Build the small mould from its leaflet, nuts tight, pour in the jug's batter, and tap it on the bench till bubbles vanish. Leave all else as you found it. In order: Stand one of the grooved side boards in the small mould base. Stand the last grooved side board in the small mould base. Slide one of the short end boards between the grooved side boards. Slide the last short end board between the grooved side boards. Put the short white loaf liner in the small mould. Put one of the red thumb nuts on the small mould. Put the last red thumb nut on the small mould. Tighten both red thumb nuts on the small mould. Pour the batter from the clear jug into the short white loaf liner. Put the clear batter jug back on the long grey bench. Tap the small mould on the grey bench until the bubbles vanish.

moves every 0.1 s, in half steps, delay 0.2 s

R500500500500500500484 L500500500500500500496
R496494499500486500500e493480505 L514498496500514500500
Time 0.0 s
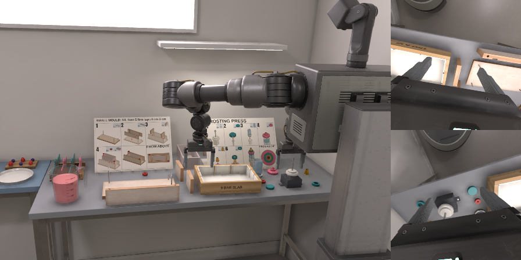C518 R620673649500600500401500486110e677591650 L510668632500600500401500486110e484574584

R488484498500462500470e484448513 L536494491500534500475
R483476496500444500500e472422516 L555490486500558500500
R483474496500436500478e470426512 L565488483500576500473
R483472496500432500500e472444506 L570486484500586500500
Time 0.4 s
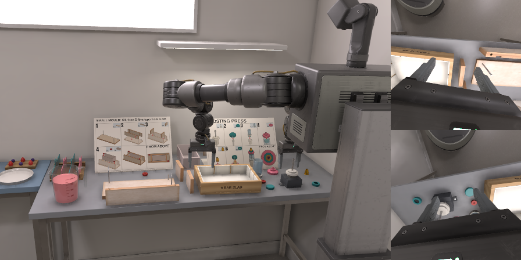C518 R618670649500600500406500465077e674582652 L516667631500600500400500507084e485573585

R481472498500432500481e477460502 L567488485500588500476e516490531
R481474498500436500500e480466499 L567490485500590500500e518482538
R484476497500442500500 L564488485500590500492
R488482498500458500500 L568488483500590500500
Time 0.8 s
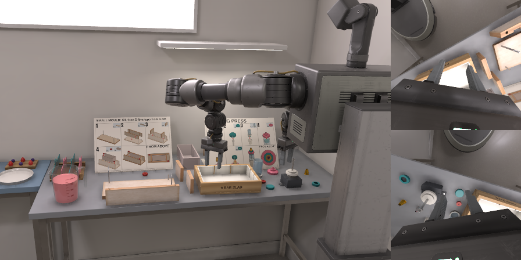C518 R614665649500600500432500427044e669573652 L529664628500600500422500563047e488571592

R494492498500478500500 L569488482500588500500e532484549
L565488483500578500500e534480551
L557488487498560499500e531484544
R502500501 L538494492498536499500
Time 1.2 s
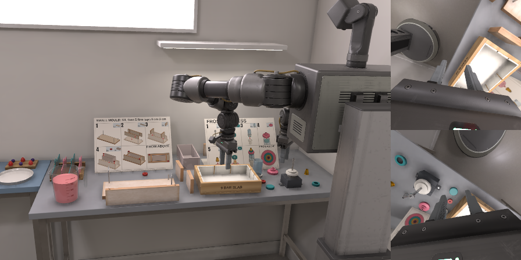C518 R612663648500600500448500415044e668570652 L543662624500600501471499596044e493568601

L517498495500516500500
hold
hold
hold
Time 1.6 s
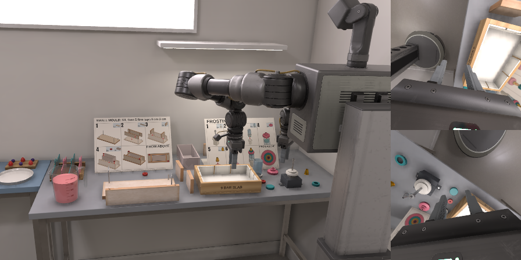C518 R612663648500600500448500415044e668570652 L548661623500600500488500599044e496568604

hold
B500500504
B500500511
B500500519
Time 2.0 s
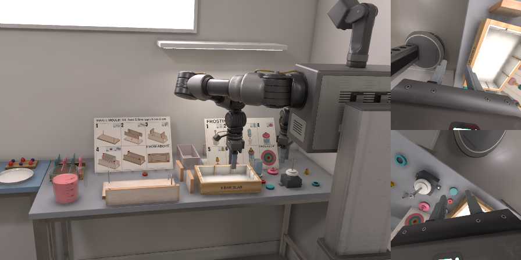C518 R612663648500600500448500415044e667570652 L547661623500600500487500599044e496568604

B500500527
R497498497 B500500534
B500500540
R498500499 B500500546
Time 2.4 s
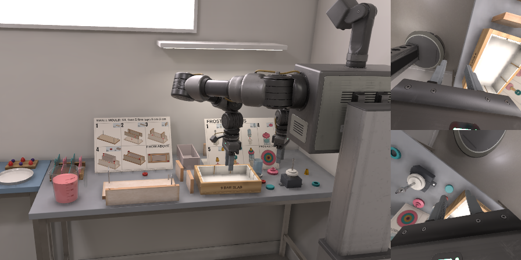C518 R604663646500600500454500411044e658570654 L541661616500600500480500598044e491568593

B500500553
R498500499 L498500499 B500500559
B500500563
B500500569
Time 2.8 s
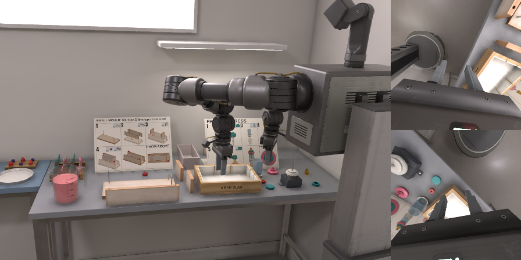C518 R587663640500600500468500405044e640570656 L530661601500600500465500594044e484568570

L500498497 B500500574
B500500576
B500500579
B500500581
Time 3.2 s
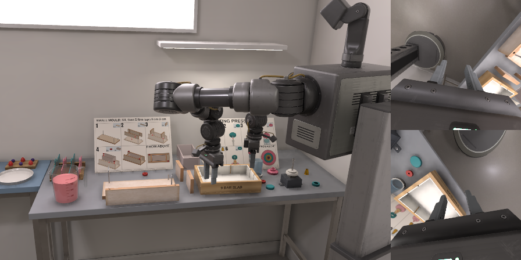C518 R566663627500600500490500401044e614570654 L518661576500600500446500584044e480568536

B500500583
B500500586
L501500498 B500500585
B500500585
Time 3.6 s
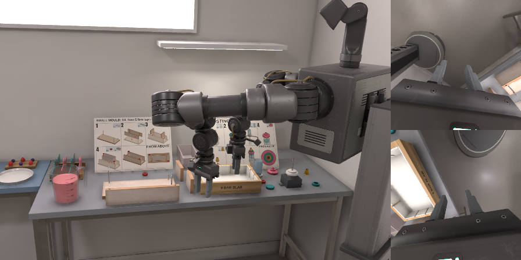C518 R546663607500600500514500401044e586570645 L512661546500600500427500568044e485568498

B500500584
B500500583
B500500581
B500500576
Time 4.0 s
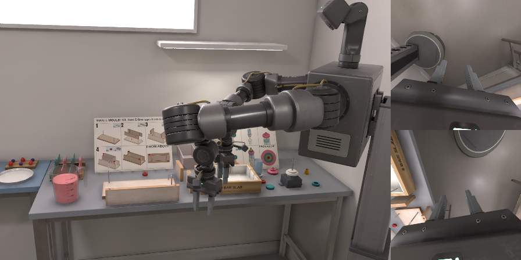C518 R531663582500600500539500408044e560570629 L514661514500600500412500547044e500568461

B500500573
B500500570
B500500566
B500500560
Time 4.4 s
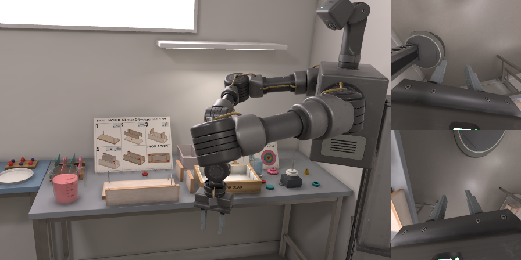C518 R523663557500600500558500419044e542570610 L522661488500600500404500527044e520568433

L500500503 B500500554
B500500548
B500500541
R500500503 B500500534
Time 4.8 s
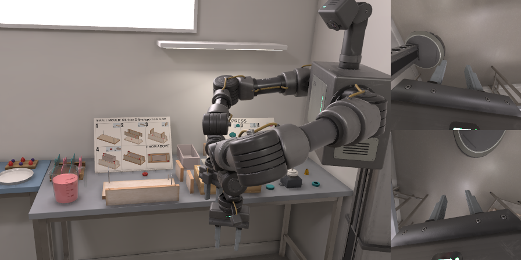C518 R522663538500600500571501429044e531570593 L531662470500600500401500511044e538568415

B500500528
L499498502 B500500521
B500500513
R499500504 L497498503
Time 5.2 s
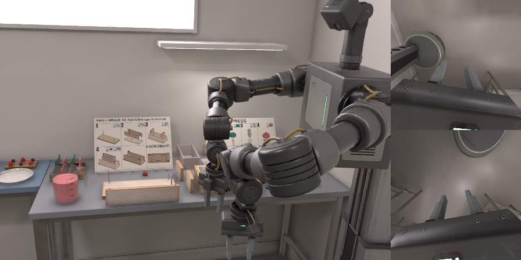C518 R522663528500600500577501436044e526570584 L538661461500600500400500502044e549568407

R499500504 L499500504 B504500497
B511500489
B520500480
B529499471
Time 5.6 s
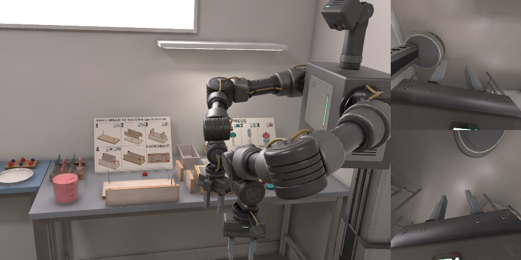C518 R521662529499600500577501436044e524570584 L536661462499600500400499502044e547568408

B538499463
B545498458
R496502505 L495500503 B551498453
B557497447
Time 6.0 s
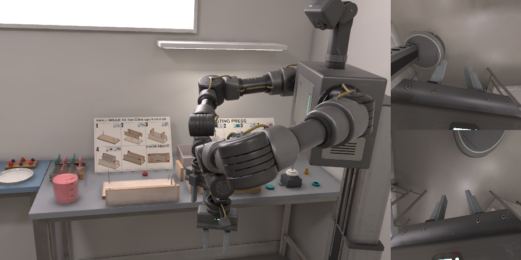C518 R504663541499600500569501428044e514570596 L513661473500600500401500512044e519568418

L499500504 B561497442
R497500503498502499500 B564496439
B567496437
B570496436
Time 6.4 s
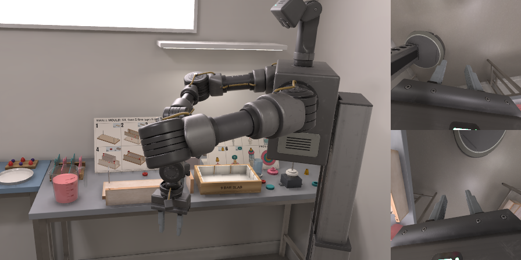C518 R482663566500600500556500417044e501570618 L478662497500600500404500529044e474568442

L500498503 B569496436
B567496436
B565496439
B562496443
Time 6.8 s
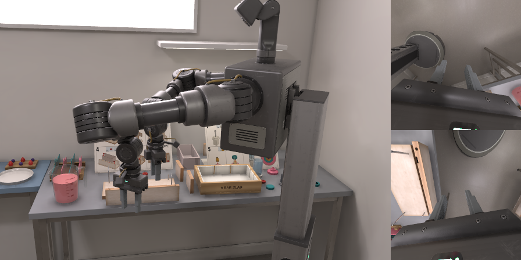C518 R460663598500600500538500408044e490570646 L443662531500600500412500547044e430568478

B557497447
L504498498 B552497452
B545498458
B538498465
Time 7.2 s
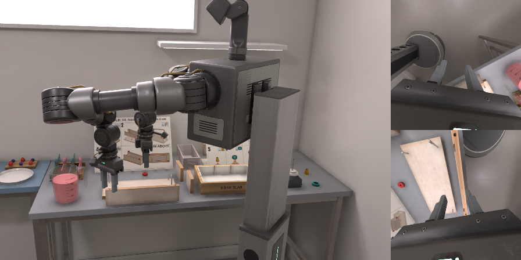C518 R448663628500600500523500403044e485570670 L420662565500600500421500561044e398568515

B530499473
L504498495 B522499480
R504498495 B513499488
R502498494 L504498493
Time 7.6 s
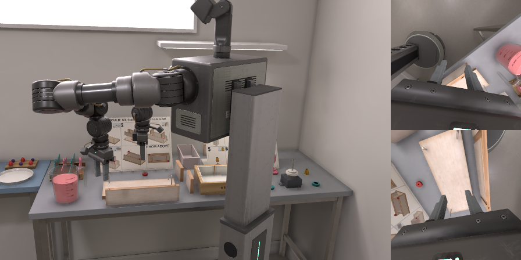C518 R443663646500600499514499401044e484570684 L410662585500600500426500568044e383568536

hold
hold
hold
R500500503500498500500 L499500504
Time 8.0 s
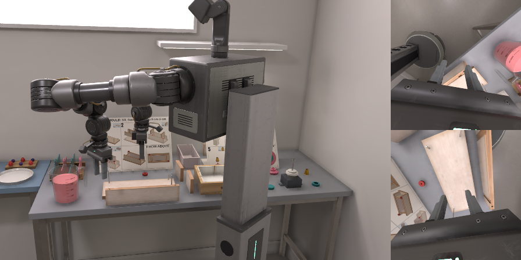C518 R443663646500600500513500401044e483570685 L410661585500600500427500568044e382568537

hold
hold
hold
hold
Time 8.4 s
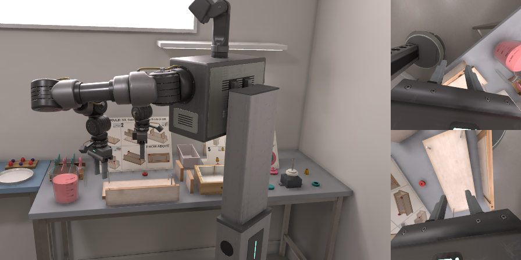C518 R443663647500600500514500401044e484570685 L409661586500600500427500568044e382568538

R500500500
hold
R506500505 L503502505500502500500
R528502513e512482523 L517512517500508500500
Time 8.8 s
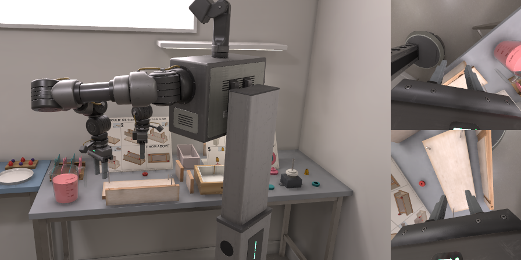C518 R443663646500600500514500401044e484570685 L410661586500600500427500568044e382568538

R555504527500498500500e524482540 L533522532500518500500
R587508545e548490568 L551534552500530500500
R610510559500496500500e567500583 L564544568500542500500
R622516566e578506587 L573552575499550502500
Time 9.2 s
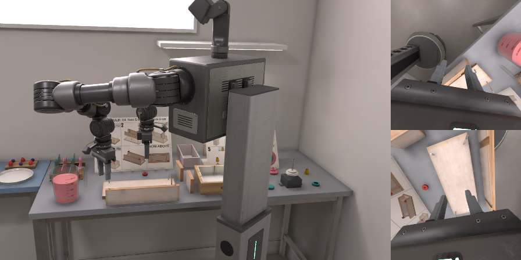C518 R453663651500600500515500401044e489568693 L415665592500600501435500576044e383571547

R625514566498496499500e587508584 L574550576500552500500
R623512562e593510579 L571548571500548500500
R623510562500496500500e600506574 L562542561500542500500
R623508562 L547532546500530500500
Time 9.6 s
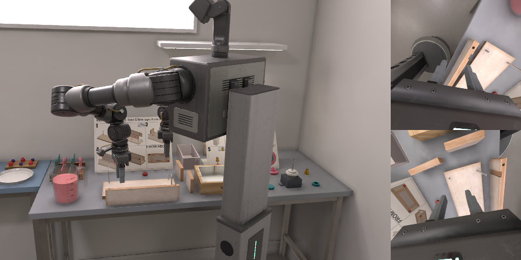C518 R477666664500600500517500401044e506569710 L429676607500600500465500594044e389581569

R623508562501496498500 L532520531500518500500
R626506561 L516510515
R624504560
R625500558
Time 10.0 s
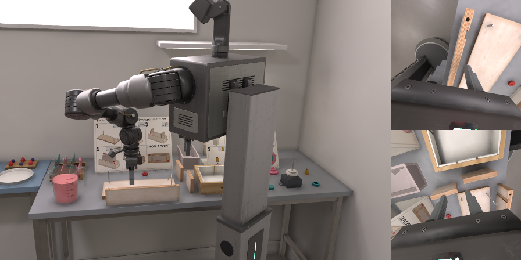C518 R502668677500600500520500402044e529570723 L436680614500600499480501598044e395585579

R625498558
R625496558 L500500500
R625494558
R627492557
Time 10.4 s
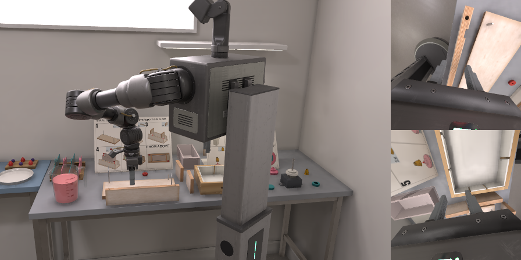C518 R527668688500600500520500402044e562569730 L436681614500600500479500598044e395585579

R627490557
R625490556500500500500
R622490556
R619490553
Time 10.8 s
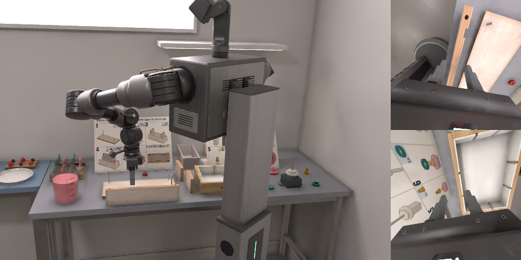C518 R552666700500600500520500402044e600566723 L436681614500600499479501598044e395585579

R607492549
R583494537 L500500500
R552496525
R522498511
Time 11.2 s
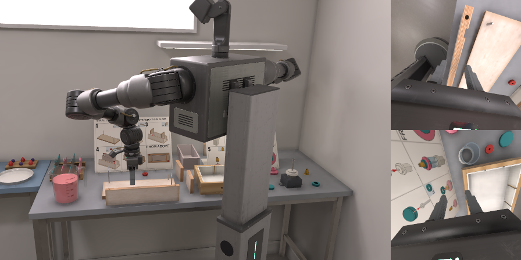C518 R574664709499600500519500402044e625562707 L437681614500600500479500598044e395585579

hold
hold
hold
L516512503
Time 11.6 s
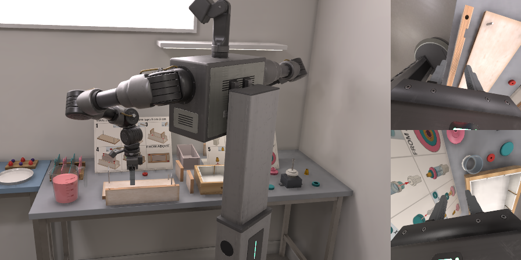C518 R576664711500600500520500402044e628562705 L436681614500600499479500598044e395585579

L532526505
L536540506
L531546507
L522550505
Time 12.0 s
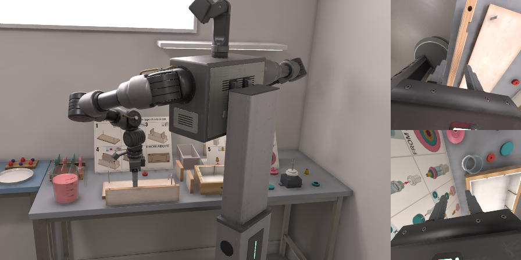C518 R576664711500600500520500402044e628562705 L441685615500600499479501598044e398590582

L517550504
L513548503
L513540500
L507524501
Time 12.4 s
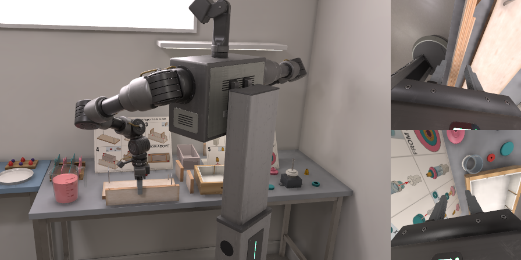C518 R576664711500600500520500402044e628562705 L445695616500600499479501598044e402598583

L504508501503500500500
L500502500
L498500499500500500460
L500500500500500500460
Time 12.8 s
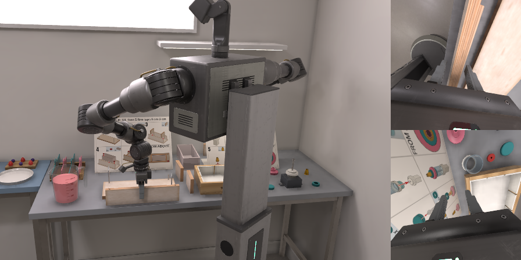C518 R576664711500600500520500402044e628562705 L446698616500600500479500598044e403600582

L500500500500500500460
L500500500500500500467
hold
hold
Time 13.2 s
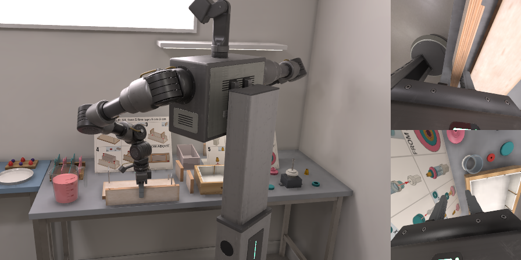C518 R576664711500600500520500402044e628562705 L446698616500600500479500598017e403600583

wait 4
L500478500
L497458500e488468508
L486438504
L472432506
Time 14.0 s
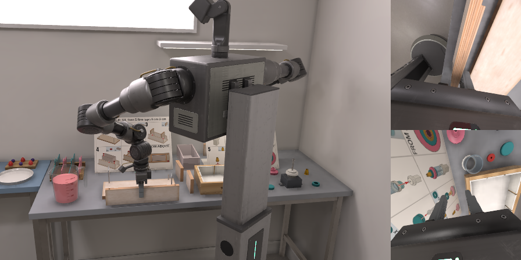C518 R576664711500600500520500402044e628562705 L446696616500600500479500598017e402597583

L457424514
L448422519
L443424526500502500500
L441430524
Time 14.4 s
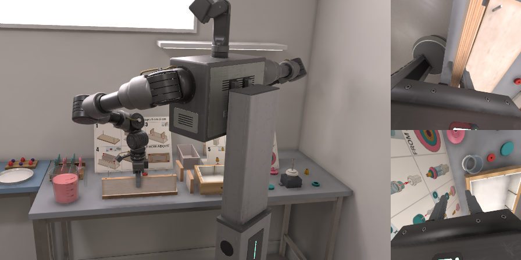C518 R576664711500600500520500402044e628562705 L440682618500600500479500598017e397586582

L451444519e480446489
L463460511e487454494
L481478505e493468499
L492490501e497484500
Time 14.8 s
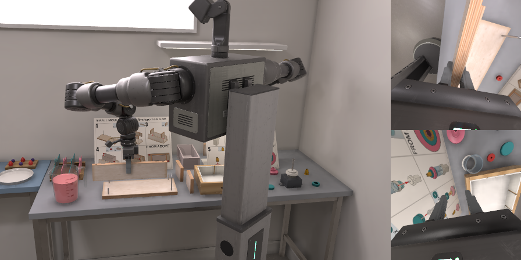C518 R576664711500600500520500402044e628562705 L429670622500600500480500598017e393575580

Le498496499
hold
hold
L518500512
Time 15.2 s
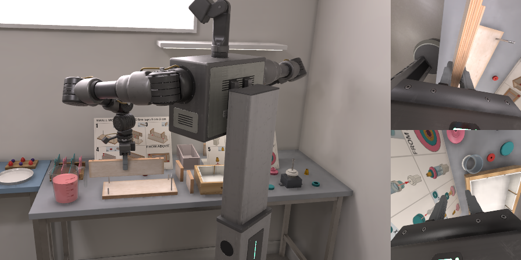C518 R576664711500600500520500402044e628562705 L427668622500600500480500598017e392573580

L538500526
L555502537
L558502540
L549508532
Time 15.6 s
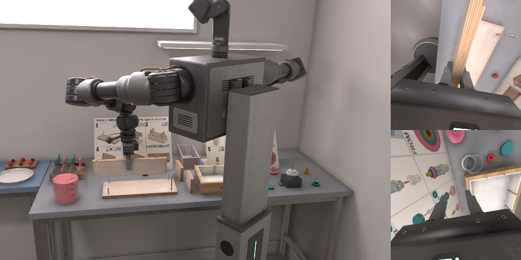C518 R576664711500600500520500402044e628562705 L433669626500600500480500598017e396575587

L532512521
L515510510501500498500
hold
hold
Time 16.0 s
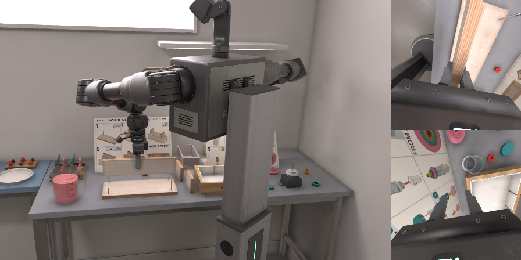C518 R576664711500600500520500402044e628562705 L441671631500600500480500598017e401577593

hold
hold
hold
L501500498
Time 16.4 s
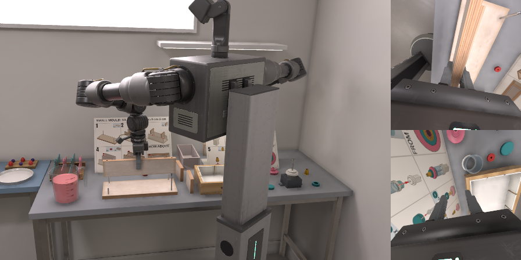C518 R576664711500600500520500402044e628562705 L441671632500600500480500598017e401578593

L500504497
L500508497
L500508500
L500508500
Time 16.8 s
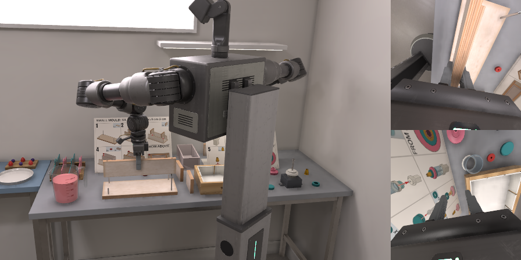C518 R576664711500600500520500402044e628562705 L441672631500600500480500598017e401578593

L500510500
L500510500
L500510500
L500510500
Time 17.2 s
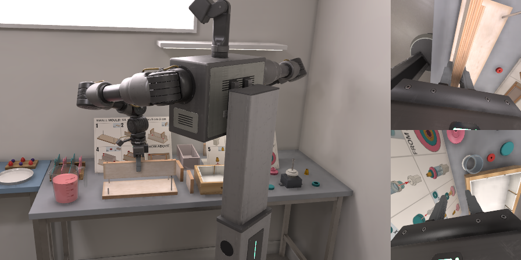C518 R576664711500600500520500402044e628562705 L441674631500600500480500598017e401580593

L501510498
L501510498
L500508500e503498505
L498508499
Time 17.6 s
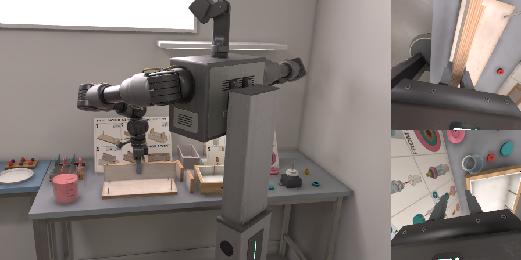C518 R576664711500600500520500402044e628562705 L441677631500600500480500598017e402582593

hold
hold
L500498500
hold
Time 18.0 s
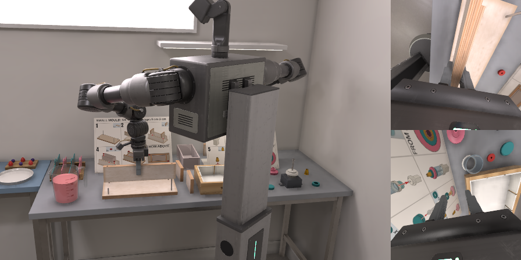C518 R576664711500600500520500402044e628562705 L441678631500600500480500598017e402582593

hold
L501516498
L501534498
L501544498
L499544502
L500544500
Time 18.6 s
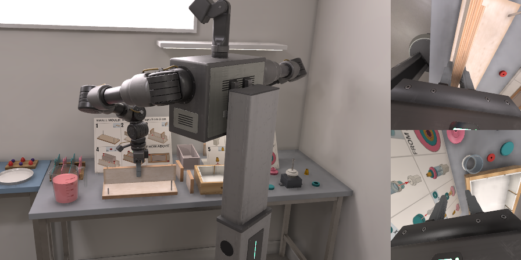C518 R576664711500600500520500402044e628562705 L441682631500600500480500598017e403586593

L501542498
L501534498
L500526500
L500514500
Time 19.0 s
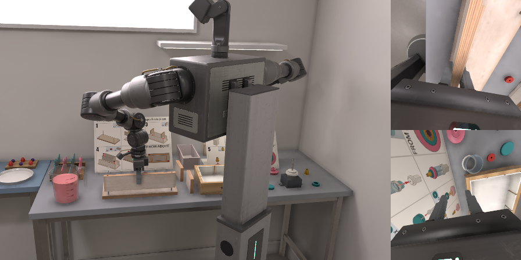C518 R576664711500600500520500402044e628562705 L441692631500600500480500598017e406592592

hold
hold
L500498500 B500500500
hold
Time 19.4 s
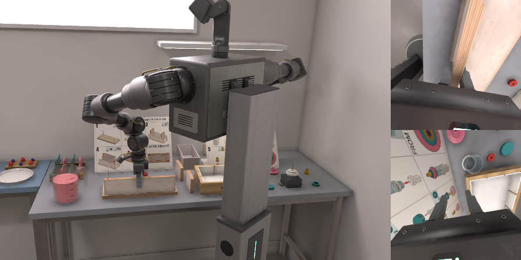C518 R576664711500600500520500402044e628562705 L441694631500600500480500598017e406593592

hold
hold
L500500500500500500515
hold
hold
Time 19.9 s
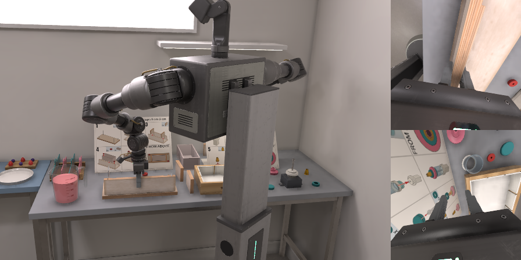C518 R576664711500600500520500402044e628562705 L441694631500600500480500598017e406593592

hold
hold
hold
R498490506 L500490500
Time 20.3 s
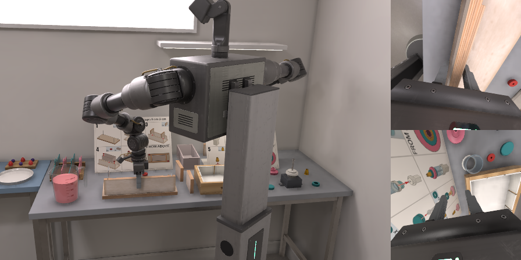C518 R576664711500600500520500402044e628562705 L441694631500600500480500598032e406593592

R492470522507500501500 L501468498
R487448538513500503500 L500446500
R482432550517500504500 L498430499
R480424556519500502500 L498430493500496500500
R479420558519500502500 L495440481500490500500
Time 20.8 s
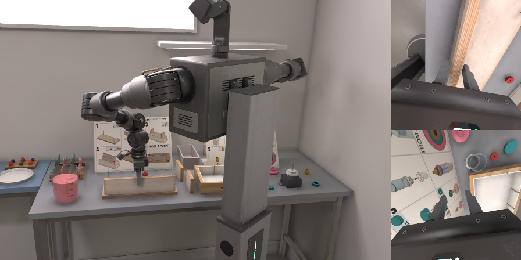C518 R575657716499600506520506402044e630561704 L441687632500600500480500598032e404587592

R478422562520500504500 L484456459500476500503
R476426568525500505500 L470468432500454500500e458470447
R473430571529500506500 L457482411498438499500e450464431
R471434577533498507500 L448498403498432499500e452480414
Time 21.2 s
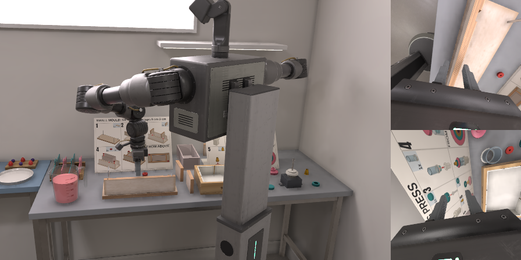C518 R570641728496598519519520404044e630560703 L439676626500600501469499595032e397581586

R470446584533500507500 L447510413498440499500e458498409
R469466588525500505500 L459516433500458500500
R471490592516500503500 L472512459500476500500
R472516594 L485506483
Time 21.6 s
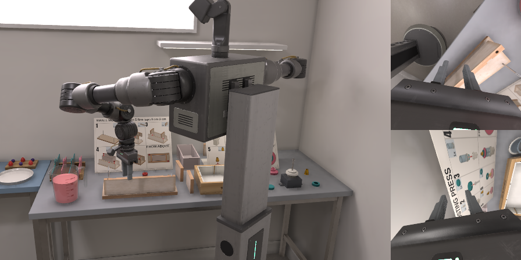C518 R565629744492591540518540410044e628559706 L429675608500600500432500574035e389579570

R477540585498500499500 L497502497
R480560569484500497500
R482576550471500494500
R483586533465500492500e421506552
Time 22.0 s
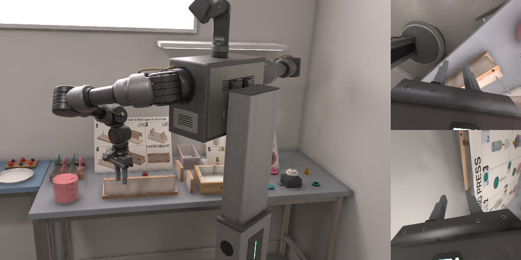C518 R559633762492590542518543411044e619559713 L427676605500600500427500569035e388579566

R485588521468500492500e419508545
R489586514475500495500
R494584508483500496500
R496580502487500497500
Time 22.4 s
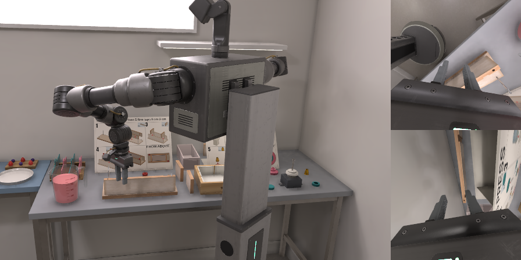C518 R556650769496598521520521404044e603561722 L426677605500600500427500569035e388579566

R497574500491500498500
R498568499
R500552500
R500528500
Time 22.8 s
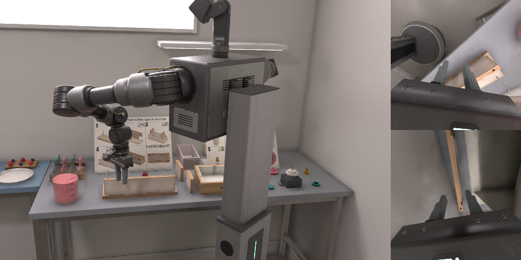C518 R555666769498599512520512403044e595567725 L427676605500600500428500569035e388579567

R500508500
hold
hold
R507520501500504500500
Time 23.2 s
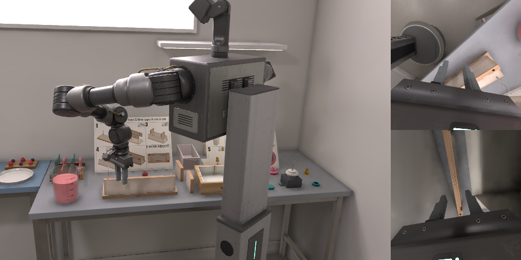C518 R555672769498599512520512403044e594569725 L427677605500600500428500569035e388579567

R513542503500506500500
R517556504500508500500
R519558505500510500500
R519558502500508500500
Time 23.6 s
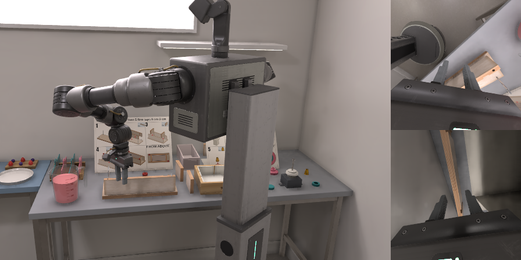C518 R557677769498599512518512402044e592572725 L427677605500600500428500569035e388579567

R516554503e477524502
R515550504500502500500e479526501
R512550504
R513550503
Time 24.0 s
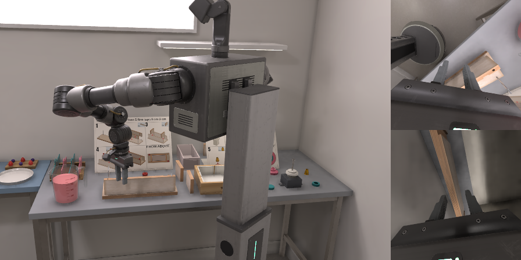C518 R560688770499599512513512402044e588578725 L427676605500600500428500569035e388579567

R510544503
R509526502
R503510500
hold
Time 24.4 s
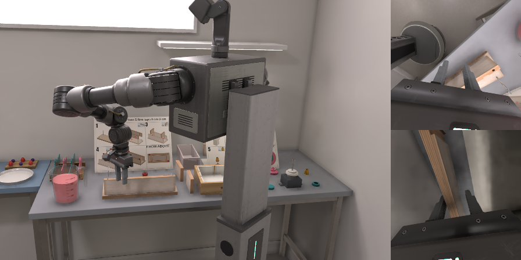C518 R562698771499599512513512402044e585584724 L427676605500600500428500569035e388579567

R500498500500500500460
R500498500500500500460
R500500500500500500460
R500500500
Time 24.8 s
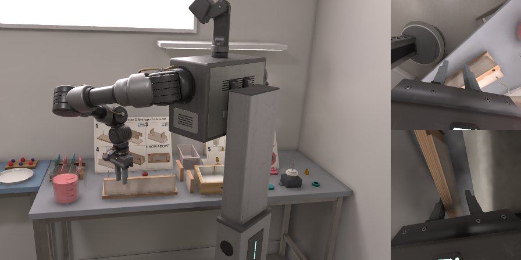C518 R563698771499599512513512402034e585584724 L427677605500600500428500569035e388579567

hold
hold
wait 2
R500474500500498500500
R500446500500496500500
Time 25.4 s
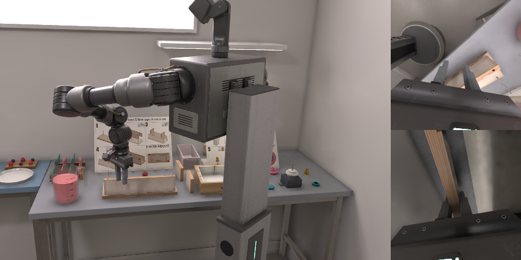C518 R563698771499599512513512402017e585584724 L427677605500600500428500569035e388579567

R500424500502494501500
R501420496502494501500
R501418496
R500420497500496500500
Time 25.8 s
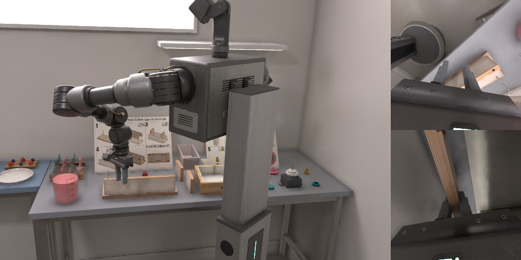C518 R563686771498599513516513402017e592576724 L427677605500600500428500569035e388579567

R498420499500494500500
R498420499502494501500
R500420500506498502500e537460489
R500420500510500503500
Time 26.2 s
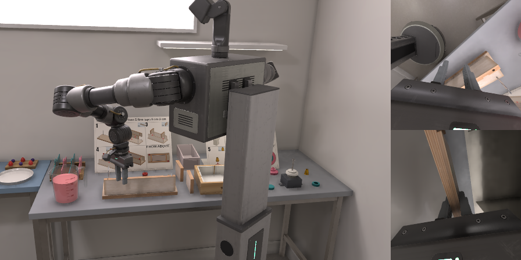C518 R563670771498599513520513403017e599568723 L427677605500600500428500569035e388579567

R500420497513500503500
R501420496516500503500
R501418493520500504500
R500414487526500506500
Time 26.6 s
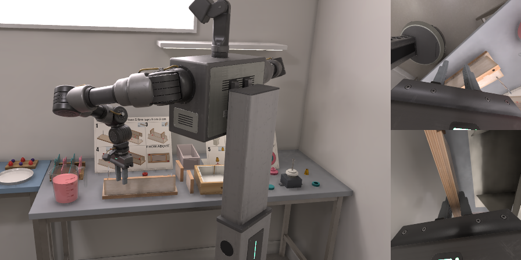C518 R563654771496598522520522404017e608562719 L427677605500600500428500569035e388579567

R506410474535500508500
R510408459542500509500
R517416441536500509500
R518428427526498506500
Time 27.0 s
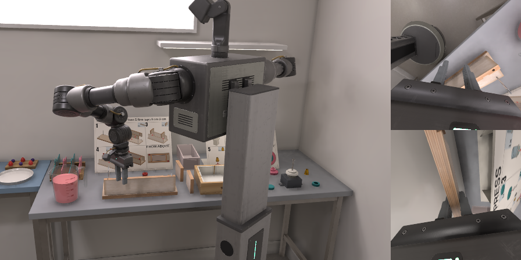C518 R564637766492590543518544412017e623559710 L427677605500600500428500569035e388579567

R520450413e550508451
R514474403497500500500e530504470
R501506400484500497500
R487536402471500494500
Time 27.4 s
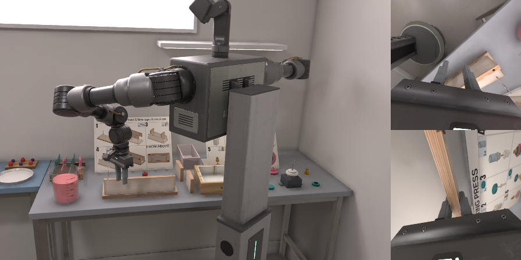C518 R568626750489584553517554418017e634560699 L427676605500600500428500569035e388579567

R470560413462500492500
R457574426456500490500
R445578434458498491500
R436572440462498492500
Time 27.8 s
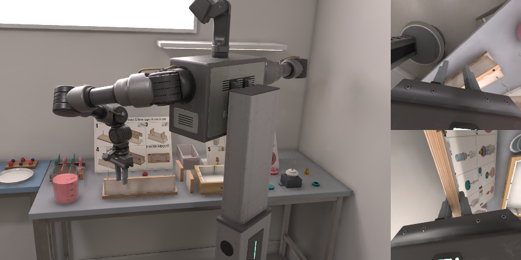C518 R563636732493594533518534408017e626559707 L427676605500600500428500569035e388579567

R429562442471500494500
R421552445480500496500
R418546449484500497500
R415544449484500497500e391518545
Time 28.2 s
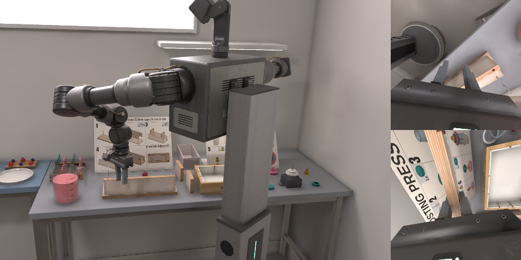C518 R550649721497599513520513403017e608562719 L427676605500600500428500569035e388579567

R414542448484500497500
R412536449487498497500
R412530446e387520524
R411520445497500500500e380506518
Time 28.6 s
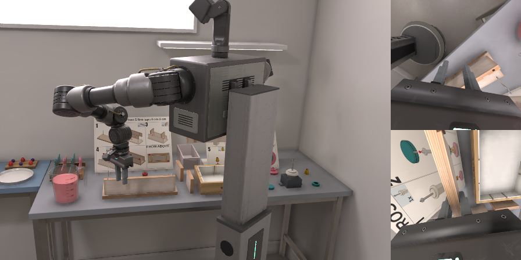C518 R532658711500600503520503402017e585567727 L427677605500600500428500569035e388579567

R409516444e373502510
R409512444e377504502
R409514444497500500500e383514492
R413514445e391516485
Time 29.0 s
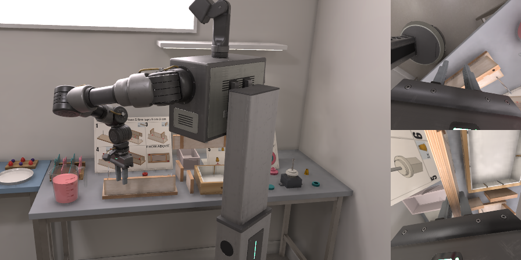C518 R514662700500600501520501402017e560569730 L427676605500600500428500569035e388579567

R424510448e399506482
R433502453e407488481
R427494456e407482475
R413490455
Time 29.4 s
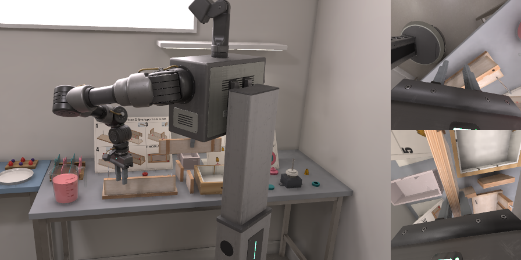C518 R498665690500600500520500402017e539570726 L427677605500600500428500569035e388579567

R399492456
R391498460
R387504464
R386506469
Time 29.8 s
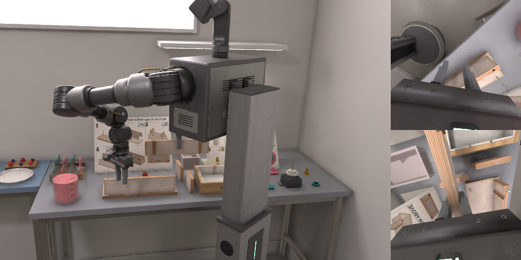C518 R479664681501600500520500402017e519569718 L427677605500600500428500569035e388579567

R388508470e414504438
R386506472e416502432
R387506474e417504424
R392506477e424506422
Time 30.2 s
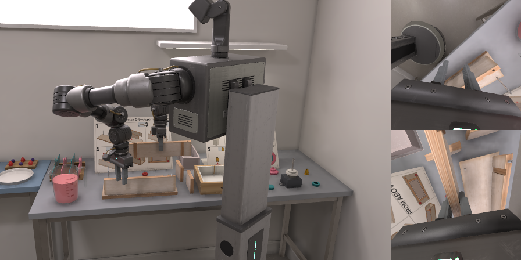C518 R456666675501600500520500402017e501571705 L427677605500600500428500569035e388579567

R413508480
R439506489
R470504496
hold
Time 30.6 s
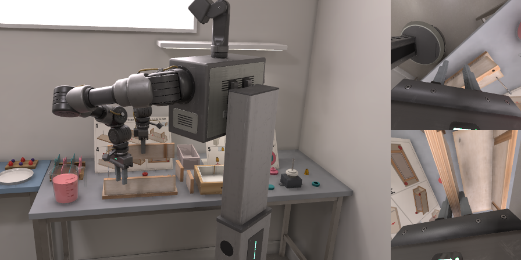C518 R438668671501600500520500402017e489572692 L426677605500600500428500569035e388579567

hold
hold
hold
R506500471
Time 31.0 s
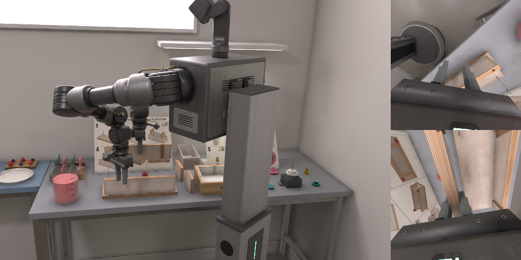C518 R437668671500600500520500402017e488573691 L427677605500600500428500569035e388579567

R512504448
R514510442
R511512455
R507510475
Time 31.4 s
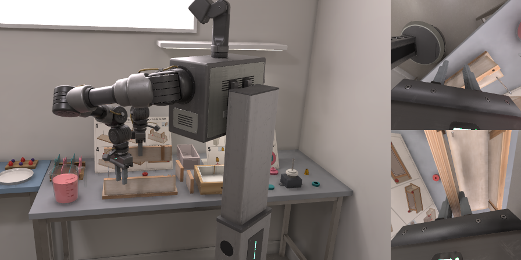C518 R438669663500600500520500402017e487574689 L426677605500600500428500569035e388579567

R502504491
hold
hold
hold
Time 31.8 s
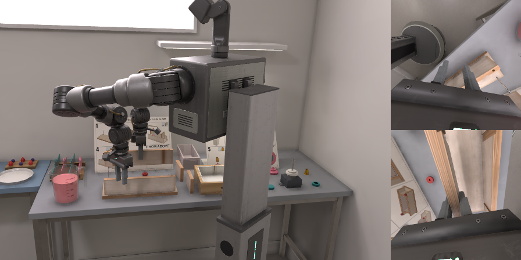C518 R439671660500600500520500402017e486576688 L426677605500600500428500569035e388579567

R501498498
R503504500
R502508501
R502510501
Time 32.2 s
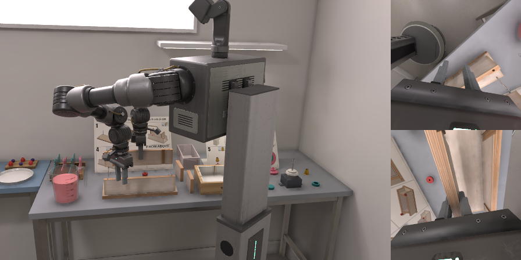C518 R439671660500600500520500402017e486576688 L427677605500600500428500569035e388579567

R502510501
R500510500500498497500
R500512500
R501512498
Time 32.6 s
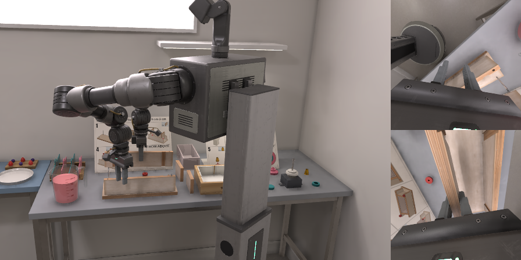C518 R439673660499600500520500402017e487578688 L427676605500600500428500569035e388579567

R501512498
R500496500500500500500
hold
hold
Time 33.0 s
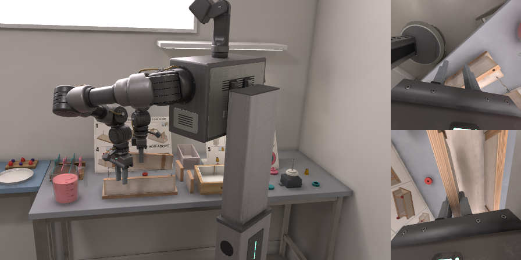C518 R440675660499600500520500402017e487579687 L427677605500600500428500569035e388579567

R500498497
hold
hold
hold
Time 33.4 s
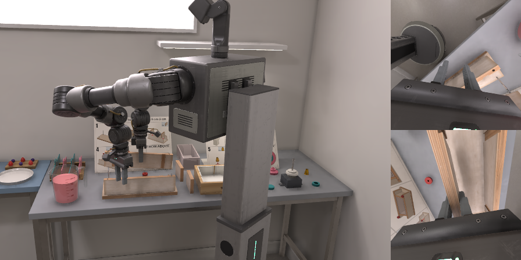C518 R439674660500600500520500402017e487578687 L426677605500600500428500569035e388579567

R500494500501500496500
R502488501502500494500
R501486498502500494500
R503486500502500494500
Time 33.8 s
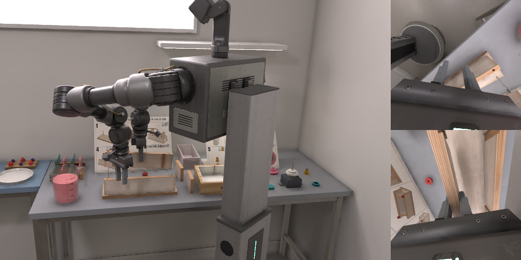C518 R439674660502600500520500402017e486578686 L427677605500600500428500569035e388579567

R502490501501500496500
R502494501501500496500
R502502501
R500506500
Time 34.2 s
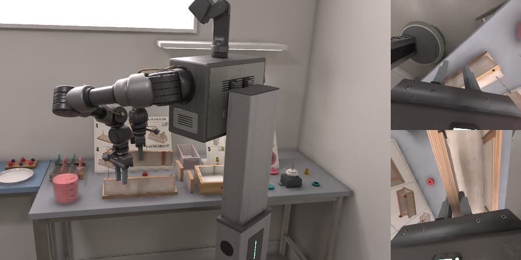C518 R440672660506600501520500402017e484576684 L427677605500600500428500569035e388579567

R500508500
R500510500
R502512501
R502512501
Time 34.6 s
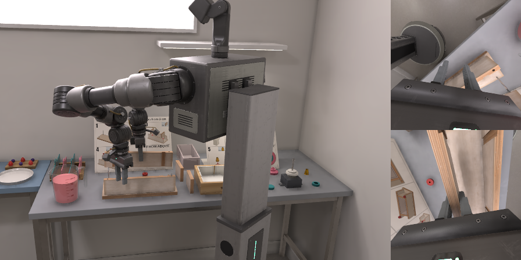C518 R440674660505600501520500402018e484578684 L427676605500600500428500569035e388579567

R500512500
R501512498
R498494499
hold
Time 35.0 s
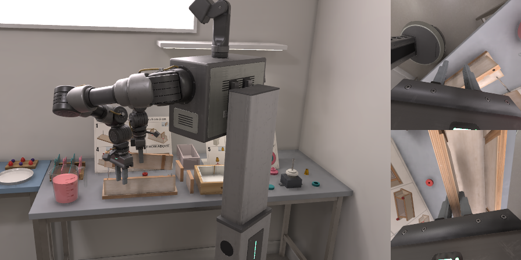C518 R440676661505600501521500402017e485579683 L427676605500600500428500569035e388579567

R497490500500500500500
hold
hold
hold
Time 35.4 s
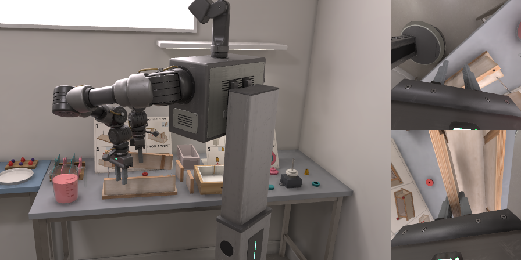C518 R439675661506600501520500402017e484579683 L426677605500600500428500569035e388579567

R501496498500500497500
R501492498501500496500
R501488498502500494500e492482488
R503486497499500494500e485476487
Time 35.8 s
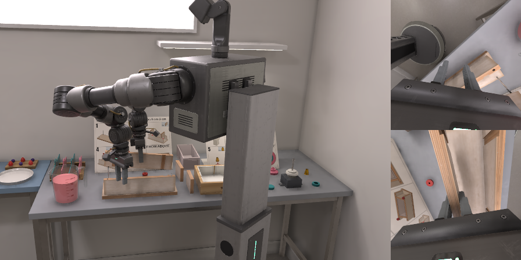C518 R440675661507600501520500402017e484578682 L427677605500600500428500569035e388579567

R501486498499500494500
R502488501501500496500
R502494501
R501502498501500498500
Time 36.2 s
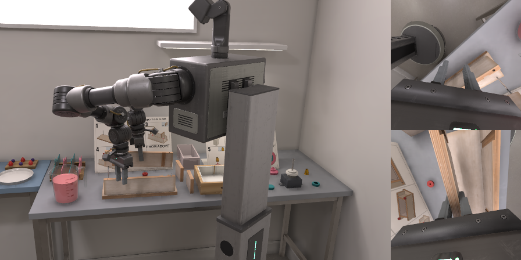C518 R440672660511599502520499402017e482575680 L427677605500600500428500569035e388579567

R501508498
R501510498
R500510500
R502510501
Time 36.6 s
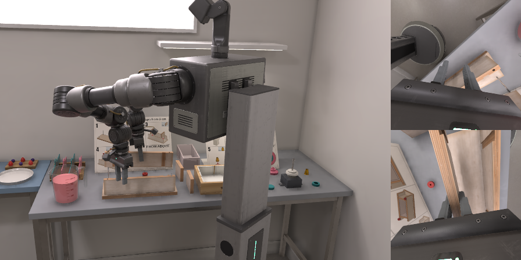C518 R440674660511599502520500402017e481576679 L426677605500600500428500569035e388579567

R502510501
R502512501
R501512498
R501512498
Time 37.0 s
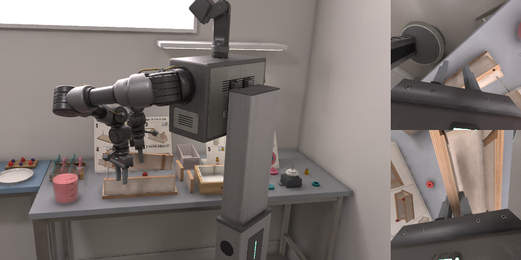C518 R440676660510599502521500402018e482577679 L427676605500600500428500569035e388579567

R500498500500500500500
hold
R498494499500500497500
hold
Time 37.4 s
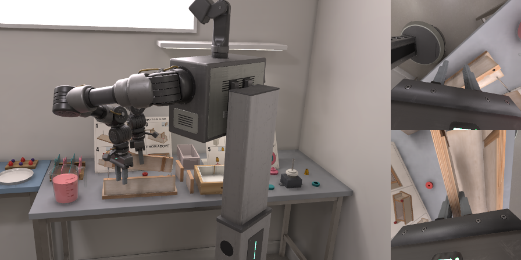C518 R440677660511599502520500402017e482578679 L427677605500600500428500569035e388579567

R500496500500500500500
hold
hold
R502496501501500498500
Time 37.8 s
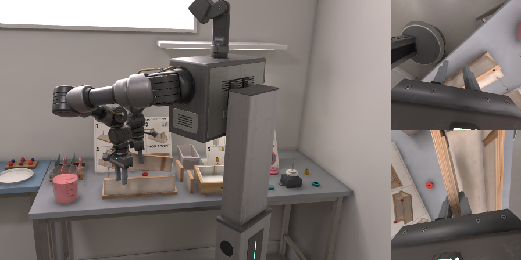C518 R440676660511599502520499402017e481578678 L426677605500600500428500569035e388579566

R502492501501500496500
R500488500502500494500
R500486500502498494500
R500486500502498494500
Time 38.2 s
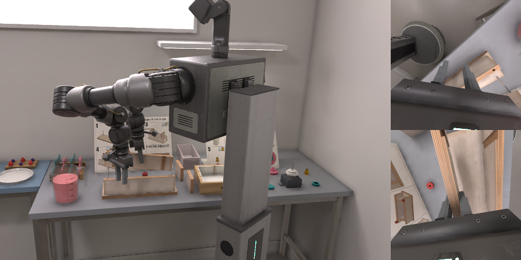C518 R440675661514599502520500402017e480577677 L426677605500600500428500569035e388579567

R503486503502500494500
R500492503501500496500e493488486
R500502500e493490489
R500508500e494498492
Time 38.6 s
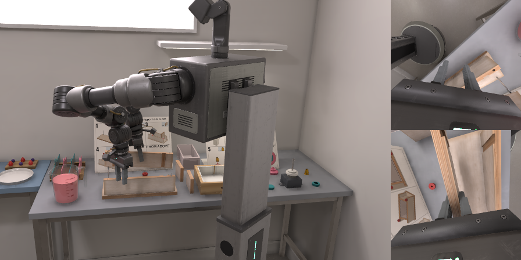C518 R440673661518598504521500402017e479576674 L427677605500600500428500569035e388579567

R502510501e495504496
R502510501
R502510501
R502510501
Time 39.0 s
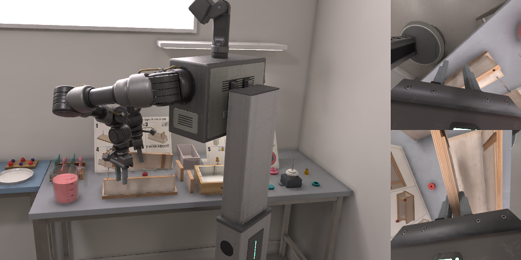C518 R440675661517598504521500402018e478576674 L427677605500600500428500569035e388579567

R501510498
R500496500500500500500
R498492499501500498500
hold
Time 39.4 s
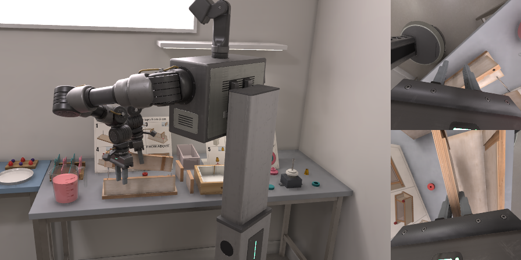C518 R441677661517599504521500402017e479577673 L427677605500600500428500569035e388579567

hold
hold
hold
R503496500498500499500
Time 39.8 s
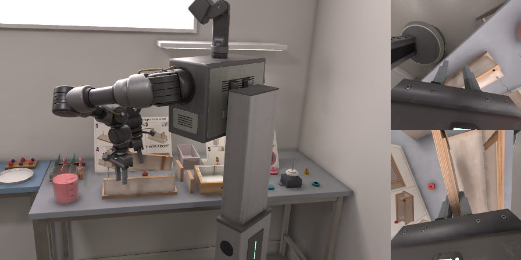C518 R440676661518598504521500402017e478576673 L426677605500600500428500569035e388579567

R503492500500502497500
R503488500502502494500
R501486498501500493500
R501486498501500493500
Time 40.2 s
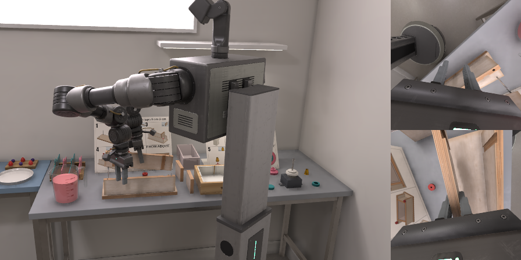C518 R441675661520598504520500402017e478576672 L426677605500600500428500569035e388579567

R503486500501500493500
R503488500
R503494500501500496500
R502502501
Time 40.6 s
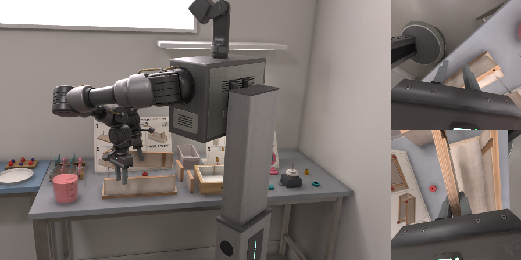C518 R441673661524597504521499402017e476575668 L426677605500600500428500569035e388579567

R501508498
R500508497
R501508498
R503510500
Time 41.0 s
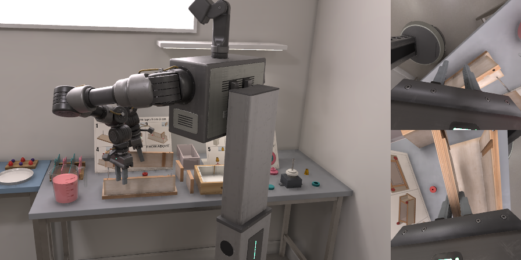C518 R441674661525597505520500402017e476576667 L427677605500600500428500569035e388579567

R503510500
R503510500
R503508500
R503508500
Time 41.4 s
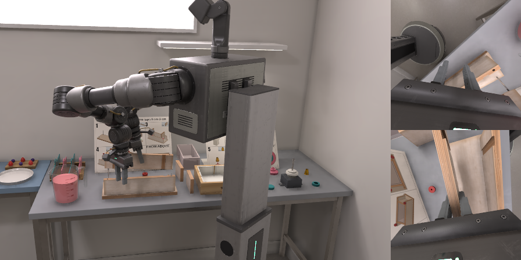C518 R441676661525597505520499402017e476578666 L426677605500600500428500569035e388579567

hold
hold
hold
hold
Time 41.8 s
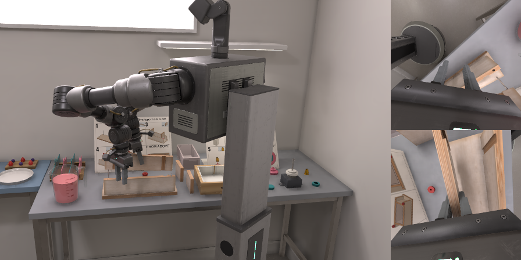C518 R441678661525597505520500402017e476579665 L426677605500600500428500569035e388579567

R503492500501500496500
R503488500
R501486498502500494500
R501488498502500494500
hold
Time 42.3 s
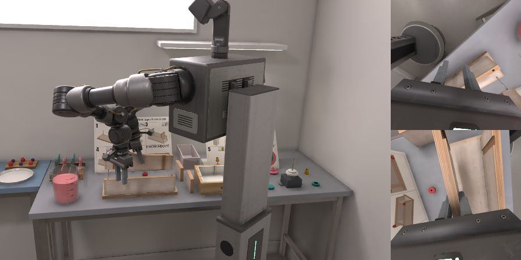C518 R441676661528596505520500402017e475579662 L426677605500600500428500569035e388579567

R501498498500500497500
R502504501
R503506500500498500500
R503504500
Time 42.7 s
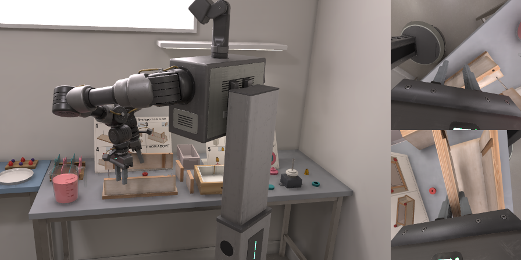C518 R441676661530595505520499402017e474580658 L426677605500600500428500569035e388579567

R503502500
hold
hold
hold
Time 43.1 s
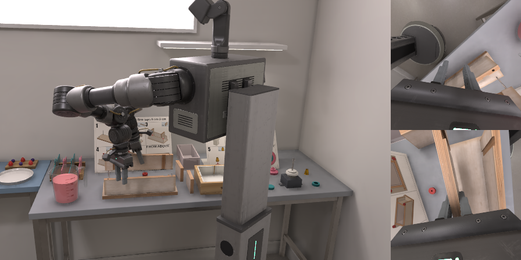C518 R441677661529596506520500402017e474580659 L426677605500600500428500569035e388579567

R503490500
R503482500
R500476500
R500476500
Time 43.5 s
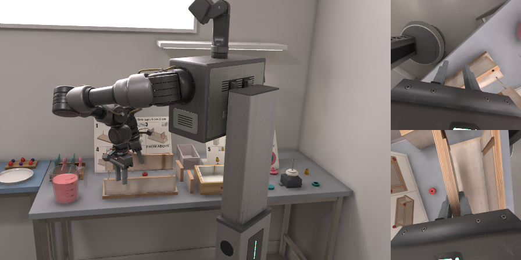C518 R441675661530595506520500402017e474579659 L426677605500600500428500569035e388579567

R500476500
R500478500e500476513
R500484500e498482509
Re497490503
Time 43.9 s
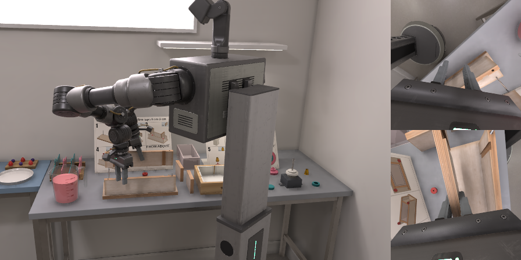C518 R441671661530595506520500402017e474576662 L426677605500600500428500569035e388579567

hold
R500498500
hold
R503498503
R505498504500502500500 L501500498 B500500503
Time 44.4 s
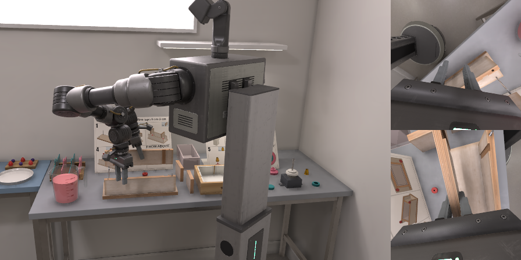C518 R441671661530595506521500402017e474574662 L426677605500600500428500569035e388579567

R505498504 L499500494500498500500 B500500507
R505498504500502500500 L499500489 B500500511
R508498506500502500500 L496500486500496500500 B500500514
R511498512500504500500 L497500487 B500500516
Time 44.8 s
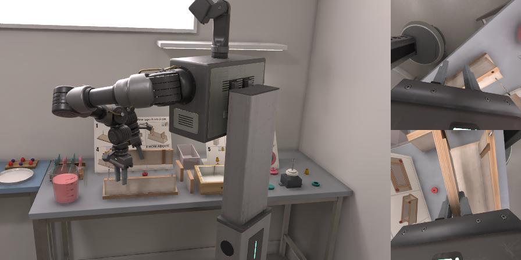C518 R441671660530595506521500402017e473574663 L426677602500600500426500567035e388579563

R515498517500506500500 L499498489 B500500519
R519498521500506500500 L500498490500498500500 B500500520
R522498523500506500500 L499500492 B500500521
R525498526500508500500 L499500494500498500500 B500500522
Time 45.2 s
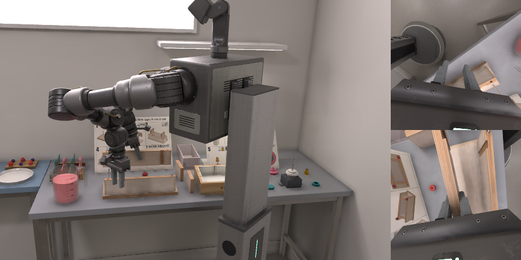C518 R439671658529595507523500403017e470574665 L424676594500600500421500562035e388579553

R525498526498508499500 L501500496500498500500 B500500523
R526498529500510500500 L500500497 B500500523
R526498529500510500500 B500500521
R526496529500510500500 L500498503 B500500519
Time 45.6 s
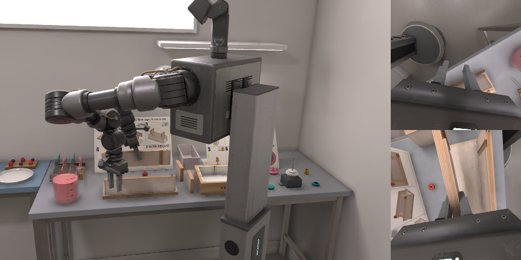C518 R438671657530595507524499403017e467573670 L423677585500600500417500555035e390580542

R527496527500508500500 L502498507500502500500 B500500517
R525498526500508500500 L501498508 B500500515
R522498523500506500500 L501500508500502500500 B500500512
R518498520498506499500 L501500508500502500500 B500500508
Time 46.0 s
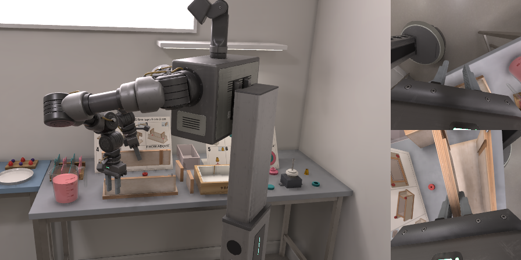C518 R439670658529595507523500403017e465573676 L423676581500600500414500551035e392579536

R515498517500506500500e509492523 L501500511500504500500 B500500505
R514498514 L501500511
R510498510500502500500 L501500511500502500500
R506498508500502500500 L504500508500502500500
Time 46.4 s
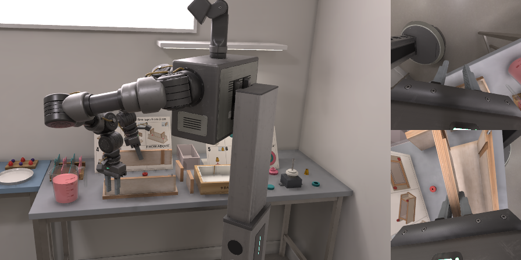C518 R440671660530595506521499402017e465572679 L423677581500600500414500551035e393579535

R503498505 L502500507
R503498503
hold
L501498498
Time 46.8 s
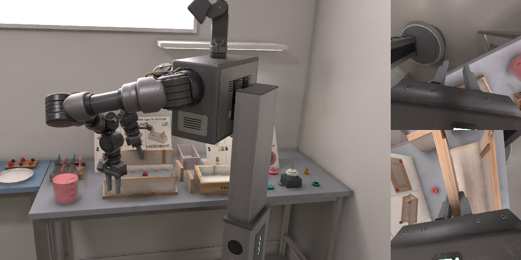C518 R441671661530595506520499402017e466572681 L423677582500600500415500552035e393580537

hold
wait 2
R498498499501500498500
R497500497e495494488
R498500499501500498500
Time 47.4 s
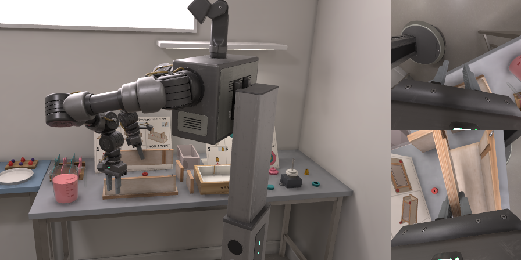C518 R441671661531595506520500402017e466572681 L423676582500600500415500552035e393580537

hold
R501498498
hold
hold
R498500499
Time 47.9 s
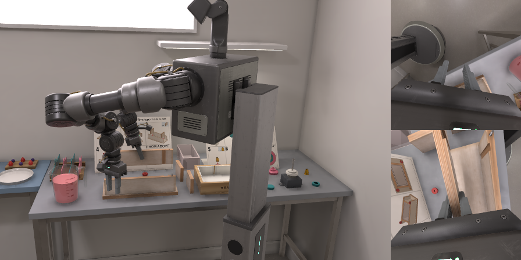C518 R441671661531595506520500402017e465572679 L423676582500600500415500552035e393580537

R500504497e497498495
R500508497e498494493
R500508500e495498493
R500508500e495502493
R502510501e498504496
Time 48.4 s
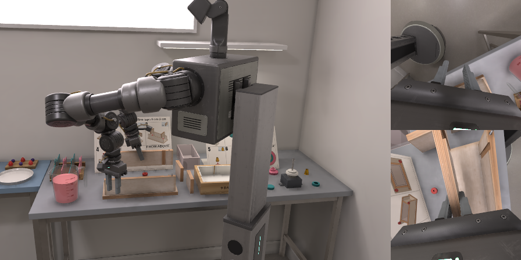C518 R441672661531595506520500402017e464571678 L423677582500600500415500552035e393580537

R502510501e500502497
R501510498
R501508498
R500508500
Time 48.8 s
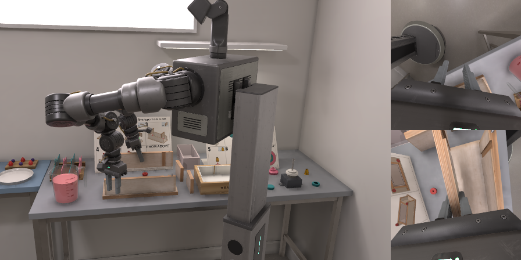C518 R441675661531595506520500402017e464572677 L423676582500600500415500552035e393580537

R500508500
R500510500
hold
R500502500
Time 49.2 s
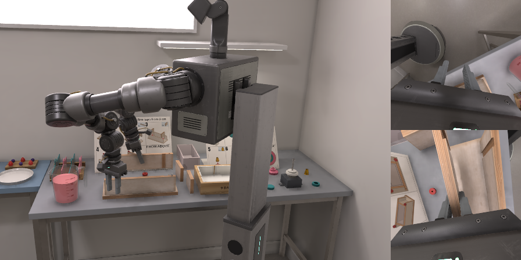C518 R441677661531595506520500402017e464574676 L423676582500600500415500552035e393580537

hold
hold
R501512498
R501526498
R500534500
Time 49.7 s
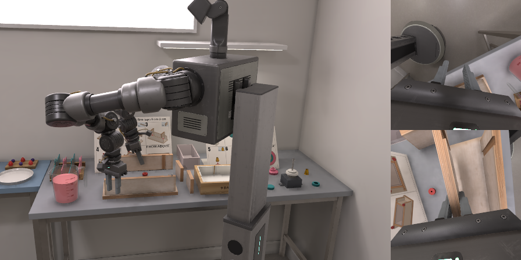C518 R441678661531595506520500402017e464575676 L423676582500600500415500552035e393580537

R500534500498500499500
R500534500
R500532500
R501532498
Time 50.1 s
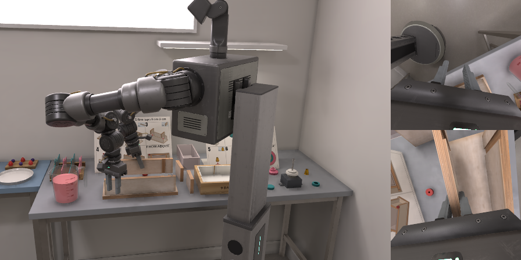C518 R441685661531595506520499402017e464581673 L423676582500600500415500552035e393580537

R500532500
R500528500
R500522500
R501512498
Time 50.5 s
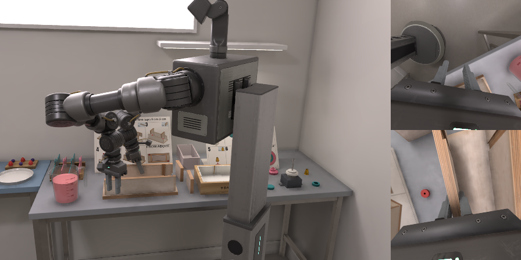C518 R441691661531595506520499402017e465586669 L423676582500600500415500552035e393580537

hold
hold
hold
R500498500500500500500
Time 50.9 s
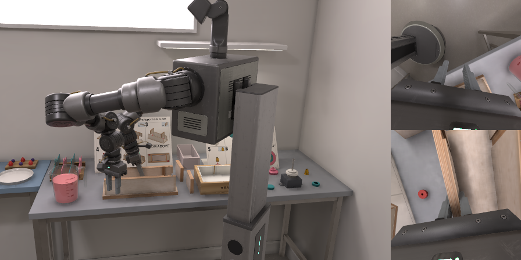C518 R441694661532595506520500402017e465588668 L423676582500600500415500552035e393580537

hold
hold
hold
R500500500500500500515
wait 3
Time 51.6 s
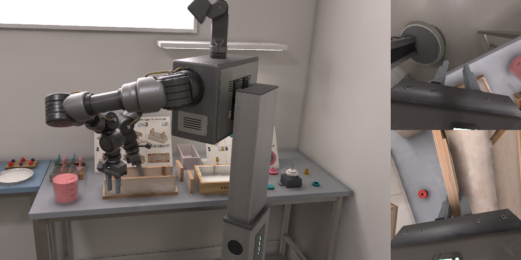C518 R441694661532595506520500402021e465588668 L423676582500600500415500552035e393580537

R500490500
R502464501
R502436501
R504418501
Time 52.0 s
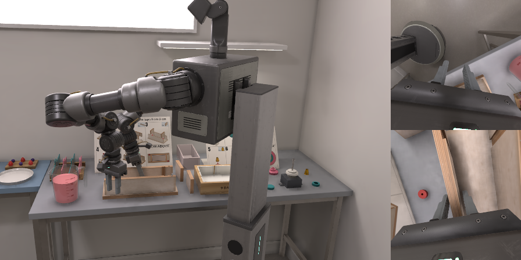C518 R441692660532595506520500402032e465586670 L423677582500600500415500552035e393580537

R517418498499490502500
R544434497496468505500
R573456495492444509505e524440571
R598476494488422511500
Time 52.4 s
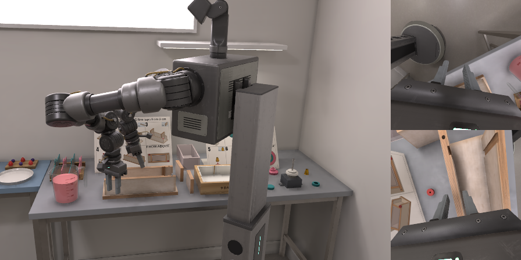C518 R443677660530595507525500403032e466573680 L423677582500600500415500552035e393580537

R612490493484408513508
R614502490481402510500
R610508489481404508504e543514558
R611514487479402504500e550534559
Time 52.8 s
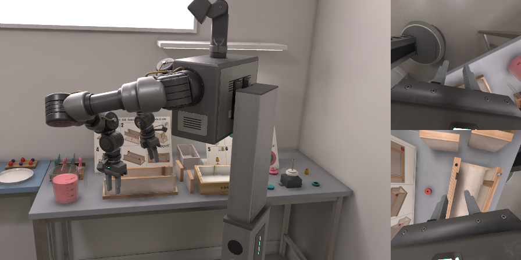C518 R462673659516598512572497431040e473566694 L423676582500600500415500552035e393580537

R614520487479404501500e560554562
R615526488480410499500e568568558
R604530492484428497500e563566543
R579526495490454497500
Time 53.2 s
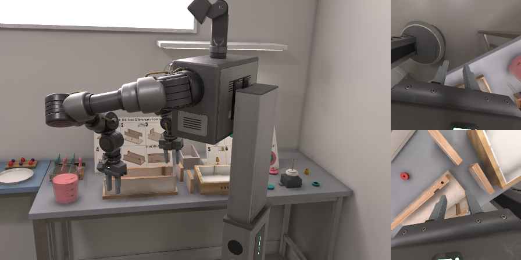C518 R484676657506600505599494491044e484576706 L423677582500600500415500552035e393580537

R549520496496478499500
R521510496498492499500
R507504498
hold
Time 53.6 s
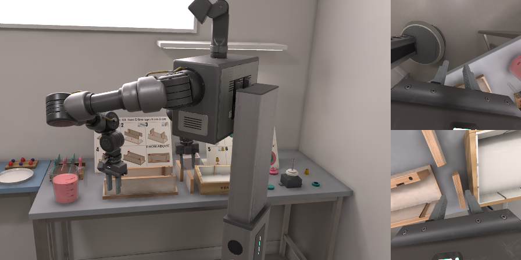C518 R499681656506600501598494520044e491583710 L423676582500600500415500552035e393580537

hold
R508518494499502507492e520534504
R511538486499502514500e542564509
R513554487498502512500
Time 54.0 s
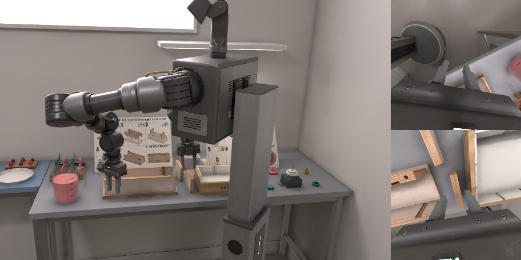C518 R499681656507600501598493521044e492585710 L423676582500600500415500552035e393580537

R507556495499500507500
R503554500
R498546499
R498528499
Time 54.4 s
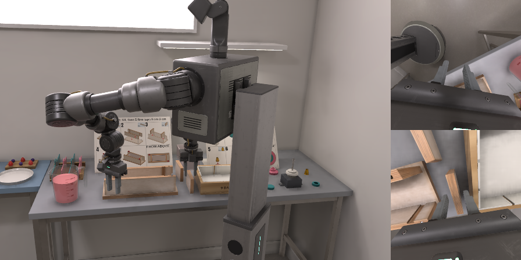C518 R501691654500600500598500520036e500597711 L423676582500600500415500552035e393580537

hold
hold
R501500498500500500464
hold
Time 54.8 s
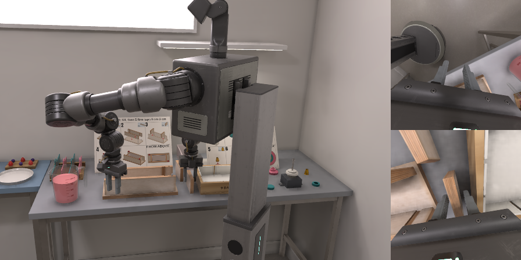C518 R501696654500600500598500520036e502600711 L423676582500600500415500552035e393580537

hold
hold
hold
hold
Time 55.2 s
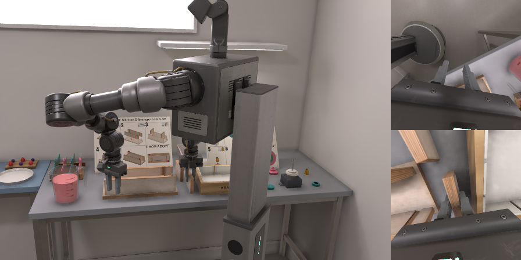C518 R501696654500600500598500520017e502600711 L423676582500600500415500552035e393580537

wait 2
R500472500
R498440499
R491404495
R479386491e429410486
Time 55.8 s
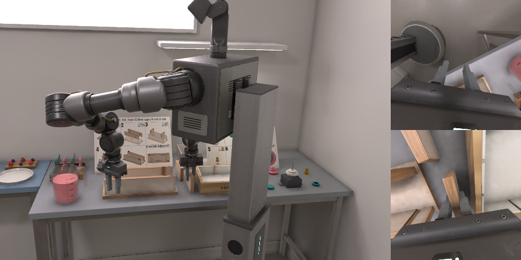C518 R501691654499600500598501520017e500596711 L423676582500600500415500552035e393580537

R456388485e418396474
R430400479e424396466
R405420477e440406466
R388438479e456420472
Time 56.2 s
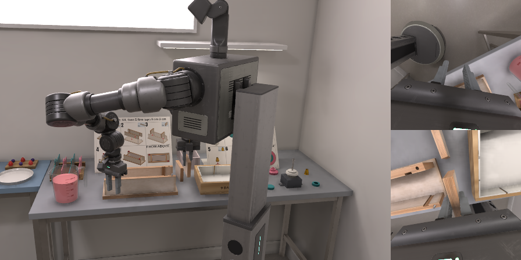C518 R493670651499600500598500520017e486578707 L423677582500600500415500552035e393580537

R377456480e464440471
R374468480e467458465
R372480480e466470462
R369488481
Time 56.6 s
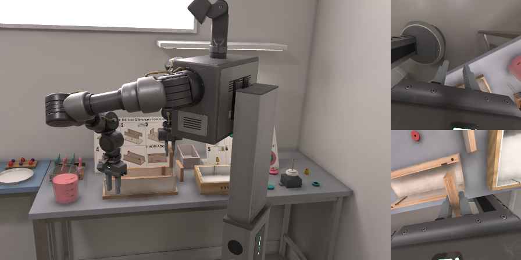C518 R469660647500600500598500520017e477565701 L423676582500600500415500552035e393580537

R369498481
R373508479
R380522477
R392532477
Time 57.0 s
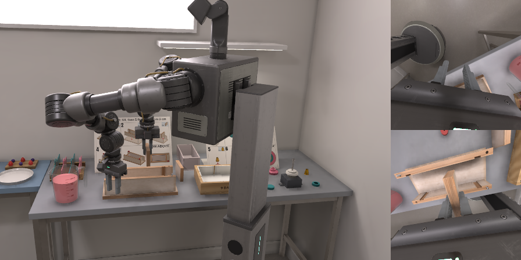C518 R443659643501600500598499520017e470563690 L423676582500600500415500552035e393580537

R423532481
R452526486
R478514495
hold
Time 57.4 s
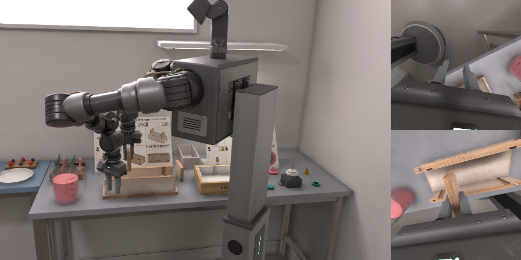C518 R426665639500600500598500520017e464567678 L423677582500600500415500552035e393580537

hold
hold
hold
R473502501
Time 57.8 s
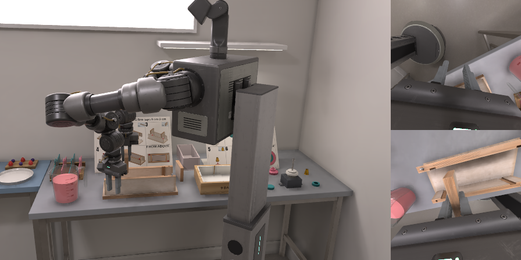C518 R426665639500600500598500520017e464568677 L423676582500600500415500552035e393580537

R448504504500502500500
R435510504
R438518503500502500500
R456528503
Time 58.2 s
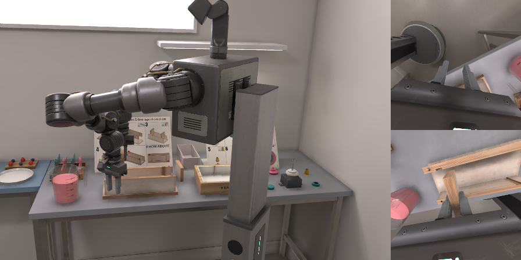C518 R417666639500600500598500519017e461569671 L423676582500600500415500552035e393580537

R477532502
R494522501
R500508500
R502500501
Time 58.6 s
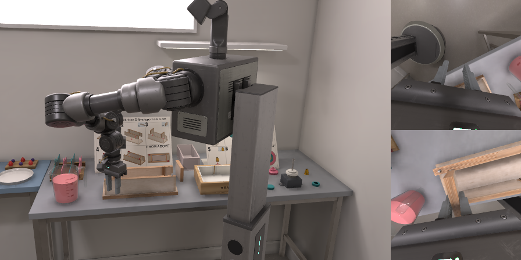C518 R411672640500600500598500519017e460574664 L423677582500600500415500552035e393580537

hold
hold
R500502500
R502506501
R502510501
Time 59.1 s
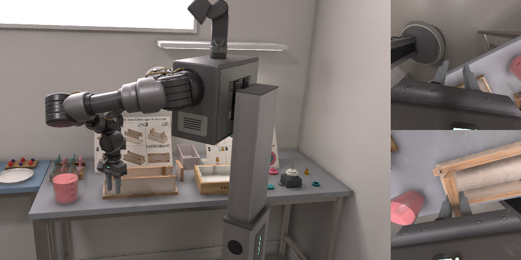C518 R411672640500600500598500519017e460574664 L423676582500600500415500552035e393580537

R500512500
R500510500
hold
hold
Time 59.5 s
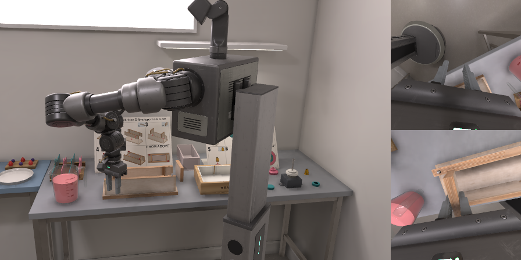C518 R411674640500600500598500519017e460576663 L423676582500600500415500552035e393580537

hold
R500518500
R500538500
R501554498
R500554500
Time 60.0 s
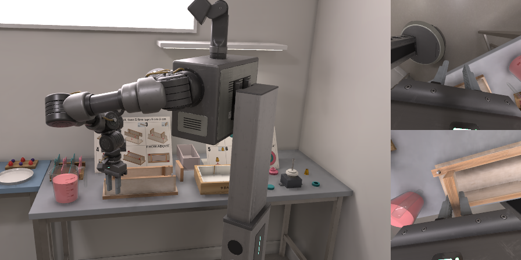C518 R411677640500600500598500519017e460579661 L423676582500600500415500552035e393580537

R502554501
R500548500
R500536500
R500524500
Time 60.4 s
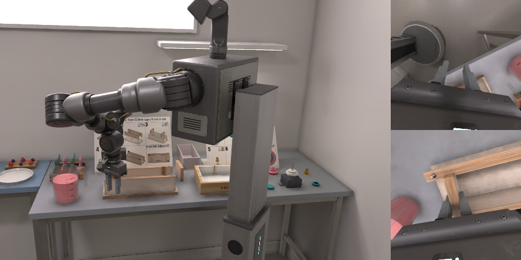C518 R411688640500600500598500519017e461587656 L423676582500600500415500552035e393580537

hold
hold
R500502503
hold
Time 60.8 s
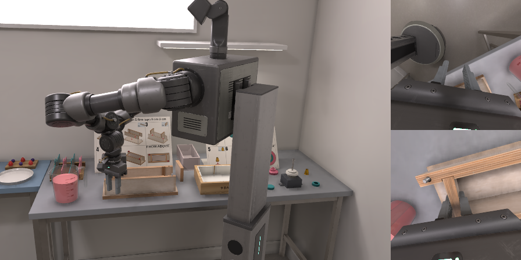C518 R411692640500600500598500519017e462589653 L423676582500600500415500552035e393580537

hold
R500500500
hold
hold
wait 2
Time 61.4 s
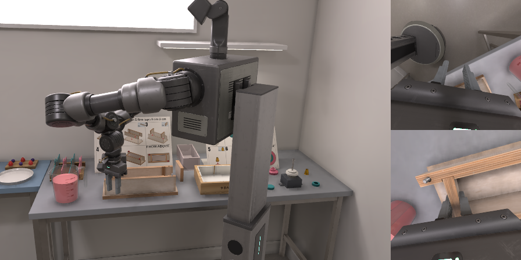C518 R411692640500600500598500519017e462589653 L423676582500600500415500552035e393580537

hold
hold
hold
R500500500500500500515
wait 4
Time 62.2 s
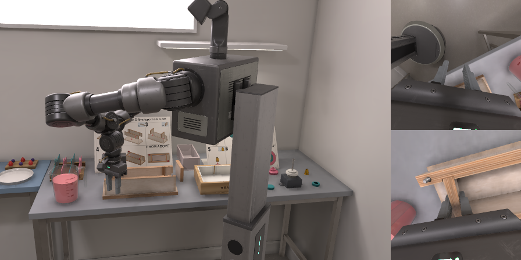C518 R411692640500600500598500519032e462589653 L423676582500600500415500552035e393580537

hold
R500494500
R502470501
R502444501
R505422504
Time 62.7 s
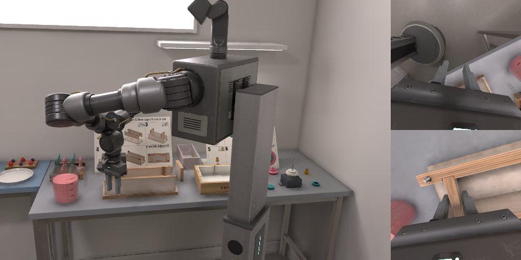C518 R411690640500600500598500519032e461588655 L423676582500600500415500552035e393580537

R515420510
R540426527
R567440544500498500503
R590460558
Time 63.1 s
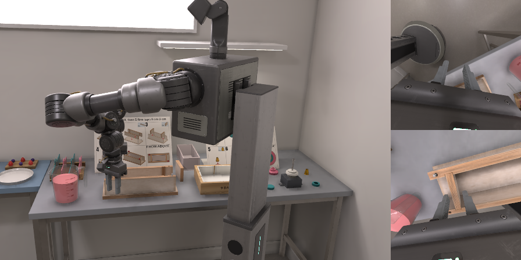C518 R415675642500600500598500519032e462576668 L423677582500600500415500552035e393580537

R603476566498496499505e553472618
R609492569500494497500e561480609
R612500568500494497500e564488599
R613510564500494497500
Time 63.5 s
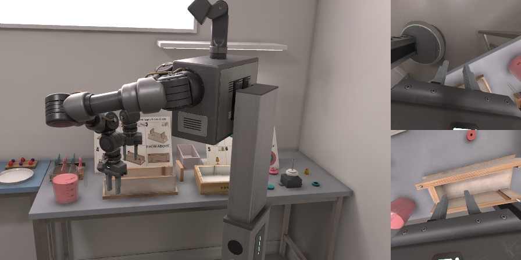C518 R434669655499600500598501521039e472570692 L423676582500600500415500552035e393580537

R610514564500494500505
R610520564
R610526564500496497500
R610532561500496497500
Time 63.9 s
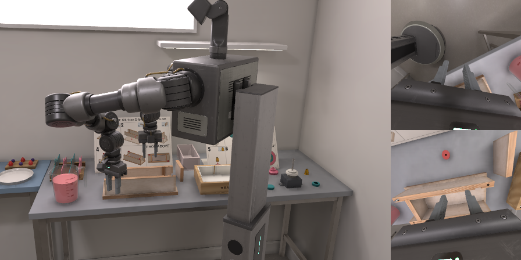C518 R456671668499600500597501525044e487571710 L423676582500600500415500552035e393580537

R607534559500494500500e588516559
R599532555500496500500e588512554
R587528548
R563520536
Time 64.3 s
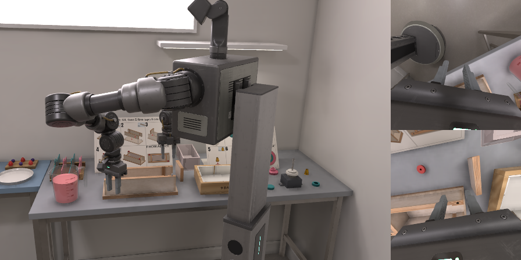C518 R477678679500600500596500528044e504574722 L423676582500600500415500552035e393580537

R542512524
R520506511
hold
hold
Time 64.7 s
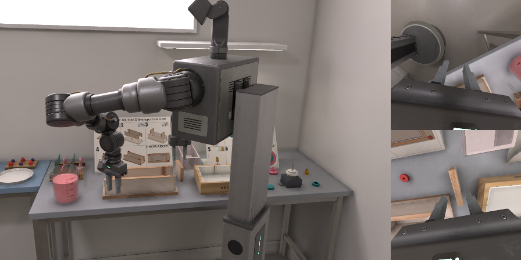C518 R487681685500600500596500528044e514576727 L423676582500600500415500552035e393580537

hold
R499502502
R499520502
R499540502
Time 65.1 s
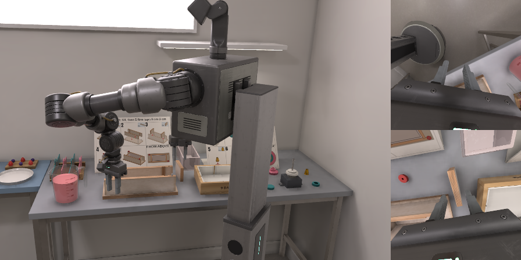C518 R486681685500600500596500528044e514576727 L423676582500600500415500552035e393580537

R500552503
R499554502
R500552500
R501544498
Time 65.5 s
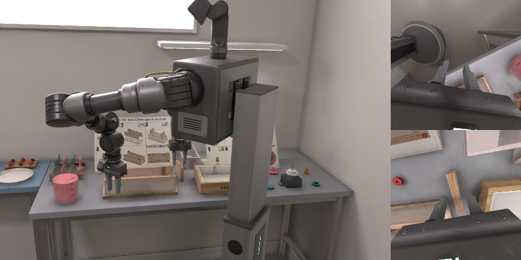C518 R486690685500600500596500528044e514582725 L423676582500600500415500552035e393580537

R500526500
R500510500
hold
R501500498500500500460
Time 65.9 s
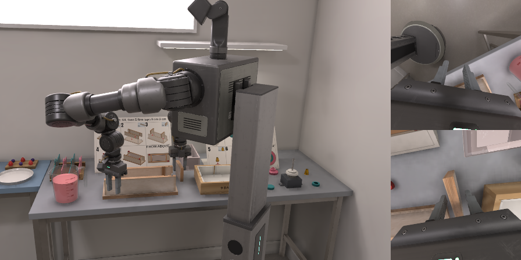C518 R486696685500600500596500528044e514587724 L423676582500600500415500552035e393580537

R500500500500500500460
R500500500500500500460e494496498
R500498500500500500467
hold
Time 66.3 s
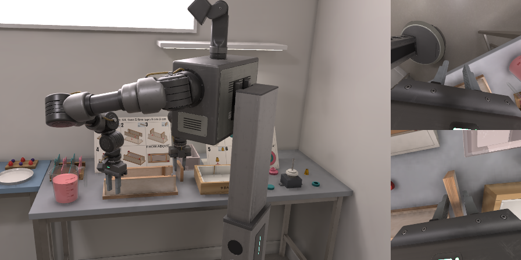C518 R486696685500600500596500528019e514586724 L423676582500600500415500552035e393580537

hold
hold
hold
R500500500
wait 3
R500474500
R498444499
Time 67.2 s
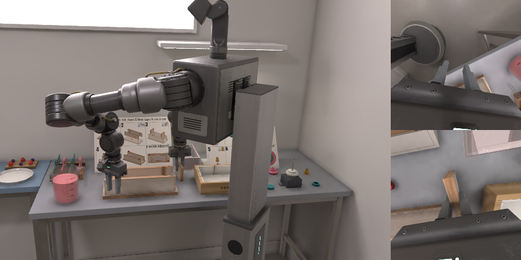C518 R486696685500600500596500528017e514586723 L423676582500600500415500552035e393580537

R495414493
R493396484e484430507
R485392465500502500500e464428497
R477400445501504498500e441434483
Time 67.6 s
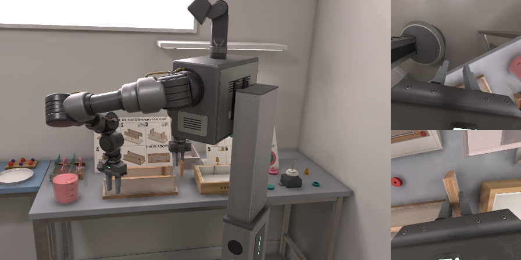C518 R486684685500600500596500528017e513576726 L423676582500600500415500552035e393580537

R468420422501506498500e418456461
R459444405498508499500e402472440
R450472394498508499500e391490424
R440490397500506500500e395502417
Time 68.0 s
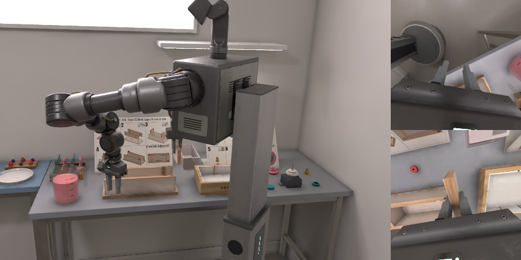C518 R481666673500600501597500525017e499566719 L423676582500600500415500552035e393580537

R431504405500504500500e406506416
R428508418500504500500
R440508441
R456504462
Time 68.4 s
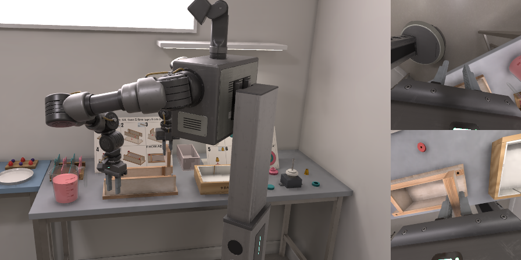C518 R468664653500600501598500521017e479567703 L423677582500600500415500552035e393580537

R478502482499500502500
hold
hold
hold
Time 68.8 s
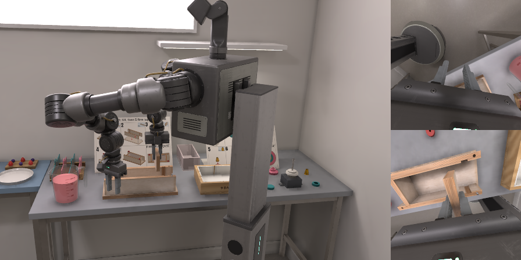C518 R460665646500600500598500520017e475568697 L423676582500600500415500552035e393580537

hold
R518502512
R538504523500502500500
R546512530
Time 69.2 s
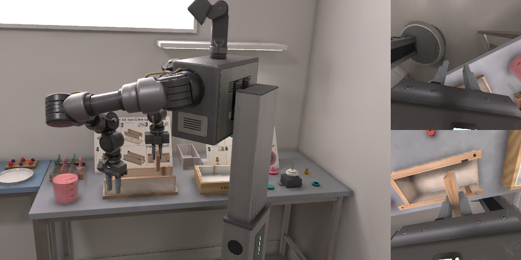C518 R461665646500600500598500520017e476568698 L423676582500600500415500552035e393580537

R541520526500502500500
R527530517
R512530507
R503522503
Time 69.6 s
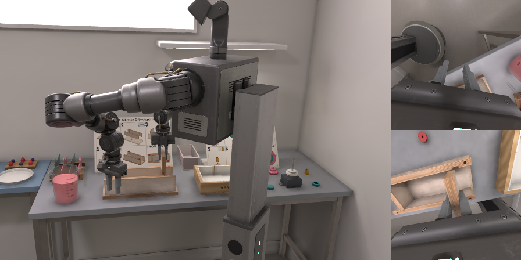C518 R469668651500600500598500519017e481572704 L423676582500600500415500552035e393580537

R500508500
hold
hold
hold
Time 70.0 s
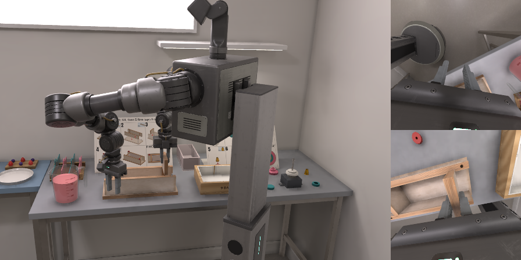C518 R469672652500600500598500519017e482574704 L423677582500600500415500552035e393580537

R500504500
R498508499
R500512500
R500510500
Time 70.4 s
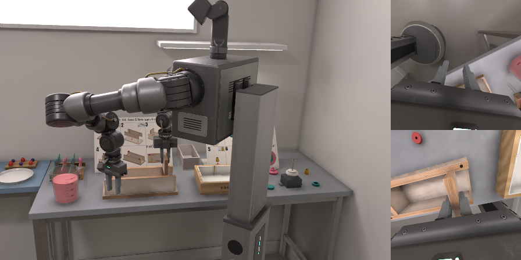C518 R470673652500600500598500519017e482575704 L423676582500600500415500552035e393580537

hold
hold
R501500498
hold
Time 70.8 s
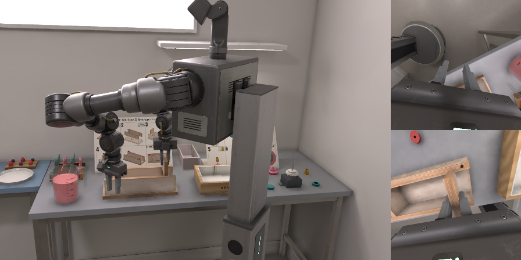C518 R470674652500600500598500519017e482576704 L423676582500600500415500552035e393580537

hold
R500518500
R500538500
R500554500e504536493
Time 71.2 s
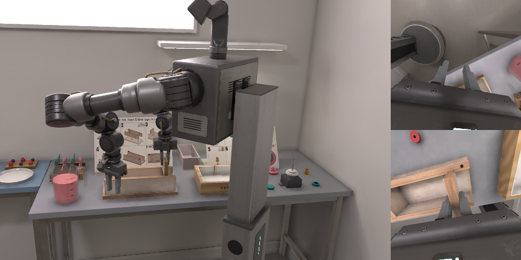C518 R470675652500600500598500519017e482577703 L423676582500600500415500552035e393580537

R500556500
R502554501
R502548501
R501536498
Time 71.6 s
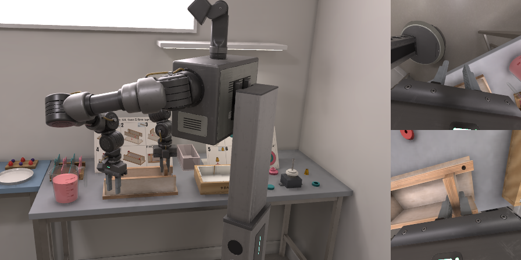C518 R469686652500600500598500519017e483585702 L423676582500600500415500552035e393580537

R501524498
R500512500
hold
hold
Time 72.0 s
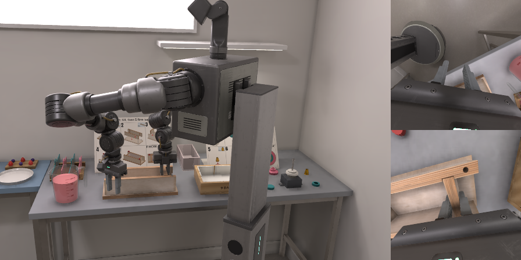C518 R470692652500600500598500519017e484589701 L423676582500600500415500552035e393580537

R500502500500500500515
hold
hold
hold
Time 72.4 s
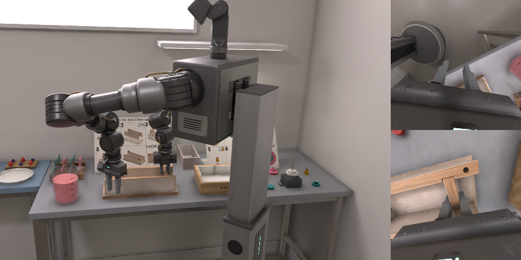C518 R470692652500600500598500519024e484589701 L423676582500600500415500552035e393580537

R500494500
R500466500
R502436501
R504418508
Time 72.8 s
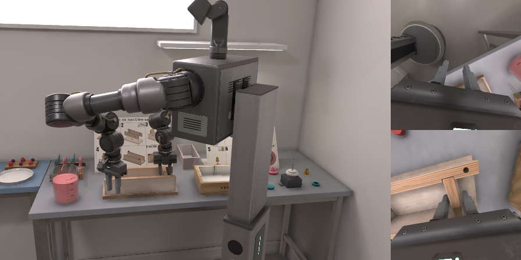C518 R470690652500600500598500519032e484588701 L423676582500600500415500552035e393580537

R509416520e503430525
R520434555e532436549
R533458592500500500505e569448574
R545480619
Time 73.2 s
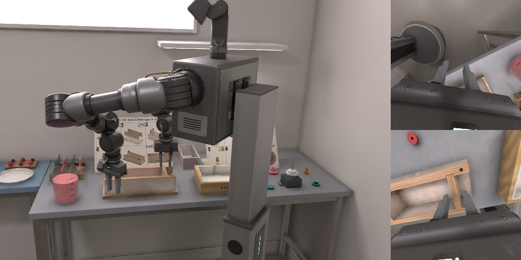C518 R471674656500600501598500519032e485575708 L423676582500600501415500552035e393580537

R547492629498498499508
R548498634
R545500632500500500504
R541498629500500500500e613474548
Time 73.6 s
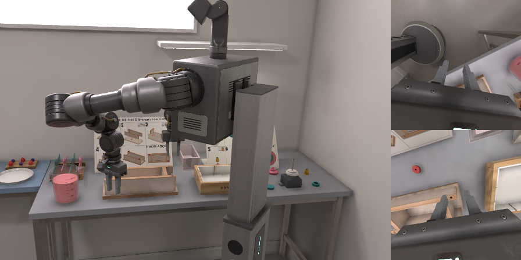C518 R480672682500600500598500520040e508569725 L423676582500600500415500552035e393580537

R540498631
R539496633
R539496633502498501500e597498520
R537494628e582500513
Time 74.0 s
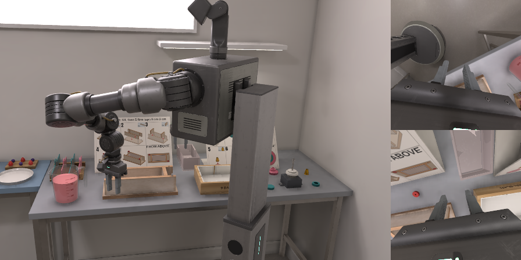C518 R488671708500600499598500520044e530565733 L423676582500600500415500552035e393580537

R535492619
R524492587
R517494558
R507496526
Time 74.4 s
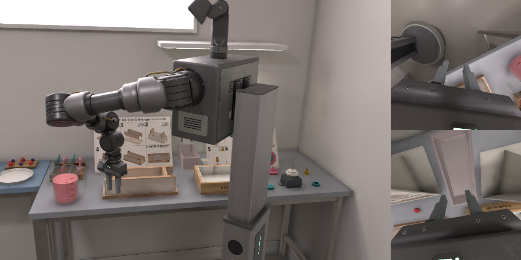C518 R495670731500600500598500521044e544564735 L423676582500600500415500552035e393580537

R502498510
hold
hold
R500522500
R500548500
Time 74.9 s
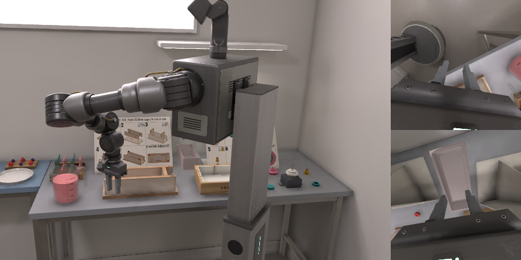C518 R496670735500600500598500521044e546564735 L423676582500600500415500552035e393580537

R500568500
R499572502
R499568502500500500500
R500558500
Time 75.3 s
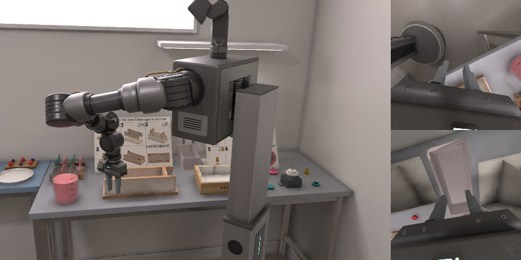C518 R496679735500600500598500521044e542571734 L423676582500600500415500552035e393580537

R501548498
R501540498500500500527
R500526500
R500512500
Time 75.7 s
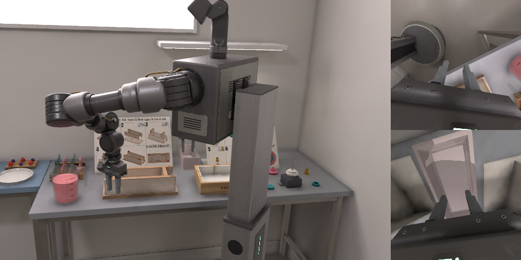C518 R496691735500600500598500521044e538577733 L423676582500600500415500552035e393580537

R500504500
hold
hold
hold
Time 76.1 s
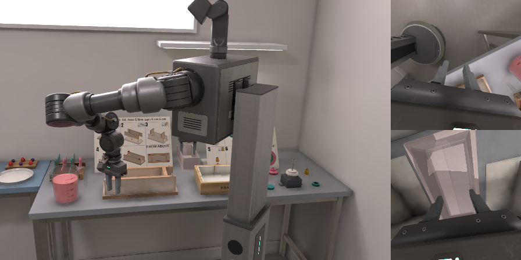C518 R496693735500600500598500521063e538578732 L423676582500600500415500552035e393580537

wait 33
R498474499e506478505
R499446494e511460509
R499416473
R503406446
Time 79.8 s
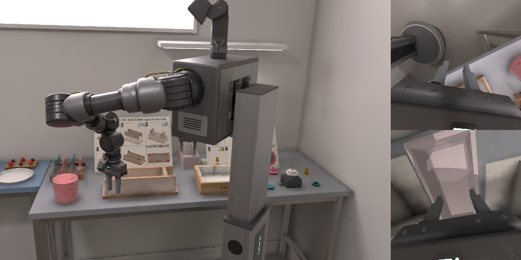C518 R496689735500600500598500521063e539575733 L423677582500600500415500552035e393580537

R506410417
R513426399
R514444388
R514456382
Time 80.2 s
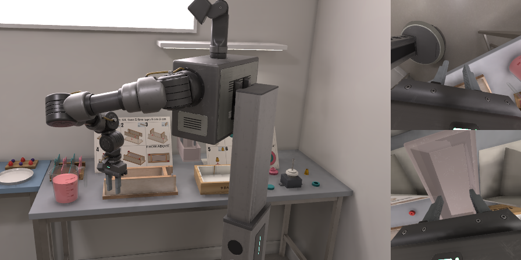C518 R497672721500600500598500521063e544566735 L423676582500600500415500552035e393580537

R509466378498494499500e451490496
R499472375498486499500
R478478379498468499500
R456482384498448499500
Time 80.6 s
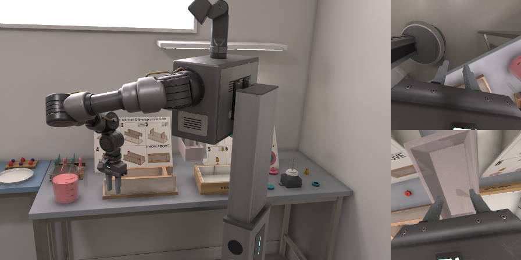C518 R499665697500600500597500524063e536565734 L423676582500600500415500552035e393580537

R430486402498432499500
R410488421500426500500e370494448
R396490444499424502500e391484447
R392492458499422502500
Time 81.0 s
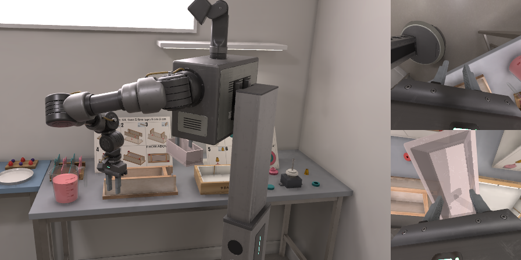C518 R487663677501600500578499562063e509566726 L423676582500600500415500552035e393580537

R389492471500422500500
R386490479500422500500
R379490487500422500500
R379492494499426502500
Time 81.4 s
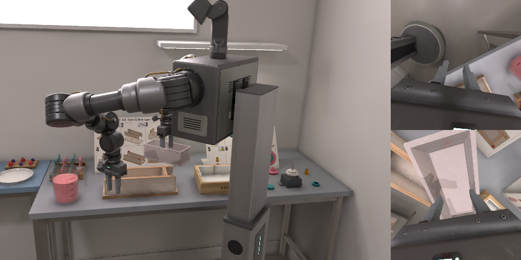C518 R464662671501600500534499594063e492563715 L423676582500600500415500552035e393580537

R385492499499436502500
R403492501499450502500
R429492501500466503500e464486462
R456492503500480503500e478486477
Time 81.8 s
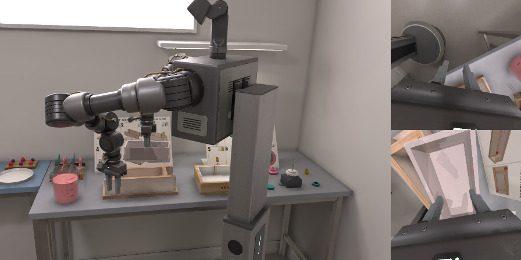C518 R442661670501600500490501599063e481561704 L423677582500600500415500552035e393580537

R482494503502492501500
hold
hold
hold
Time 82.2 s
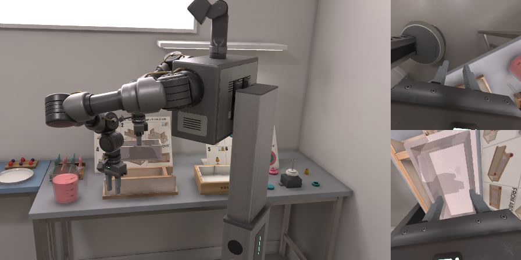C518 R436660670501600500480500598063e477559701 L423677582500600500415500552035e393580537

hold
hold
hold
hold
R500496500
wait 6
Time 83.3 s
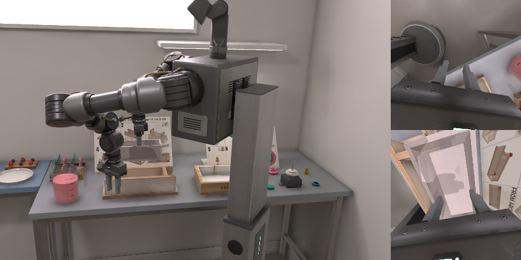C518 R436660670501600500481500598063e478559701 L423676582500600500415500552035e393580537

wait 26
R505500478
R510504454
R513504433500498500500
R511502429
R514502426
R514504429
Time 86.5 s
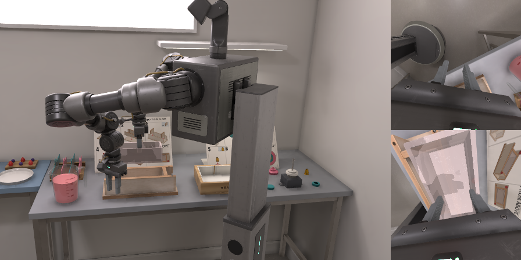C518 R437661661500600500480500598063e474561696 L423676582500600500415500552035e393580537

R514514439
R511522455498498499500
R506530474
R503530487
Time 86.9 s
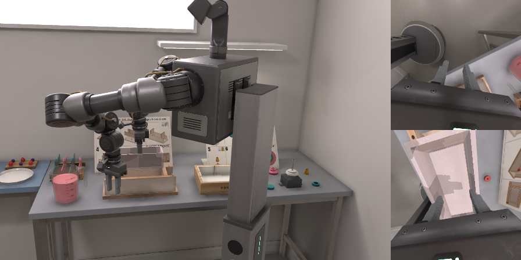C518 R440664648500600500480500598063e470565690 L423676582500600500415500552035e393580537

R501520496
R500506500
hold
hold
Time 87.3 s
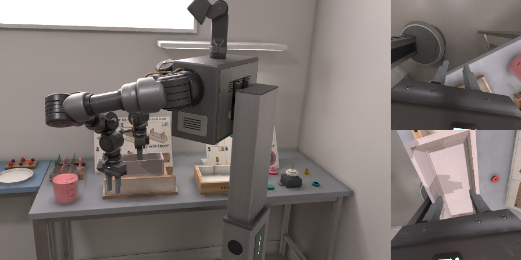C518 R440669645501600500479500598063e469569688 L423677582500600500415500552035e393580537

hold
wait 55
R502500501
R502502501
R502506501
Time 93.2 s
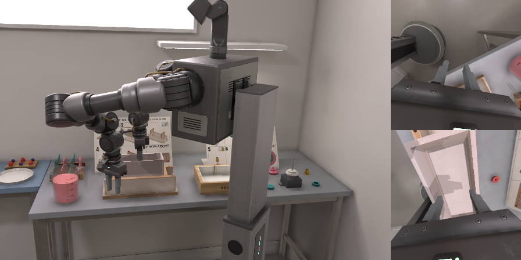C518 R440669645501600500479500598063e469569688 L423676582500600500415500552035e393580537

R500508500
R500508500
hold
hold
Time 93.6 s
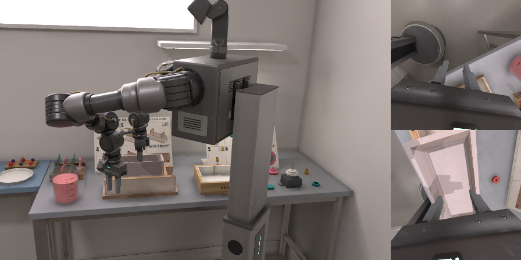C518 R440671646501600500479501598063e469570688 L423676582500600500415500552035e393580537

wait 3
R501518498
R501538498
R503556500
R500556500
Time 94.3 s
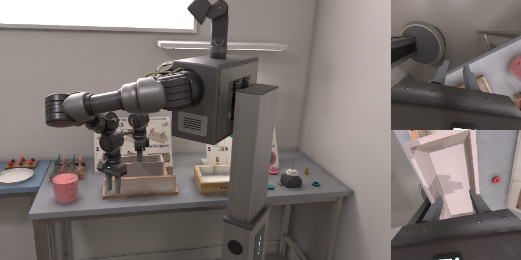C518 R440674646501600500480500598063e469573687 L423676582500600500415500552035e393580537

R501552498
R501544498
R500532500
R500520500
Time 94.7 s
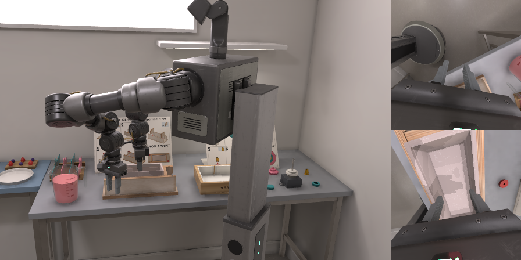C518 R440685646501600500479500598063e470581685 L423677582500600500415500552035e393580537

R500508500
hold
R503504500500500500500
hold
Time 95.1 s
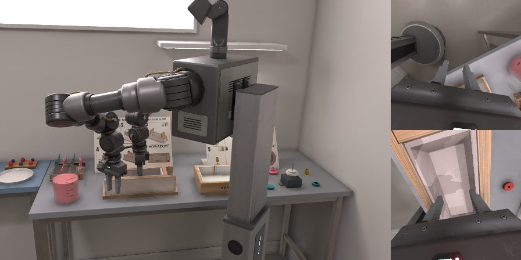C518 R440689646501600500479500598063e470583684 L423676582500600500415500552035e393580537

hold
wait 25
R502504501500500500490
R502504501500500500490
R503504500500500500490
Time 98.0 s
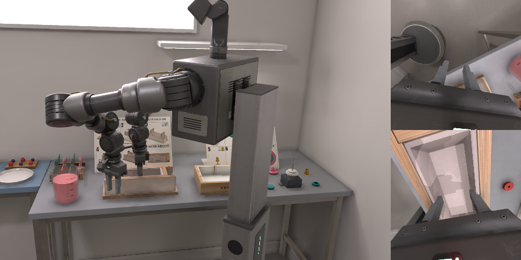C518 R440689646501600500479500598063e470583684 L423676582500600500415500552035e393580537

R503502500500500500493
R500496500 L499498502500500500503
R500472500e495474503 L484484510500508500500
R501442498 L465468521500516500511
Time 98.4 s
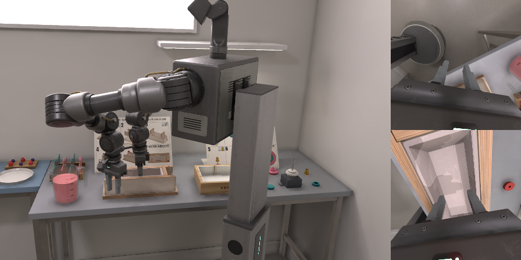C518 R440689646501600500479500598050e470583684 L423676582500600500415500552035e393580537

R511424496500498500500 L441448534500528500500
R526422493500496500496 L429438540500538500500
R558426483500484500500 L433440538499534502500
R588436474501470498496 L450454529499524502500
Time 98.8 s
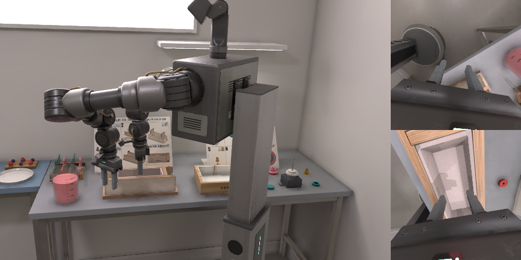C518 R442678645501600500479500598046e470573688 L415669587501600500423500563046e392571538

R610448466501458498500 L473474517500512500500
R620460461501452498496
R624472459498452499500e490484484
R622480458498452499500e481496466
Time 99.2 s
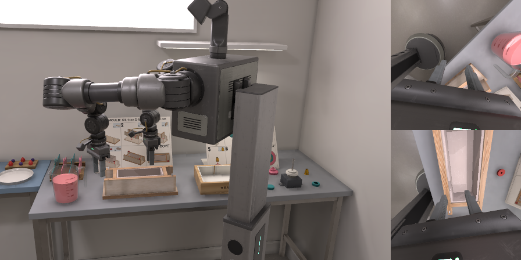C518 R459666640500600501458499591038e470566690 L406661592501600500433501574046e391566539

R618488457500456497500e472510446
R614494456500464497500e466522428 L500500500
R589494464501478498500
R561496475501490498500
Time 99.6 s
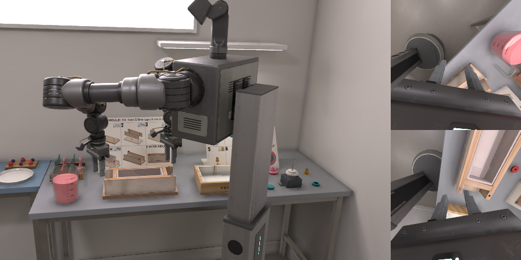C518 R483662631500600501432500573038e465567681 L406661592501600500433500574046e391566539

R533498485
hold
hold
hold
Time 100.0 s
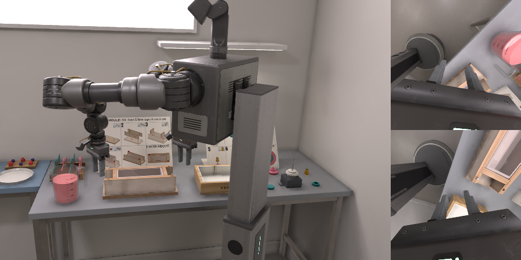C518 R494661627501600501427500568038e462569672 L406661592500600500433500574046e391566539

hold
B500500497
B500500488
B500500474
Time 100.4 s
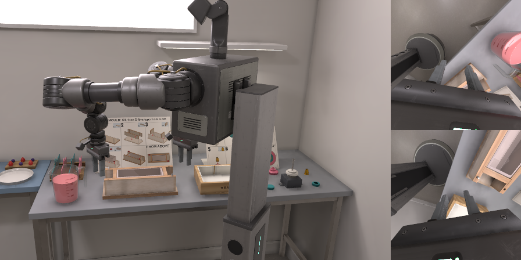C518 R494662627501600501427500568038e462569672 L406661592500600500433500574046e391566540

B500500459
R503500505 L502498507 B500500446
B500500436
B500500430
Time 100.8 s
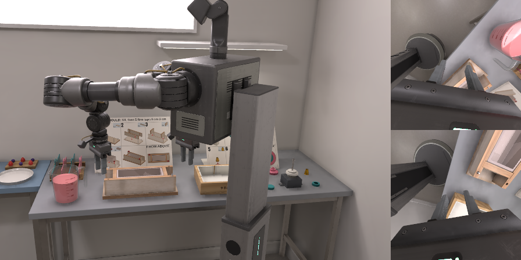C518 R499661630501600501434500575038e473569680 L408661603501600500440500580046e388566556

L502500501500502500500 B500500426
B500500426
R501500498 B500500430
B500500436
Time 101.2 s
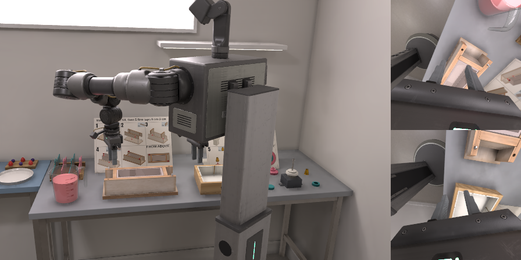C518 R511661636501600501451500587038e497569690 L417661629501600500459500591046e387566588

L500500497 B500500444
B500500455
B500500469
L498500496 B500500484
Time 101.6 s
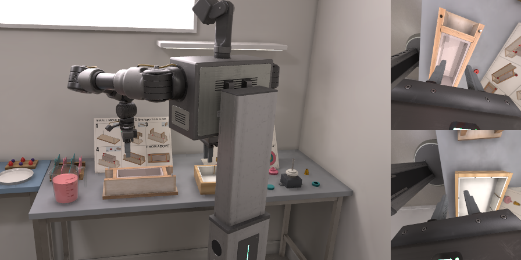C518 R523662639501600500467500595038e517569694 L429661650500600500476500597046e391566612

R496500499 L497500495502498501500
hold
L498500499500500500500
hold
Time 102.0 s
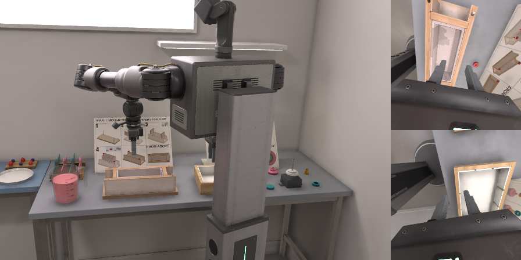C518 R525662640501600500471500596038e520569695 L432661654500600500480500598046e392566616

hold
L508508525
L514520550
L524540579
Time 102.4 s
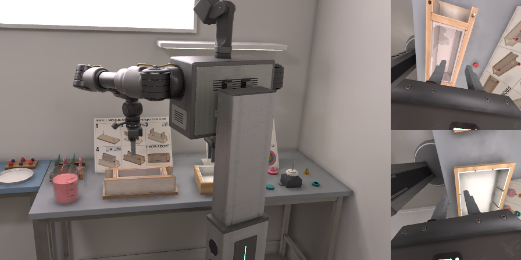C518 R525662640501600500471500596038e520569695 L432662655500600500480500598046e393566617

L528556595
L530578599
L528592592
L522604577
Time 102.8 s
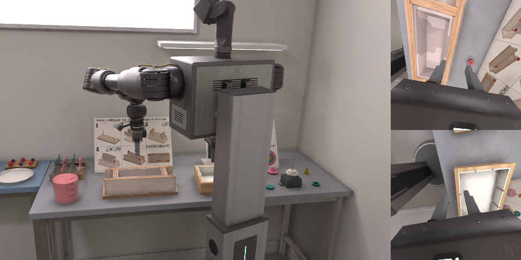C518 R525662639502600501471500596038e520569695 L436670670500600499480501598046e406574629

L518602564
L511586543
L507560526
L503532513
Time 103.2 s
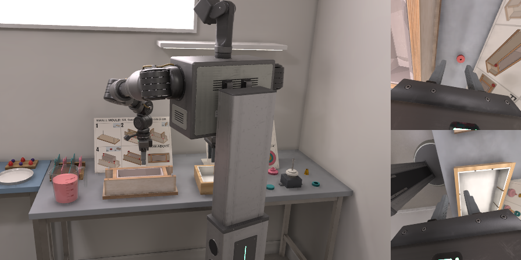C518 R525662640502600500471500596038e520569695 L440690684501600499480501598046e424588638

L501512506
hold
hold
hold
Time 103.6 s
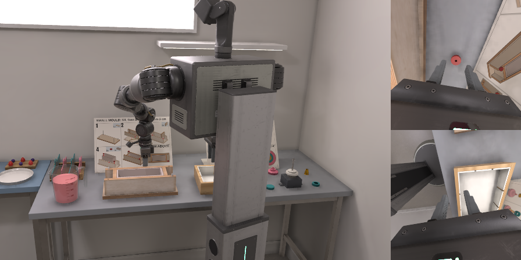C518 R525662640501600500471500596038e520569695 L441696687500600500480500598046e428592638

L500520500500498500500
L500538500
L500548497
L500542500
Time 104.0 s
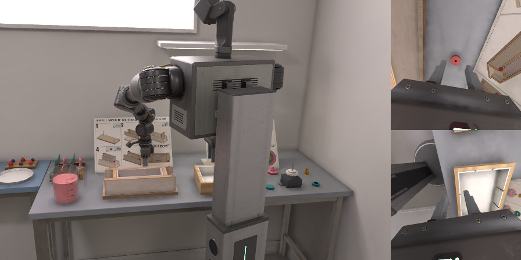C518 R525662639502600500471500596038e520569695 L441699687500600500479500598046e431594638

L500528500
hold
L500502500502500501500
L498500499502500501460
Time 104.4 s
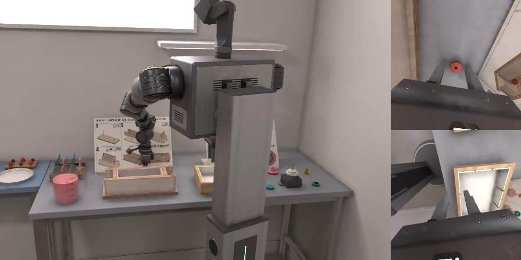C518 R525662640502600500471500596038e520569695 L441706687500600500479500598046e436599638

L498500499500500500460
L500498500500500500460
L502500501500500500466
hold
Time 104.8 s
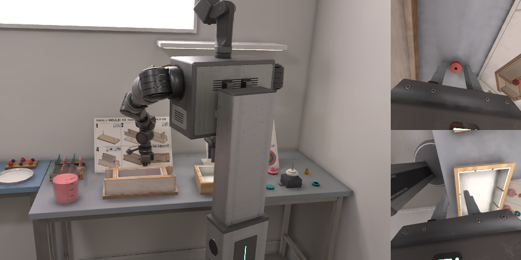C518 R525662639502600500471500596038e520569695 L441706687500600500479500598028e435599638

L500500500
hold
hold
L500476500
L497450497e458456501
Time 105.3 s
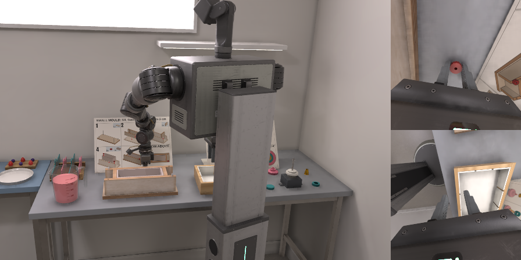C518 R525662640501600500471500596038e520569695 L441706687500600500479500598027e435599638

L486422489e430434494
L474412471
L460406457
L450412444
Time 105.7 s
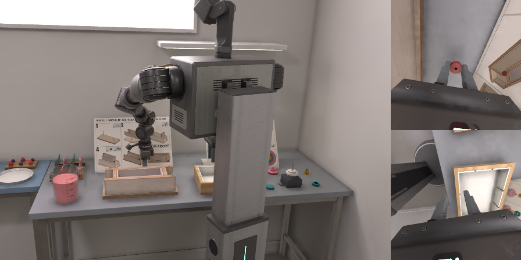C518 R525662640501600500471500596038e520569695 L439695686499600500479499598027e423588637

L441426433
L436442427498502499500
L427458422e416460429
L420476421e424470425
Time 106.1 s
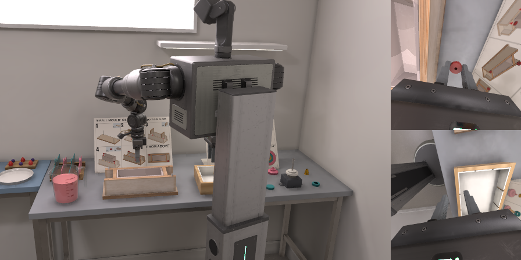C518 R525662639501600500471500596038e520569695 L429679674500600501479499598027e403577626

L416492426e437484428
L421502435e449492433
L438506452e465494451
L457506467
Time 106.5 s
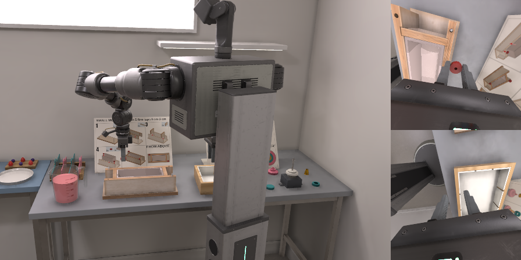C518 R525661639501600500471500596038e520569695 L413674659500600500480500598027e390572611

L477502487
hold
L500500500
hold
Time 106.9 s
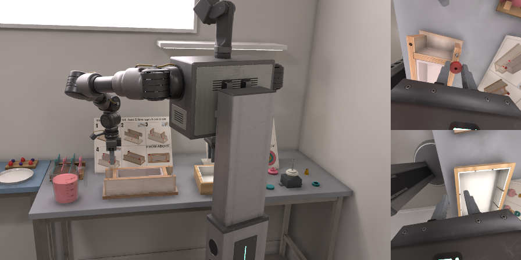C518 R525662639502600500471500596038e520569695 L405675654500600500480500598027e387572606

hold
L493506496
L485512496
L479514494
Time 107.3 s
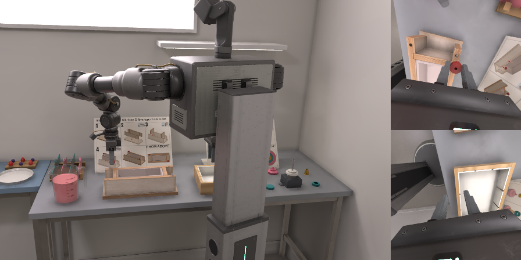C518 R525662639502600500471500596038e520569695 L405676654500600500480500598027e387572606

L481512495
L488508496
hold
hold
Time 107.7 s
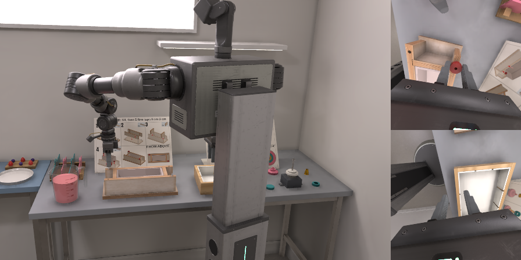C518 R525662639502600500471500596038e520569695 L401678652500600500480500598027e386574605

hold
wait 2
L500500503
hold
hold
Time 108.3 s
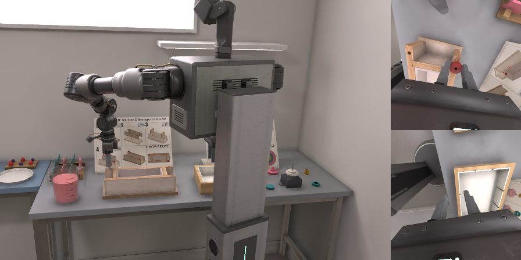C518 R525662640502600500471500596038e520569695 L401678652500600500480500598027e386574605

L503498500
hold
hold
L500502500
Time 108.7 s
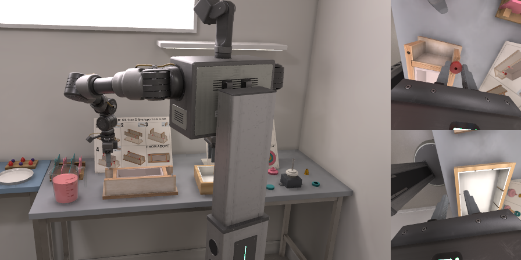C518 R525662640502600500471500596038e520569695 L402678653500600500480500598027e386574605

L498506499
L500508500
L500510500
L500510500
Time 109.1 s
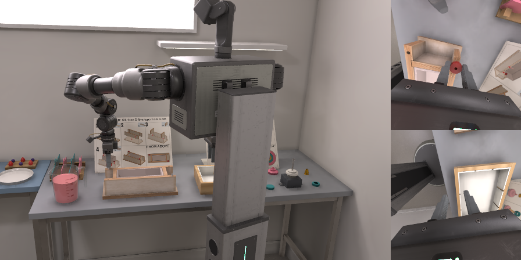C518 R525662640502600500471500596038e520569695 L401679653500600500480500598027e387574605

L501510498
L500506500
hold
hold
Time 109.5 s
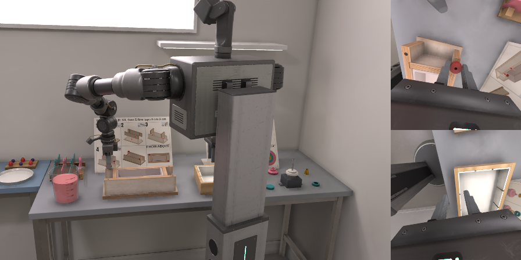C518 R525662640502600500471500596038e520569695 L401681653500600500480500598027e387576605

hold
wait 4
R512498517500510500500
R522496539500522500500
R533486571500542500500
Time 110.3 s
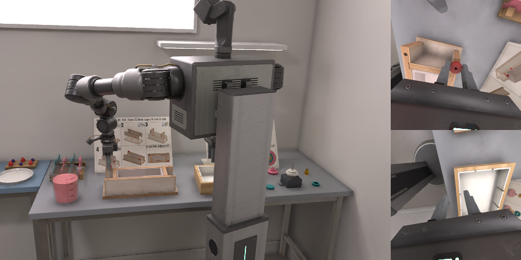C518 R526661640502600500473500596038e521569696 L401681653500600500480500598027e387576605

R538476596500560500500
R547474610500578500500
R558478612500588500500
R574492602502594501500e687468549
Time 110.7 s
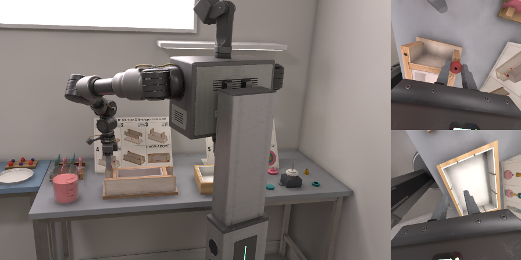C518 R533658658502600500512500599038e545562711 L401681653500600500480500598027e387576605

R590504589502598501500e688484529 Le502500504
R601522567502598501500e685516514
R607538546500600500500e686544494
R608546529500598500500e678556472
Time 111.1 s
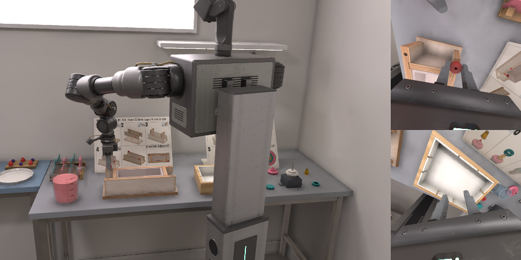C518 R550658675501600499571500570038e583560718 L401681653500600500480500598027e387575605

R612556514500598500500e673560453
R611564503503596500500e659558441
R609570496503596500500
R604580490501590498500e630544423
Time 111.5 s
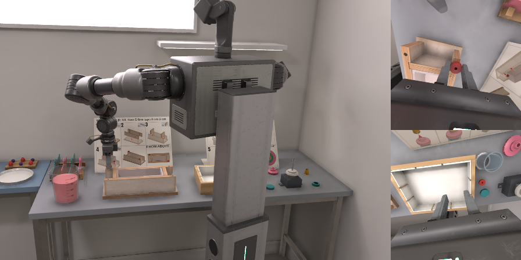C518 R572669679500600499600500509038e618571709 L401681653500600500480500598027e387576605

R598586487501582498500
R580588488500562500500
R560586490502544501500
R536568494502524501500
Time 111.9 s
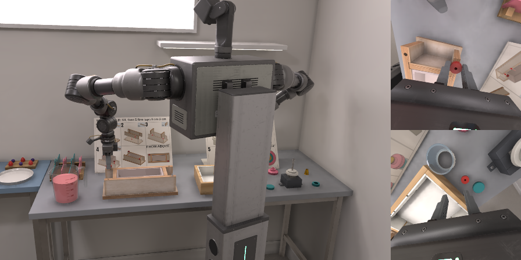C518 R591686677500600499589499455038e639579695 L401681653500600500480500598027e387576605

R517544498
R503522500
hold
hold
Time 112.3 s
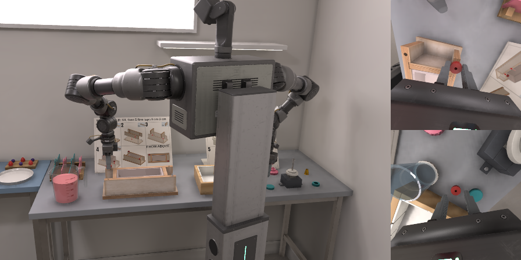C518 R596696676500600500584500445038e641583692 L401681653500600500480500598027e387575605

hold
R500518500
R498538499
R498548499
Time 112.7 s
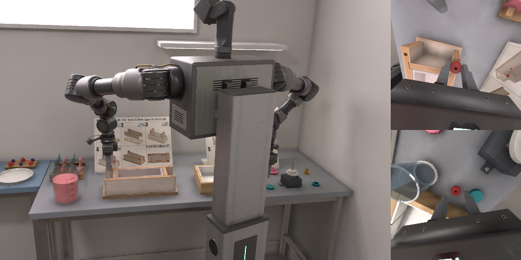C518 R596697676500600500584500446038e640584692 L401681653500600500480500598027e387575605

R499542502
R500526500
hold
R500500500
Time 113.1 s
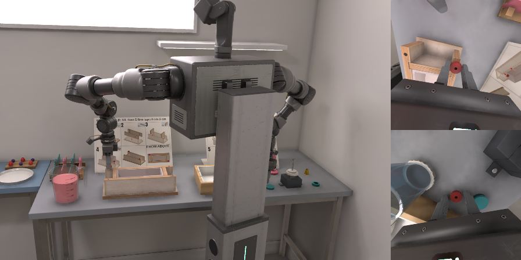C518 R596706676500600500584500446038e637589693 L401681653500600500480500598027e387575605

R500500500500500500462
hold
hold
hold
hold
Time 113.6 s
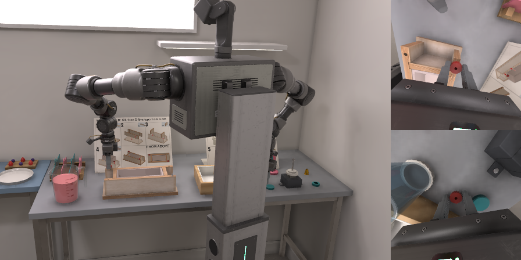C518 R596706676500600500584500446026e637589693 L401681653500600500480500598027e387575605

hold
R500470500
R497436500
R490402500e523440503
R477386494e510442510
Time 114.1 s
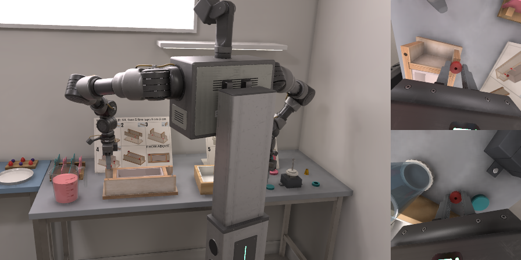C518 R596702676500600500584500446026e639586693 L401681653500600500480500598027e387575605

R449388487498490499500
R421406477498478499500
R397434468500458497500
R384458462501444498500
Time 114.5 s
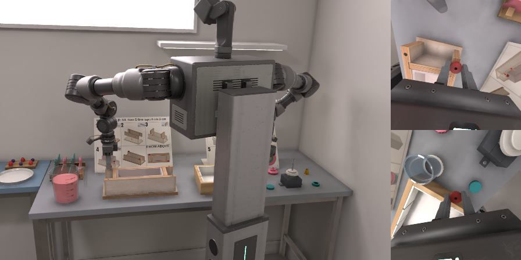C518 R589681674499600500586501449026e636578698 L401681653500600500480500598027e387576606

R375476454500432500500e271530579
R374488452500426500500e261526552
R376494450498422499500e259512523
R374498449500420500500e268498496
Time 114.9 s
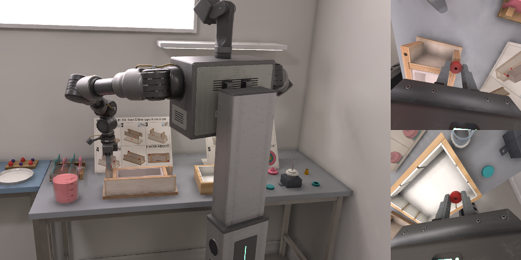C518 R565673666500600500599500486026e594583714 L401681653500600500480500598027e387575605

R376500450500420500500e296494475
R375502447500420500500e327502459
R374504449500424500500e347494450
R376506450499430502500e361474446
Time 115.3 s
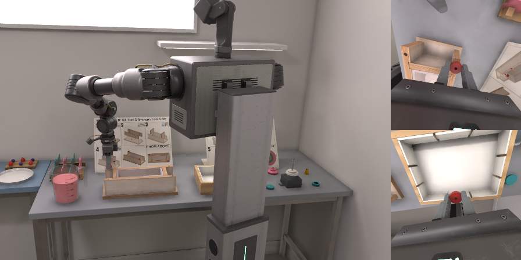C518 R541673656500600500591500541026e553583710 L401681653500600500480500598027e387575606

R376508453499438502500
R375508454499448502500
R373508456499468502500
R374508459
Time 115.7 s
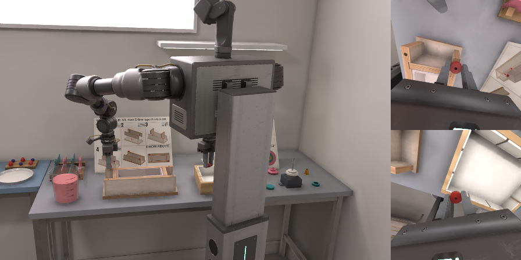C518 R516674646501600500563500577026e528580698 L401681653500600500480500598027e387575606

R383506463
R398504471
R426500480e456492456
R455498489
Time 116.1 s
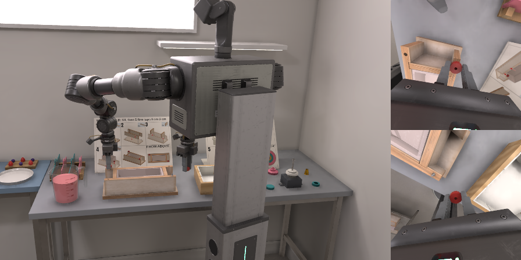C518 R491676638501600499555500583026e514581686 L401681653500600500480500598027e387575606

R480498496
hold
R500500500500500500500
hold
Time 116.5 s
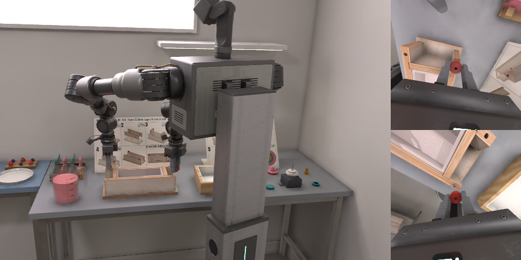C518 R482676636500600500555500583026e510579683 L401681653500600500480500598027e387576605

hold
R495506506
R488512511
R486514514
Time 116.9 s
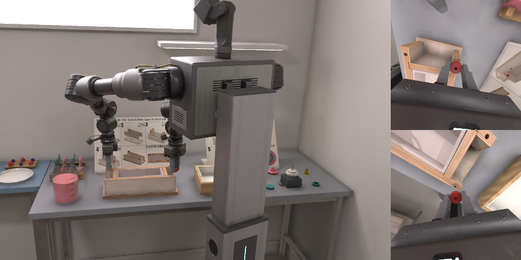C518 R482676636500600500555500583026e510580683 L401681653500600500480500598027e387576605

R487514513
R491508508
hold
hold
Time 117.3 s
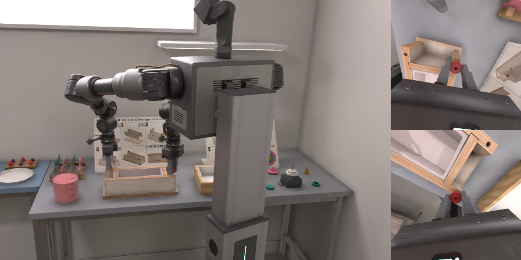C518 R480679639500600500555500583026e511581683 L401681653500600500480500598027e387576605

hold
R500502500
R500506500
R500508500
R500510500
R500510500
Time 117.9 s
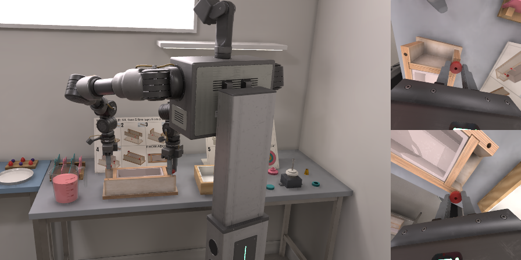C518 R479679639500600500555500583026e510582682 L401681653500600500480500598027e387576605

R503510500
R503506500
hold
R500500500
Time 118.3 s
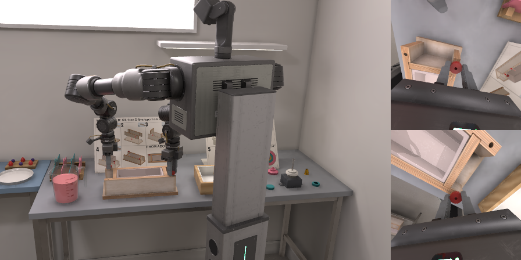C518 R479681639500600500555500583025e511583682 L401681653500600500480500598027e387576605

hold
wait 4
R500500500502520501500 L500500500500522500500
R500500500502546501500 L500500500500548500500
R500500500500578500500 L500500500500580500500
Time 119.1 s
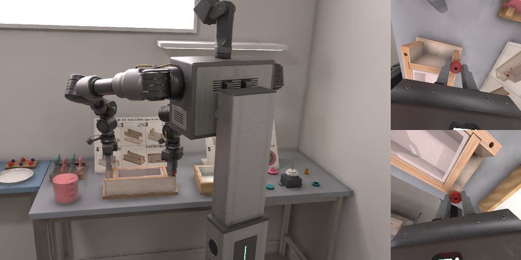C518 R479681639500600500559500581025e511583682 L401681653500600500484500599027e387575606

R500500500500600500500 L500500500500602500500
R500500500500612500500 L500500500500614500500
R500500500500614500500e503508500 L500500500500616500500e504488508
R500500500500616500500 L500500500500618500500e500500500
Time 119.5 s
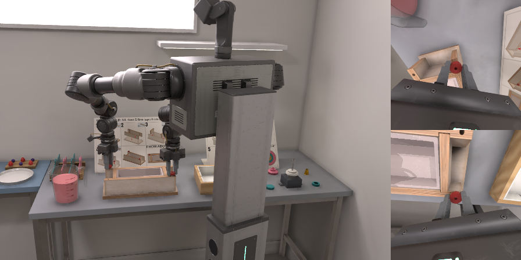C518 R479681639500600500595500531025e513589683 L401681653500600500547500588027e388572608

R500500500500614500500e497498497 L500500500500618500500
R500500500500616500500e498500499 L500500500500618500500e500500500
R500500500500614500500e496492499 L500500500500616500500
R500500500500616500500e498498499 L500500500500618500500e498504496
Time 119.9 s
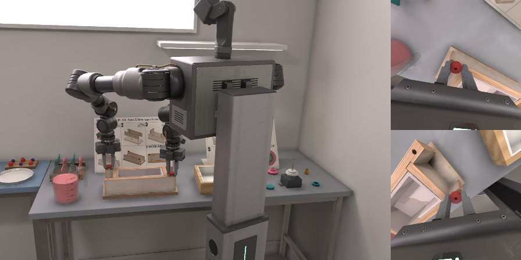C518 R479681639500600500589500454025e513589683 L401681653500600500596500527027e388571608

R500500500500614500500e501504498 L500500500500618500500e498506496
R500500500500614500500e500502500 L500500500500618500500
R500500500500610500500 L500500500500618500500e500498500
R500500500500594500500 L498500499500618500500
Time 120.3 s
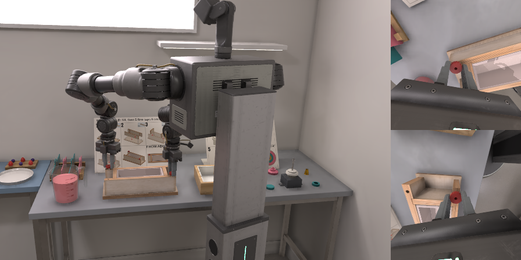C518 R479681639500600500530500405025e513589682 L402681653500600500586500449027e388572608

R500500500500566500511e503504500 L498500499500614500500e500498500
R500500500500514500500 L498500499500594500500
R500502500500464500500 L498500499500566500510
R501504498500416500500e488476498 L500500500500516500509
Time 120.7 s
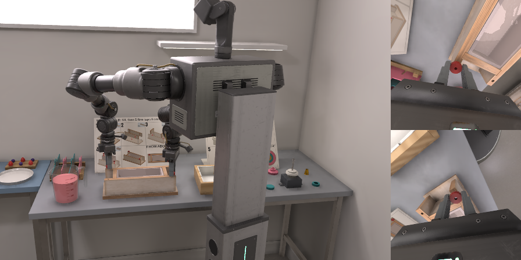C518 R479681639500600501485501401036e514589682 L402681653500600500527500404027e388571608

R501502498500388500500 L500502500500464500500
R500502500500374500500 L500502500500416500500
R500502500498372499500e493484499 L500504500500388500500
R502502501501372498500e498500499 L500502500500376500500
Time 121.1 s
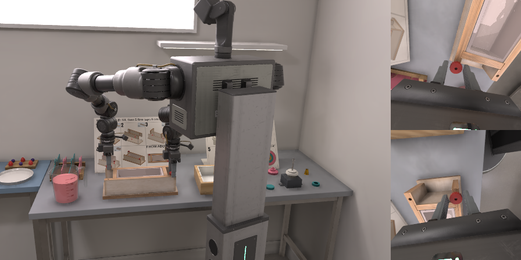C518 R479682639500600500552500414036e511584682 L401682653500600500542500409036e388572608

R500500500500370500500e500502500 L500502500500372500500
R500500500500372500500e502502501 L500500500500372500500
R500500500500372500500e498498499 L500502500499370502500
R500500500500370500500e500500500 L501502498500370500500
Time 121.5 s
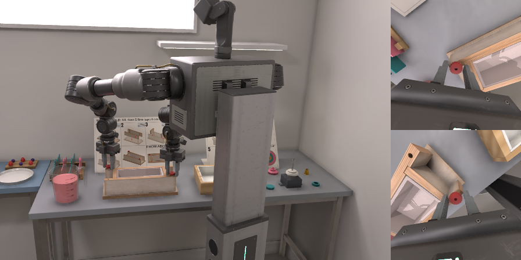C518 R479682639500600500599500486036e511584682 L401682653500600500596500473036e387578604

R500500500500370500500e498498499 L502500501500370500500
R500500500500372500500e502502501 L500500500500372500500
R501500498500370500500e500500500 L500500500500370500500
R502500501500370500500e500502500 L501500498500370500500
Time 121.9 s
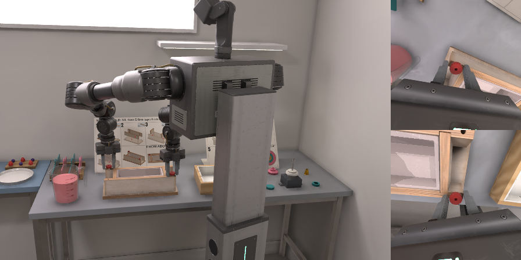C518 R479682639500600500573500568036e511584682 L401682653500600500582500558036e387583602

R500500500500370500500e502502501 L502500501500372500500
R500500500500370500500e500500500 L500500500500372500500
R500500500500372500500e500498500 L500500500500372500500
R502500501500370500500e497496497 L501500498500370500500e503510500
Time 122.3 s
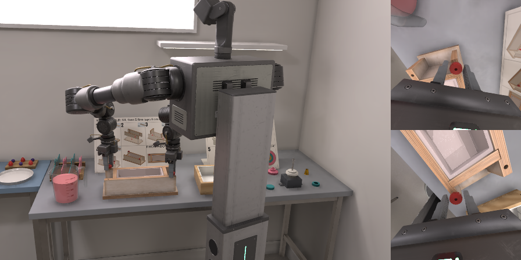C518 R479682639500600500493500600036e511584682 L401682653500600500507500600036e387588600

R502500501501372498500e500500500 L501500498498370499500
R500498500501372498500e498500499 L502498501500370500500e502498504
R500498500500372500500e502502501 L502500501500372500500
R501500498498370499500e502502501 L500498503500372500500e500496503
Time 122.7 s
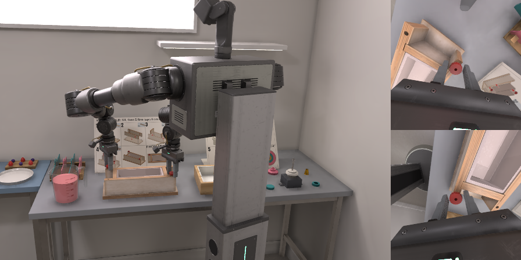C518 R479682639500600501418500558036e510584681 L401682652500600500426500567036e387590599

R501502498498374499500e502504501 L501500498498372499500e502500501
R500500500500396500500 L500498500500372500500e499494502
R500500500500426500482 L501500498500374500500
R500498500500480500500 L500500500500394500500e501506498
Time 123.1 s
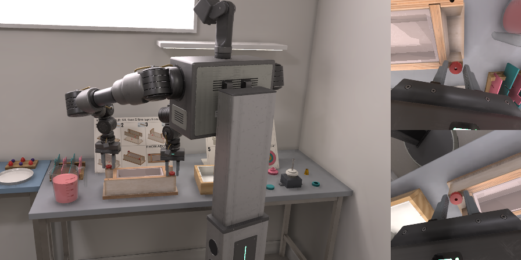C518 R479682639500600500402500479036e511584681 L402682653500600500401500486036e388589599

R500498500500536500500 L500500500500426500482
R501500498500584500500 L500500500500482500500
R501500498500612500500 L501500498500536500500
R501500498500626500500 L501500498500584500500
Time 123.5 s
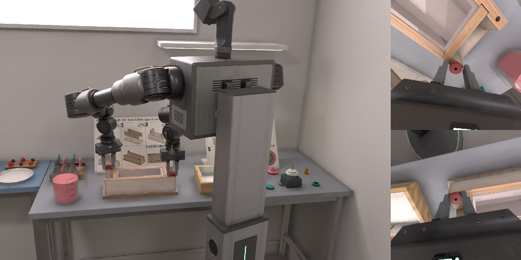C518 R479682639500600501400500492027e511585682 L401682653500600500421500439030e388590599

R500500500500630500500e512520504 L500500500500612500500
R500498500502628501500 L500500500500626500500e497474513
R500498500502628501500e503502503 L500500500500628500500
R500498500502628501500e502500501 L500498500500628500500
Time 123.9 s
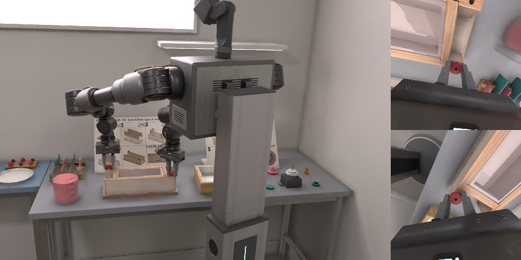C518 R479682639500600500430500571027e513590682 L402682653500600500400500504025e387587600

R500498500502628501500e497492500 L500498500500628500500
R500498500502630501500e502502501 L500498500500630500500
R500498500502630501500e497496500 L498498499500630500500
R500498500502630501500e502502501 L498498499500630500500
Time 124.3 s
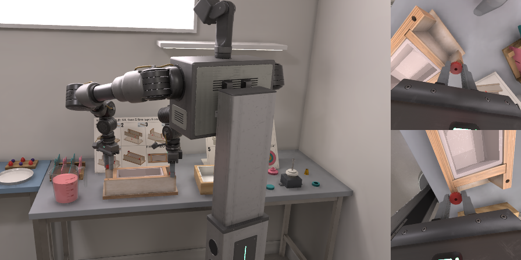C518 R479682639500600500510500599027e514590682 L402682653500600500439500579025e387582603

R500498500500628500500e498496499 L498498499500628500500
R500498500500630500500e500500500 L500498500500630500500
R500498500500628500500e497494500 L500498500500628500500
R500498500500630500500e502502501 L499498502500628500500
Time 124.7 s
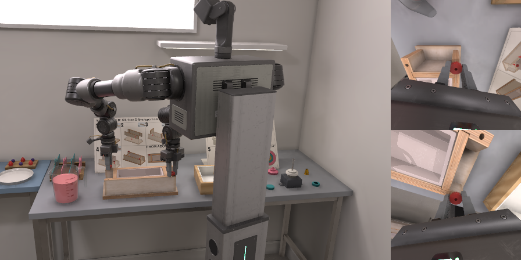C518 R479682639500600500584500554027e514590682 L402682653500600500524500597025e387577605

R500498500502630501500e498496499 L499498502500630500500
R501498498502628501500e498496499 L500498500500628500500e501486508
R501498498500628500500e497494500 L500498500500628500500
R501498498500630500500e502500501 L500498500500628500500e500498500
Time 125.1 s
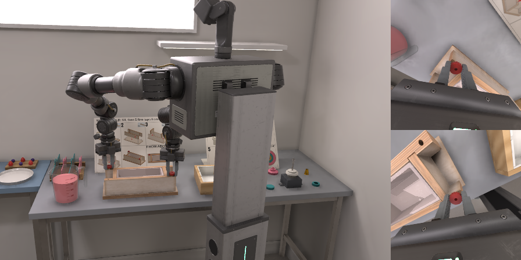C518 R479682639500600501595500469027e513589682 L402682653500600500590500543025e388573608

R501498498500630500500e502502501 L500498500500630500500e498504496
R501498498502630501500e502502501 L500498500500630500500
R501498498502626501500e502500501 L500498500500630500500e500498500
R501498498500606500500 L500498500500630500500e498504493
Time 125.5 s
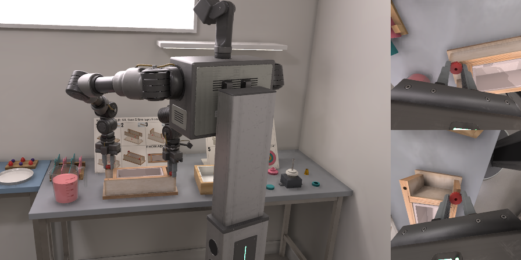C518 R479682639500600500536500407027e513590682 L401682653500600500590500457025e388572608

R501498498500574500510 L500498500500624500500
R501498498500518500509 L500498500500604500500
R500498500500464500500 L500498500500574500511
R502498501500416500500e487472500 L500498500500520500500
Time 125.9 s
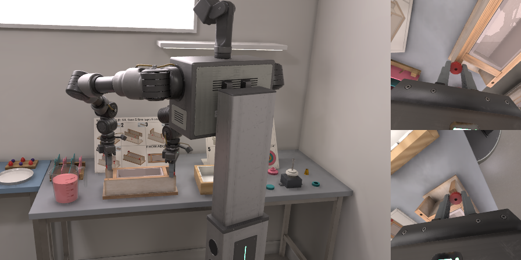C518 R479682639500600500485500401029e514591682 L401682653500600500529500404025e388572609

R500500500500388500500 L500498500500466500500
R500500500500374500500 L500498500500416500500
R500500500500372500500 L501500498500388500500
R500498500500370500500e493484499 L501500498500374500500
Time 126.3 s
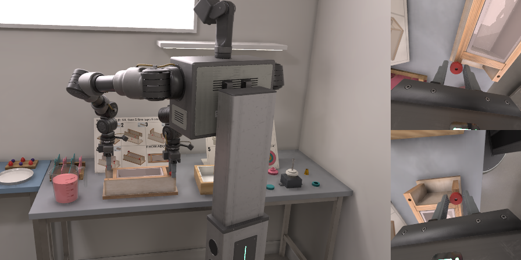C518 R479682639500600501551500414036e512586682 L401682653500600500541500409036e388573608

R500498500500370500500e502502501 L501500498500372500500
R500500500500372500500 L500500500500370500500
R502500501500380500500e502502501 L500500500500380500500
R500500500500420500500 L501500498500420500500
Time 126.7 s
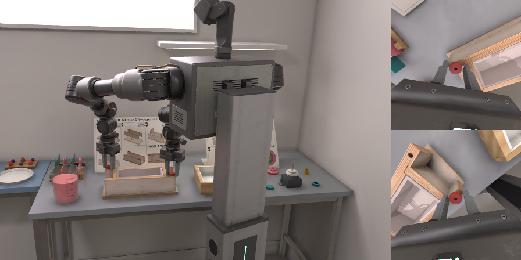C518 R479682639500600500599500486036e511584682 L401682653500600500596500473036e387578605

R500500500500464500500 L500500500
hold
L502500501500500500500
hold
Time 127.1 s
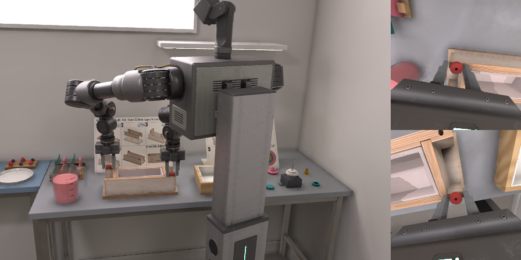C518 R479682639500600500598500522036e511584682 L401682653500600500600500508036e387580603

hold
R501500498500522500482 L500498500500520500482
R501500498500548500500 L500498500500546500500
R502500501500580500500 L500498500500574500500
R502500501500602500500 L501500498500596500500
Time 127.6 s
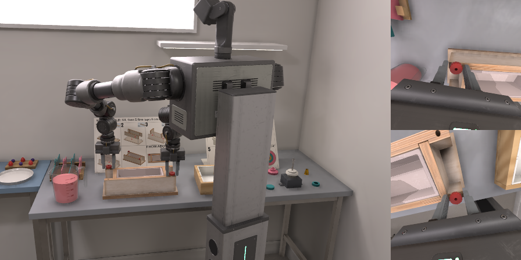C518 R479682639500600500600500507026e511585682 L401682653500600500600500495033e387579604

R502500501500614500500e510520500 L500500500500606500500
R502500501500616500492e504508501 L500500500500610500500
R503498500500616500500e500498500 L500500500502608501500
R503498500500618500500e502500501 L500500500502606501500
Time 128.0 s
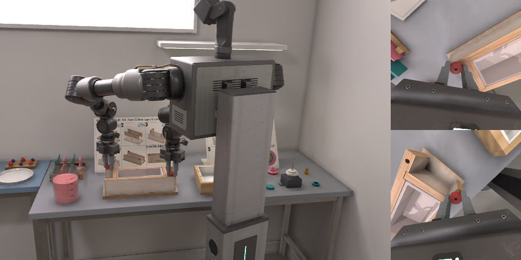C518 R479682639500600500579500438025e513589682 L402682653501600500574499432027e387576606

R503498500500618500500e500500500 L500500500500588500500
R503498500500614500500e499496502 L500500500500560500510
R503498500500592500500 L500500500502510501509
R503498500500564500511 L500500500502462501500
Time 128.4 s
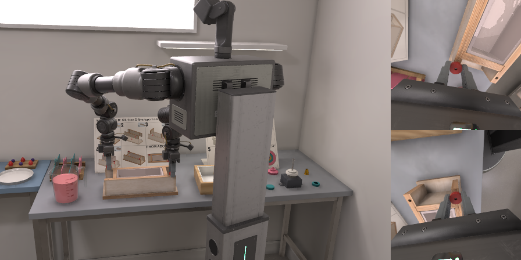C518 R479682639500600500510500400025e513589682 L402682653501600500522500402027e388572608

R503498500500514500500 L500500500500416500500
R503498500500464500500 L501498498500388500500
R501498498500416500500 L501498498500376500500
R501500498500388500500e483466496 L501500498500372500500e497520487
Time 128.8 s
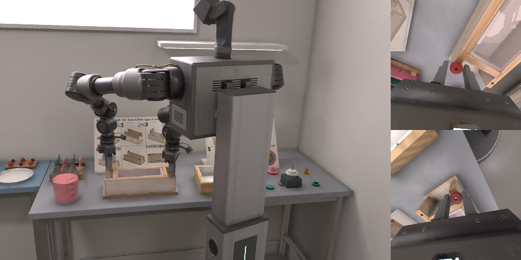C518 R479682639500600500494500400036e514590682 L401682653500600500564500423036e387575606

R498500499500374500500 L500500500500370500500
R500500500500372500500e491480498 L500500500500370500500
R500500500500372500500 L500500500500372500500
R500500500498370499500e500500500 L502500501500372500500
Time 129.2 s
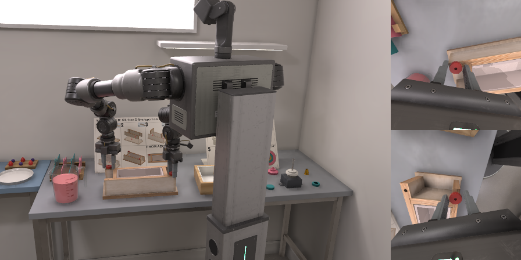C518 R479682639500600501568500427036e511584682 L401682653500600500600500501036e387579603

R500498500500370500500 L502500501500370500500
R503500500500370500500e503504503 L500500500500370500500
R500500500500370500500e502504501 L500500500500370500500
R500500500500372500500e503504503 L500500500500372500500
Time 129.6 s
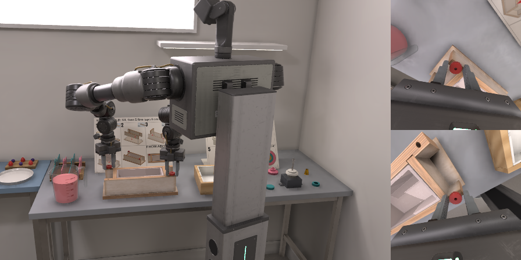C518 R479682639500600500600500508036e510583681 L401682653500600500562500579036e387585601

R500498500500372500500e503502503 L500500500500372500500
R500500500500370500500e500498500 L501500498500372500500
R500500500500370500500e503504500 L501500498500370500500e502508501
R500500500500372500500 L500500500500372500500
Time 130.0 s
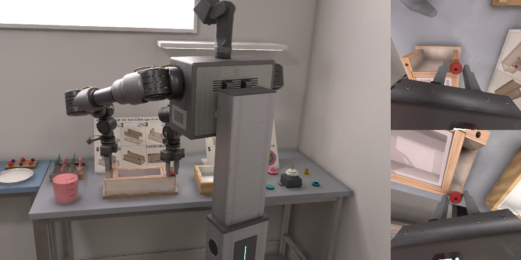C518 R479682639500600500557500582036e511584682 L401682653500600500478500598036e387589599

R502500501500370500500e500500500 L500498503500370500500e501494506
R500500500500370500500e500500500 L502500501500370500500
R500500500500372500500e502506501 L500498500500372500500e501494506
R500500500500372500500e502502501 L501500498500372500500
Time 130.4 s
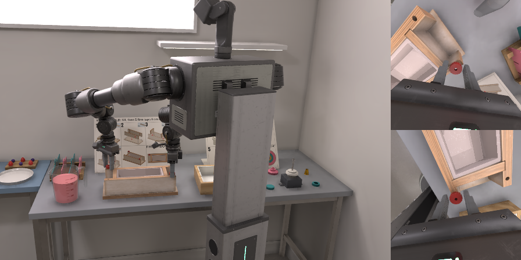C518 R479682639500600500471500596036e511584682 L401682653500600500410499544036e388590599

R500500500500372500500e500500500 L500498500500372500500e499494502
R501500498500372500500e503502503 L501500498500376500500
R500498500500372500500e498498499 L500498500500398500500
R502500501500376497500e500500500 L501500498500428500482
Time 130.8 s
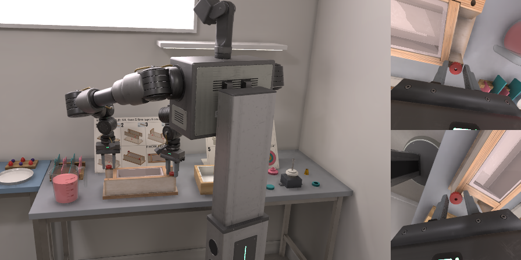C518 R479682639500600500408500538036e511584682 L401682653499600500409500459036e388589599

R500500500501396498500e498500499 L500500500501482498500
R501500498500426500482 L500500500500534500500
R501498498500482500500 L500500500500582500500
R500500500500536500500 L500500500500612500500e497476510
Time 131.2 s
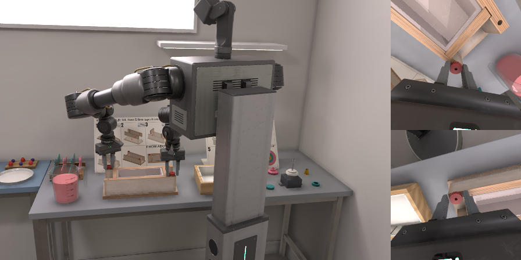C518 R479682639500600501405500468036e510584681 L401682653500600500418500442027e388591599

R500500500500584500500 L500500500500626500500
R502500501500612500500 L500500500500628500500
R502500501500626500500 L500500500500630500500
R502500501500630500500e509516502 L500500500500630500500e499474514
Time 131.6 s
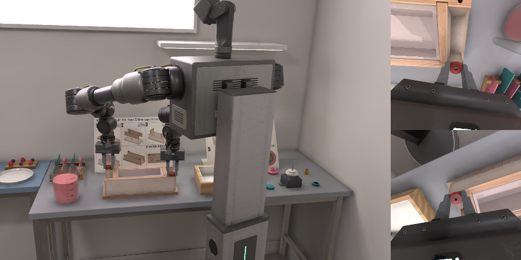C518 R479682639500600500401500513027e512587682 L401682653500600500402500519027e387586600

R502500501500630500500e504508501 L500500500500630500500
R503500500500628500500e499496502 L500500500500630500500
R503500500500630500500 L500500500500630500500
R503500500500630500500e500500500 L500500500499630502500
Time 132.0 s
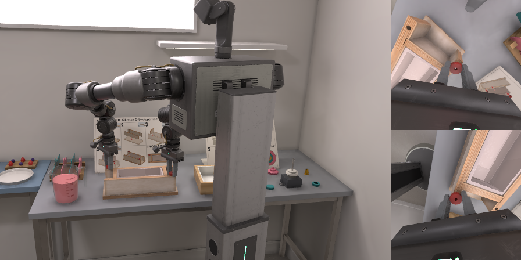C518 R479682639500600500448500585027e513589682 L401682653500600500454500589027e387581603

R503500500500628500500e502500501 L500500500499628502500
R503500500500628500500e496492499 L500500500500628500500
R504500498500630500500e497498497 L500500500500630500500
R504500498501628498500e497500497 L500500500500628500500
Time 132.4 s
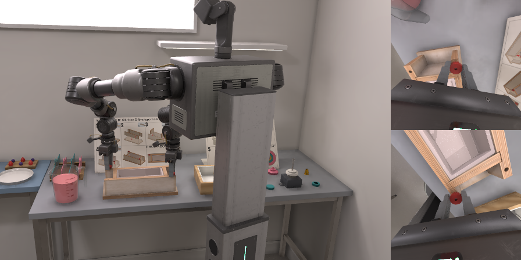C518 R479682639500600500534500594027e514589683 L401682653500600500540500592027e387576606

R503500497500628500500e500502497 L500500500500628500500e502482510
R503500497500628500500e498504496 L500500500500628500500
R503500497500628500500e497496497 L500500500500628500500e500496500
R503500497500630500500e498502499 L500500500500628500500e499504494
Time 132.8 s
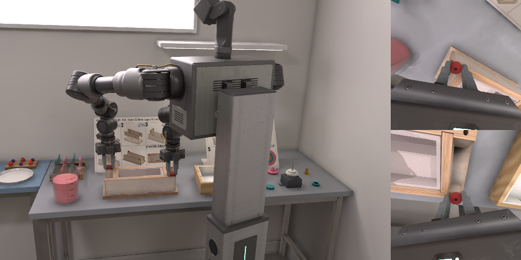C518 R479682639500600500594500533027e514589682 L402682653500600500596500527027e388572608

R501500496500628500500e498498499 L500500500500628500500
R501500496500628500500e501504498 L500500500500628500500e498500499
R500500497500628500500e498500499 L500498500500630500500e498504496
R500500497500628500500e502504501 L500498500500626500500e498504496
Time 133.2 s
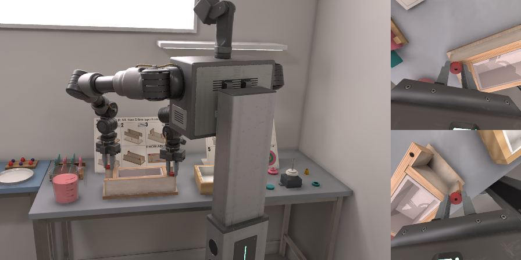C518 R479682639500600501585500448027e513589682 L402682653500600500582500442027e388572609

R500500497500630500500e499494502 L500498500500606500500
R500500497500626500500 L500498500500574500510
R498500499502604501500e506510499 L500498500500518500509
R498498499502574501510 L500498500500464500500
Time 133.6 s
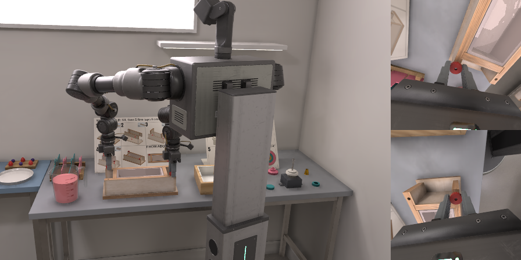C518 R480682639501600500514500401027e514590682 L402682653500600500523500403027e388572609

R498498499500518500509 L500500497500416500500
R500500500500466500500 L500502497500388500500
R500500500500418500500 L500500500500374500500
R500500500500388500500e484466500 L500500500500372500500
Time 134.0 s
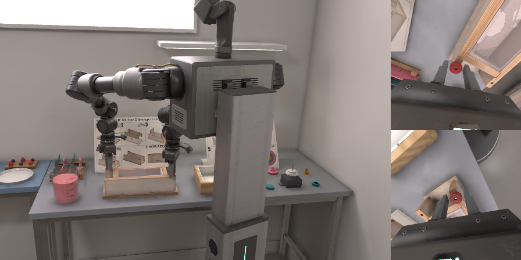C518 R479682639501600500494500400036e514591682 L401682653500600500564500423036e388574607

R500498500500372500500 L500500500500370500500
R502500501500370500500 L501500498500372500500
R501500498500372500500e494488498 L500500500500372500500
R502500501500372500500e499492502 L501500498500372500500
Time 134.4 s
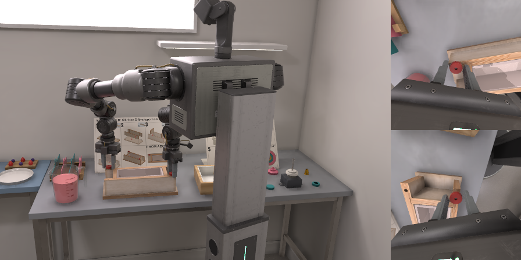C518 R479682639500600500569500428036e511584682 L401682653500600500600500501036e387580603

R500500500498372499500e500500500 L500500500500372500500
R500500500498370499500e502502501 L502500501500370500500
R500500500500372500500e500500500 L500500500500370500500
R500500500500372500500e503502503 L500500500500372500500
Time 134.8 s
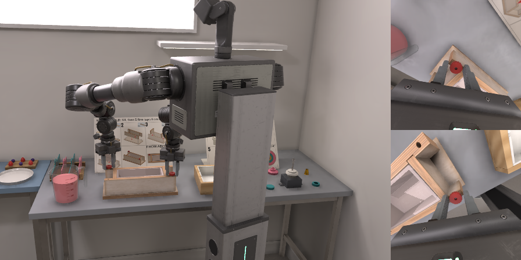C518 R479682639501600500600499507036e511584682 L401682653500600500562500578036e387585601

R500498500500370500500 L500500500499372502500
R501500498500378500500e502502501 L503500500499378502500
R500500500500420500500e506510502 L502500501500420500500
R502500501500466500500 L500500500500466500500
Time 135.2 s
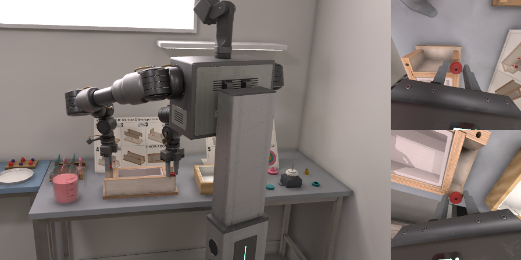C518 R479682639500600500558500581036e510583681 L401682653500600500480500598036e388590599

hold
hold
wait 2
R501500498500524500482 L502500501500522500482
R501500498500550500500 L502500501500548500500
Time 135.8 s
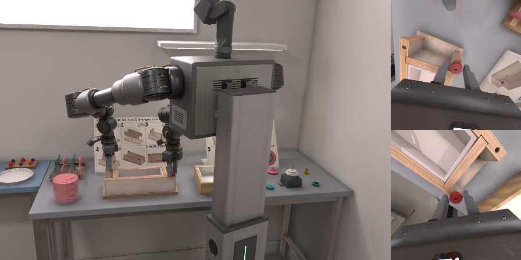C518 R479682639500600500545500589036e511585682 L401682653500600500465500594036e388590599

R500500500500582500500 L500498500500580500500
R500500500500604500500 L500498500500602500500e495476509
R500500500500616500500e509516502 L500498500500614500500
R500500500500620500491e504508501 L500498500500618500500
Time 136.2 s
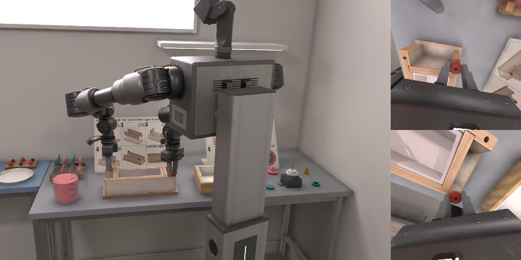C518 R479682639500600500577500564026e513589682 L401682653500600500504500600027e387588600

R500500500500622500500e500500500 L500498500500618500500
R500500500500620500500e500500500 L500498500500616500500
R500500500500620500500e497494500 L500498500500616500500
R500500500500620500500e500500500 L500498500500618500500
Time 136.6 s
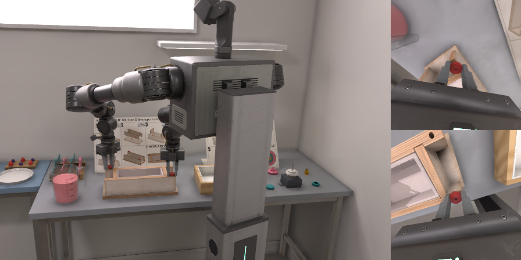C518 R479682639500600500599500487025e514590682 L401682653500600500574500567027e387583602

R501500498500622500500e500500500 L500498500500618500500
R503500500502622501500e500502500 L500498500500618500500
R503500500500620500500e498498499 L500498500500616500500
R503500500500616500500e500500500 L500498500500618500500
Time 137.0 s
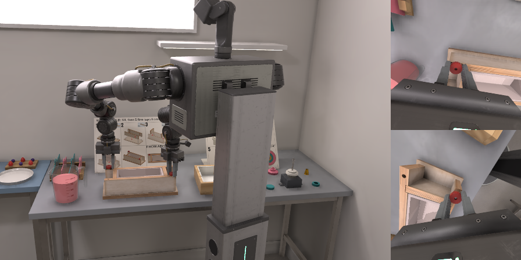C518 R479682639500600500557500418025e514589682 L402682653500600500600500492027e387579604

R503500500500596500500 L500498500500616500500
R501500498500568500511 L500498500500612500500
R501500498500514500500 L500498500500594500500
R501500498500464500500 L500496500500566500510
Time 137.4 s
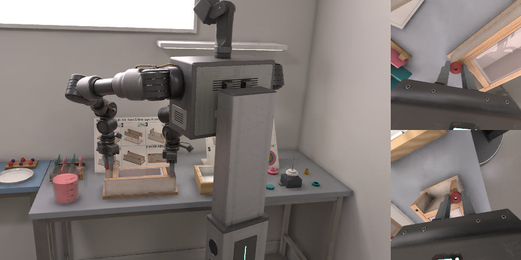C518 R479682639500600500488500401025e514591682 L402682653500600500563500422027e388574607

R501500498500416500500e485476496 L500496500500514500509
R500500500500388500500 L500496500500464500500
R500500500500374500500 L500498500500416500500
R501498498500370500500 L501502498500386500500
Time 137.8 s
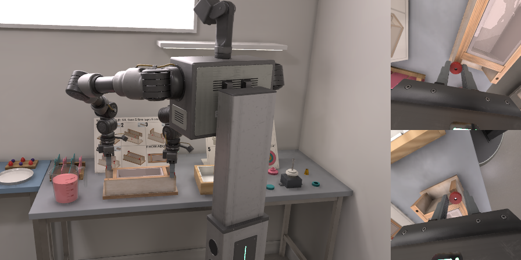C518 R479682639500600500519500402036e512587682 L401682653500600501536500407035e388573607

R501498498500370500500e491482498 L501500498500374500500
R500500500500372500500e502502501 L498500499500372500500
R502500501500372500500 L500500500498372499500
R502500501500372500500e503502503 L500500500498370499500
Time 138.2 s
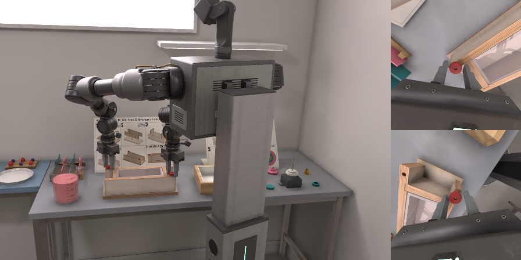C518 R479682639500600500588500453036e511584682 L401682653500600501590500457036e387578604

R500500500500370500500e501506498 L501500498500370500500
R500500500500372500500e503508500 L500500500499372502500
R498500499500370500500e498498499 L500500500500372500500
R500500500500372500500e498498499 L502500501500372500500
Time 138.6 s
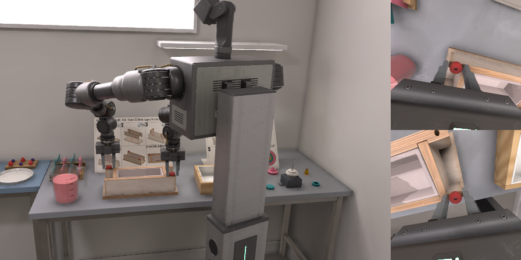C518 R479682639500600500592500539036e511584682 L401682653500600500590500544036e387583602

R500500500500372500500e502500501 L501500498500372500500
R500500500500372500500e500494503 L502500501500372500500
R500500500500372500500e502502501 L500500500500372500500
R500500500500370500500e502500501 L500498500500372500500e501508498
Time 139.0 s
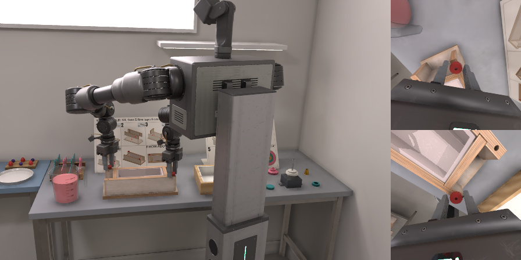C518 R479682639500600500528500596036e511584681 L401682653500600500523500597036e387588599

R502500501500370500500e502502501 L501500498500370500500e500500503
R500500500500372500500e497496500 L500498500500372500500e500496503
R500500500500372500500e500498500 L502500501500372500500e502502501
R500498500498372499500e502502501 L500500500500370500500e500500503
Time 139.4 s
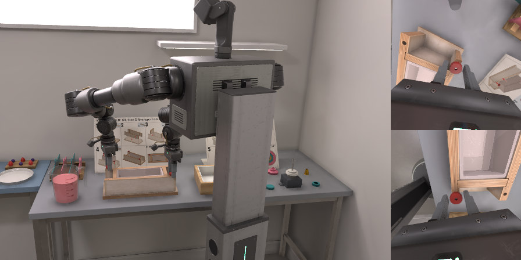C518 R479682639500600500443500582036e511584682 L401682653500600500439500579036e387589599

R503500500498370499500e500500500 L501500498500370500500e502502501
R503500500500374500500e502504501 L500500500500372500500e500498503
R500498500500396500500 L500500500500372500500e500500500
R500500500500428500482e498498499 L500500500500376500500
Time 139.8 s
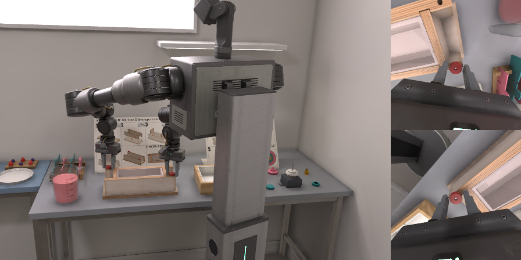C518 R479682639500600500400500507036e511584682 L401682653500600500400500502036e387589599

R500500500500482500500 L502498501500396500500
R500500500500534500500 L500500500500426500482
R500500500500584500500 L501500498501482498500
R500500500500614500500 L501500498500534500500
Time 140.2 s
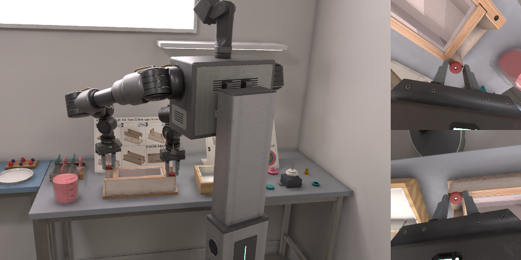C518 R479682639500600500404500472027e511584682 L401682653500600500428500431036e388591599

R500500500500626500500 L502498501500584500500
R500500500500628500500e506512502 L502500501500612500500
R500500500500628500500 L500500500500624500500e496474512
R503500500500630500500e498500499 L498500499500628500500
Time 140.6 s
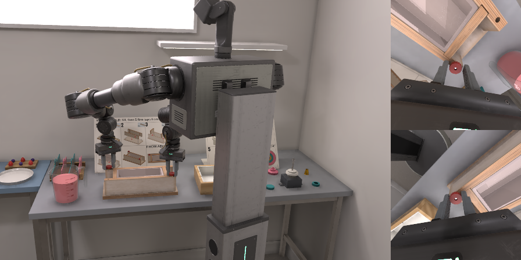C518 R479682639500600500411500546027e514590682 L401682653500600500410500456035e388590599

R503500500500630500500e500500500 L500500500500630500500
R503500500500628500500e497494500 L500500500500630500500
R503500500500628500500e498498499 L500498500500630500500
R501500498500628500500e498498499 L500498500500628500500
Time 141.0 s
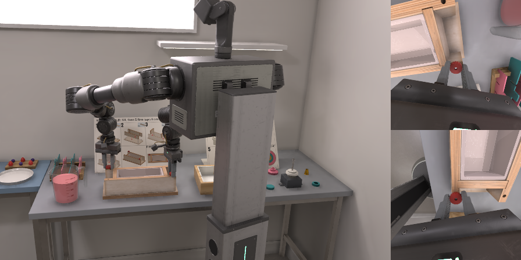C518 R479682639500600500480500598027e514590682 L402682653500600500409500541027e387584601

R501500498501630498500e500500500 L500498500500630500500
R501500498501628498500e498502499 L500498500500628500500
R503498497500628500500e498500499 L500498500500628500500
R503498497500630500500e500504497 L500498500500628500500
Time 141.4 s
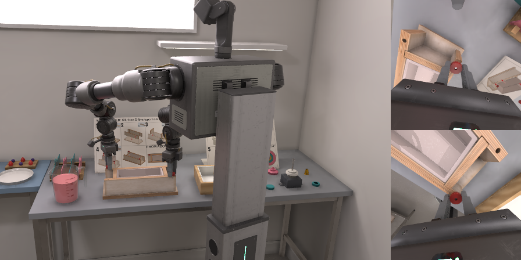C518 R479682639500600500563500577027e514590682 L402682653500600500475500597027e387579604

R503498497500630500500e497496497 L500498500502630501500
R501498498500630500500e498500499 L500498500502630501500
R501498498500628500500e497498497 L500498500502630501500
R501498498500628500500e500502500 L500498500500628500500e503488505
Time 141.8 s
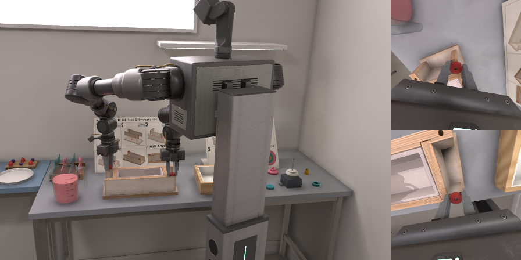C518 R479682639500600500600500499027e514590682 L402682653500600500560500580027e388574607

R500498497500630500500e497494500 L500498500500628500500e502496501
R500498497500630500500e500502500 L500498500500628500500e500500500
R500498497500628500500e498496499 L500498500500628500500e498500499
R500498500500624500500 L500498500500630500500e500500500
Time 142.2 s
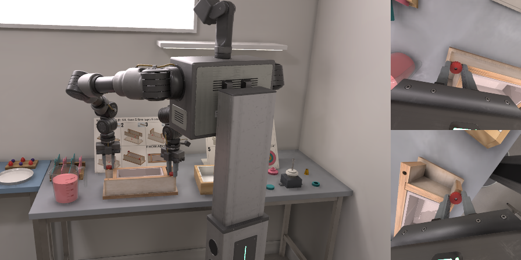C518 R479682639500600500562500422027e514590682 L402682653500600500600500505027e388572608

R500498500500604500500 L500498500500628500500e500498500
R500498500500574500510 L500498500500624500500e498502496
R500498500500518500509 L500498500500604500500
R500498500500464500500e494486501 L500498500500574500510
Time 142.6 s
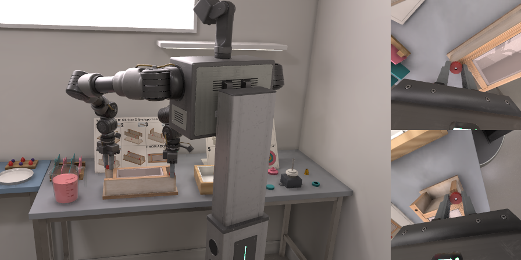C518 R479683639500600500489500401027e515592682 L401682653500600500567500426027e388573608

R501500498500416500500 L500498500500518500509
R500500500500390500500 L500498500500466500500
R500500500500374500500e483466496 L500498500500416500500
R500500500500370500500 L500498500500388500500
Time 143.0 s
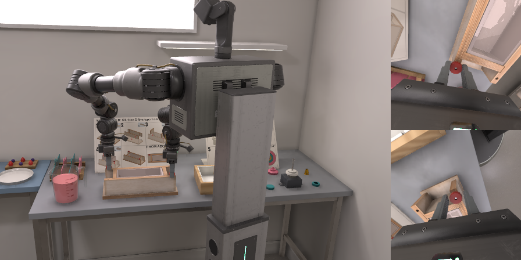C518 R479682639500600500519500402036e513589682 L401682653500600500536500407027e388573608

R501500498500370500500e491480498 L500498500500374500500
R503500500500370500500e497492500 L501500498500370500500
R500500500498372499500e502502501 L501500498500370500500
R499500502500380500500e500500500 L503500500500380500500
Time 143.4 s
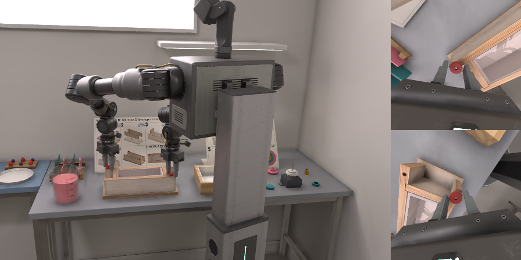C518 R479682639500600500588500453036e511584682 L401682653500600500590500457036e387578605

R500500500500420500500 L500500500500420500500
R501500498500466500500
hold
hold
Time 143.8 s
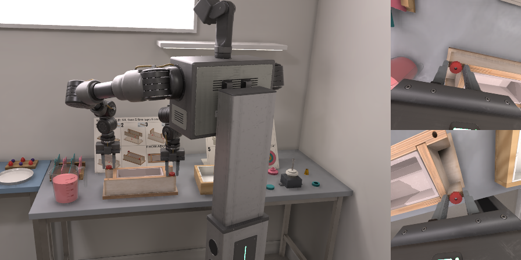C518 R479682639500600500598500519036e511584681 L401682653500600500597500524036e387581603

R502498501500522500482 L502500501500524500482
R502498501500548500500 L502500501500550500500
R502500501500580500500 L500500500500582500500
R502500501500602500500 L500498500500604500500
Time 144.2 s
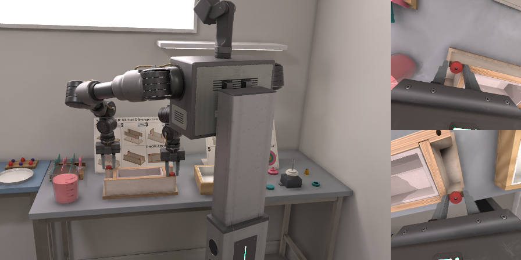C518 R479682639500600500599500511026e511585682 L401682653500600500599500515035e387580604

R502500501500612500500e515526504 L500498500500616500500
R502500501500614500491e506510502 L500498500500620500500
R502500501500616500500e503508500 L500498500500620500500
R502500501500616500500e498500499 L500498500500616500500
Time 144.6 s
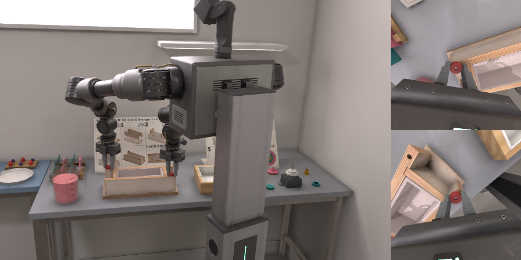C518 R479682639500600500584500445025e514590682 L402682653500600500585500447027e387576606

R502500501500616500500e500502500 L500498500500596500500
R502500501500612500500e496492499 L500498500500568500510
R502500501500594500500 L500498500500516500509
R502500501500566500511 L500498500500464500500
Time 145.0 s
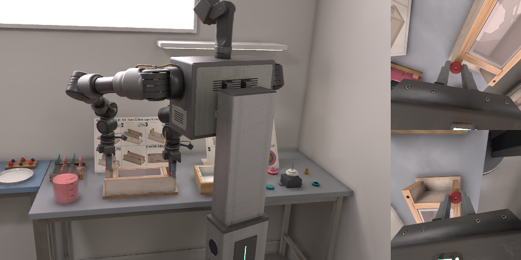C518 R479682639500600500519500402025e514590682 L402682653500600500528500404027e388572608

R503500500500514500500e498498499 L501500498500416500500
R501500498500464500500 L501500498500388500500
R498498499500416500500 L500500500500374500500
R500498500500386500500 L500500500500372500500
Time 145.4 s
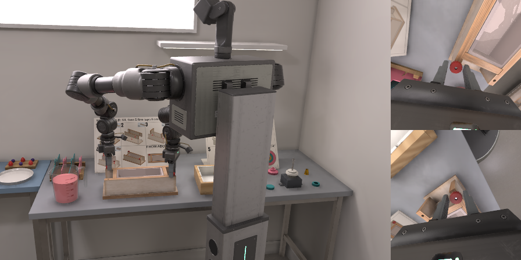C518 R480682639500600500488500401036e513589682 L402682653500600500556500417036e387575606

R500498500500374500500 L500500500502372501500
R501500498500372500500e490482497 L501500498500372500500
R500500500500372500500e496492499 L500500500500372500500e500520490
R500500500500372500500e500500500 L500498500500370500500
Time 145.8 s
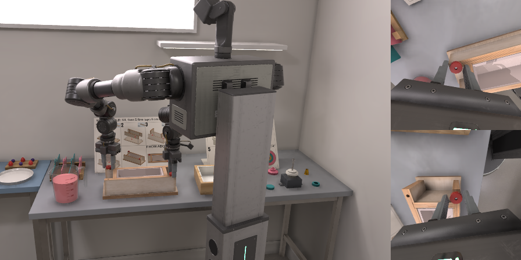C518 R479682639500600500560500420036e511584682 L401682653500600500600500491036e387581603

R500500500500370500500e502502501 L502500501500370500500
R500500500500372500500e500500500 L502500501500372500500
R500500500500372500500e502502501 L500500500500372500500
R500500500500370500500 L500500500500372500500
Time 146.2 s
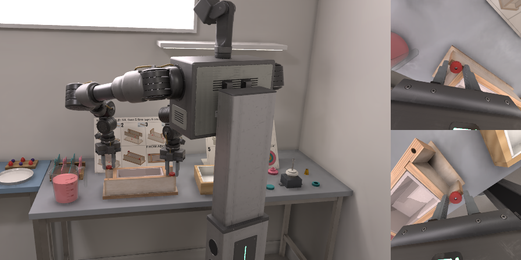C518 R479682639500600500600500496036e511584682 L402682653500600500570500572036e387585601

R500500500500370500500e502502501 L500500500500372500500
R500498500500372500500e502500501 L501500498500372500500e504516495
R502500501500370500500e503504503 L501500498500370500500e501504498
R502500501500370500500e502502501 L502500501500370500500
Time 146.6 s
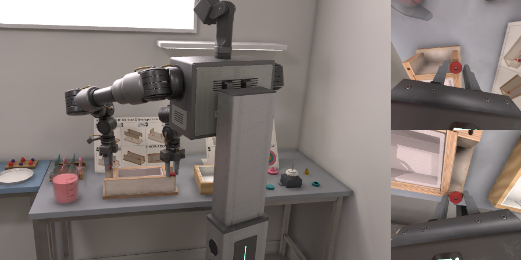C518 R479682639500600500566500575036e511584682 L401682653500600501489499599036e387589599

R500500500500370500500e500500500 L502498501500370500500e500500503
R501500498500370500500e502502501 L500500500498370499500
R500500500500370500500 L500498500500370500500e500496503
R500500500500372500500e502500501 L500500500500370500500
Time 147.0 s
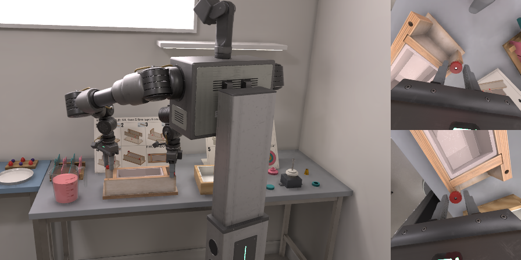C518 R479682639500600500483500599036e511584682 L402682653500600500416500554036e388590599

R500498500500372500500e502500501 L500498500500372500500e499494502
R501500498498372499500e503504503 L501500498500376500500
R502500501500372500500e502500501 L500500500500396500500
R500500500500376500500e502502501 L500500500500428500482
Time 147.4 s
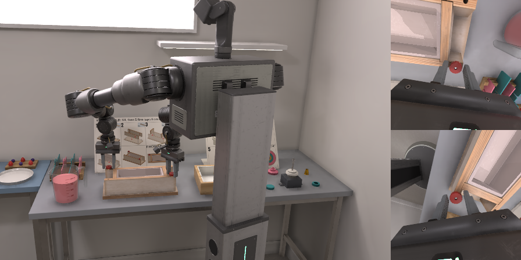C518 R479682639500600500413500549036e511584682 L401682653500600500405500468036e388590599

R500500500500396500500 L500500500500482500500
R500500500500426500482 L503500500500536500500
R502500501500480500500 L500500500500582500500e496482505
R501498498500534500500 L500500500500612500500
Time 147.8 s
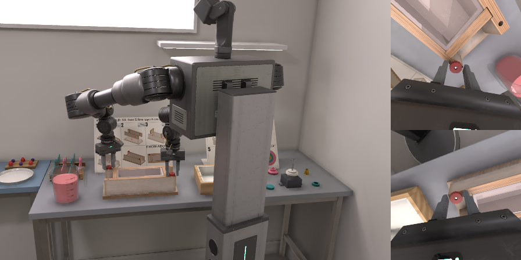C518 R479682639500600500403500474036e510582682 L401682653500600500422500437030e388591599

R501500498500584500500 L500500500500626500500
R500500500500612500500 L500498500500628500491
R500500500500628500500 L500498500500630500500e497472513
R500500500500630500500 L500498500500628500500
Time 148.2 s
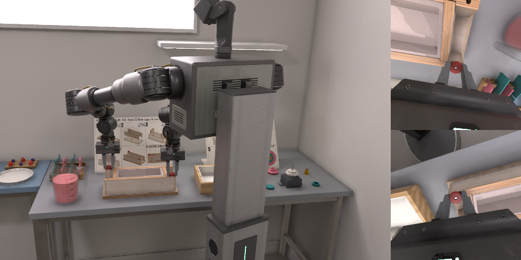C518 R479682639500600500400500503027e512586682 L402682653500600500400500508025e387587600

R501500498500630500500e509516502 L500498500500628500500
R502500501500624500500e502500501 L500498500500624500500
R502500501500596500500e496488502 L500498500500596500500
R498500499500472500500e500502500 L500500500500472500500
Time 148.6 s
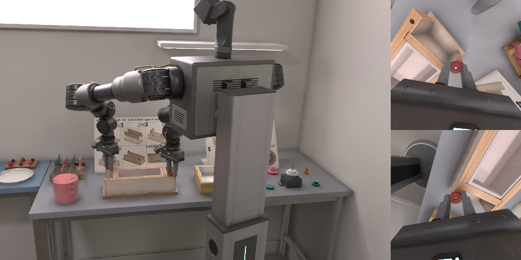C518 R479682639500600500439500579026e514590682 L402682653500600500443500582025e387582603

hold
hold
hold
hold
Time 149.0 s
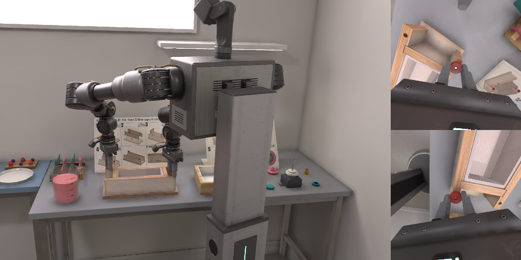C518 R479682639500600500437500578026e514590682 L402682653500600500442500581025e387582602

R500500500500500500491 L500500500500520500500
L500498500500546500500
L500498500500580500500
L500498500500596500500
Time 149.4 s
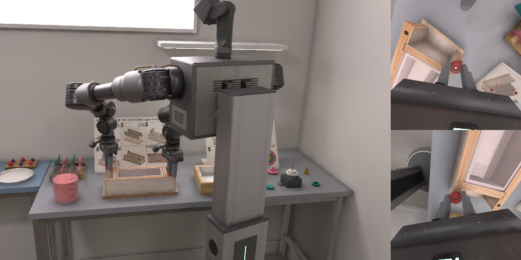C518 R479682639500600500437500578025e514590682 L402682653500600500449500586025e387582602

L500500500500474500500
hold
hold
hold
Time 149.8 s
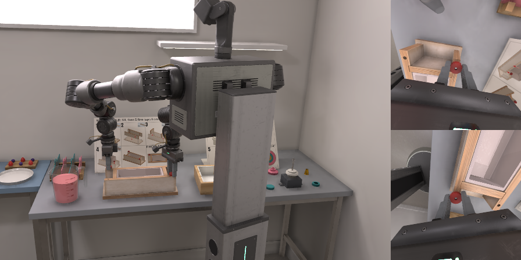C518 R479682639500600500437500578025e514590682 L402682653500600500463500593026e387582602

hold
R500500500500512500500 L498500499500510500500
R500500500500524500500 L498500499500524500500
R500500500500540500500e499494502 L498500499500540500500e499486507
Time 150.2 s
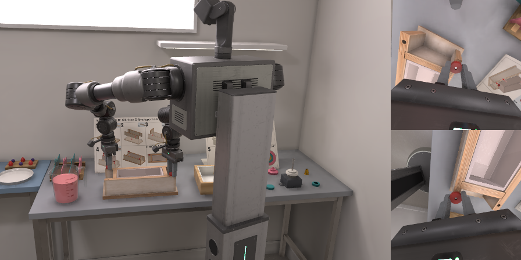C518 R479682639500600500439500579026e514590682 L402682653500600500458500591025e387582602

R500500500500552500500e497488503 L498500499499550502500
R500500500500558500500 L498500499499556502500
R501500498500558500500 L500500500500558500500
R501500498500558500500e500500500 L503500500500558500500
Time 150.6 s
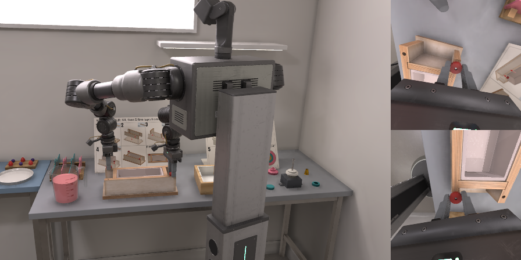C518 R479682639500600500465500594028e513589682 L401682653500600500487500599027e387580604

R501500498500558500500e496492499 L503498500500558500500
R501500498500556500500 L501498498500558500500
R501500498500556500500 L500498500500558500500
R501500498500556500500e504506501 L501498498500556500500
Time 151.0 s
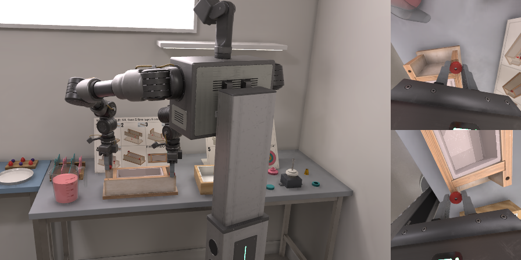C518 R479682639500600500504500600027e513589682 L401682653500600500526500597027e387578605

R501500498500552500500e496492499 L501498498500552500500
R500500500500536500500 L501498498500534500500
L498498499500516500500
hold
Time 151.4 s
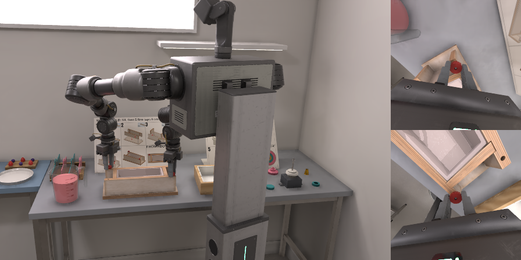C518 R479682639500600500536500593027e513589682 L401682653500600500556500583026e387576606

hold
R500500500500502500513 L498500499500502500514
hold
hold
hold
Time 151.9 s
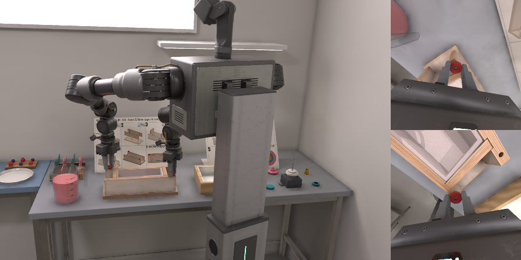C518 R479682639500600500537500593030e513589682 L401682653500600500557500582026e387576606

R500494500 L500494500
R500472500 L502470501
R500446503e488450508 L500444500500496500500
R498434512e490436515 L491432492500480503500
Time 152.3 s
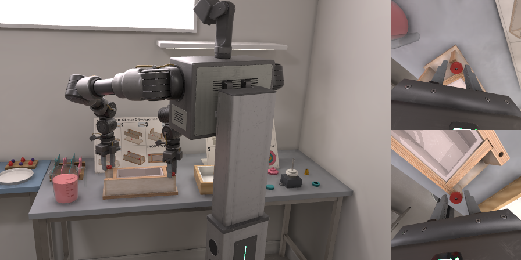C518 R479682639500600500538500593040e513588683 L401681652500600500558500582040e387575605

R496436527e496430520 L480432484502458504505
R486442561e515432535 L462440471502432504500
R477446595 L449450461502412507509
R472460617500502500500 L440464453499402507500e476482447
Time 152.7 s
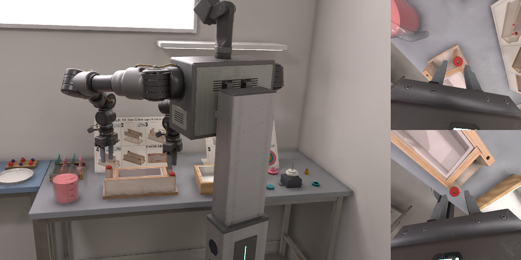C518 R478669643500600500538500593040e513574687 L399668650498600501541500591044e382567599

R470472625 L438474452499398507500e481486456
R470486625500502500500 L435484447496398507500
R469492627500502500500 L432492444496404507500
R468500621 L438500447498428506500
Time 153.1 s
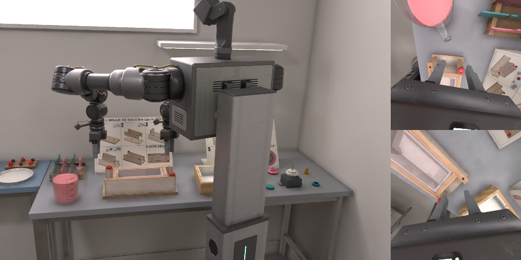C518 R473662666500600500539500592040e520566695 L387661641494600499475500597049e378564589

R467498613502502501500 L449502458499456504500
R475500588 L471502476499480502500
R482500560
R493502531
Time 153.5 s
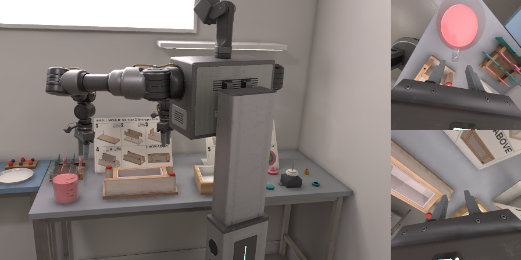C518 R466661689500600500540500592040e521565696 L375661632492599494435500576049e376565582

hold
hold
L498500499
hold
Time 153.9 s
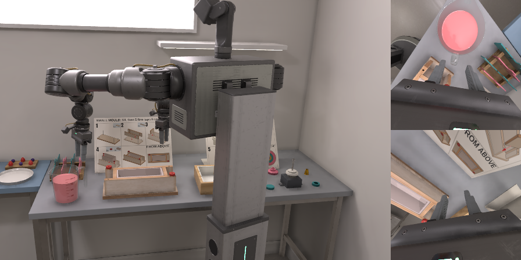C518 R465661695500600500540500592040e520565695 L375661632492599493435500576049e376565583

L497516497
L497542495
L495564491500498500500
L494570492
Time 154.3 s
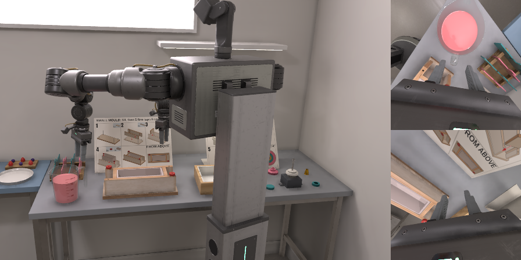C518 R465661695500600500540500592040e520565695 L374663631492599493435500576049e376567583

L495570493
L495568496
L497562497e510534516
L498558499e510530516
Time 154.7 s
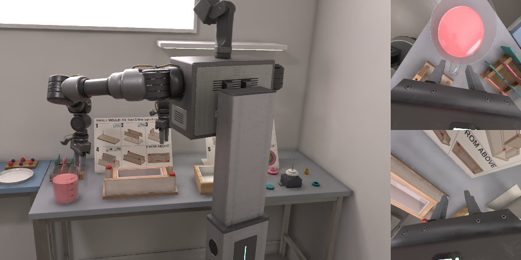C518 R465661695500600500540500592040e520565695 L373677630492599493434500575049e378576584

L501544498
L501522498
R500498500 L498504499
hold
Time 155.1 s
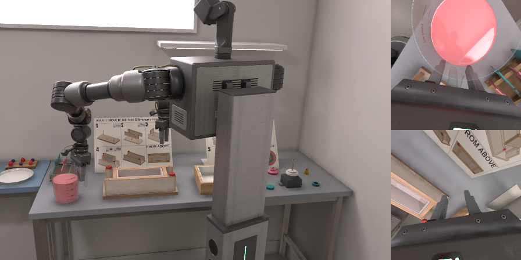C518 R465662695500600500540500592040e520565695 L373688629492599493434500575049e380580587

L500498500500500500460
L502498501500500500460
L500500500500500500460
L500500500500500500460
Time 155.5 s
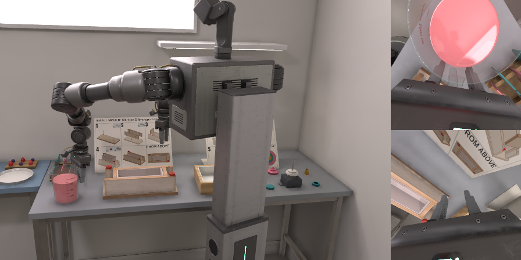C518 R465661695500600500540500592040e520565695 L372688629492599493434500575048e380580587

L500500500500500500472
hold
hold
hold
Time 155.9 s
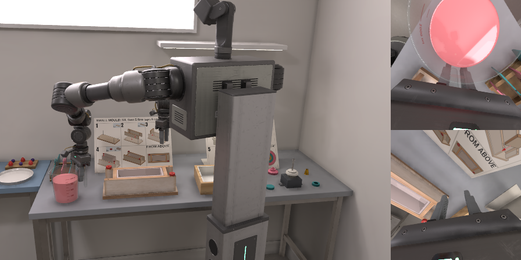C518 R465661695500600500540500592040e520565695 L372688629492599493434500575022e380580587

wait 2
L500482500
L500464500
L499452502
L500452497
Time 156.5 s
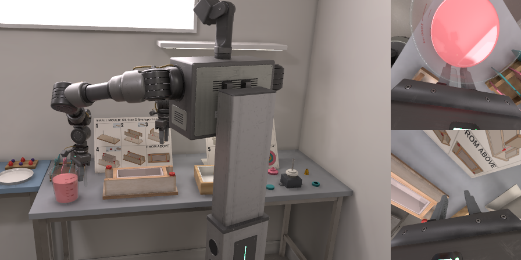C518 R465662695500600500540500592040e520565695 L372685630493600494434500575022e379579585

L503458500
hold
hold
hold
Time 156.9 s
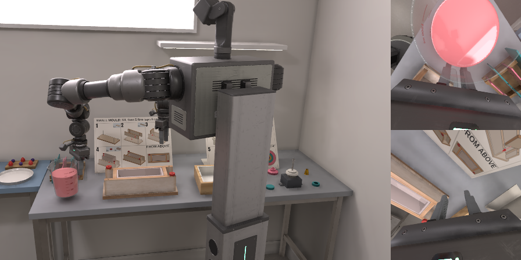C518 R465661695500600500540500592040e520565695 L372679629494600494434500575022e378575583

L500494500496500505500
hold
L501492498496500505500
L501492498496500505500
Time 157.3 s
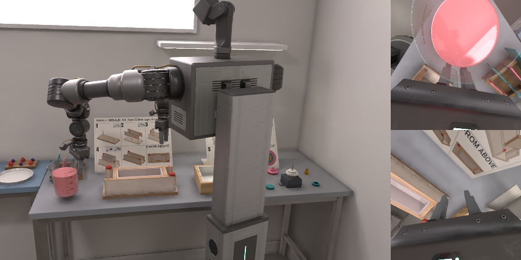C518 R465661695500600500540500592040e520565695 L372679629493600494434500575022e378575584

hold
L506484502
L513466503
L526444506
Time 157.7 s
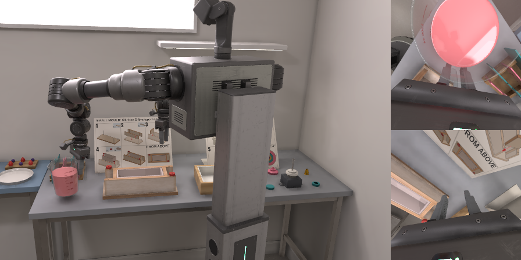C518 R465661695500600500540500592040e520565695 L372679629493599493434500575022e378575584

L543428507
L558422511e498462506
L568426514497502503500e502454517
L577436516497506503500e506452531
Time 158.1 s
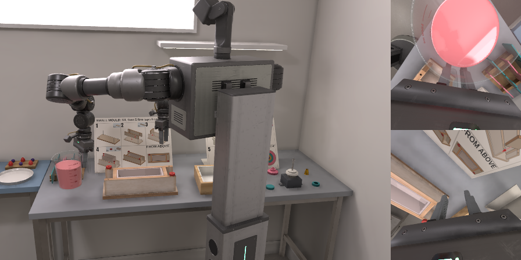C518 R465661695500600500540500592040e520565695 L380667631492599493434500575022e377569584

L586446518497512503500e512444546
Re502504501 L589456518496514505500e517452555
Re500500500 L592462521495516503500e525450567
Re500502500 L594470520495518503500e532456575
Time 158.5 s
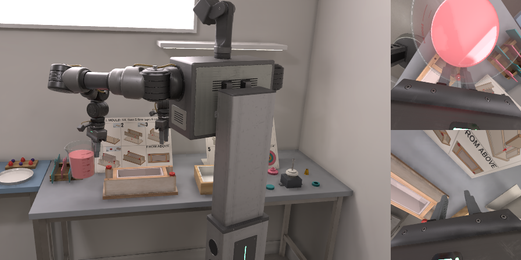C518 R465662695500600500540500592040e520566695 L395657635491599494438499579022e379560591

Re500504500 L596476519496520505500e538466577
Re498494499 L596480519495520506500e539480578
Re497492497 L597482520495520506500e551476586
L596486522495520506500e562470592
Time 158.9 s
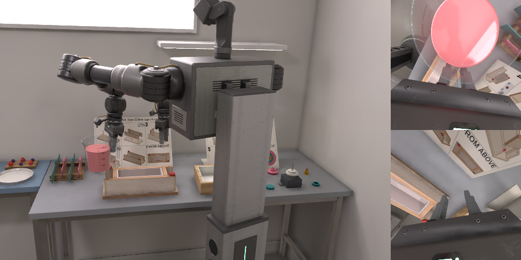C518 R465662695500600500540500592040e520566695 L414653638489599493449500586022e385555605

L596488519496522507500e564474589
L594490520496522507500e570486585
L596492522498520506500e574496581
L596496519498518506500e586488581
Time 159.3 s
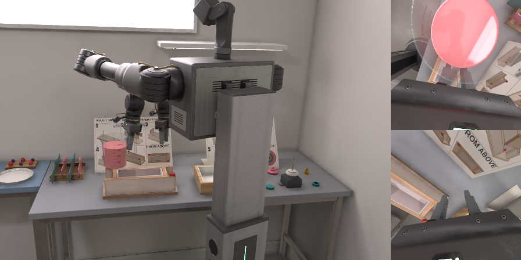C518 R465661695500600500540500592040e520565695 L433651643486599494462500592022e398551622

L594494520498518506500e598474580
L593496522498518506500e598476573
L596498522498516506500e597496564
L594500520498512506500e594504556
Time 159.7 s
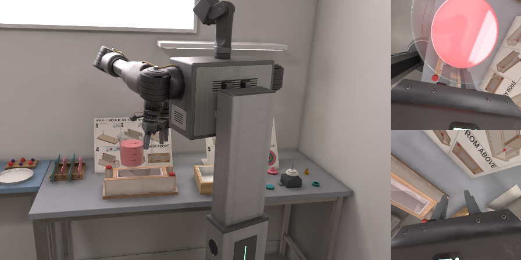C518 R465661695500600500540500592040e520565695 L452652647484599495474501596022e415549637

L593500522499508507500e593508550
L592500521501506506500e591506543
Re498500499 L593502519e592508536
L579500518e578504528
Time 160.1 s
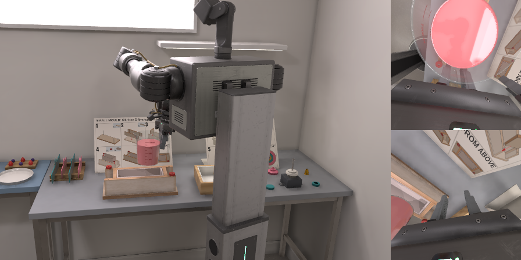C518 R465662695500600500540500592040e520565695 L470653651483598496480501598022e433552646

Re503502500 L558500514e560502518
L532496508
hold
hold
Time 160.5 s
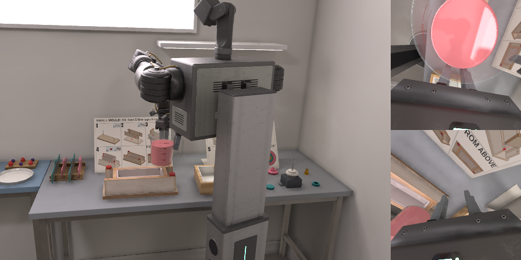C518 R465661695500600500540500592040e520565695 L483654655483598496480501598022e444554650

hold
hold
L501494498
hold
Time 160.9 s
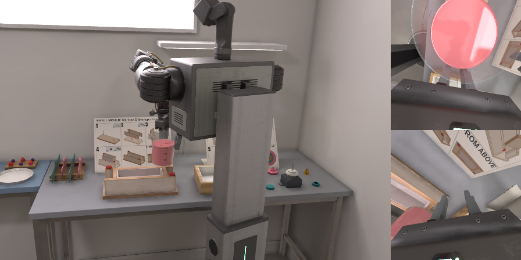C518 R465661695500600500540500592040e520565695 L483654655483598496480500598022e445554650

hold
L500494497
hold
L500494497
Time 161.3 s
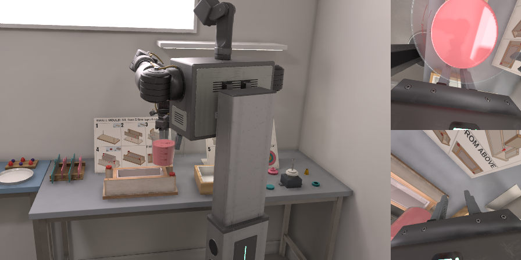C518 R465661695500600500540500592040e520565695 L483654655483598496480500598022e445554650

hold
hold
L503486500501500498500
L507478501503500490500
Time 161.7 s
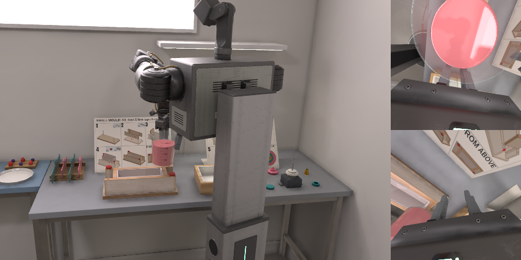C518 R465661695500600500540500592040e520565695 L483654654483598496480500598022e445554650

L512472502504500480500
L513472500504498473500
L512470502506500471500
L510472500507500469500e419502467
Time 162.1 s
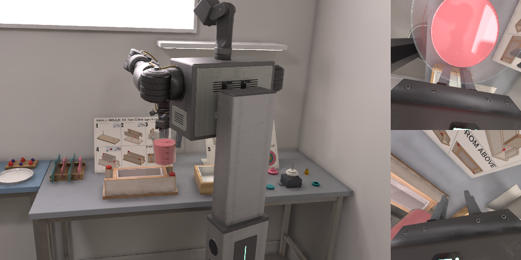C518 R465661695500600500540500592040e520565695 L485650655498600499480500598022e434553647

Re495494496 L508472499506500471500e418508459
Re497498497 L506476499506498471500e419514454
Re500504500 L504480498506500474500e430516456
Re502502501 L500480500505500478500e439512458
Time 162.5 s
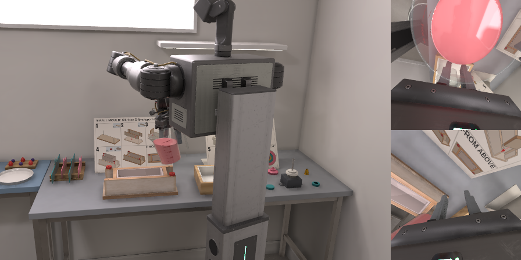C518 R465662695500600500540500592040e519564695 L487646655521598504480500598022e417556639

Re500500500 L500480500502500481500e449510461
L500484497503500484500e457510465
Re497500500 L498484499503500487500e464506468
L498486499502500488500e469504472
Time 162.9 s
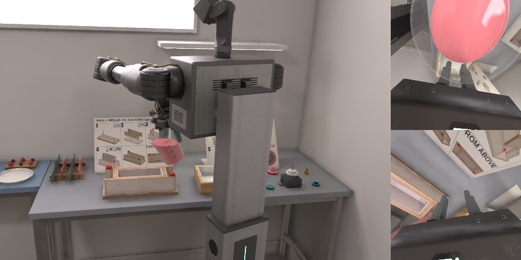C518 R465661695500600500540500592040e520565695 L487643655537593507480500598022e406560631

L499484502502500491500e478502479
L497492497501500493500e480506481
L500490497501500493500e481504482
L497488497501500493500e476500478
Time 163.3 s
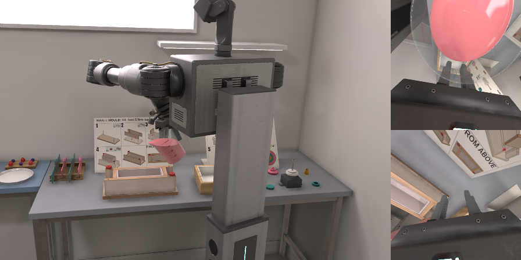C518 R465662695500600500540500592040e519564695 L487642655545589509480500598022e401563626

L497488497504500493500e482502480
L497490497504500493500e480502481
L497488497502500491500e482502480
L495492496501500493500e482506480
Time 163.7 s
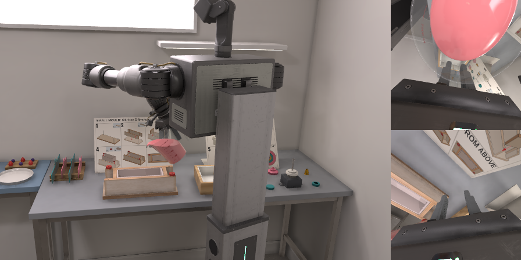C518 R465661695500600500540500592040e520564695 L486640655551585511480499598022e397564622

L496488502501500493500e482500480
L496494499502500491500e482508478
L496492499502500491500e484506479
L495492496502500491500e485502480
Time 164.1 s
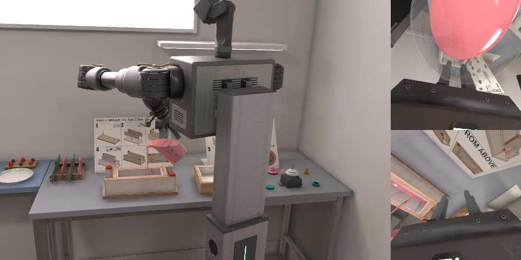C518 R465662695500600500540500592040e520565695 L486640655557582511480500598022e394567618

L495492496501500493500e487506481
L495492496501500493500e485510477
L494492498502500491500e485508477
L494492498502500491500e485508477
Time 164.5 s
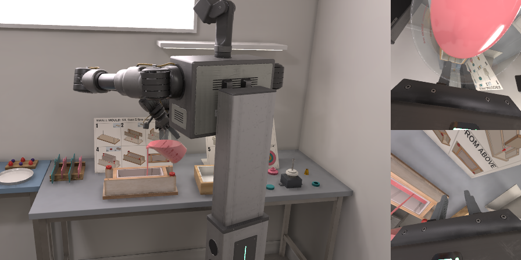C518 R465661695500600500540500592040e520565695 L485639655562578512480500598022e391569613

L494494498502500491500e485508477
L496492499502500491500e488506480
L494494498502500491500e488506480
L494492498502500491500
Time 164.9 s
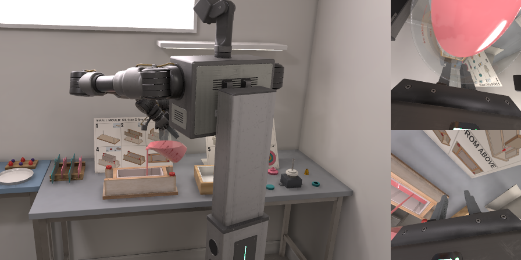C518 R465661695500600500540500592040e520565695 L484639655567573513480500598022e389572609

L494494498502500491500
L493494499502500491500
L493496496502500491500
L493496496502500491500
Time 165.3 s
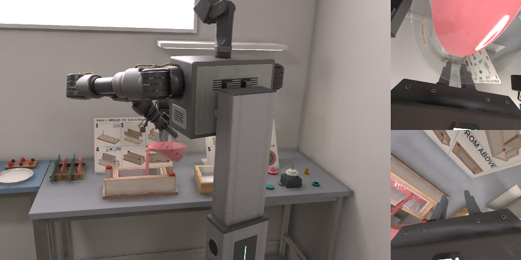C518 R465661695500600500540500592040e520565695 L482638655572568514480500598022e387574605

L493496496502500491500
L494496498502500491500e491506480
L493496496502500491500
L493496496502498491500
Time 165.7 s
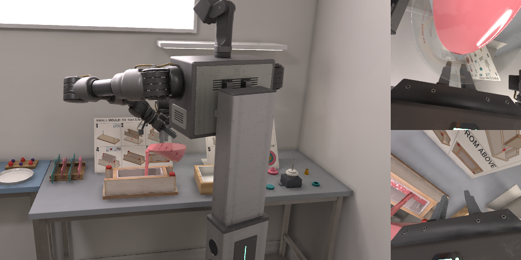C518 R465661695500600500540500592040e520565695 L481638654576563515480500598022e385576601

L493498496502500491500
L493496496502500491500
L491496498502500491500
L491498498500500490500
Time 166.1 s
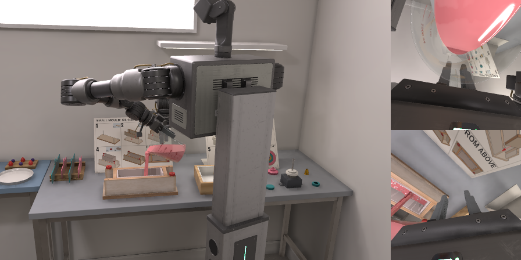C518 R465661695500600500540500592040e520565695 L479638654580557516480500598022e384578597

L493500499502500488500
L491498498503500490500
L493498496502500491500
L491498498502500491500
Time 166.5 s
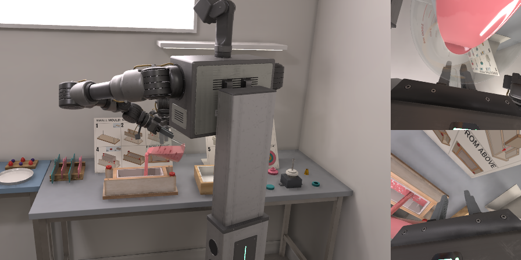C518 R465661695500600500540500592040e520565695 L478638653584551517480500598022e383581594

L493500496502500491500
L491500495503500490500
L491500498503500490500
L491500498500500490500
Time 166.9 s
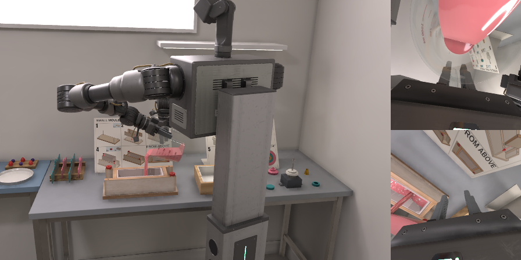C518 R465661695500600500540500592040e520565695 L476638653587545518480500598022e382583591

L491502498500500490500
L490502497502500491500
L490500497503500490500
L490500497503500490500
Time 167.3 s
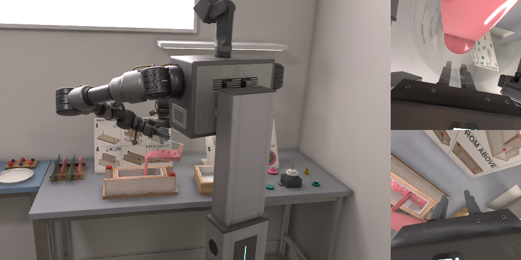C518 R465661695500600500540500592040e520565695 L474639653590539518480500598022e382585588

L491504498502500491500
L491502498502500491500e499508492
L493502496500500490500e499508492
L490504497502500488500e500510490
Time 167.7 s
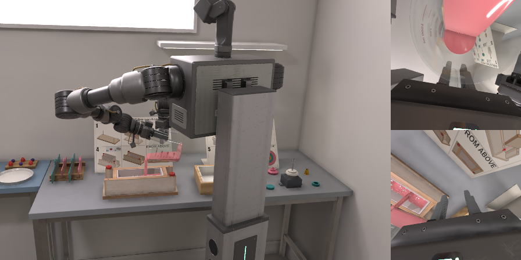C518 R465661695500600500540500592040e520565695 L472639652593533519480500598021e382588586

L487504497503500487500e502514488
L485506496503500487500e503516487
L485504496503500484500e503518487
L483502496503500484500e503518487
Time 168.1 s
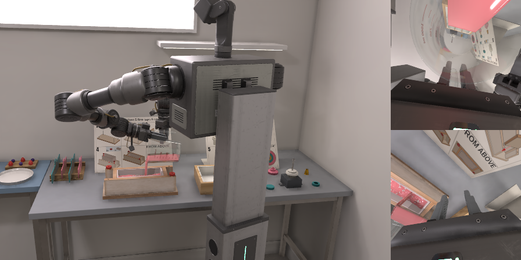C518 R465661695500600500540500592040e520565695 L470641652595525519480500598021e382590584

L481498495504500483500e503518487
L480492496504498483500e503516484
L480490496504498483500e503516487
L481492495503500484500
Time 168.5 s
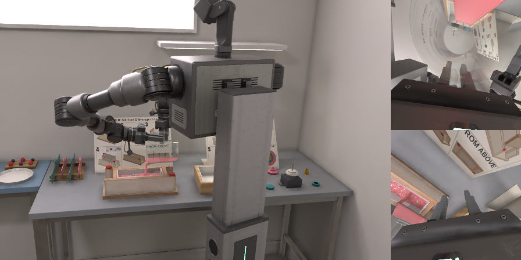C518 R465661695500600500540500592040e520565695 L466640651597513520480500598021e383594581

L484492495503500487500
L487494497502500488500
L493496499
hold
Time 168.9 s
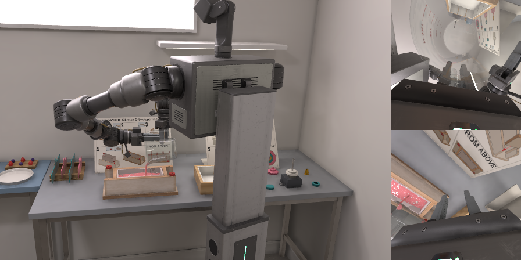C518 R465661695500600500540500592040e520565695 L462639650598503520480500598021e383596579

hold
L501500498501500498500
hold
hold
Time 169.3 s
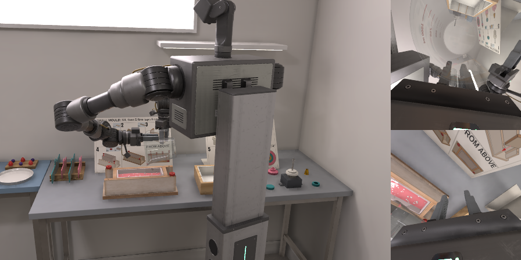C518 R465661695500600500540500592040e520565695 L462639650598502520480500598021e383596579

hold
hold
hold
hold
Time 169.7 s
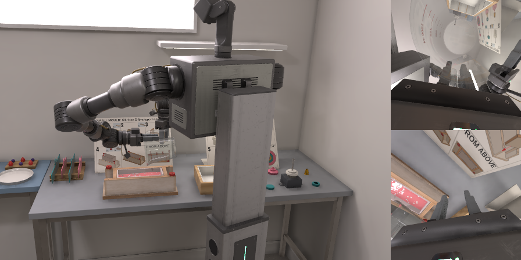C518 R465661695500600500540500592040e520565695 L462639650598501520480500598021e383597578

hold
hold
hold
hold
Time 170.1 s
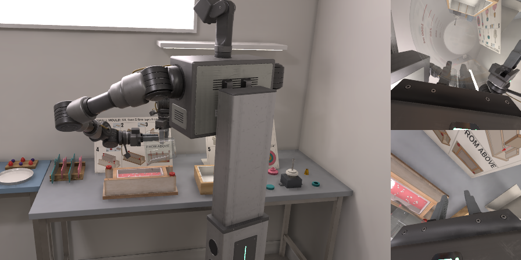C518 R465661695500600500540500592040e520565695 L462639650598501520480500598021e383597578

L525496505495500519500
L548494511491500539500
L563490515489500551500
L564490513488502555500
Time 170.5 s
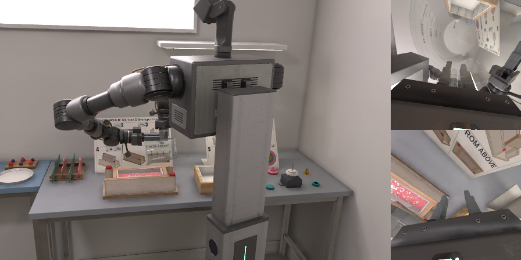C518 R465661695500600500540500592040e520565695 L466639651597514520480500598021e382592581

L558490511489502558500e503432572
L551492511489500558500e513430585
L545492511489500558500e526426598
L542490509488500555500e539426607
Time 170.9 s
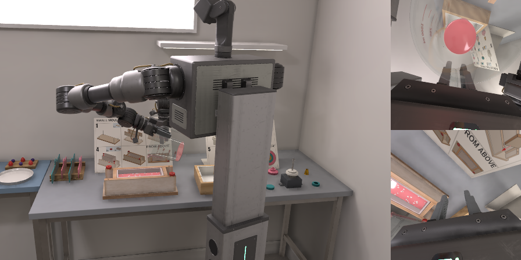C518 R465661695500600500540500592040e520565695 L478637654584552517480500598021e383580594

L536480506493500543500e542428594
L529468503495498532500
L498452493495494522500
L463442482495492519500
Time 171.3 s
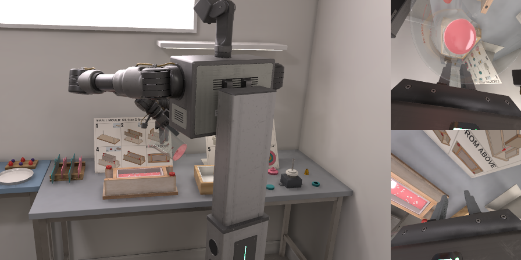C518 R465661695500600500540500592040e520565695 L485634655564576513479500598021e390566612

L425446472495488519500
L400462467494486523500
L389484466493484525500e468446438
L386504469491482526500e473456442
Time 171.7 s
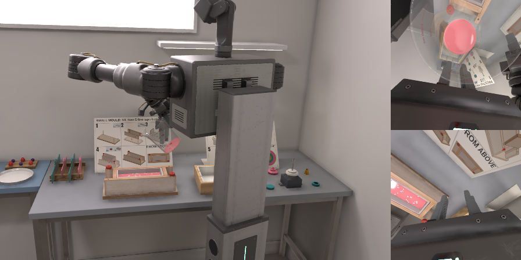C518 R465661695500600500540500592040e520565695 L473624650551585515472500596021e387552607

L385522470487482528500e480470452
L385534473486480530500e485486465
L384544475486480530500e489494473
L388550476486480530500
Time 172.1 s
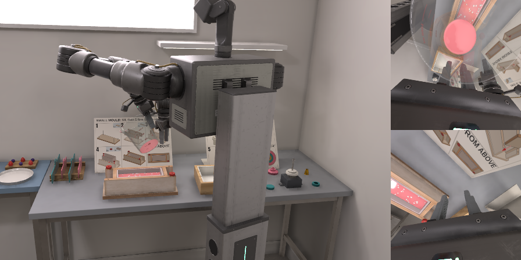C518 R465661695500600500540500592040e520565695 L450627644532594514460500591021e382545597

L389556474484480529500
L394558475483480527500
L394560475483480527500
L395562476481482526500e501518506
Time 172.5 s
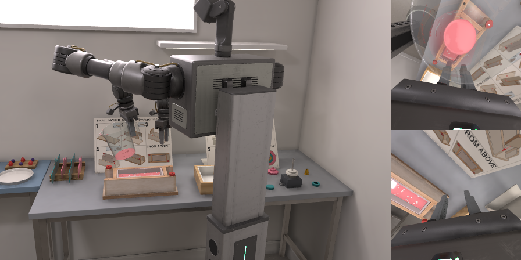C518 R465661695500600500540500592040e520565695 L428637640512599507447500585021e380547594

L398564476483484524500e502520510
L400566477484484523500
L403566480486486517500
L403570480489488514500
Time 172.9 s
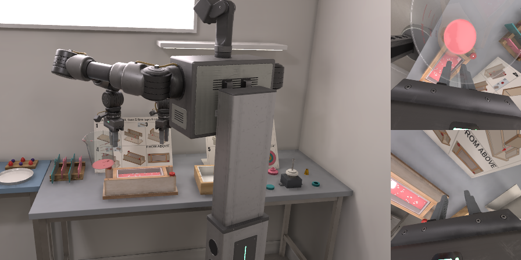C518 R465661695500600500540500592040e520564695 L407650635496600496437500578021e380551595

L406570480
L408572479496498505500
L411574482
L417578484e497558482
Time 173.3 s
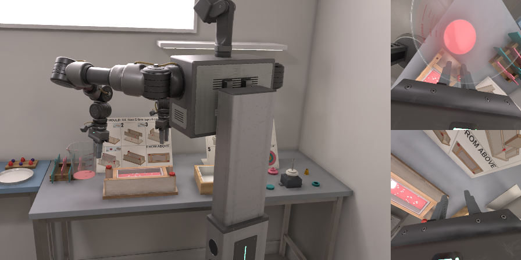C518 R465661695500600500540500592040e520565695 L389663632490599490433501575021e379560592

L429580486
L445576488
L467558493
L485540496
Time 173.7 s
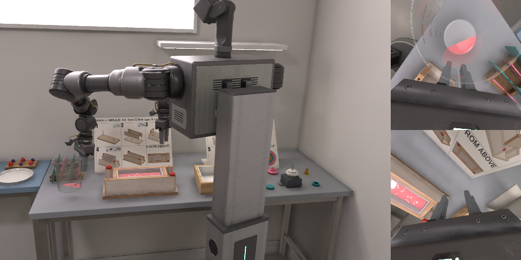C518 R465661695500600500540500592040e520565695 L374679629490599490433501574021e379570590

L498518499
L501506498
hold
hold
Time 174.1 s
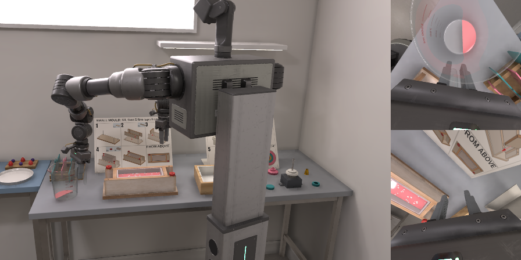C518 R465661695500600500540500592040e520565695 L372684628490599490433500575021e380574590

hold
hold
hold
L500498503
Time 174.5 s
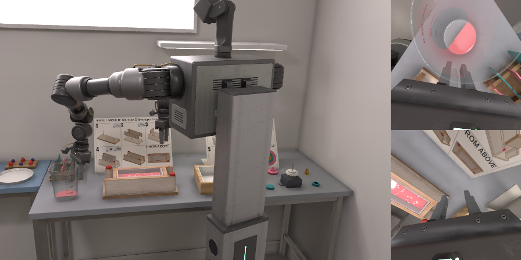C518 R465661695500600500540500592040e520565695 L372684629490599490433500575021e380574590

hold
hold
hold
hold
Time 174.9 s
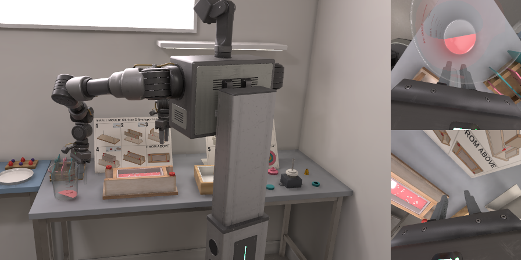C518 R465661695500600500540500592040e520565695 L372684629490599490433500575021e380574591

hold
hold
L501500498
L501504498499500502500
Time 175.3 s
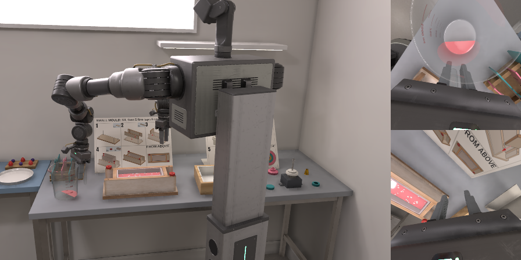C518 R465661695500600500540500592040e520565695 L372684629490599490433500575021e380574591

L500508500
L500508500499500502500
L500508500499500502500
L501508498
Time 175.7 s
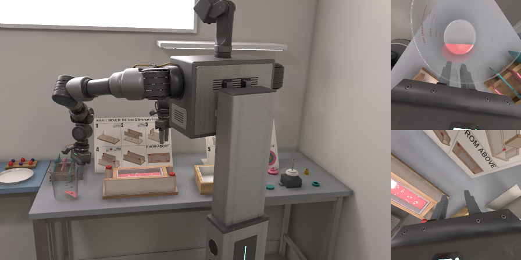C518 R465661695500600500540500592040e520565695 L372686629489599490433500575021e380575591

L501508498497500503500
L500508497
L498508499
L498508499
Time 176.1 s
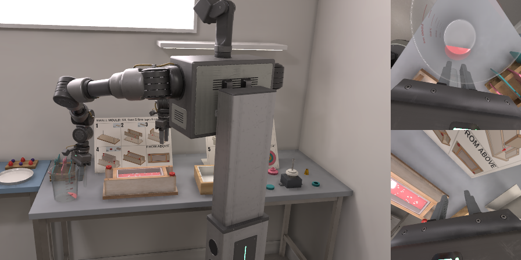C518 R465661695500600500540500592040e520565695 L372688629488599489433500575021e381577592

L500498500
hold
hold
hold
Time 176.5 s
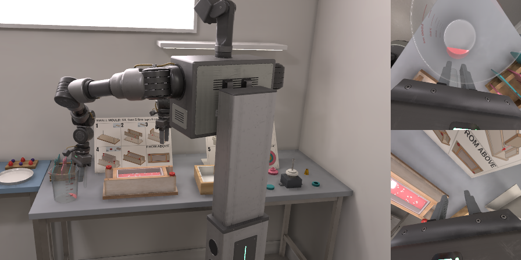C518 R465661695500600500540500592040e520565695 L372688629488599489433500575021e381577592

hold
hold
hold
hold
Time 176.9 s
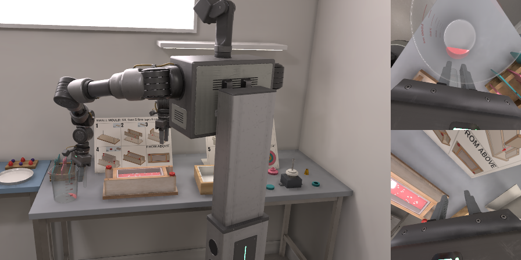C518 R465661695500600500540500592040e520565695 L372688629488599489433500575021e381577592

hold
hold
hold
L500500500500500500529
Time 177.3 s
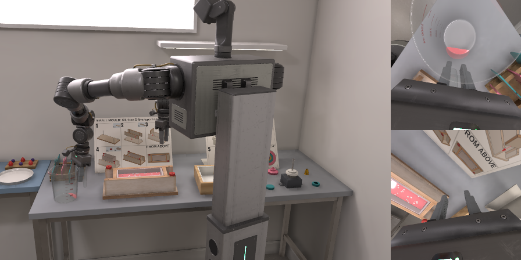C518 R465661695500600500540500592040e520565695 L372688629488599489433500575021e381577592

hold
hold
hold
R502504494500498500500 L503492500
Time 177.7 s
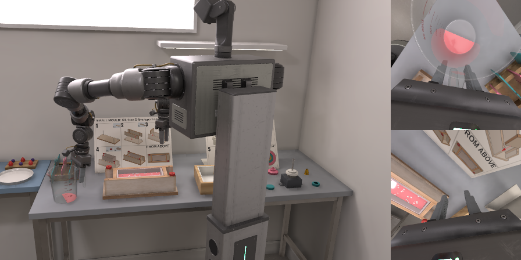C518 R465661695500600500540500592040e520565695 L372688629488599489433500575050e381577592

R509512476500488500500 L504466501
R517526454500474500497 L505440504
R526540431500456500500 L506418505
R531550414500442500500 L508412506
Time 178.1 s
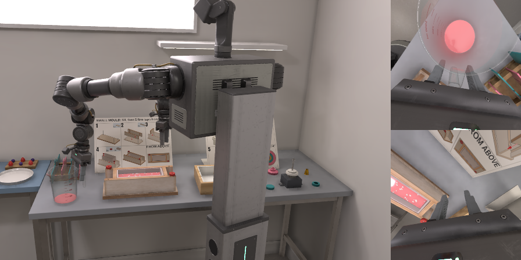C518 R466664691500600500532500595040e520566695 L372682629488599489433500575050e380573591

R533554409500436500500 L507420504
R530552413500440500500 L516436500500504500496
R522540432500456500500 L541454494503514497500e492464481
R515526456498474499500 L571474489505528494489
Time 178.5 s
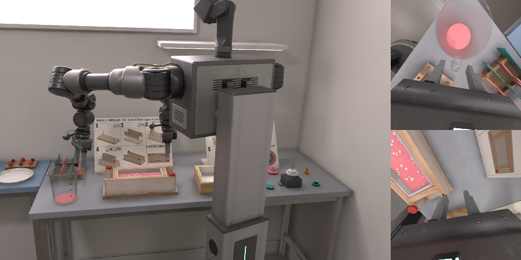C518 R473674673500600501491499600037e519571693 L374666630488599489434500575050e378564587

R509512479 L601502487507544488500
R505504491 L614530484507554485497
L609556483507556482500
L589566485505548484500
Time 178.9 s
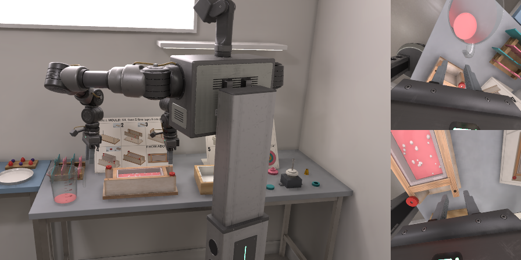C518 R475678667500600500480500598037e518573692 L392666627492600497457500590036e376563584

L565560486503532490500
L543542491502516494500
L522522495
hold
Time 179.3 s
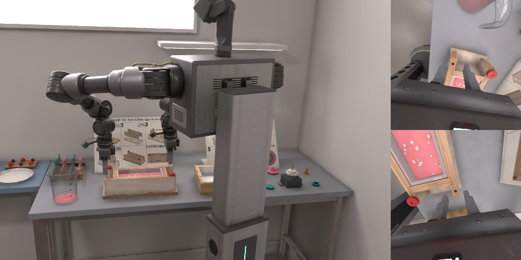C518 R474678667501600500480500598037e518573692 L406677625499600500480500598036e378571585

hold
hold
hold
hold
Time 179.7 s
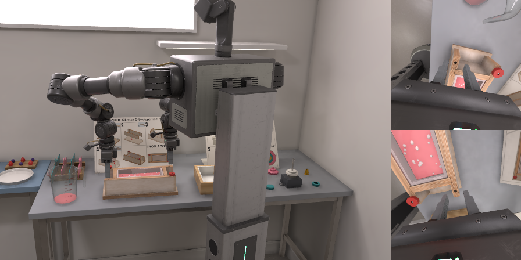C518 R475678667500600500480500598037e518573692 L407678624500600500480500598036e378572584

R500520500 L498520499
R500542500e504540495 L497540497e506518508
R501558498e509560492 L498556496
R500558500e509558489 L499558502
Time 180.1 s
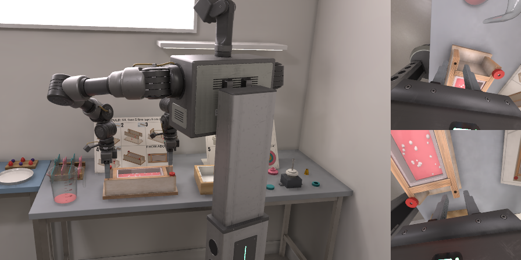C518 R475682667500600500480500598037e518576691 L407682624500600500480500598036e378574585

R500560500500500503500e509558486 L502560501
R500560500e510558485 L500558500
R503556500e504552483 L501554498
R500544500500500500500e501538483 L500544500
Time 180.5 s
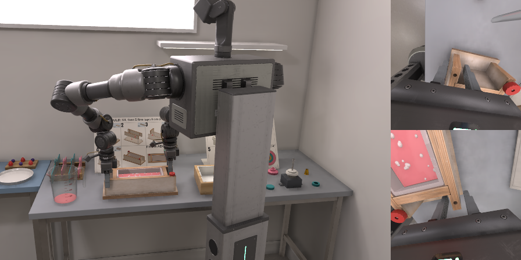C518 R474694667500600500480500598037e519588688 L406694624500600500480500598036e381581588

R500526500 L500526500
L500510500
hold
R501500498500500500463 L501498498500500500464
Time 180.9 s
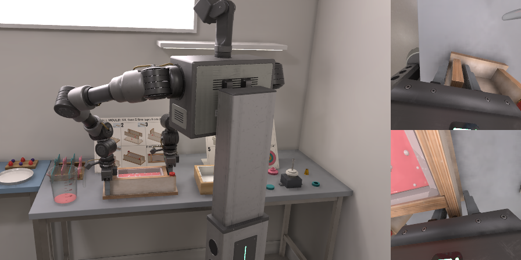C518 R474700667500600500480500598037e520593686 L406700624500600500480500598036e382585589

hold
R500500500
L500500500
hold
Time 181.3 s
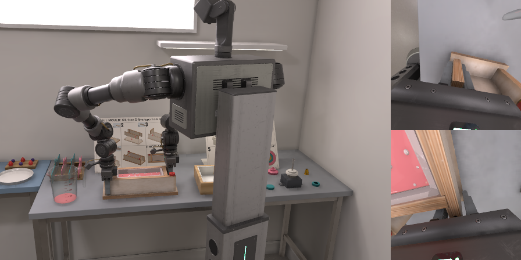C518 R475700667500600500480500598018e520594686 L406700624500600500480500598017e382585589

hold
hold
hold
R500480500 L500480500
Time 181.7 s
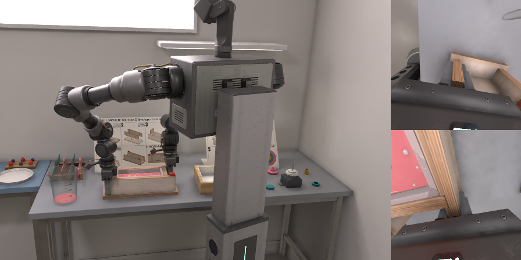C518 R475700667500600500480500598018e520594686 L406700624500600500480500598017e382585589

R500462500 L500462500
R500444500 L499444502
R503440500 L503440500
R504448498 L504448498
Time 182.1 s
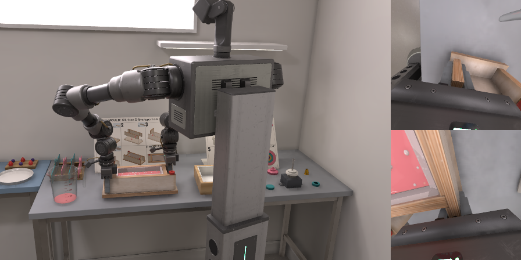C518 R474695667501600500480500598018e520590688 L406695624500600500480500598017e381582588

R504478498500500503513 L504476498502500501513
hold
hold
hold
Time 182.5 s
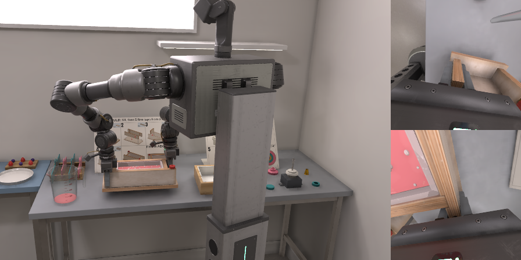C518 R474691667500600500480500598021e520587689 L406690624499600500480500598022e380580587

R503504500 L503504497
R501520498 L501522498
R500538500 L500540500
R500550500 L500548500
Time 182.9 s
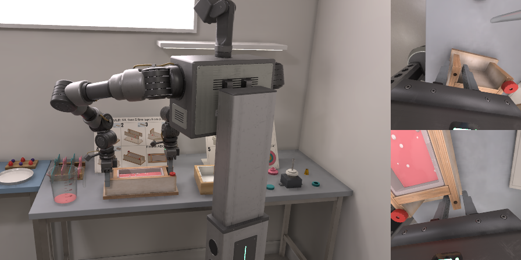C518 R475691667499600500480500598031e520588690 L407691624499600501480499598030e380580587

R499546502 L500546500
R501530498 L500530500
hold
hold
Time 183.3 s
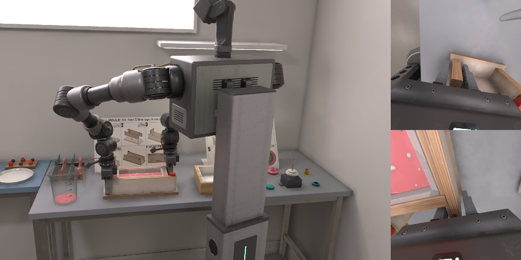C518 R474700667500600500480500598031e520594686 L406700624500600500480500598030e382586588

R500500500500500500470 L503498500500500500470
hold
hold
hold
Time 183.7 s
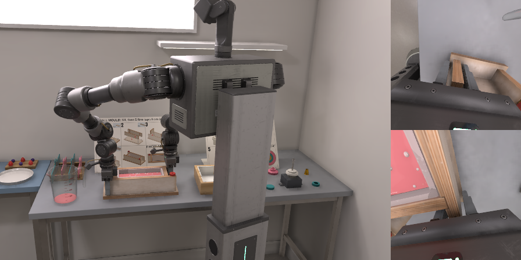C518 R474700667500600500480500598024e520594686 L407700624500600500480500598018e382586588

hold
hold
R500496500 L500496500
R500480500 L500480500
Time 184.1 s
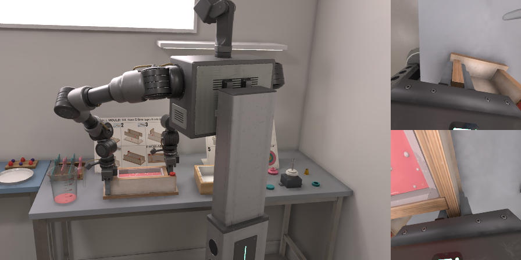C518 R474700667500600500480500598018e520594686 L407700624500600500480500598017e382586588

R500460500 L500460500e490470497
R500442500 L499444502
R503432500 L503440500
R504450498 L504458498
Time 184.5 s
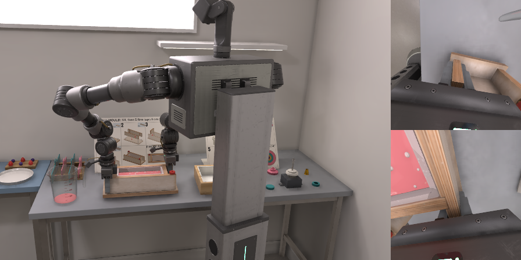C518 R474695668500600500480500598018e520590688 L406695624500600500480500598017e381582588

R504482498499500502513 L503478497500500500513
R501498498499500502500
hold
hold
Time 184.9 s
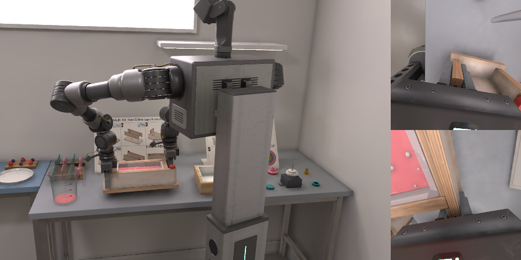C518 R474690667501600501480499598030e520587689 L406690624500600500480500598030e379579586

R501506498 L501504498
R501522498 L500520500
R501538498 L500538500
R500548500 L500550500
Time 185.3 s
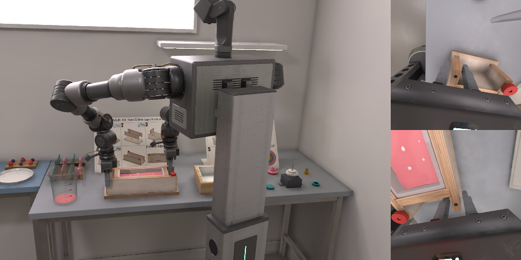C518 R474691667500600500480500598031e520588689 L406691624500600500480500598030e380580587

R499546502 L500546500
R500530500 L500530500
R501512498
hold
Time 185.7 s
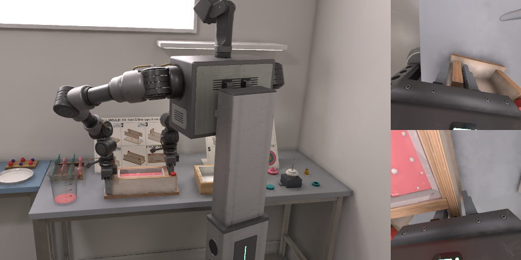C518 R474700667500600500480500598031e520594686 L406700624500600500480500598030e382586588

R500500500500500500470 L503498500500500500470
hold
hold
hold
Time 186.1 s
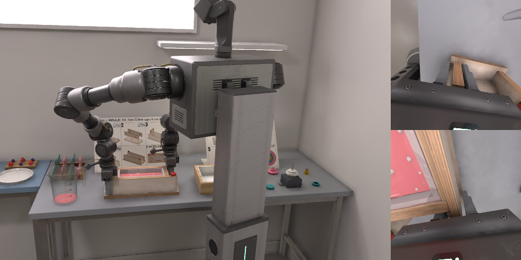C518 R474700667500600500480500598023e520594686 L406700624500600500480500598017e382586588

hold
hold
R502496501 L500496500
R502480501 L500480500
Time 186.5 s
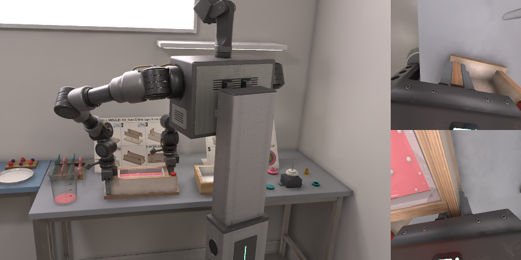C518 R474700667500600500480500598018e520594686 L407700624500600500480500598017e382586588

R502460501 L500460500
R502442501 L500444500e486460491
R503432500 L501440498e486458491
R504448498 L503448497e491470492
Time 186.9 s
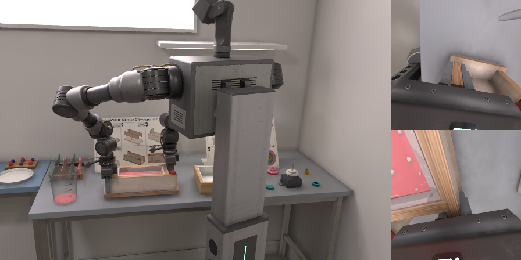C518 R474695668501600500480500598018e520591688 L406695624500600500480500598017e381583588

R503480497500500503513 L501476496502500501513e495484496
Le499492502
L500496500500500500500
hold
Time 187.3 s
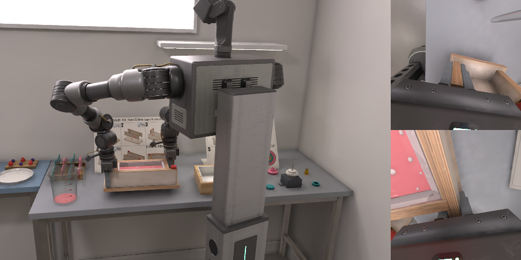C518 R474690667500600501480500598031e520587690 L406690624499600500480500598024e380579587

R500504500 L500504500
R500520500 L500520500
R500538500 L500538500
R501548498 L500548500
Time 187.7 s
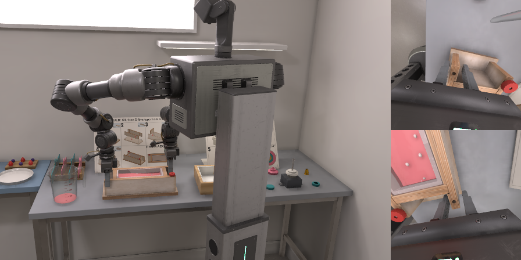C518 R474691667500600500480500598031e520588689 L406691624500600500480500598030e380579587

R500546500 L500546500
R500530500 L501530498
hold
L500500500
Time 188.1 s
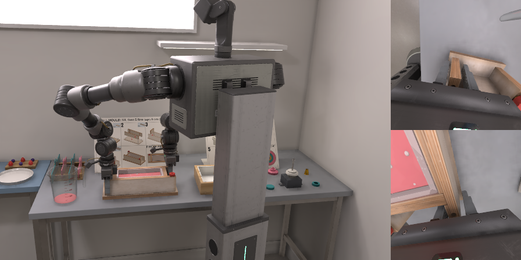C518 R474700667500600500480500598031e520594686 L406700624500600500480500598030e382585589

R500500500500500500470 L500498500500500500470
R500500500
L500500500
hold
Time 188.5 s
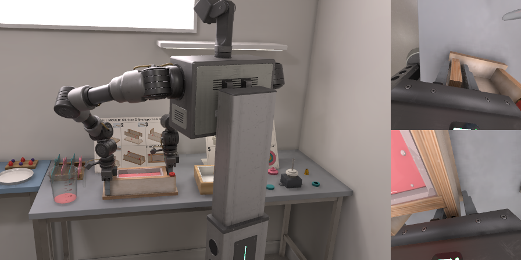C518 R475700667500600500480500598018e520594686 L406700624500600500480500598022e382585588

hold
hold
R500496503 L500496503
R500480503 L500480503
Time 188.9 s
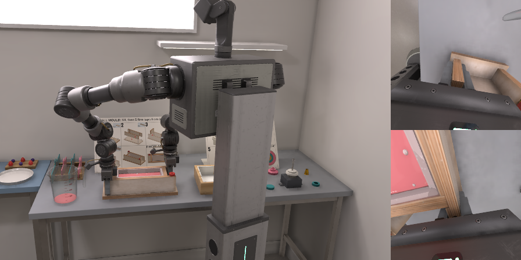C518 R475700667500600500480500598018e520594686 L406700624500600500480500598017e382585588

R500460503 L502462501
R500444500 L502444501
R503432497 L503432497
R503448497 L503448497
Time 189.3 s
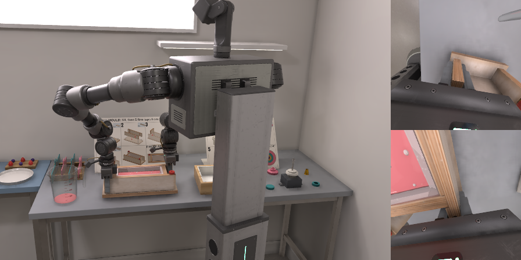C518 R474695668501600500480500598018e520591688 L406695624500600500480500598017e381582588

R504482498500500503513 L504480498500500500513
hold
hold
R500500500 L501500498501500498500
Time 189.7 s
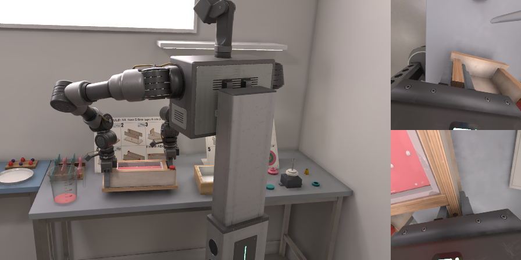C518 R475690667500600500480500598031e521587690 L406690624499600500480500598029e380579587

R500504497 L501506498
R500520497 L500520497
R501538498 L500538500
R502548501 L500548500
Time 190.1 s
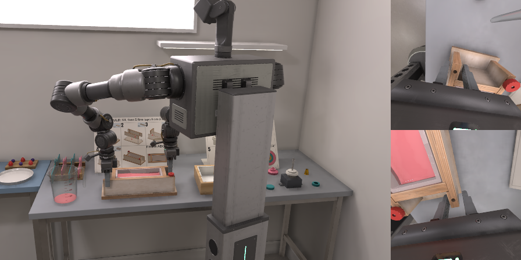C518 R474691667499600500480500598031e521588690 L406691624500600500480500598030e380580586

R500546503 L502546501
R500530500 L500530500
hold
hold
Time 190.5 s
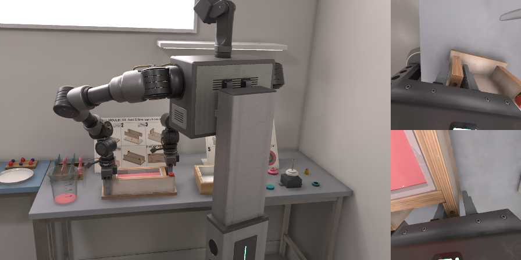C518 R475700667500600500480500598031e520594686 L406700624500600500480500598030e382586588

R500500500500500500470 L501498498500500500470
Le501494506
hold
hold
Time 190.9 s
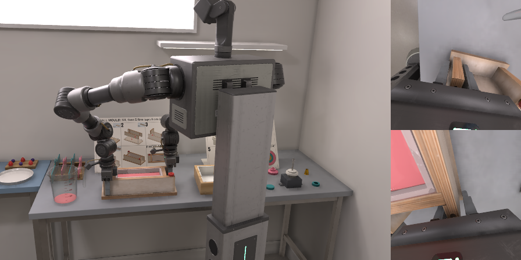C518 R474700667500600500480500598030e520594686 L406700624500600500480500598029e382586588

hold
hold
R500496503 L502496501
R500480503 L502480501
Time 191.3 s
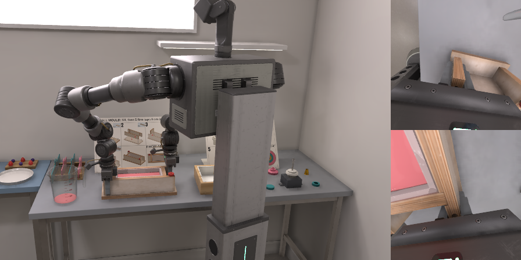C518 R474700667500600500480500598017e520594686 L406700624500600500480500598017e382585589

R502460501 L502460501
R502444501 L499444502
R504432498 L501440498
R504450498 L503448497
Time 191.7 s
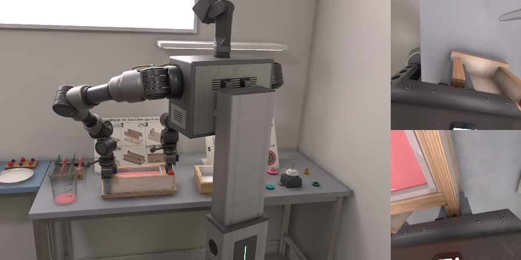C518 R474695668500600500480500598018e520591688 L406695624500600500480500598017e381582588

R503480497500500503513 L503478497502500501513
L501494498
L501498498500500500500
hold
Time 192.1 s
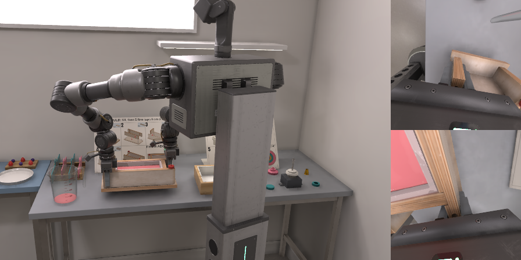C518 R474691667500600500480500598022e521588690 L407691624500600500480500598017e380580586

R504502498
hold
hold
hold
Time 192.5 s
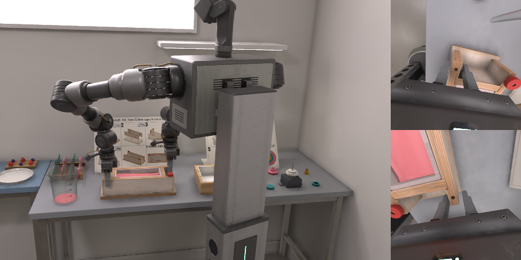C518 R475690667499600500481500598031e521587690 L407690624500600500480500598030e380579586

hold
hold
hold
hold
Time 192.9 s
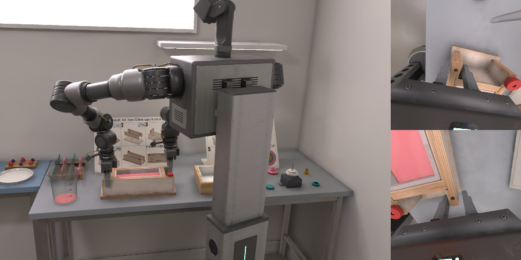C518 R475690667499600500481500598031e521588690 L407690624500600500480500598030e380579586

hold
hold
hold
hold
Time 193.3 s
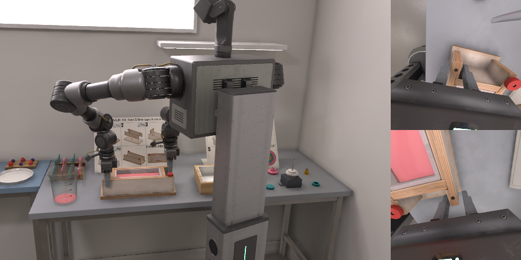C518 R475690667499600500481500598031e521588690 L406690624500600500480500598030e380579586

R500468500 L500474500
R500438500500500500505 L500446500
R508414499e504436527 L501418498e486444489
R519408495500500500534 L502404494500500500525e486434486
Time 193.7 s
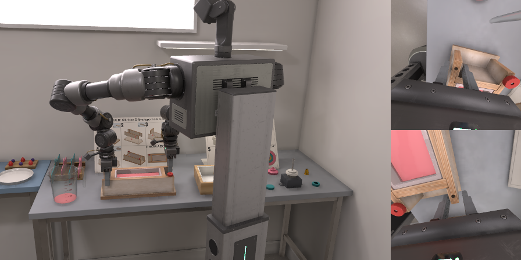C518 R474684667499600500481500598032e521584692 L406685624500600500480500598030e379576585

R539394493 L503390487
R556386492500500500533 L505384481500500500540
R573388493e540398540 L505382478500500500536
R580400493 L505382478498500499526
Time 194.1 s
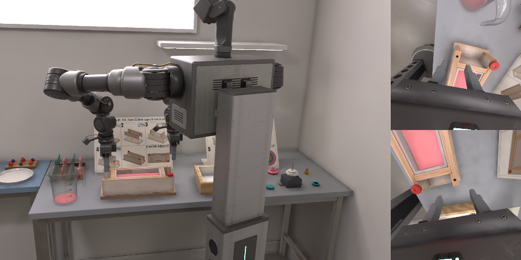C518 R481664666499600500480499598078e526569699 L407664622500600501480499598057e375563580

R571424496 L504386480
R551448498 L505394481e502432473
R528474500 L503418487499500502500e504436483
L502442491e504444488
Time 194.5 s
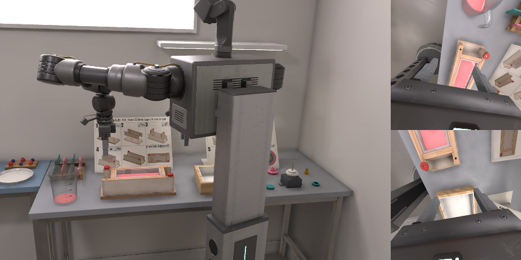C518 R495648665498600501481499598082e533554705 L408641617500600501480499598083e374549572

L501472496e502470494
Le503486503
L500500500
hold
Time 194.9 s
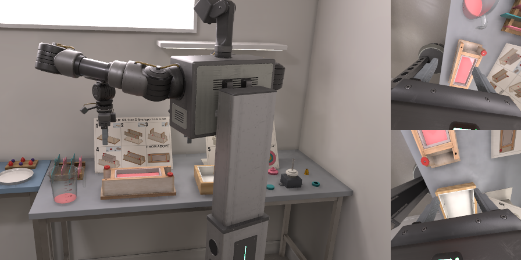C518 R496647665499600500481499598082e534553705 L408634616499600501480499598083e375542571

hold
hold
hold
hold
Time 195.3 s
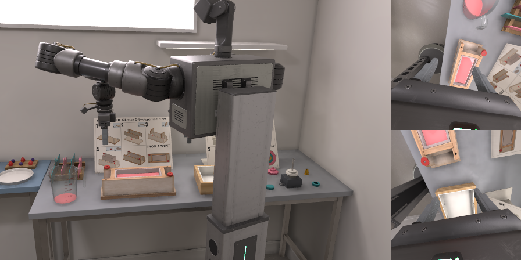C518 R496647665499600500481499598082e534553705 L408634616499600500480499598083e375542571

R500498500
hold
L500498500
hold
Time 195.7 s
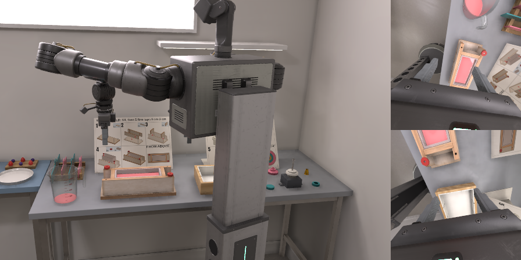C518 R496646665499600500480499598082e534553705 L408634616499600500480499598083e375542571

hold
hold
hold
hold
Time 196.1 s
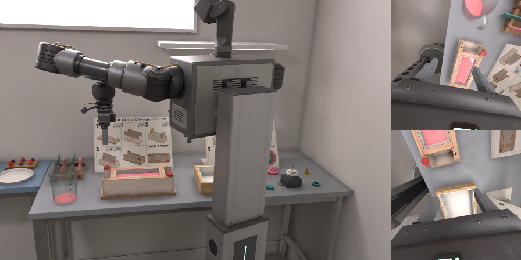C518 R496646665499600500480499598082e534553705 L408634616499600500480499598083e375542571

hold
hold
hold
hold
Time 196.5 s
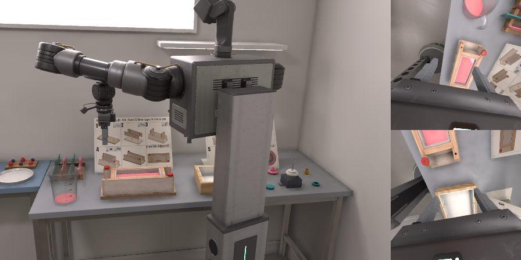C518 R496646665499600500481499598082e534553705 L408634616499600500480499598083e375542571

done
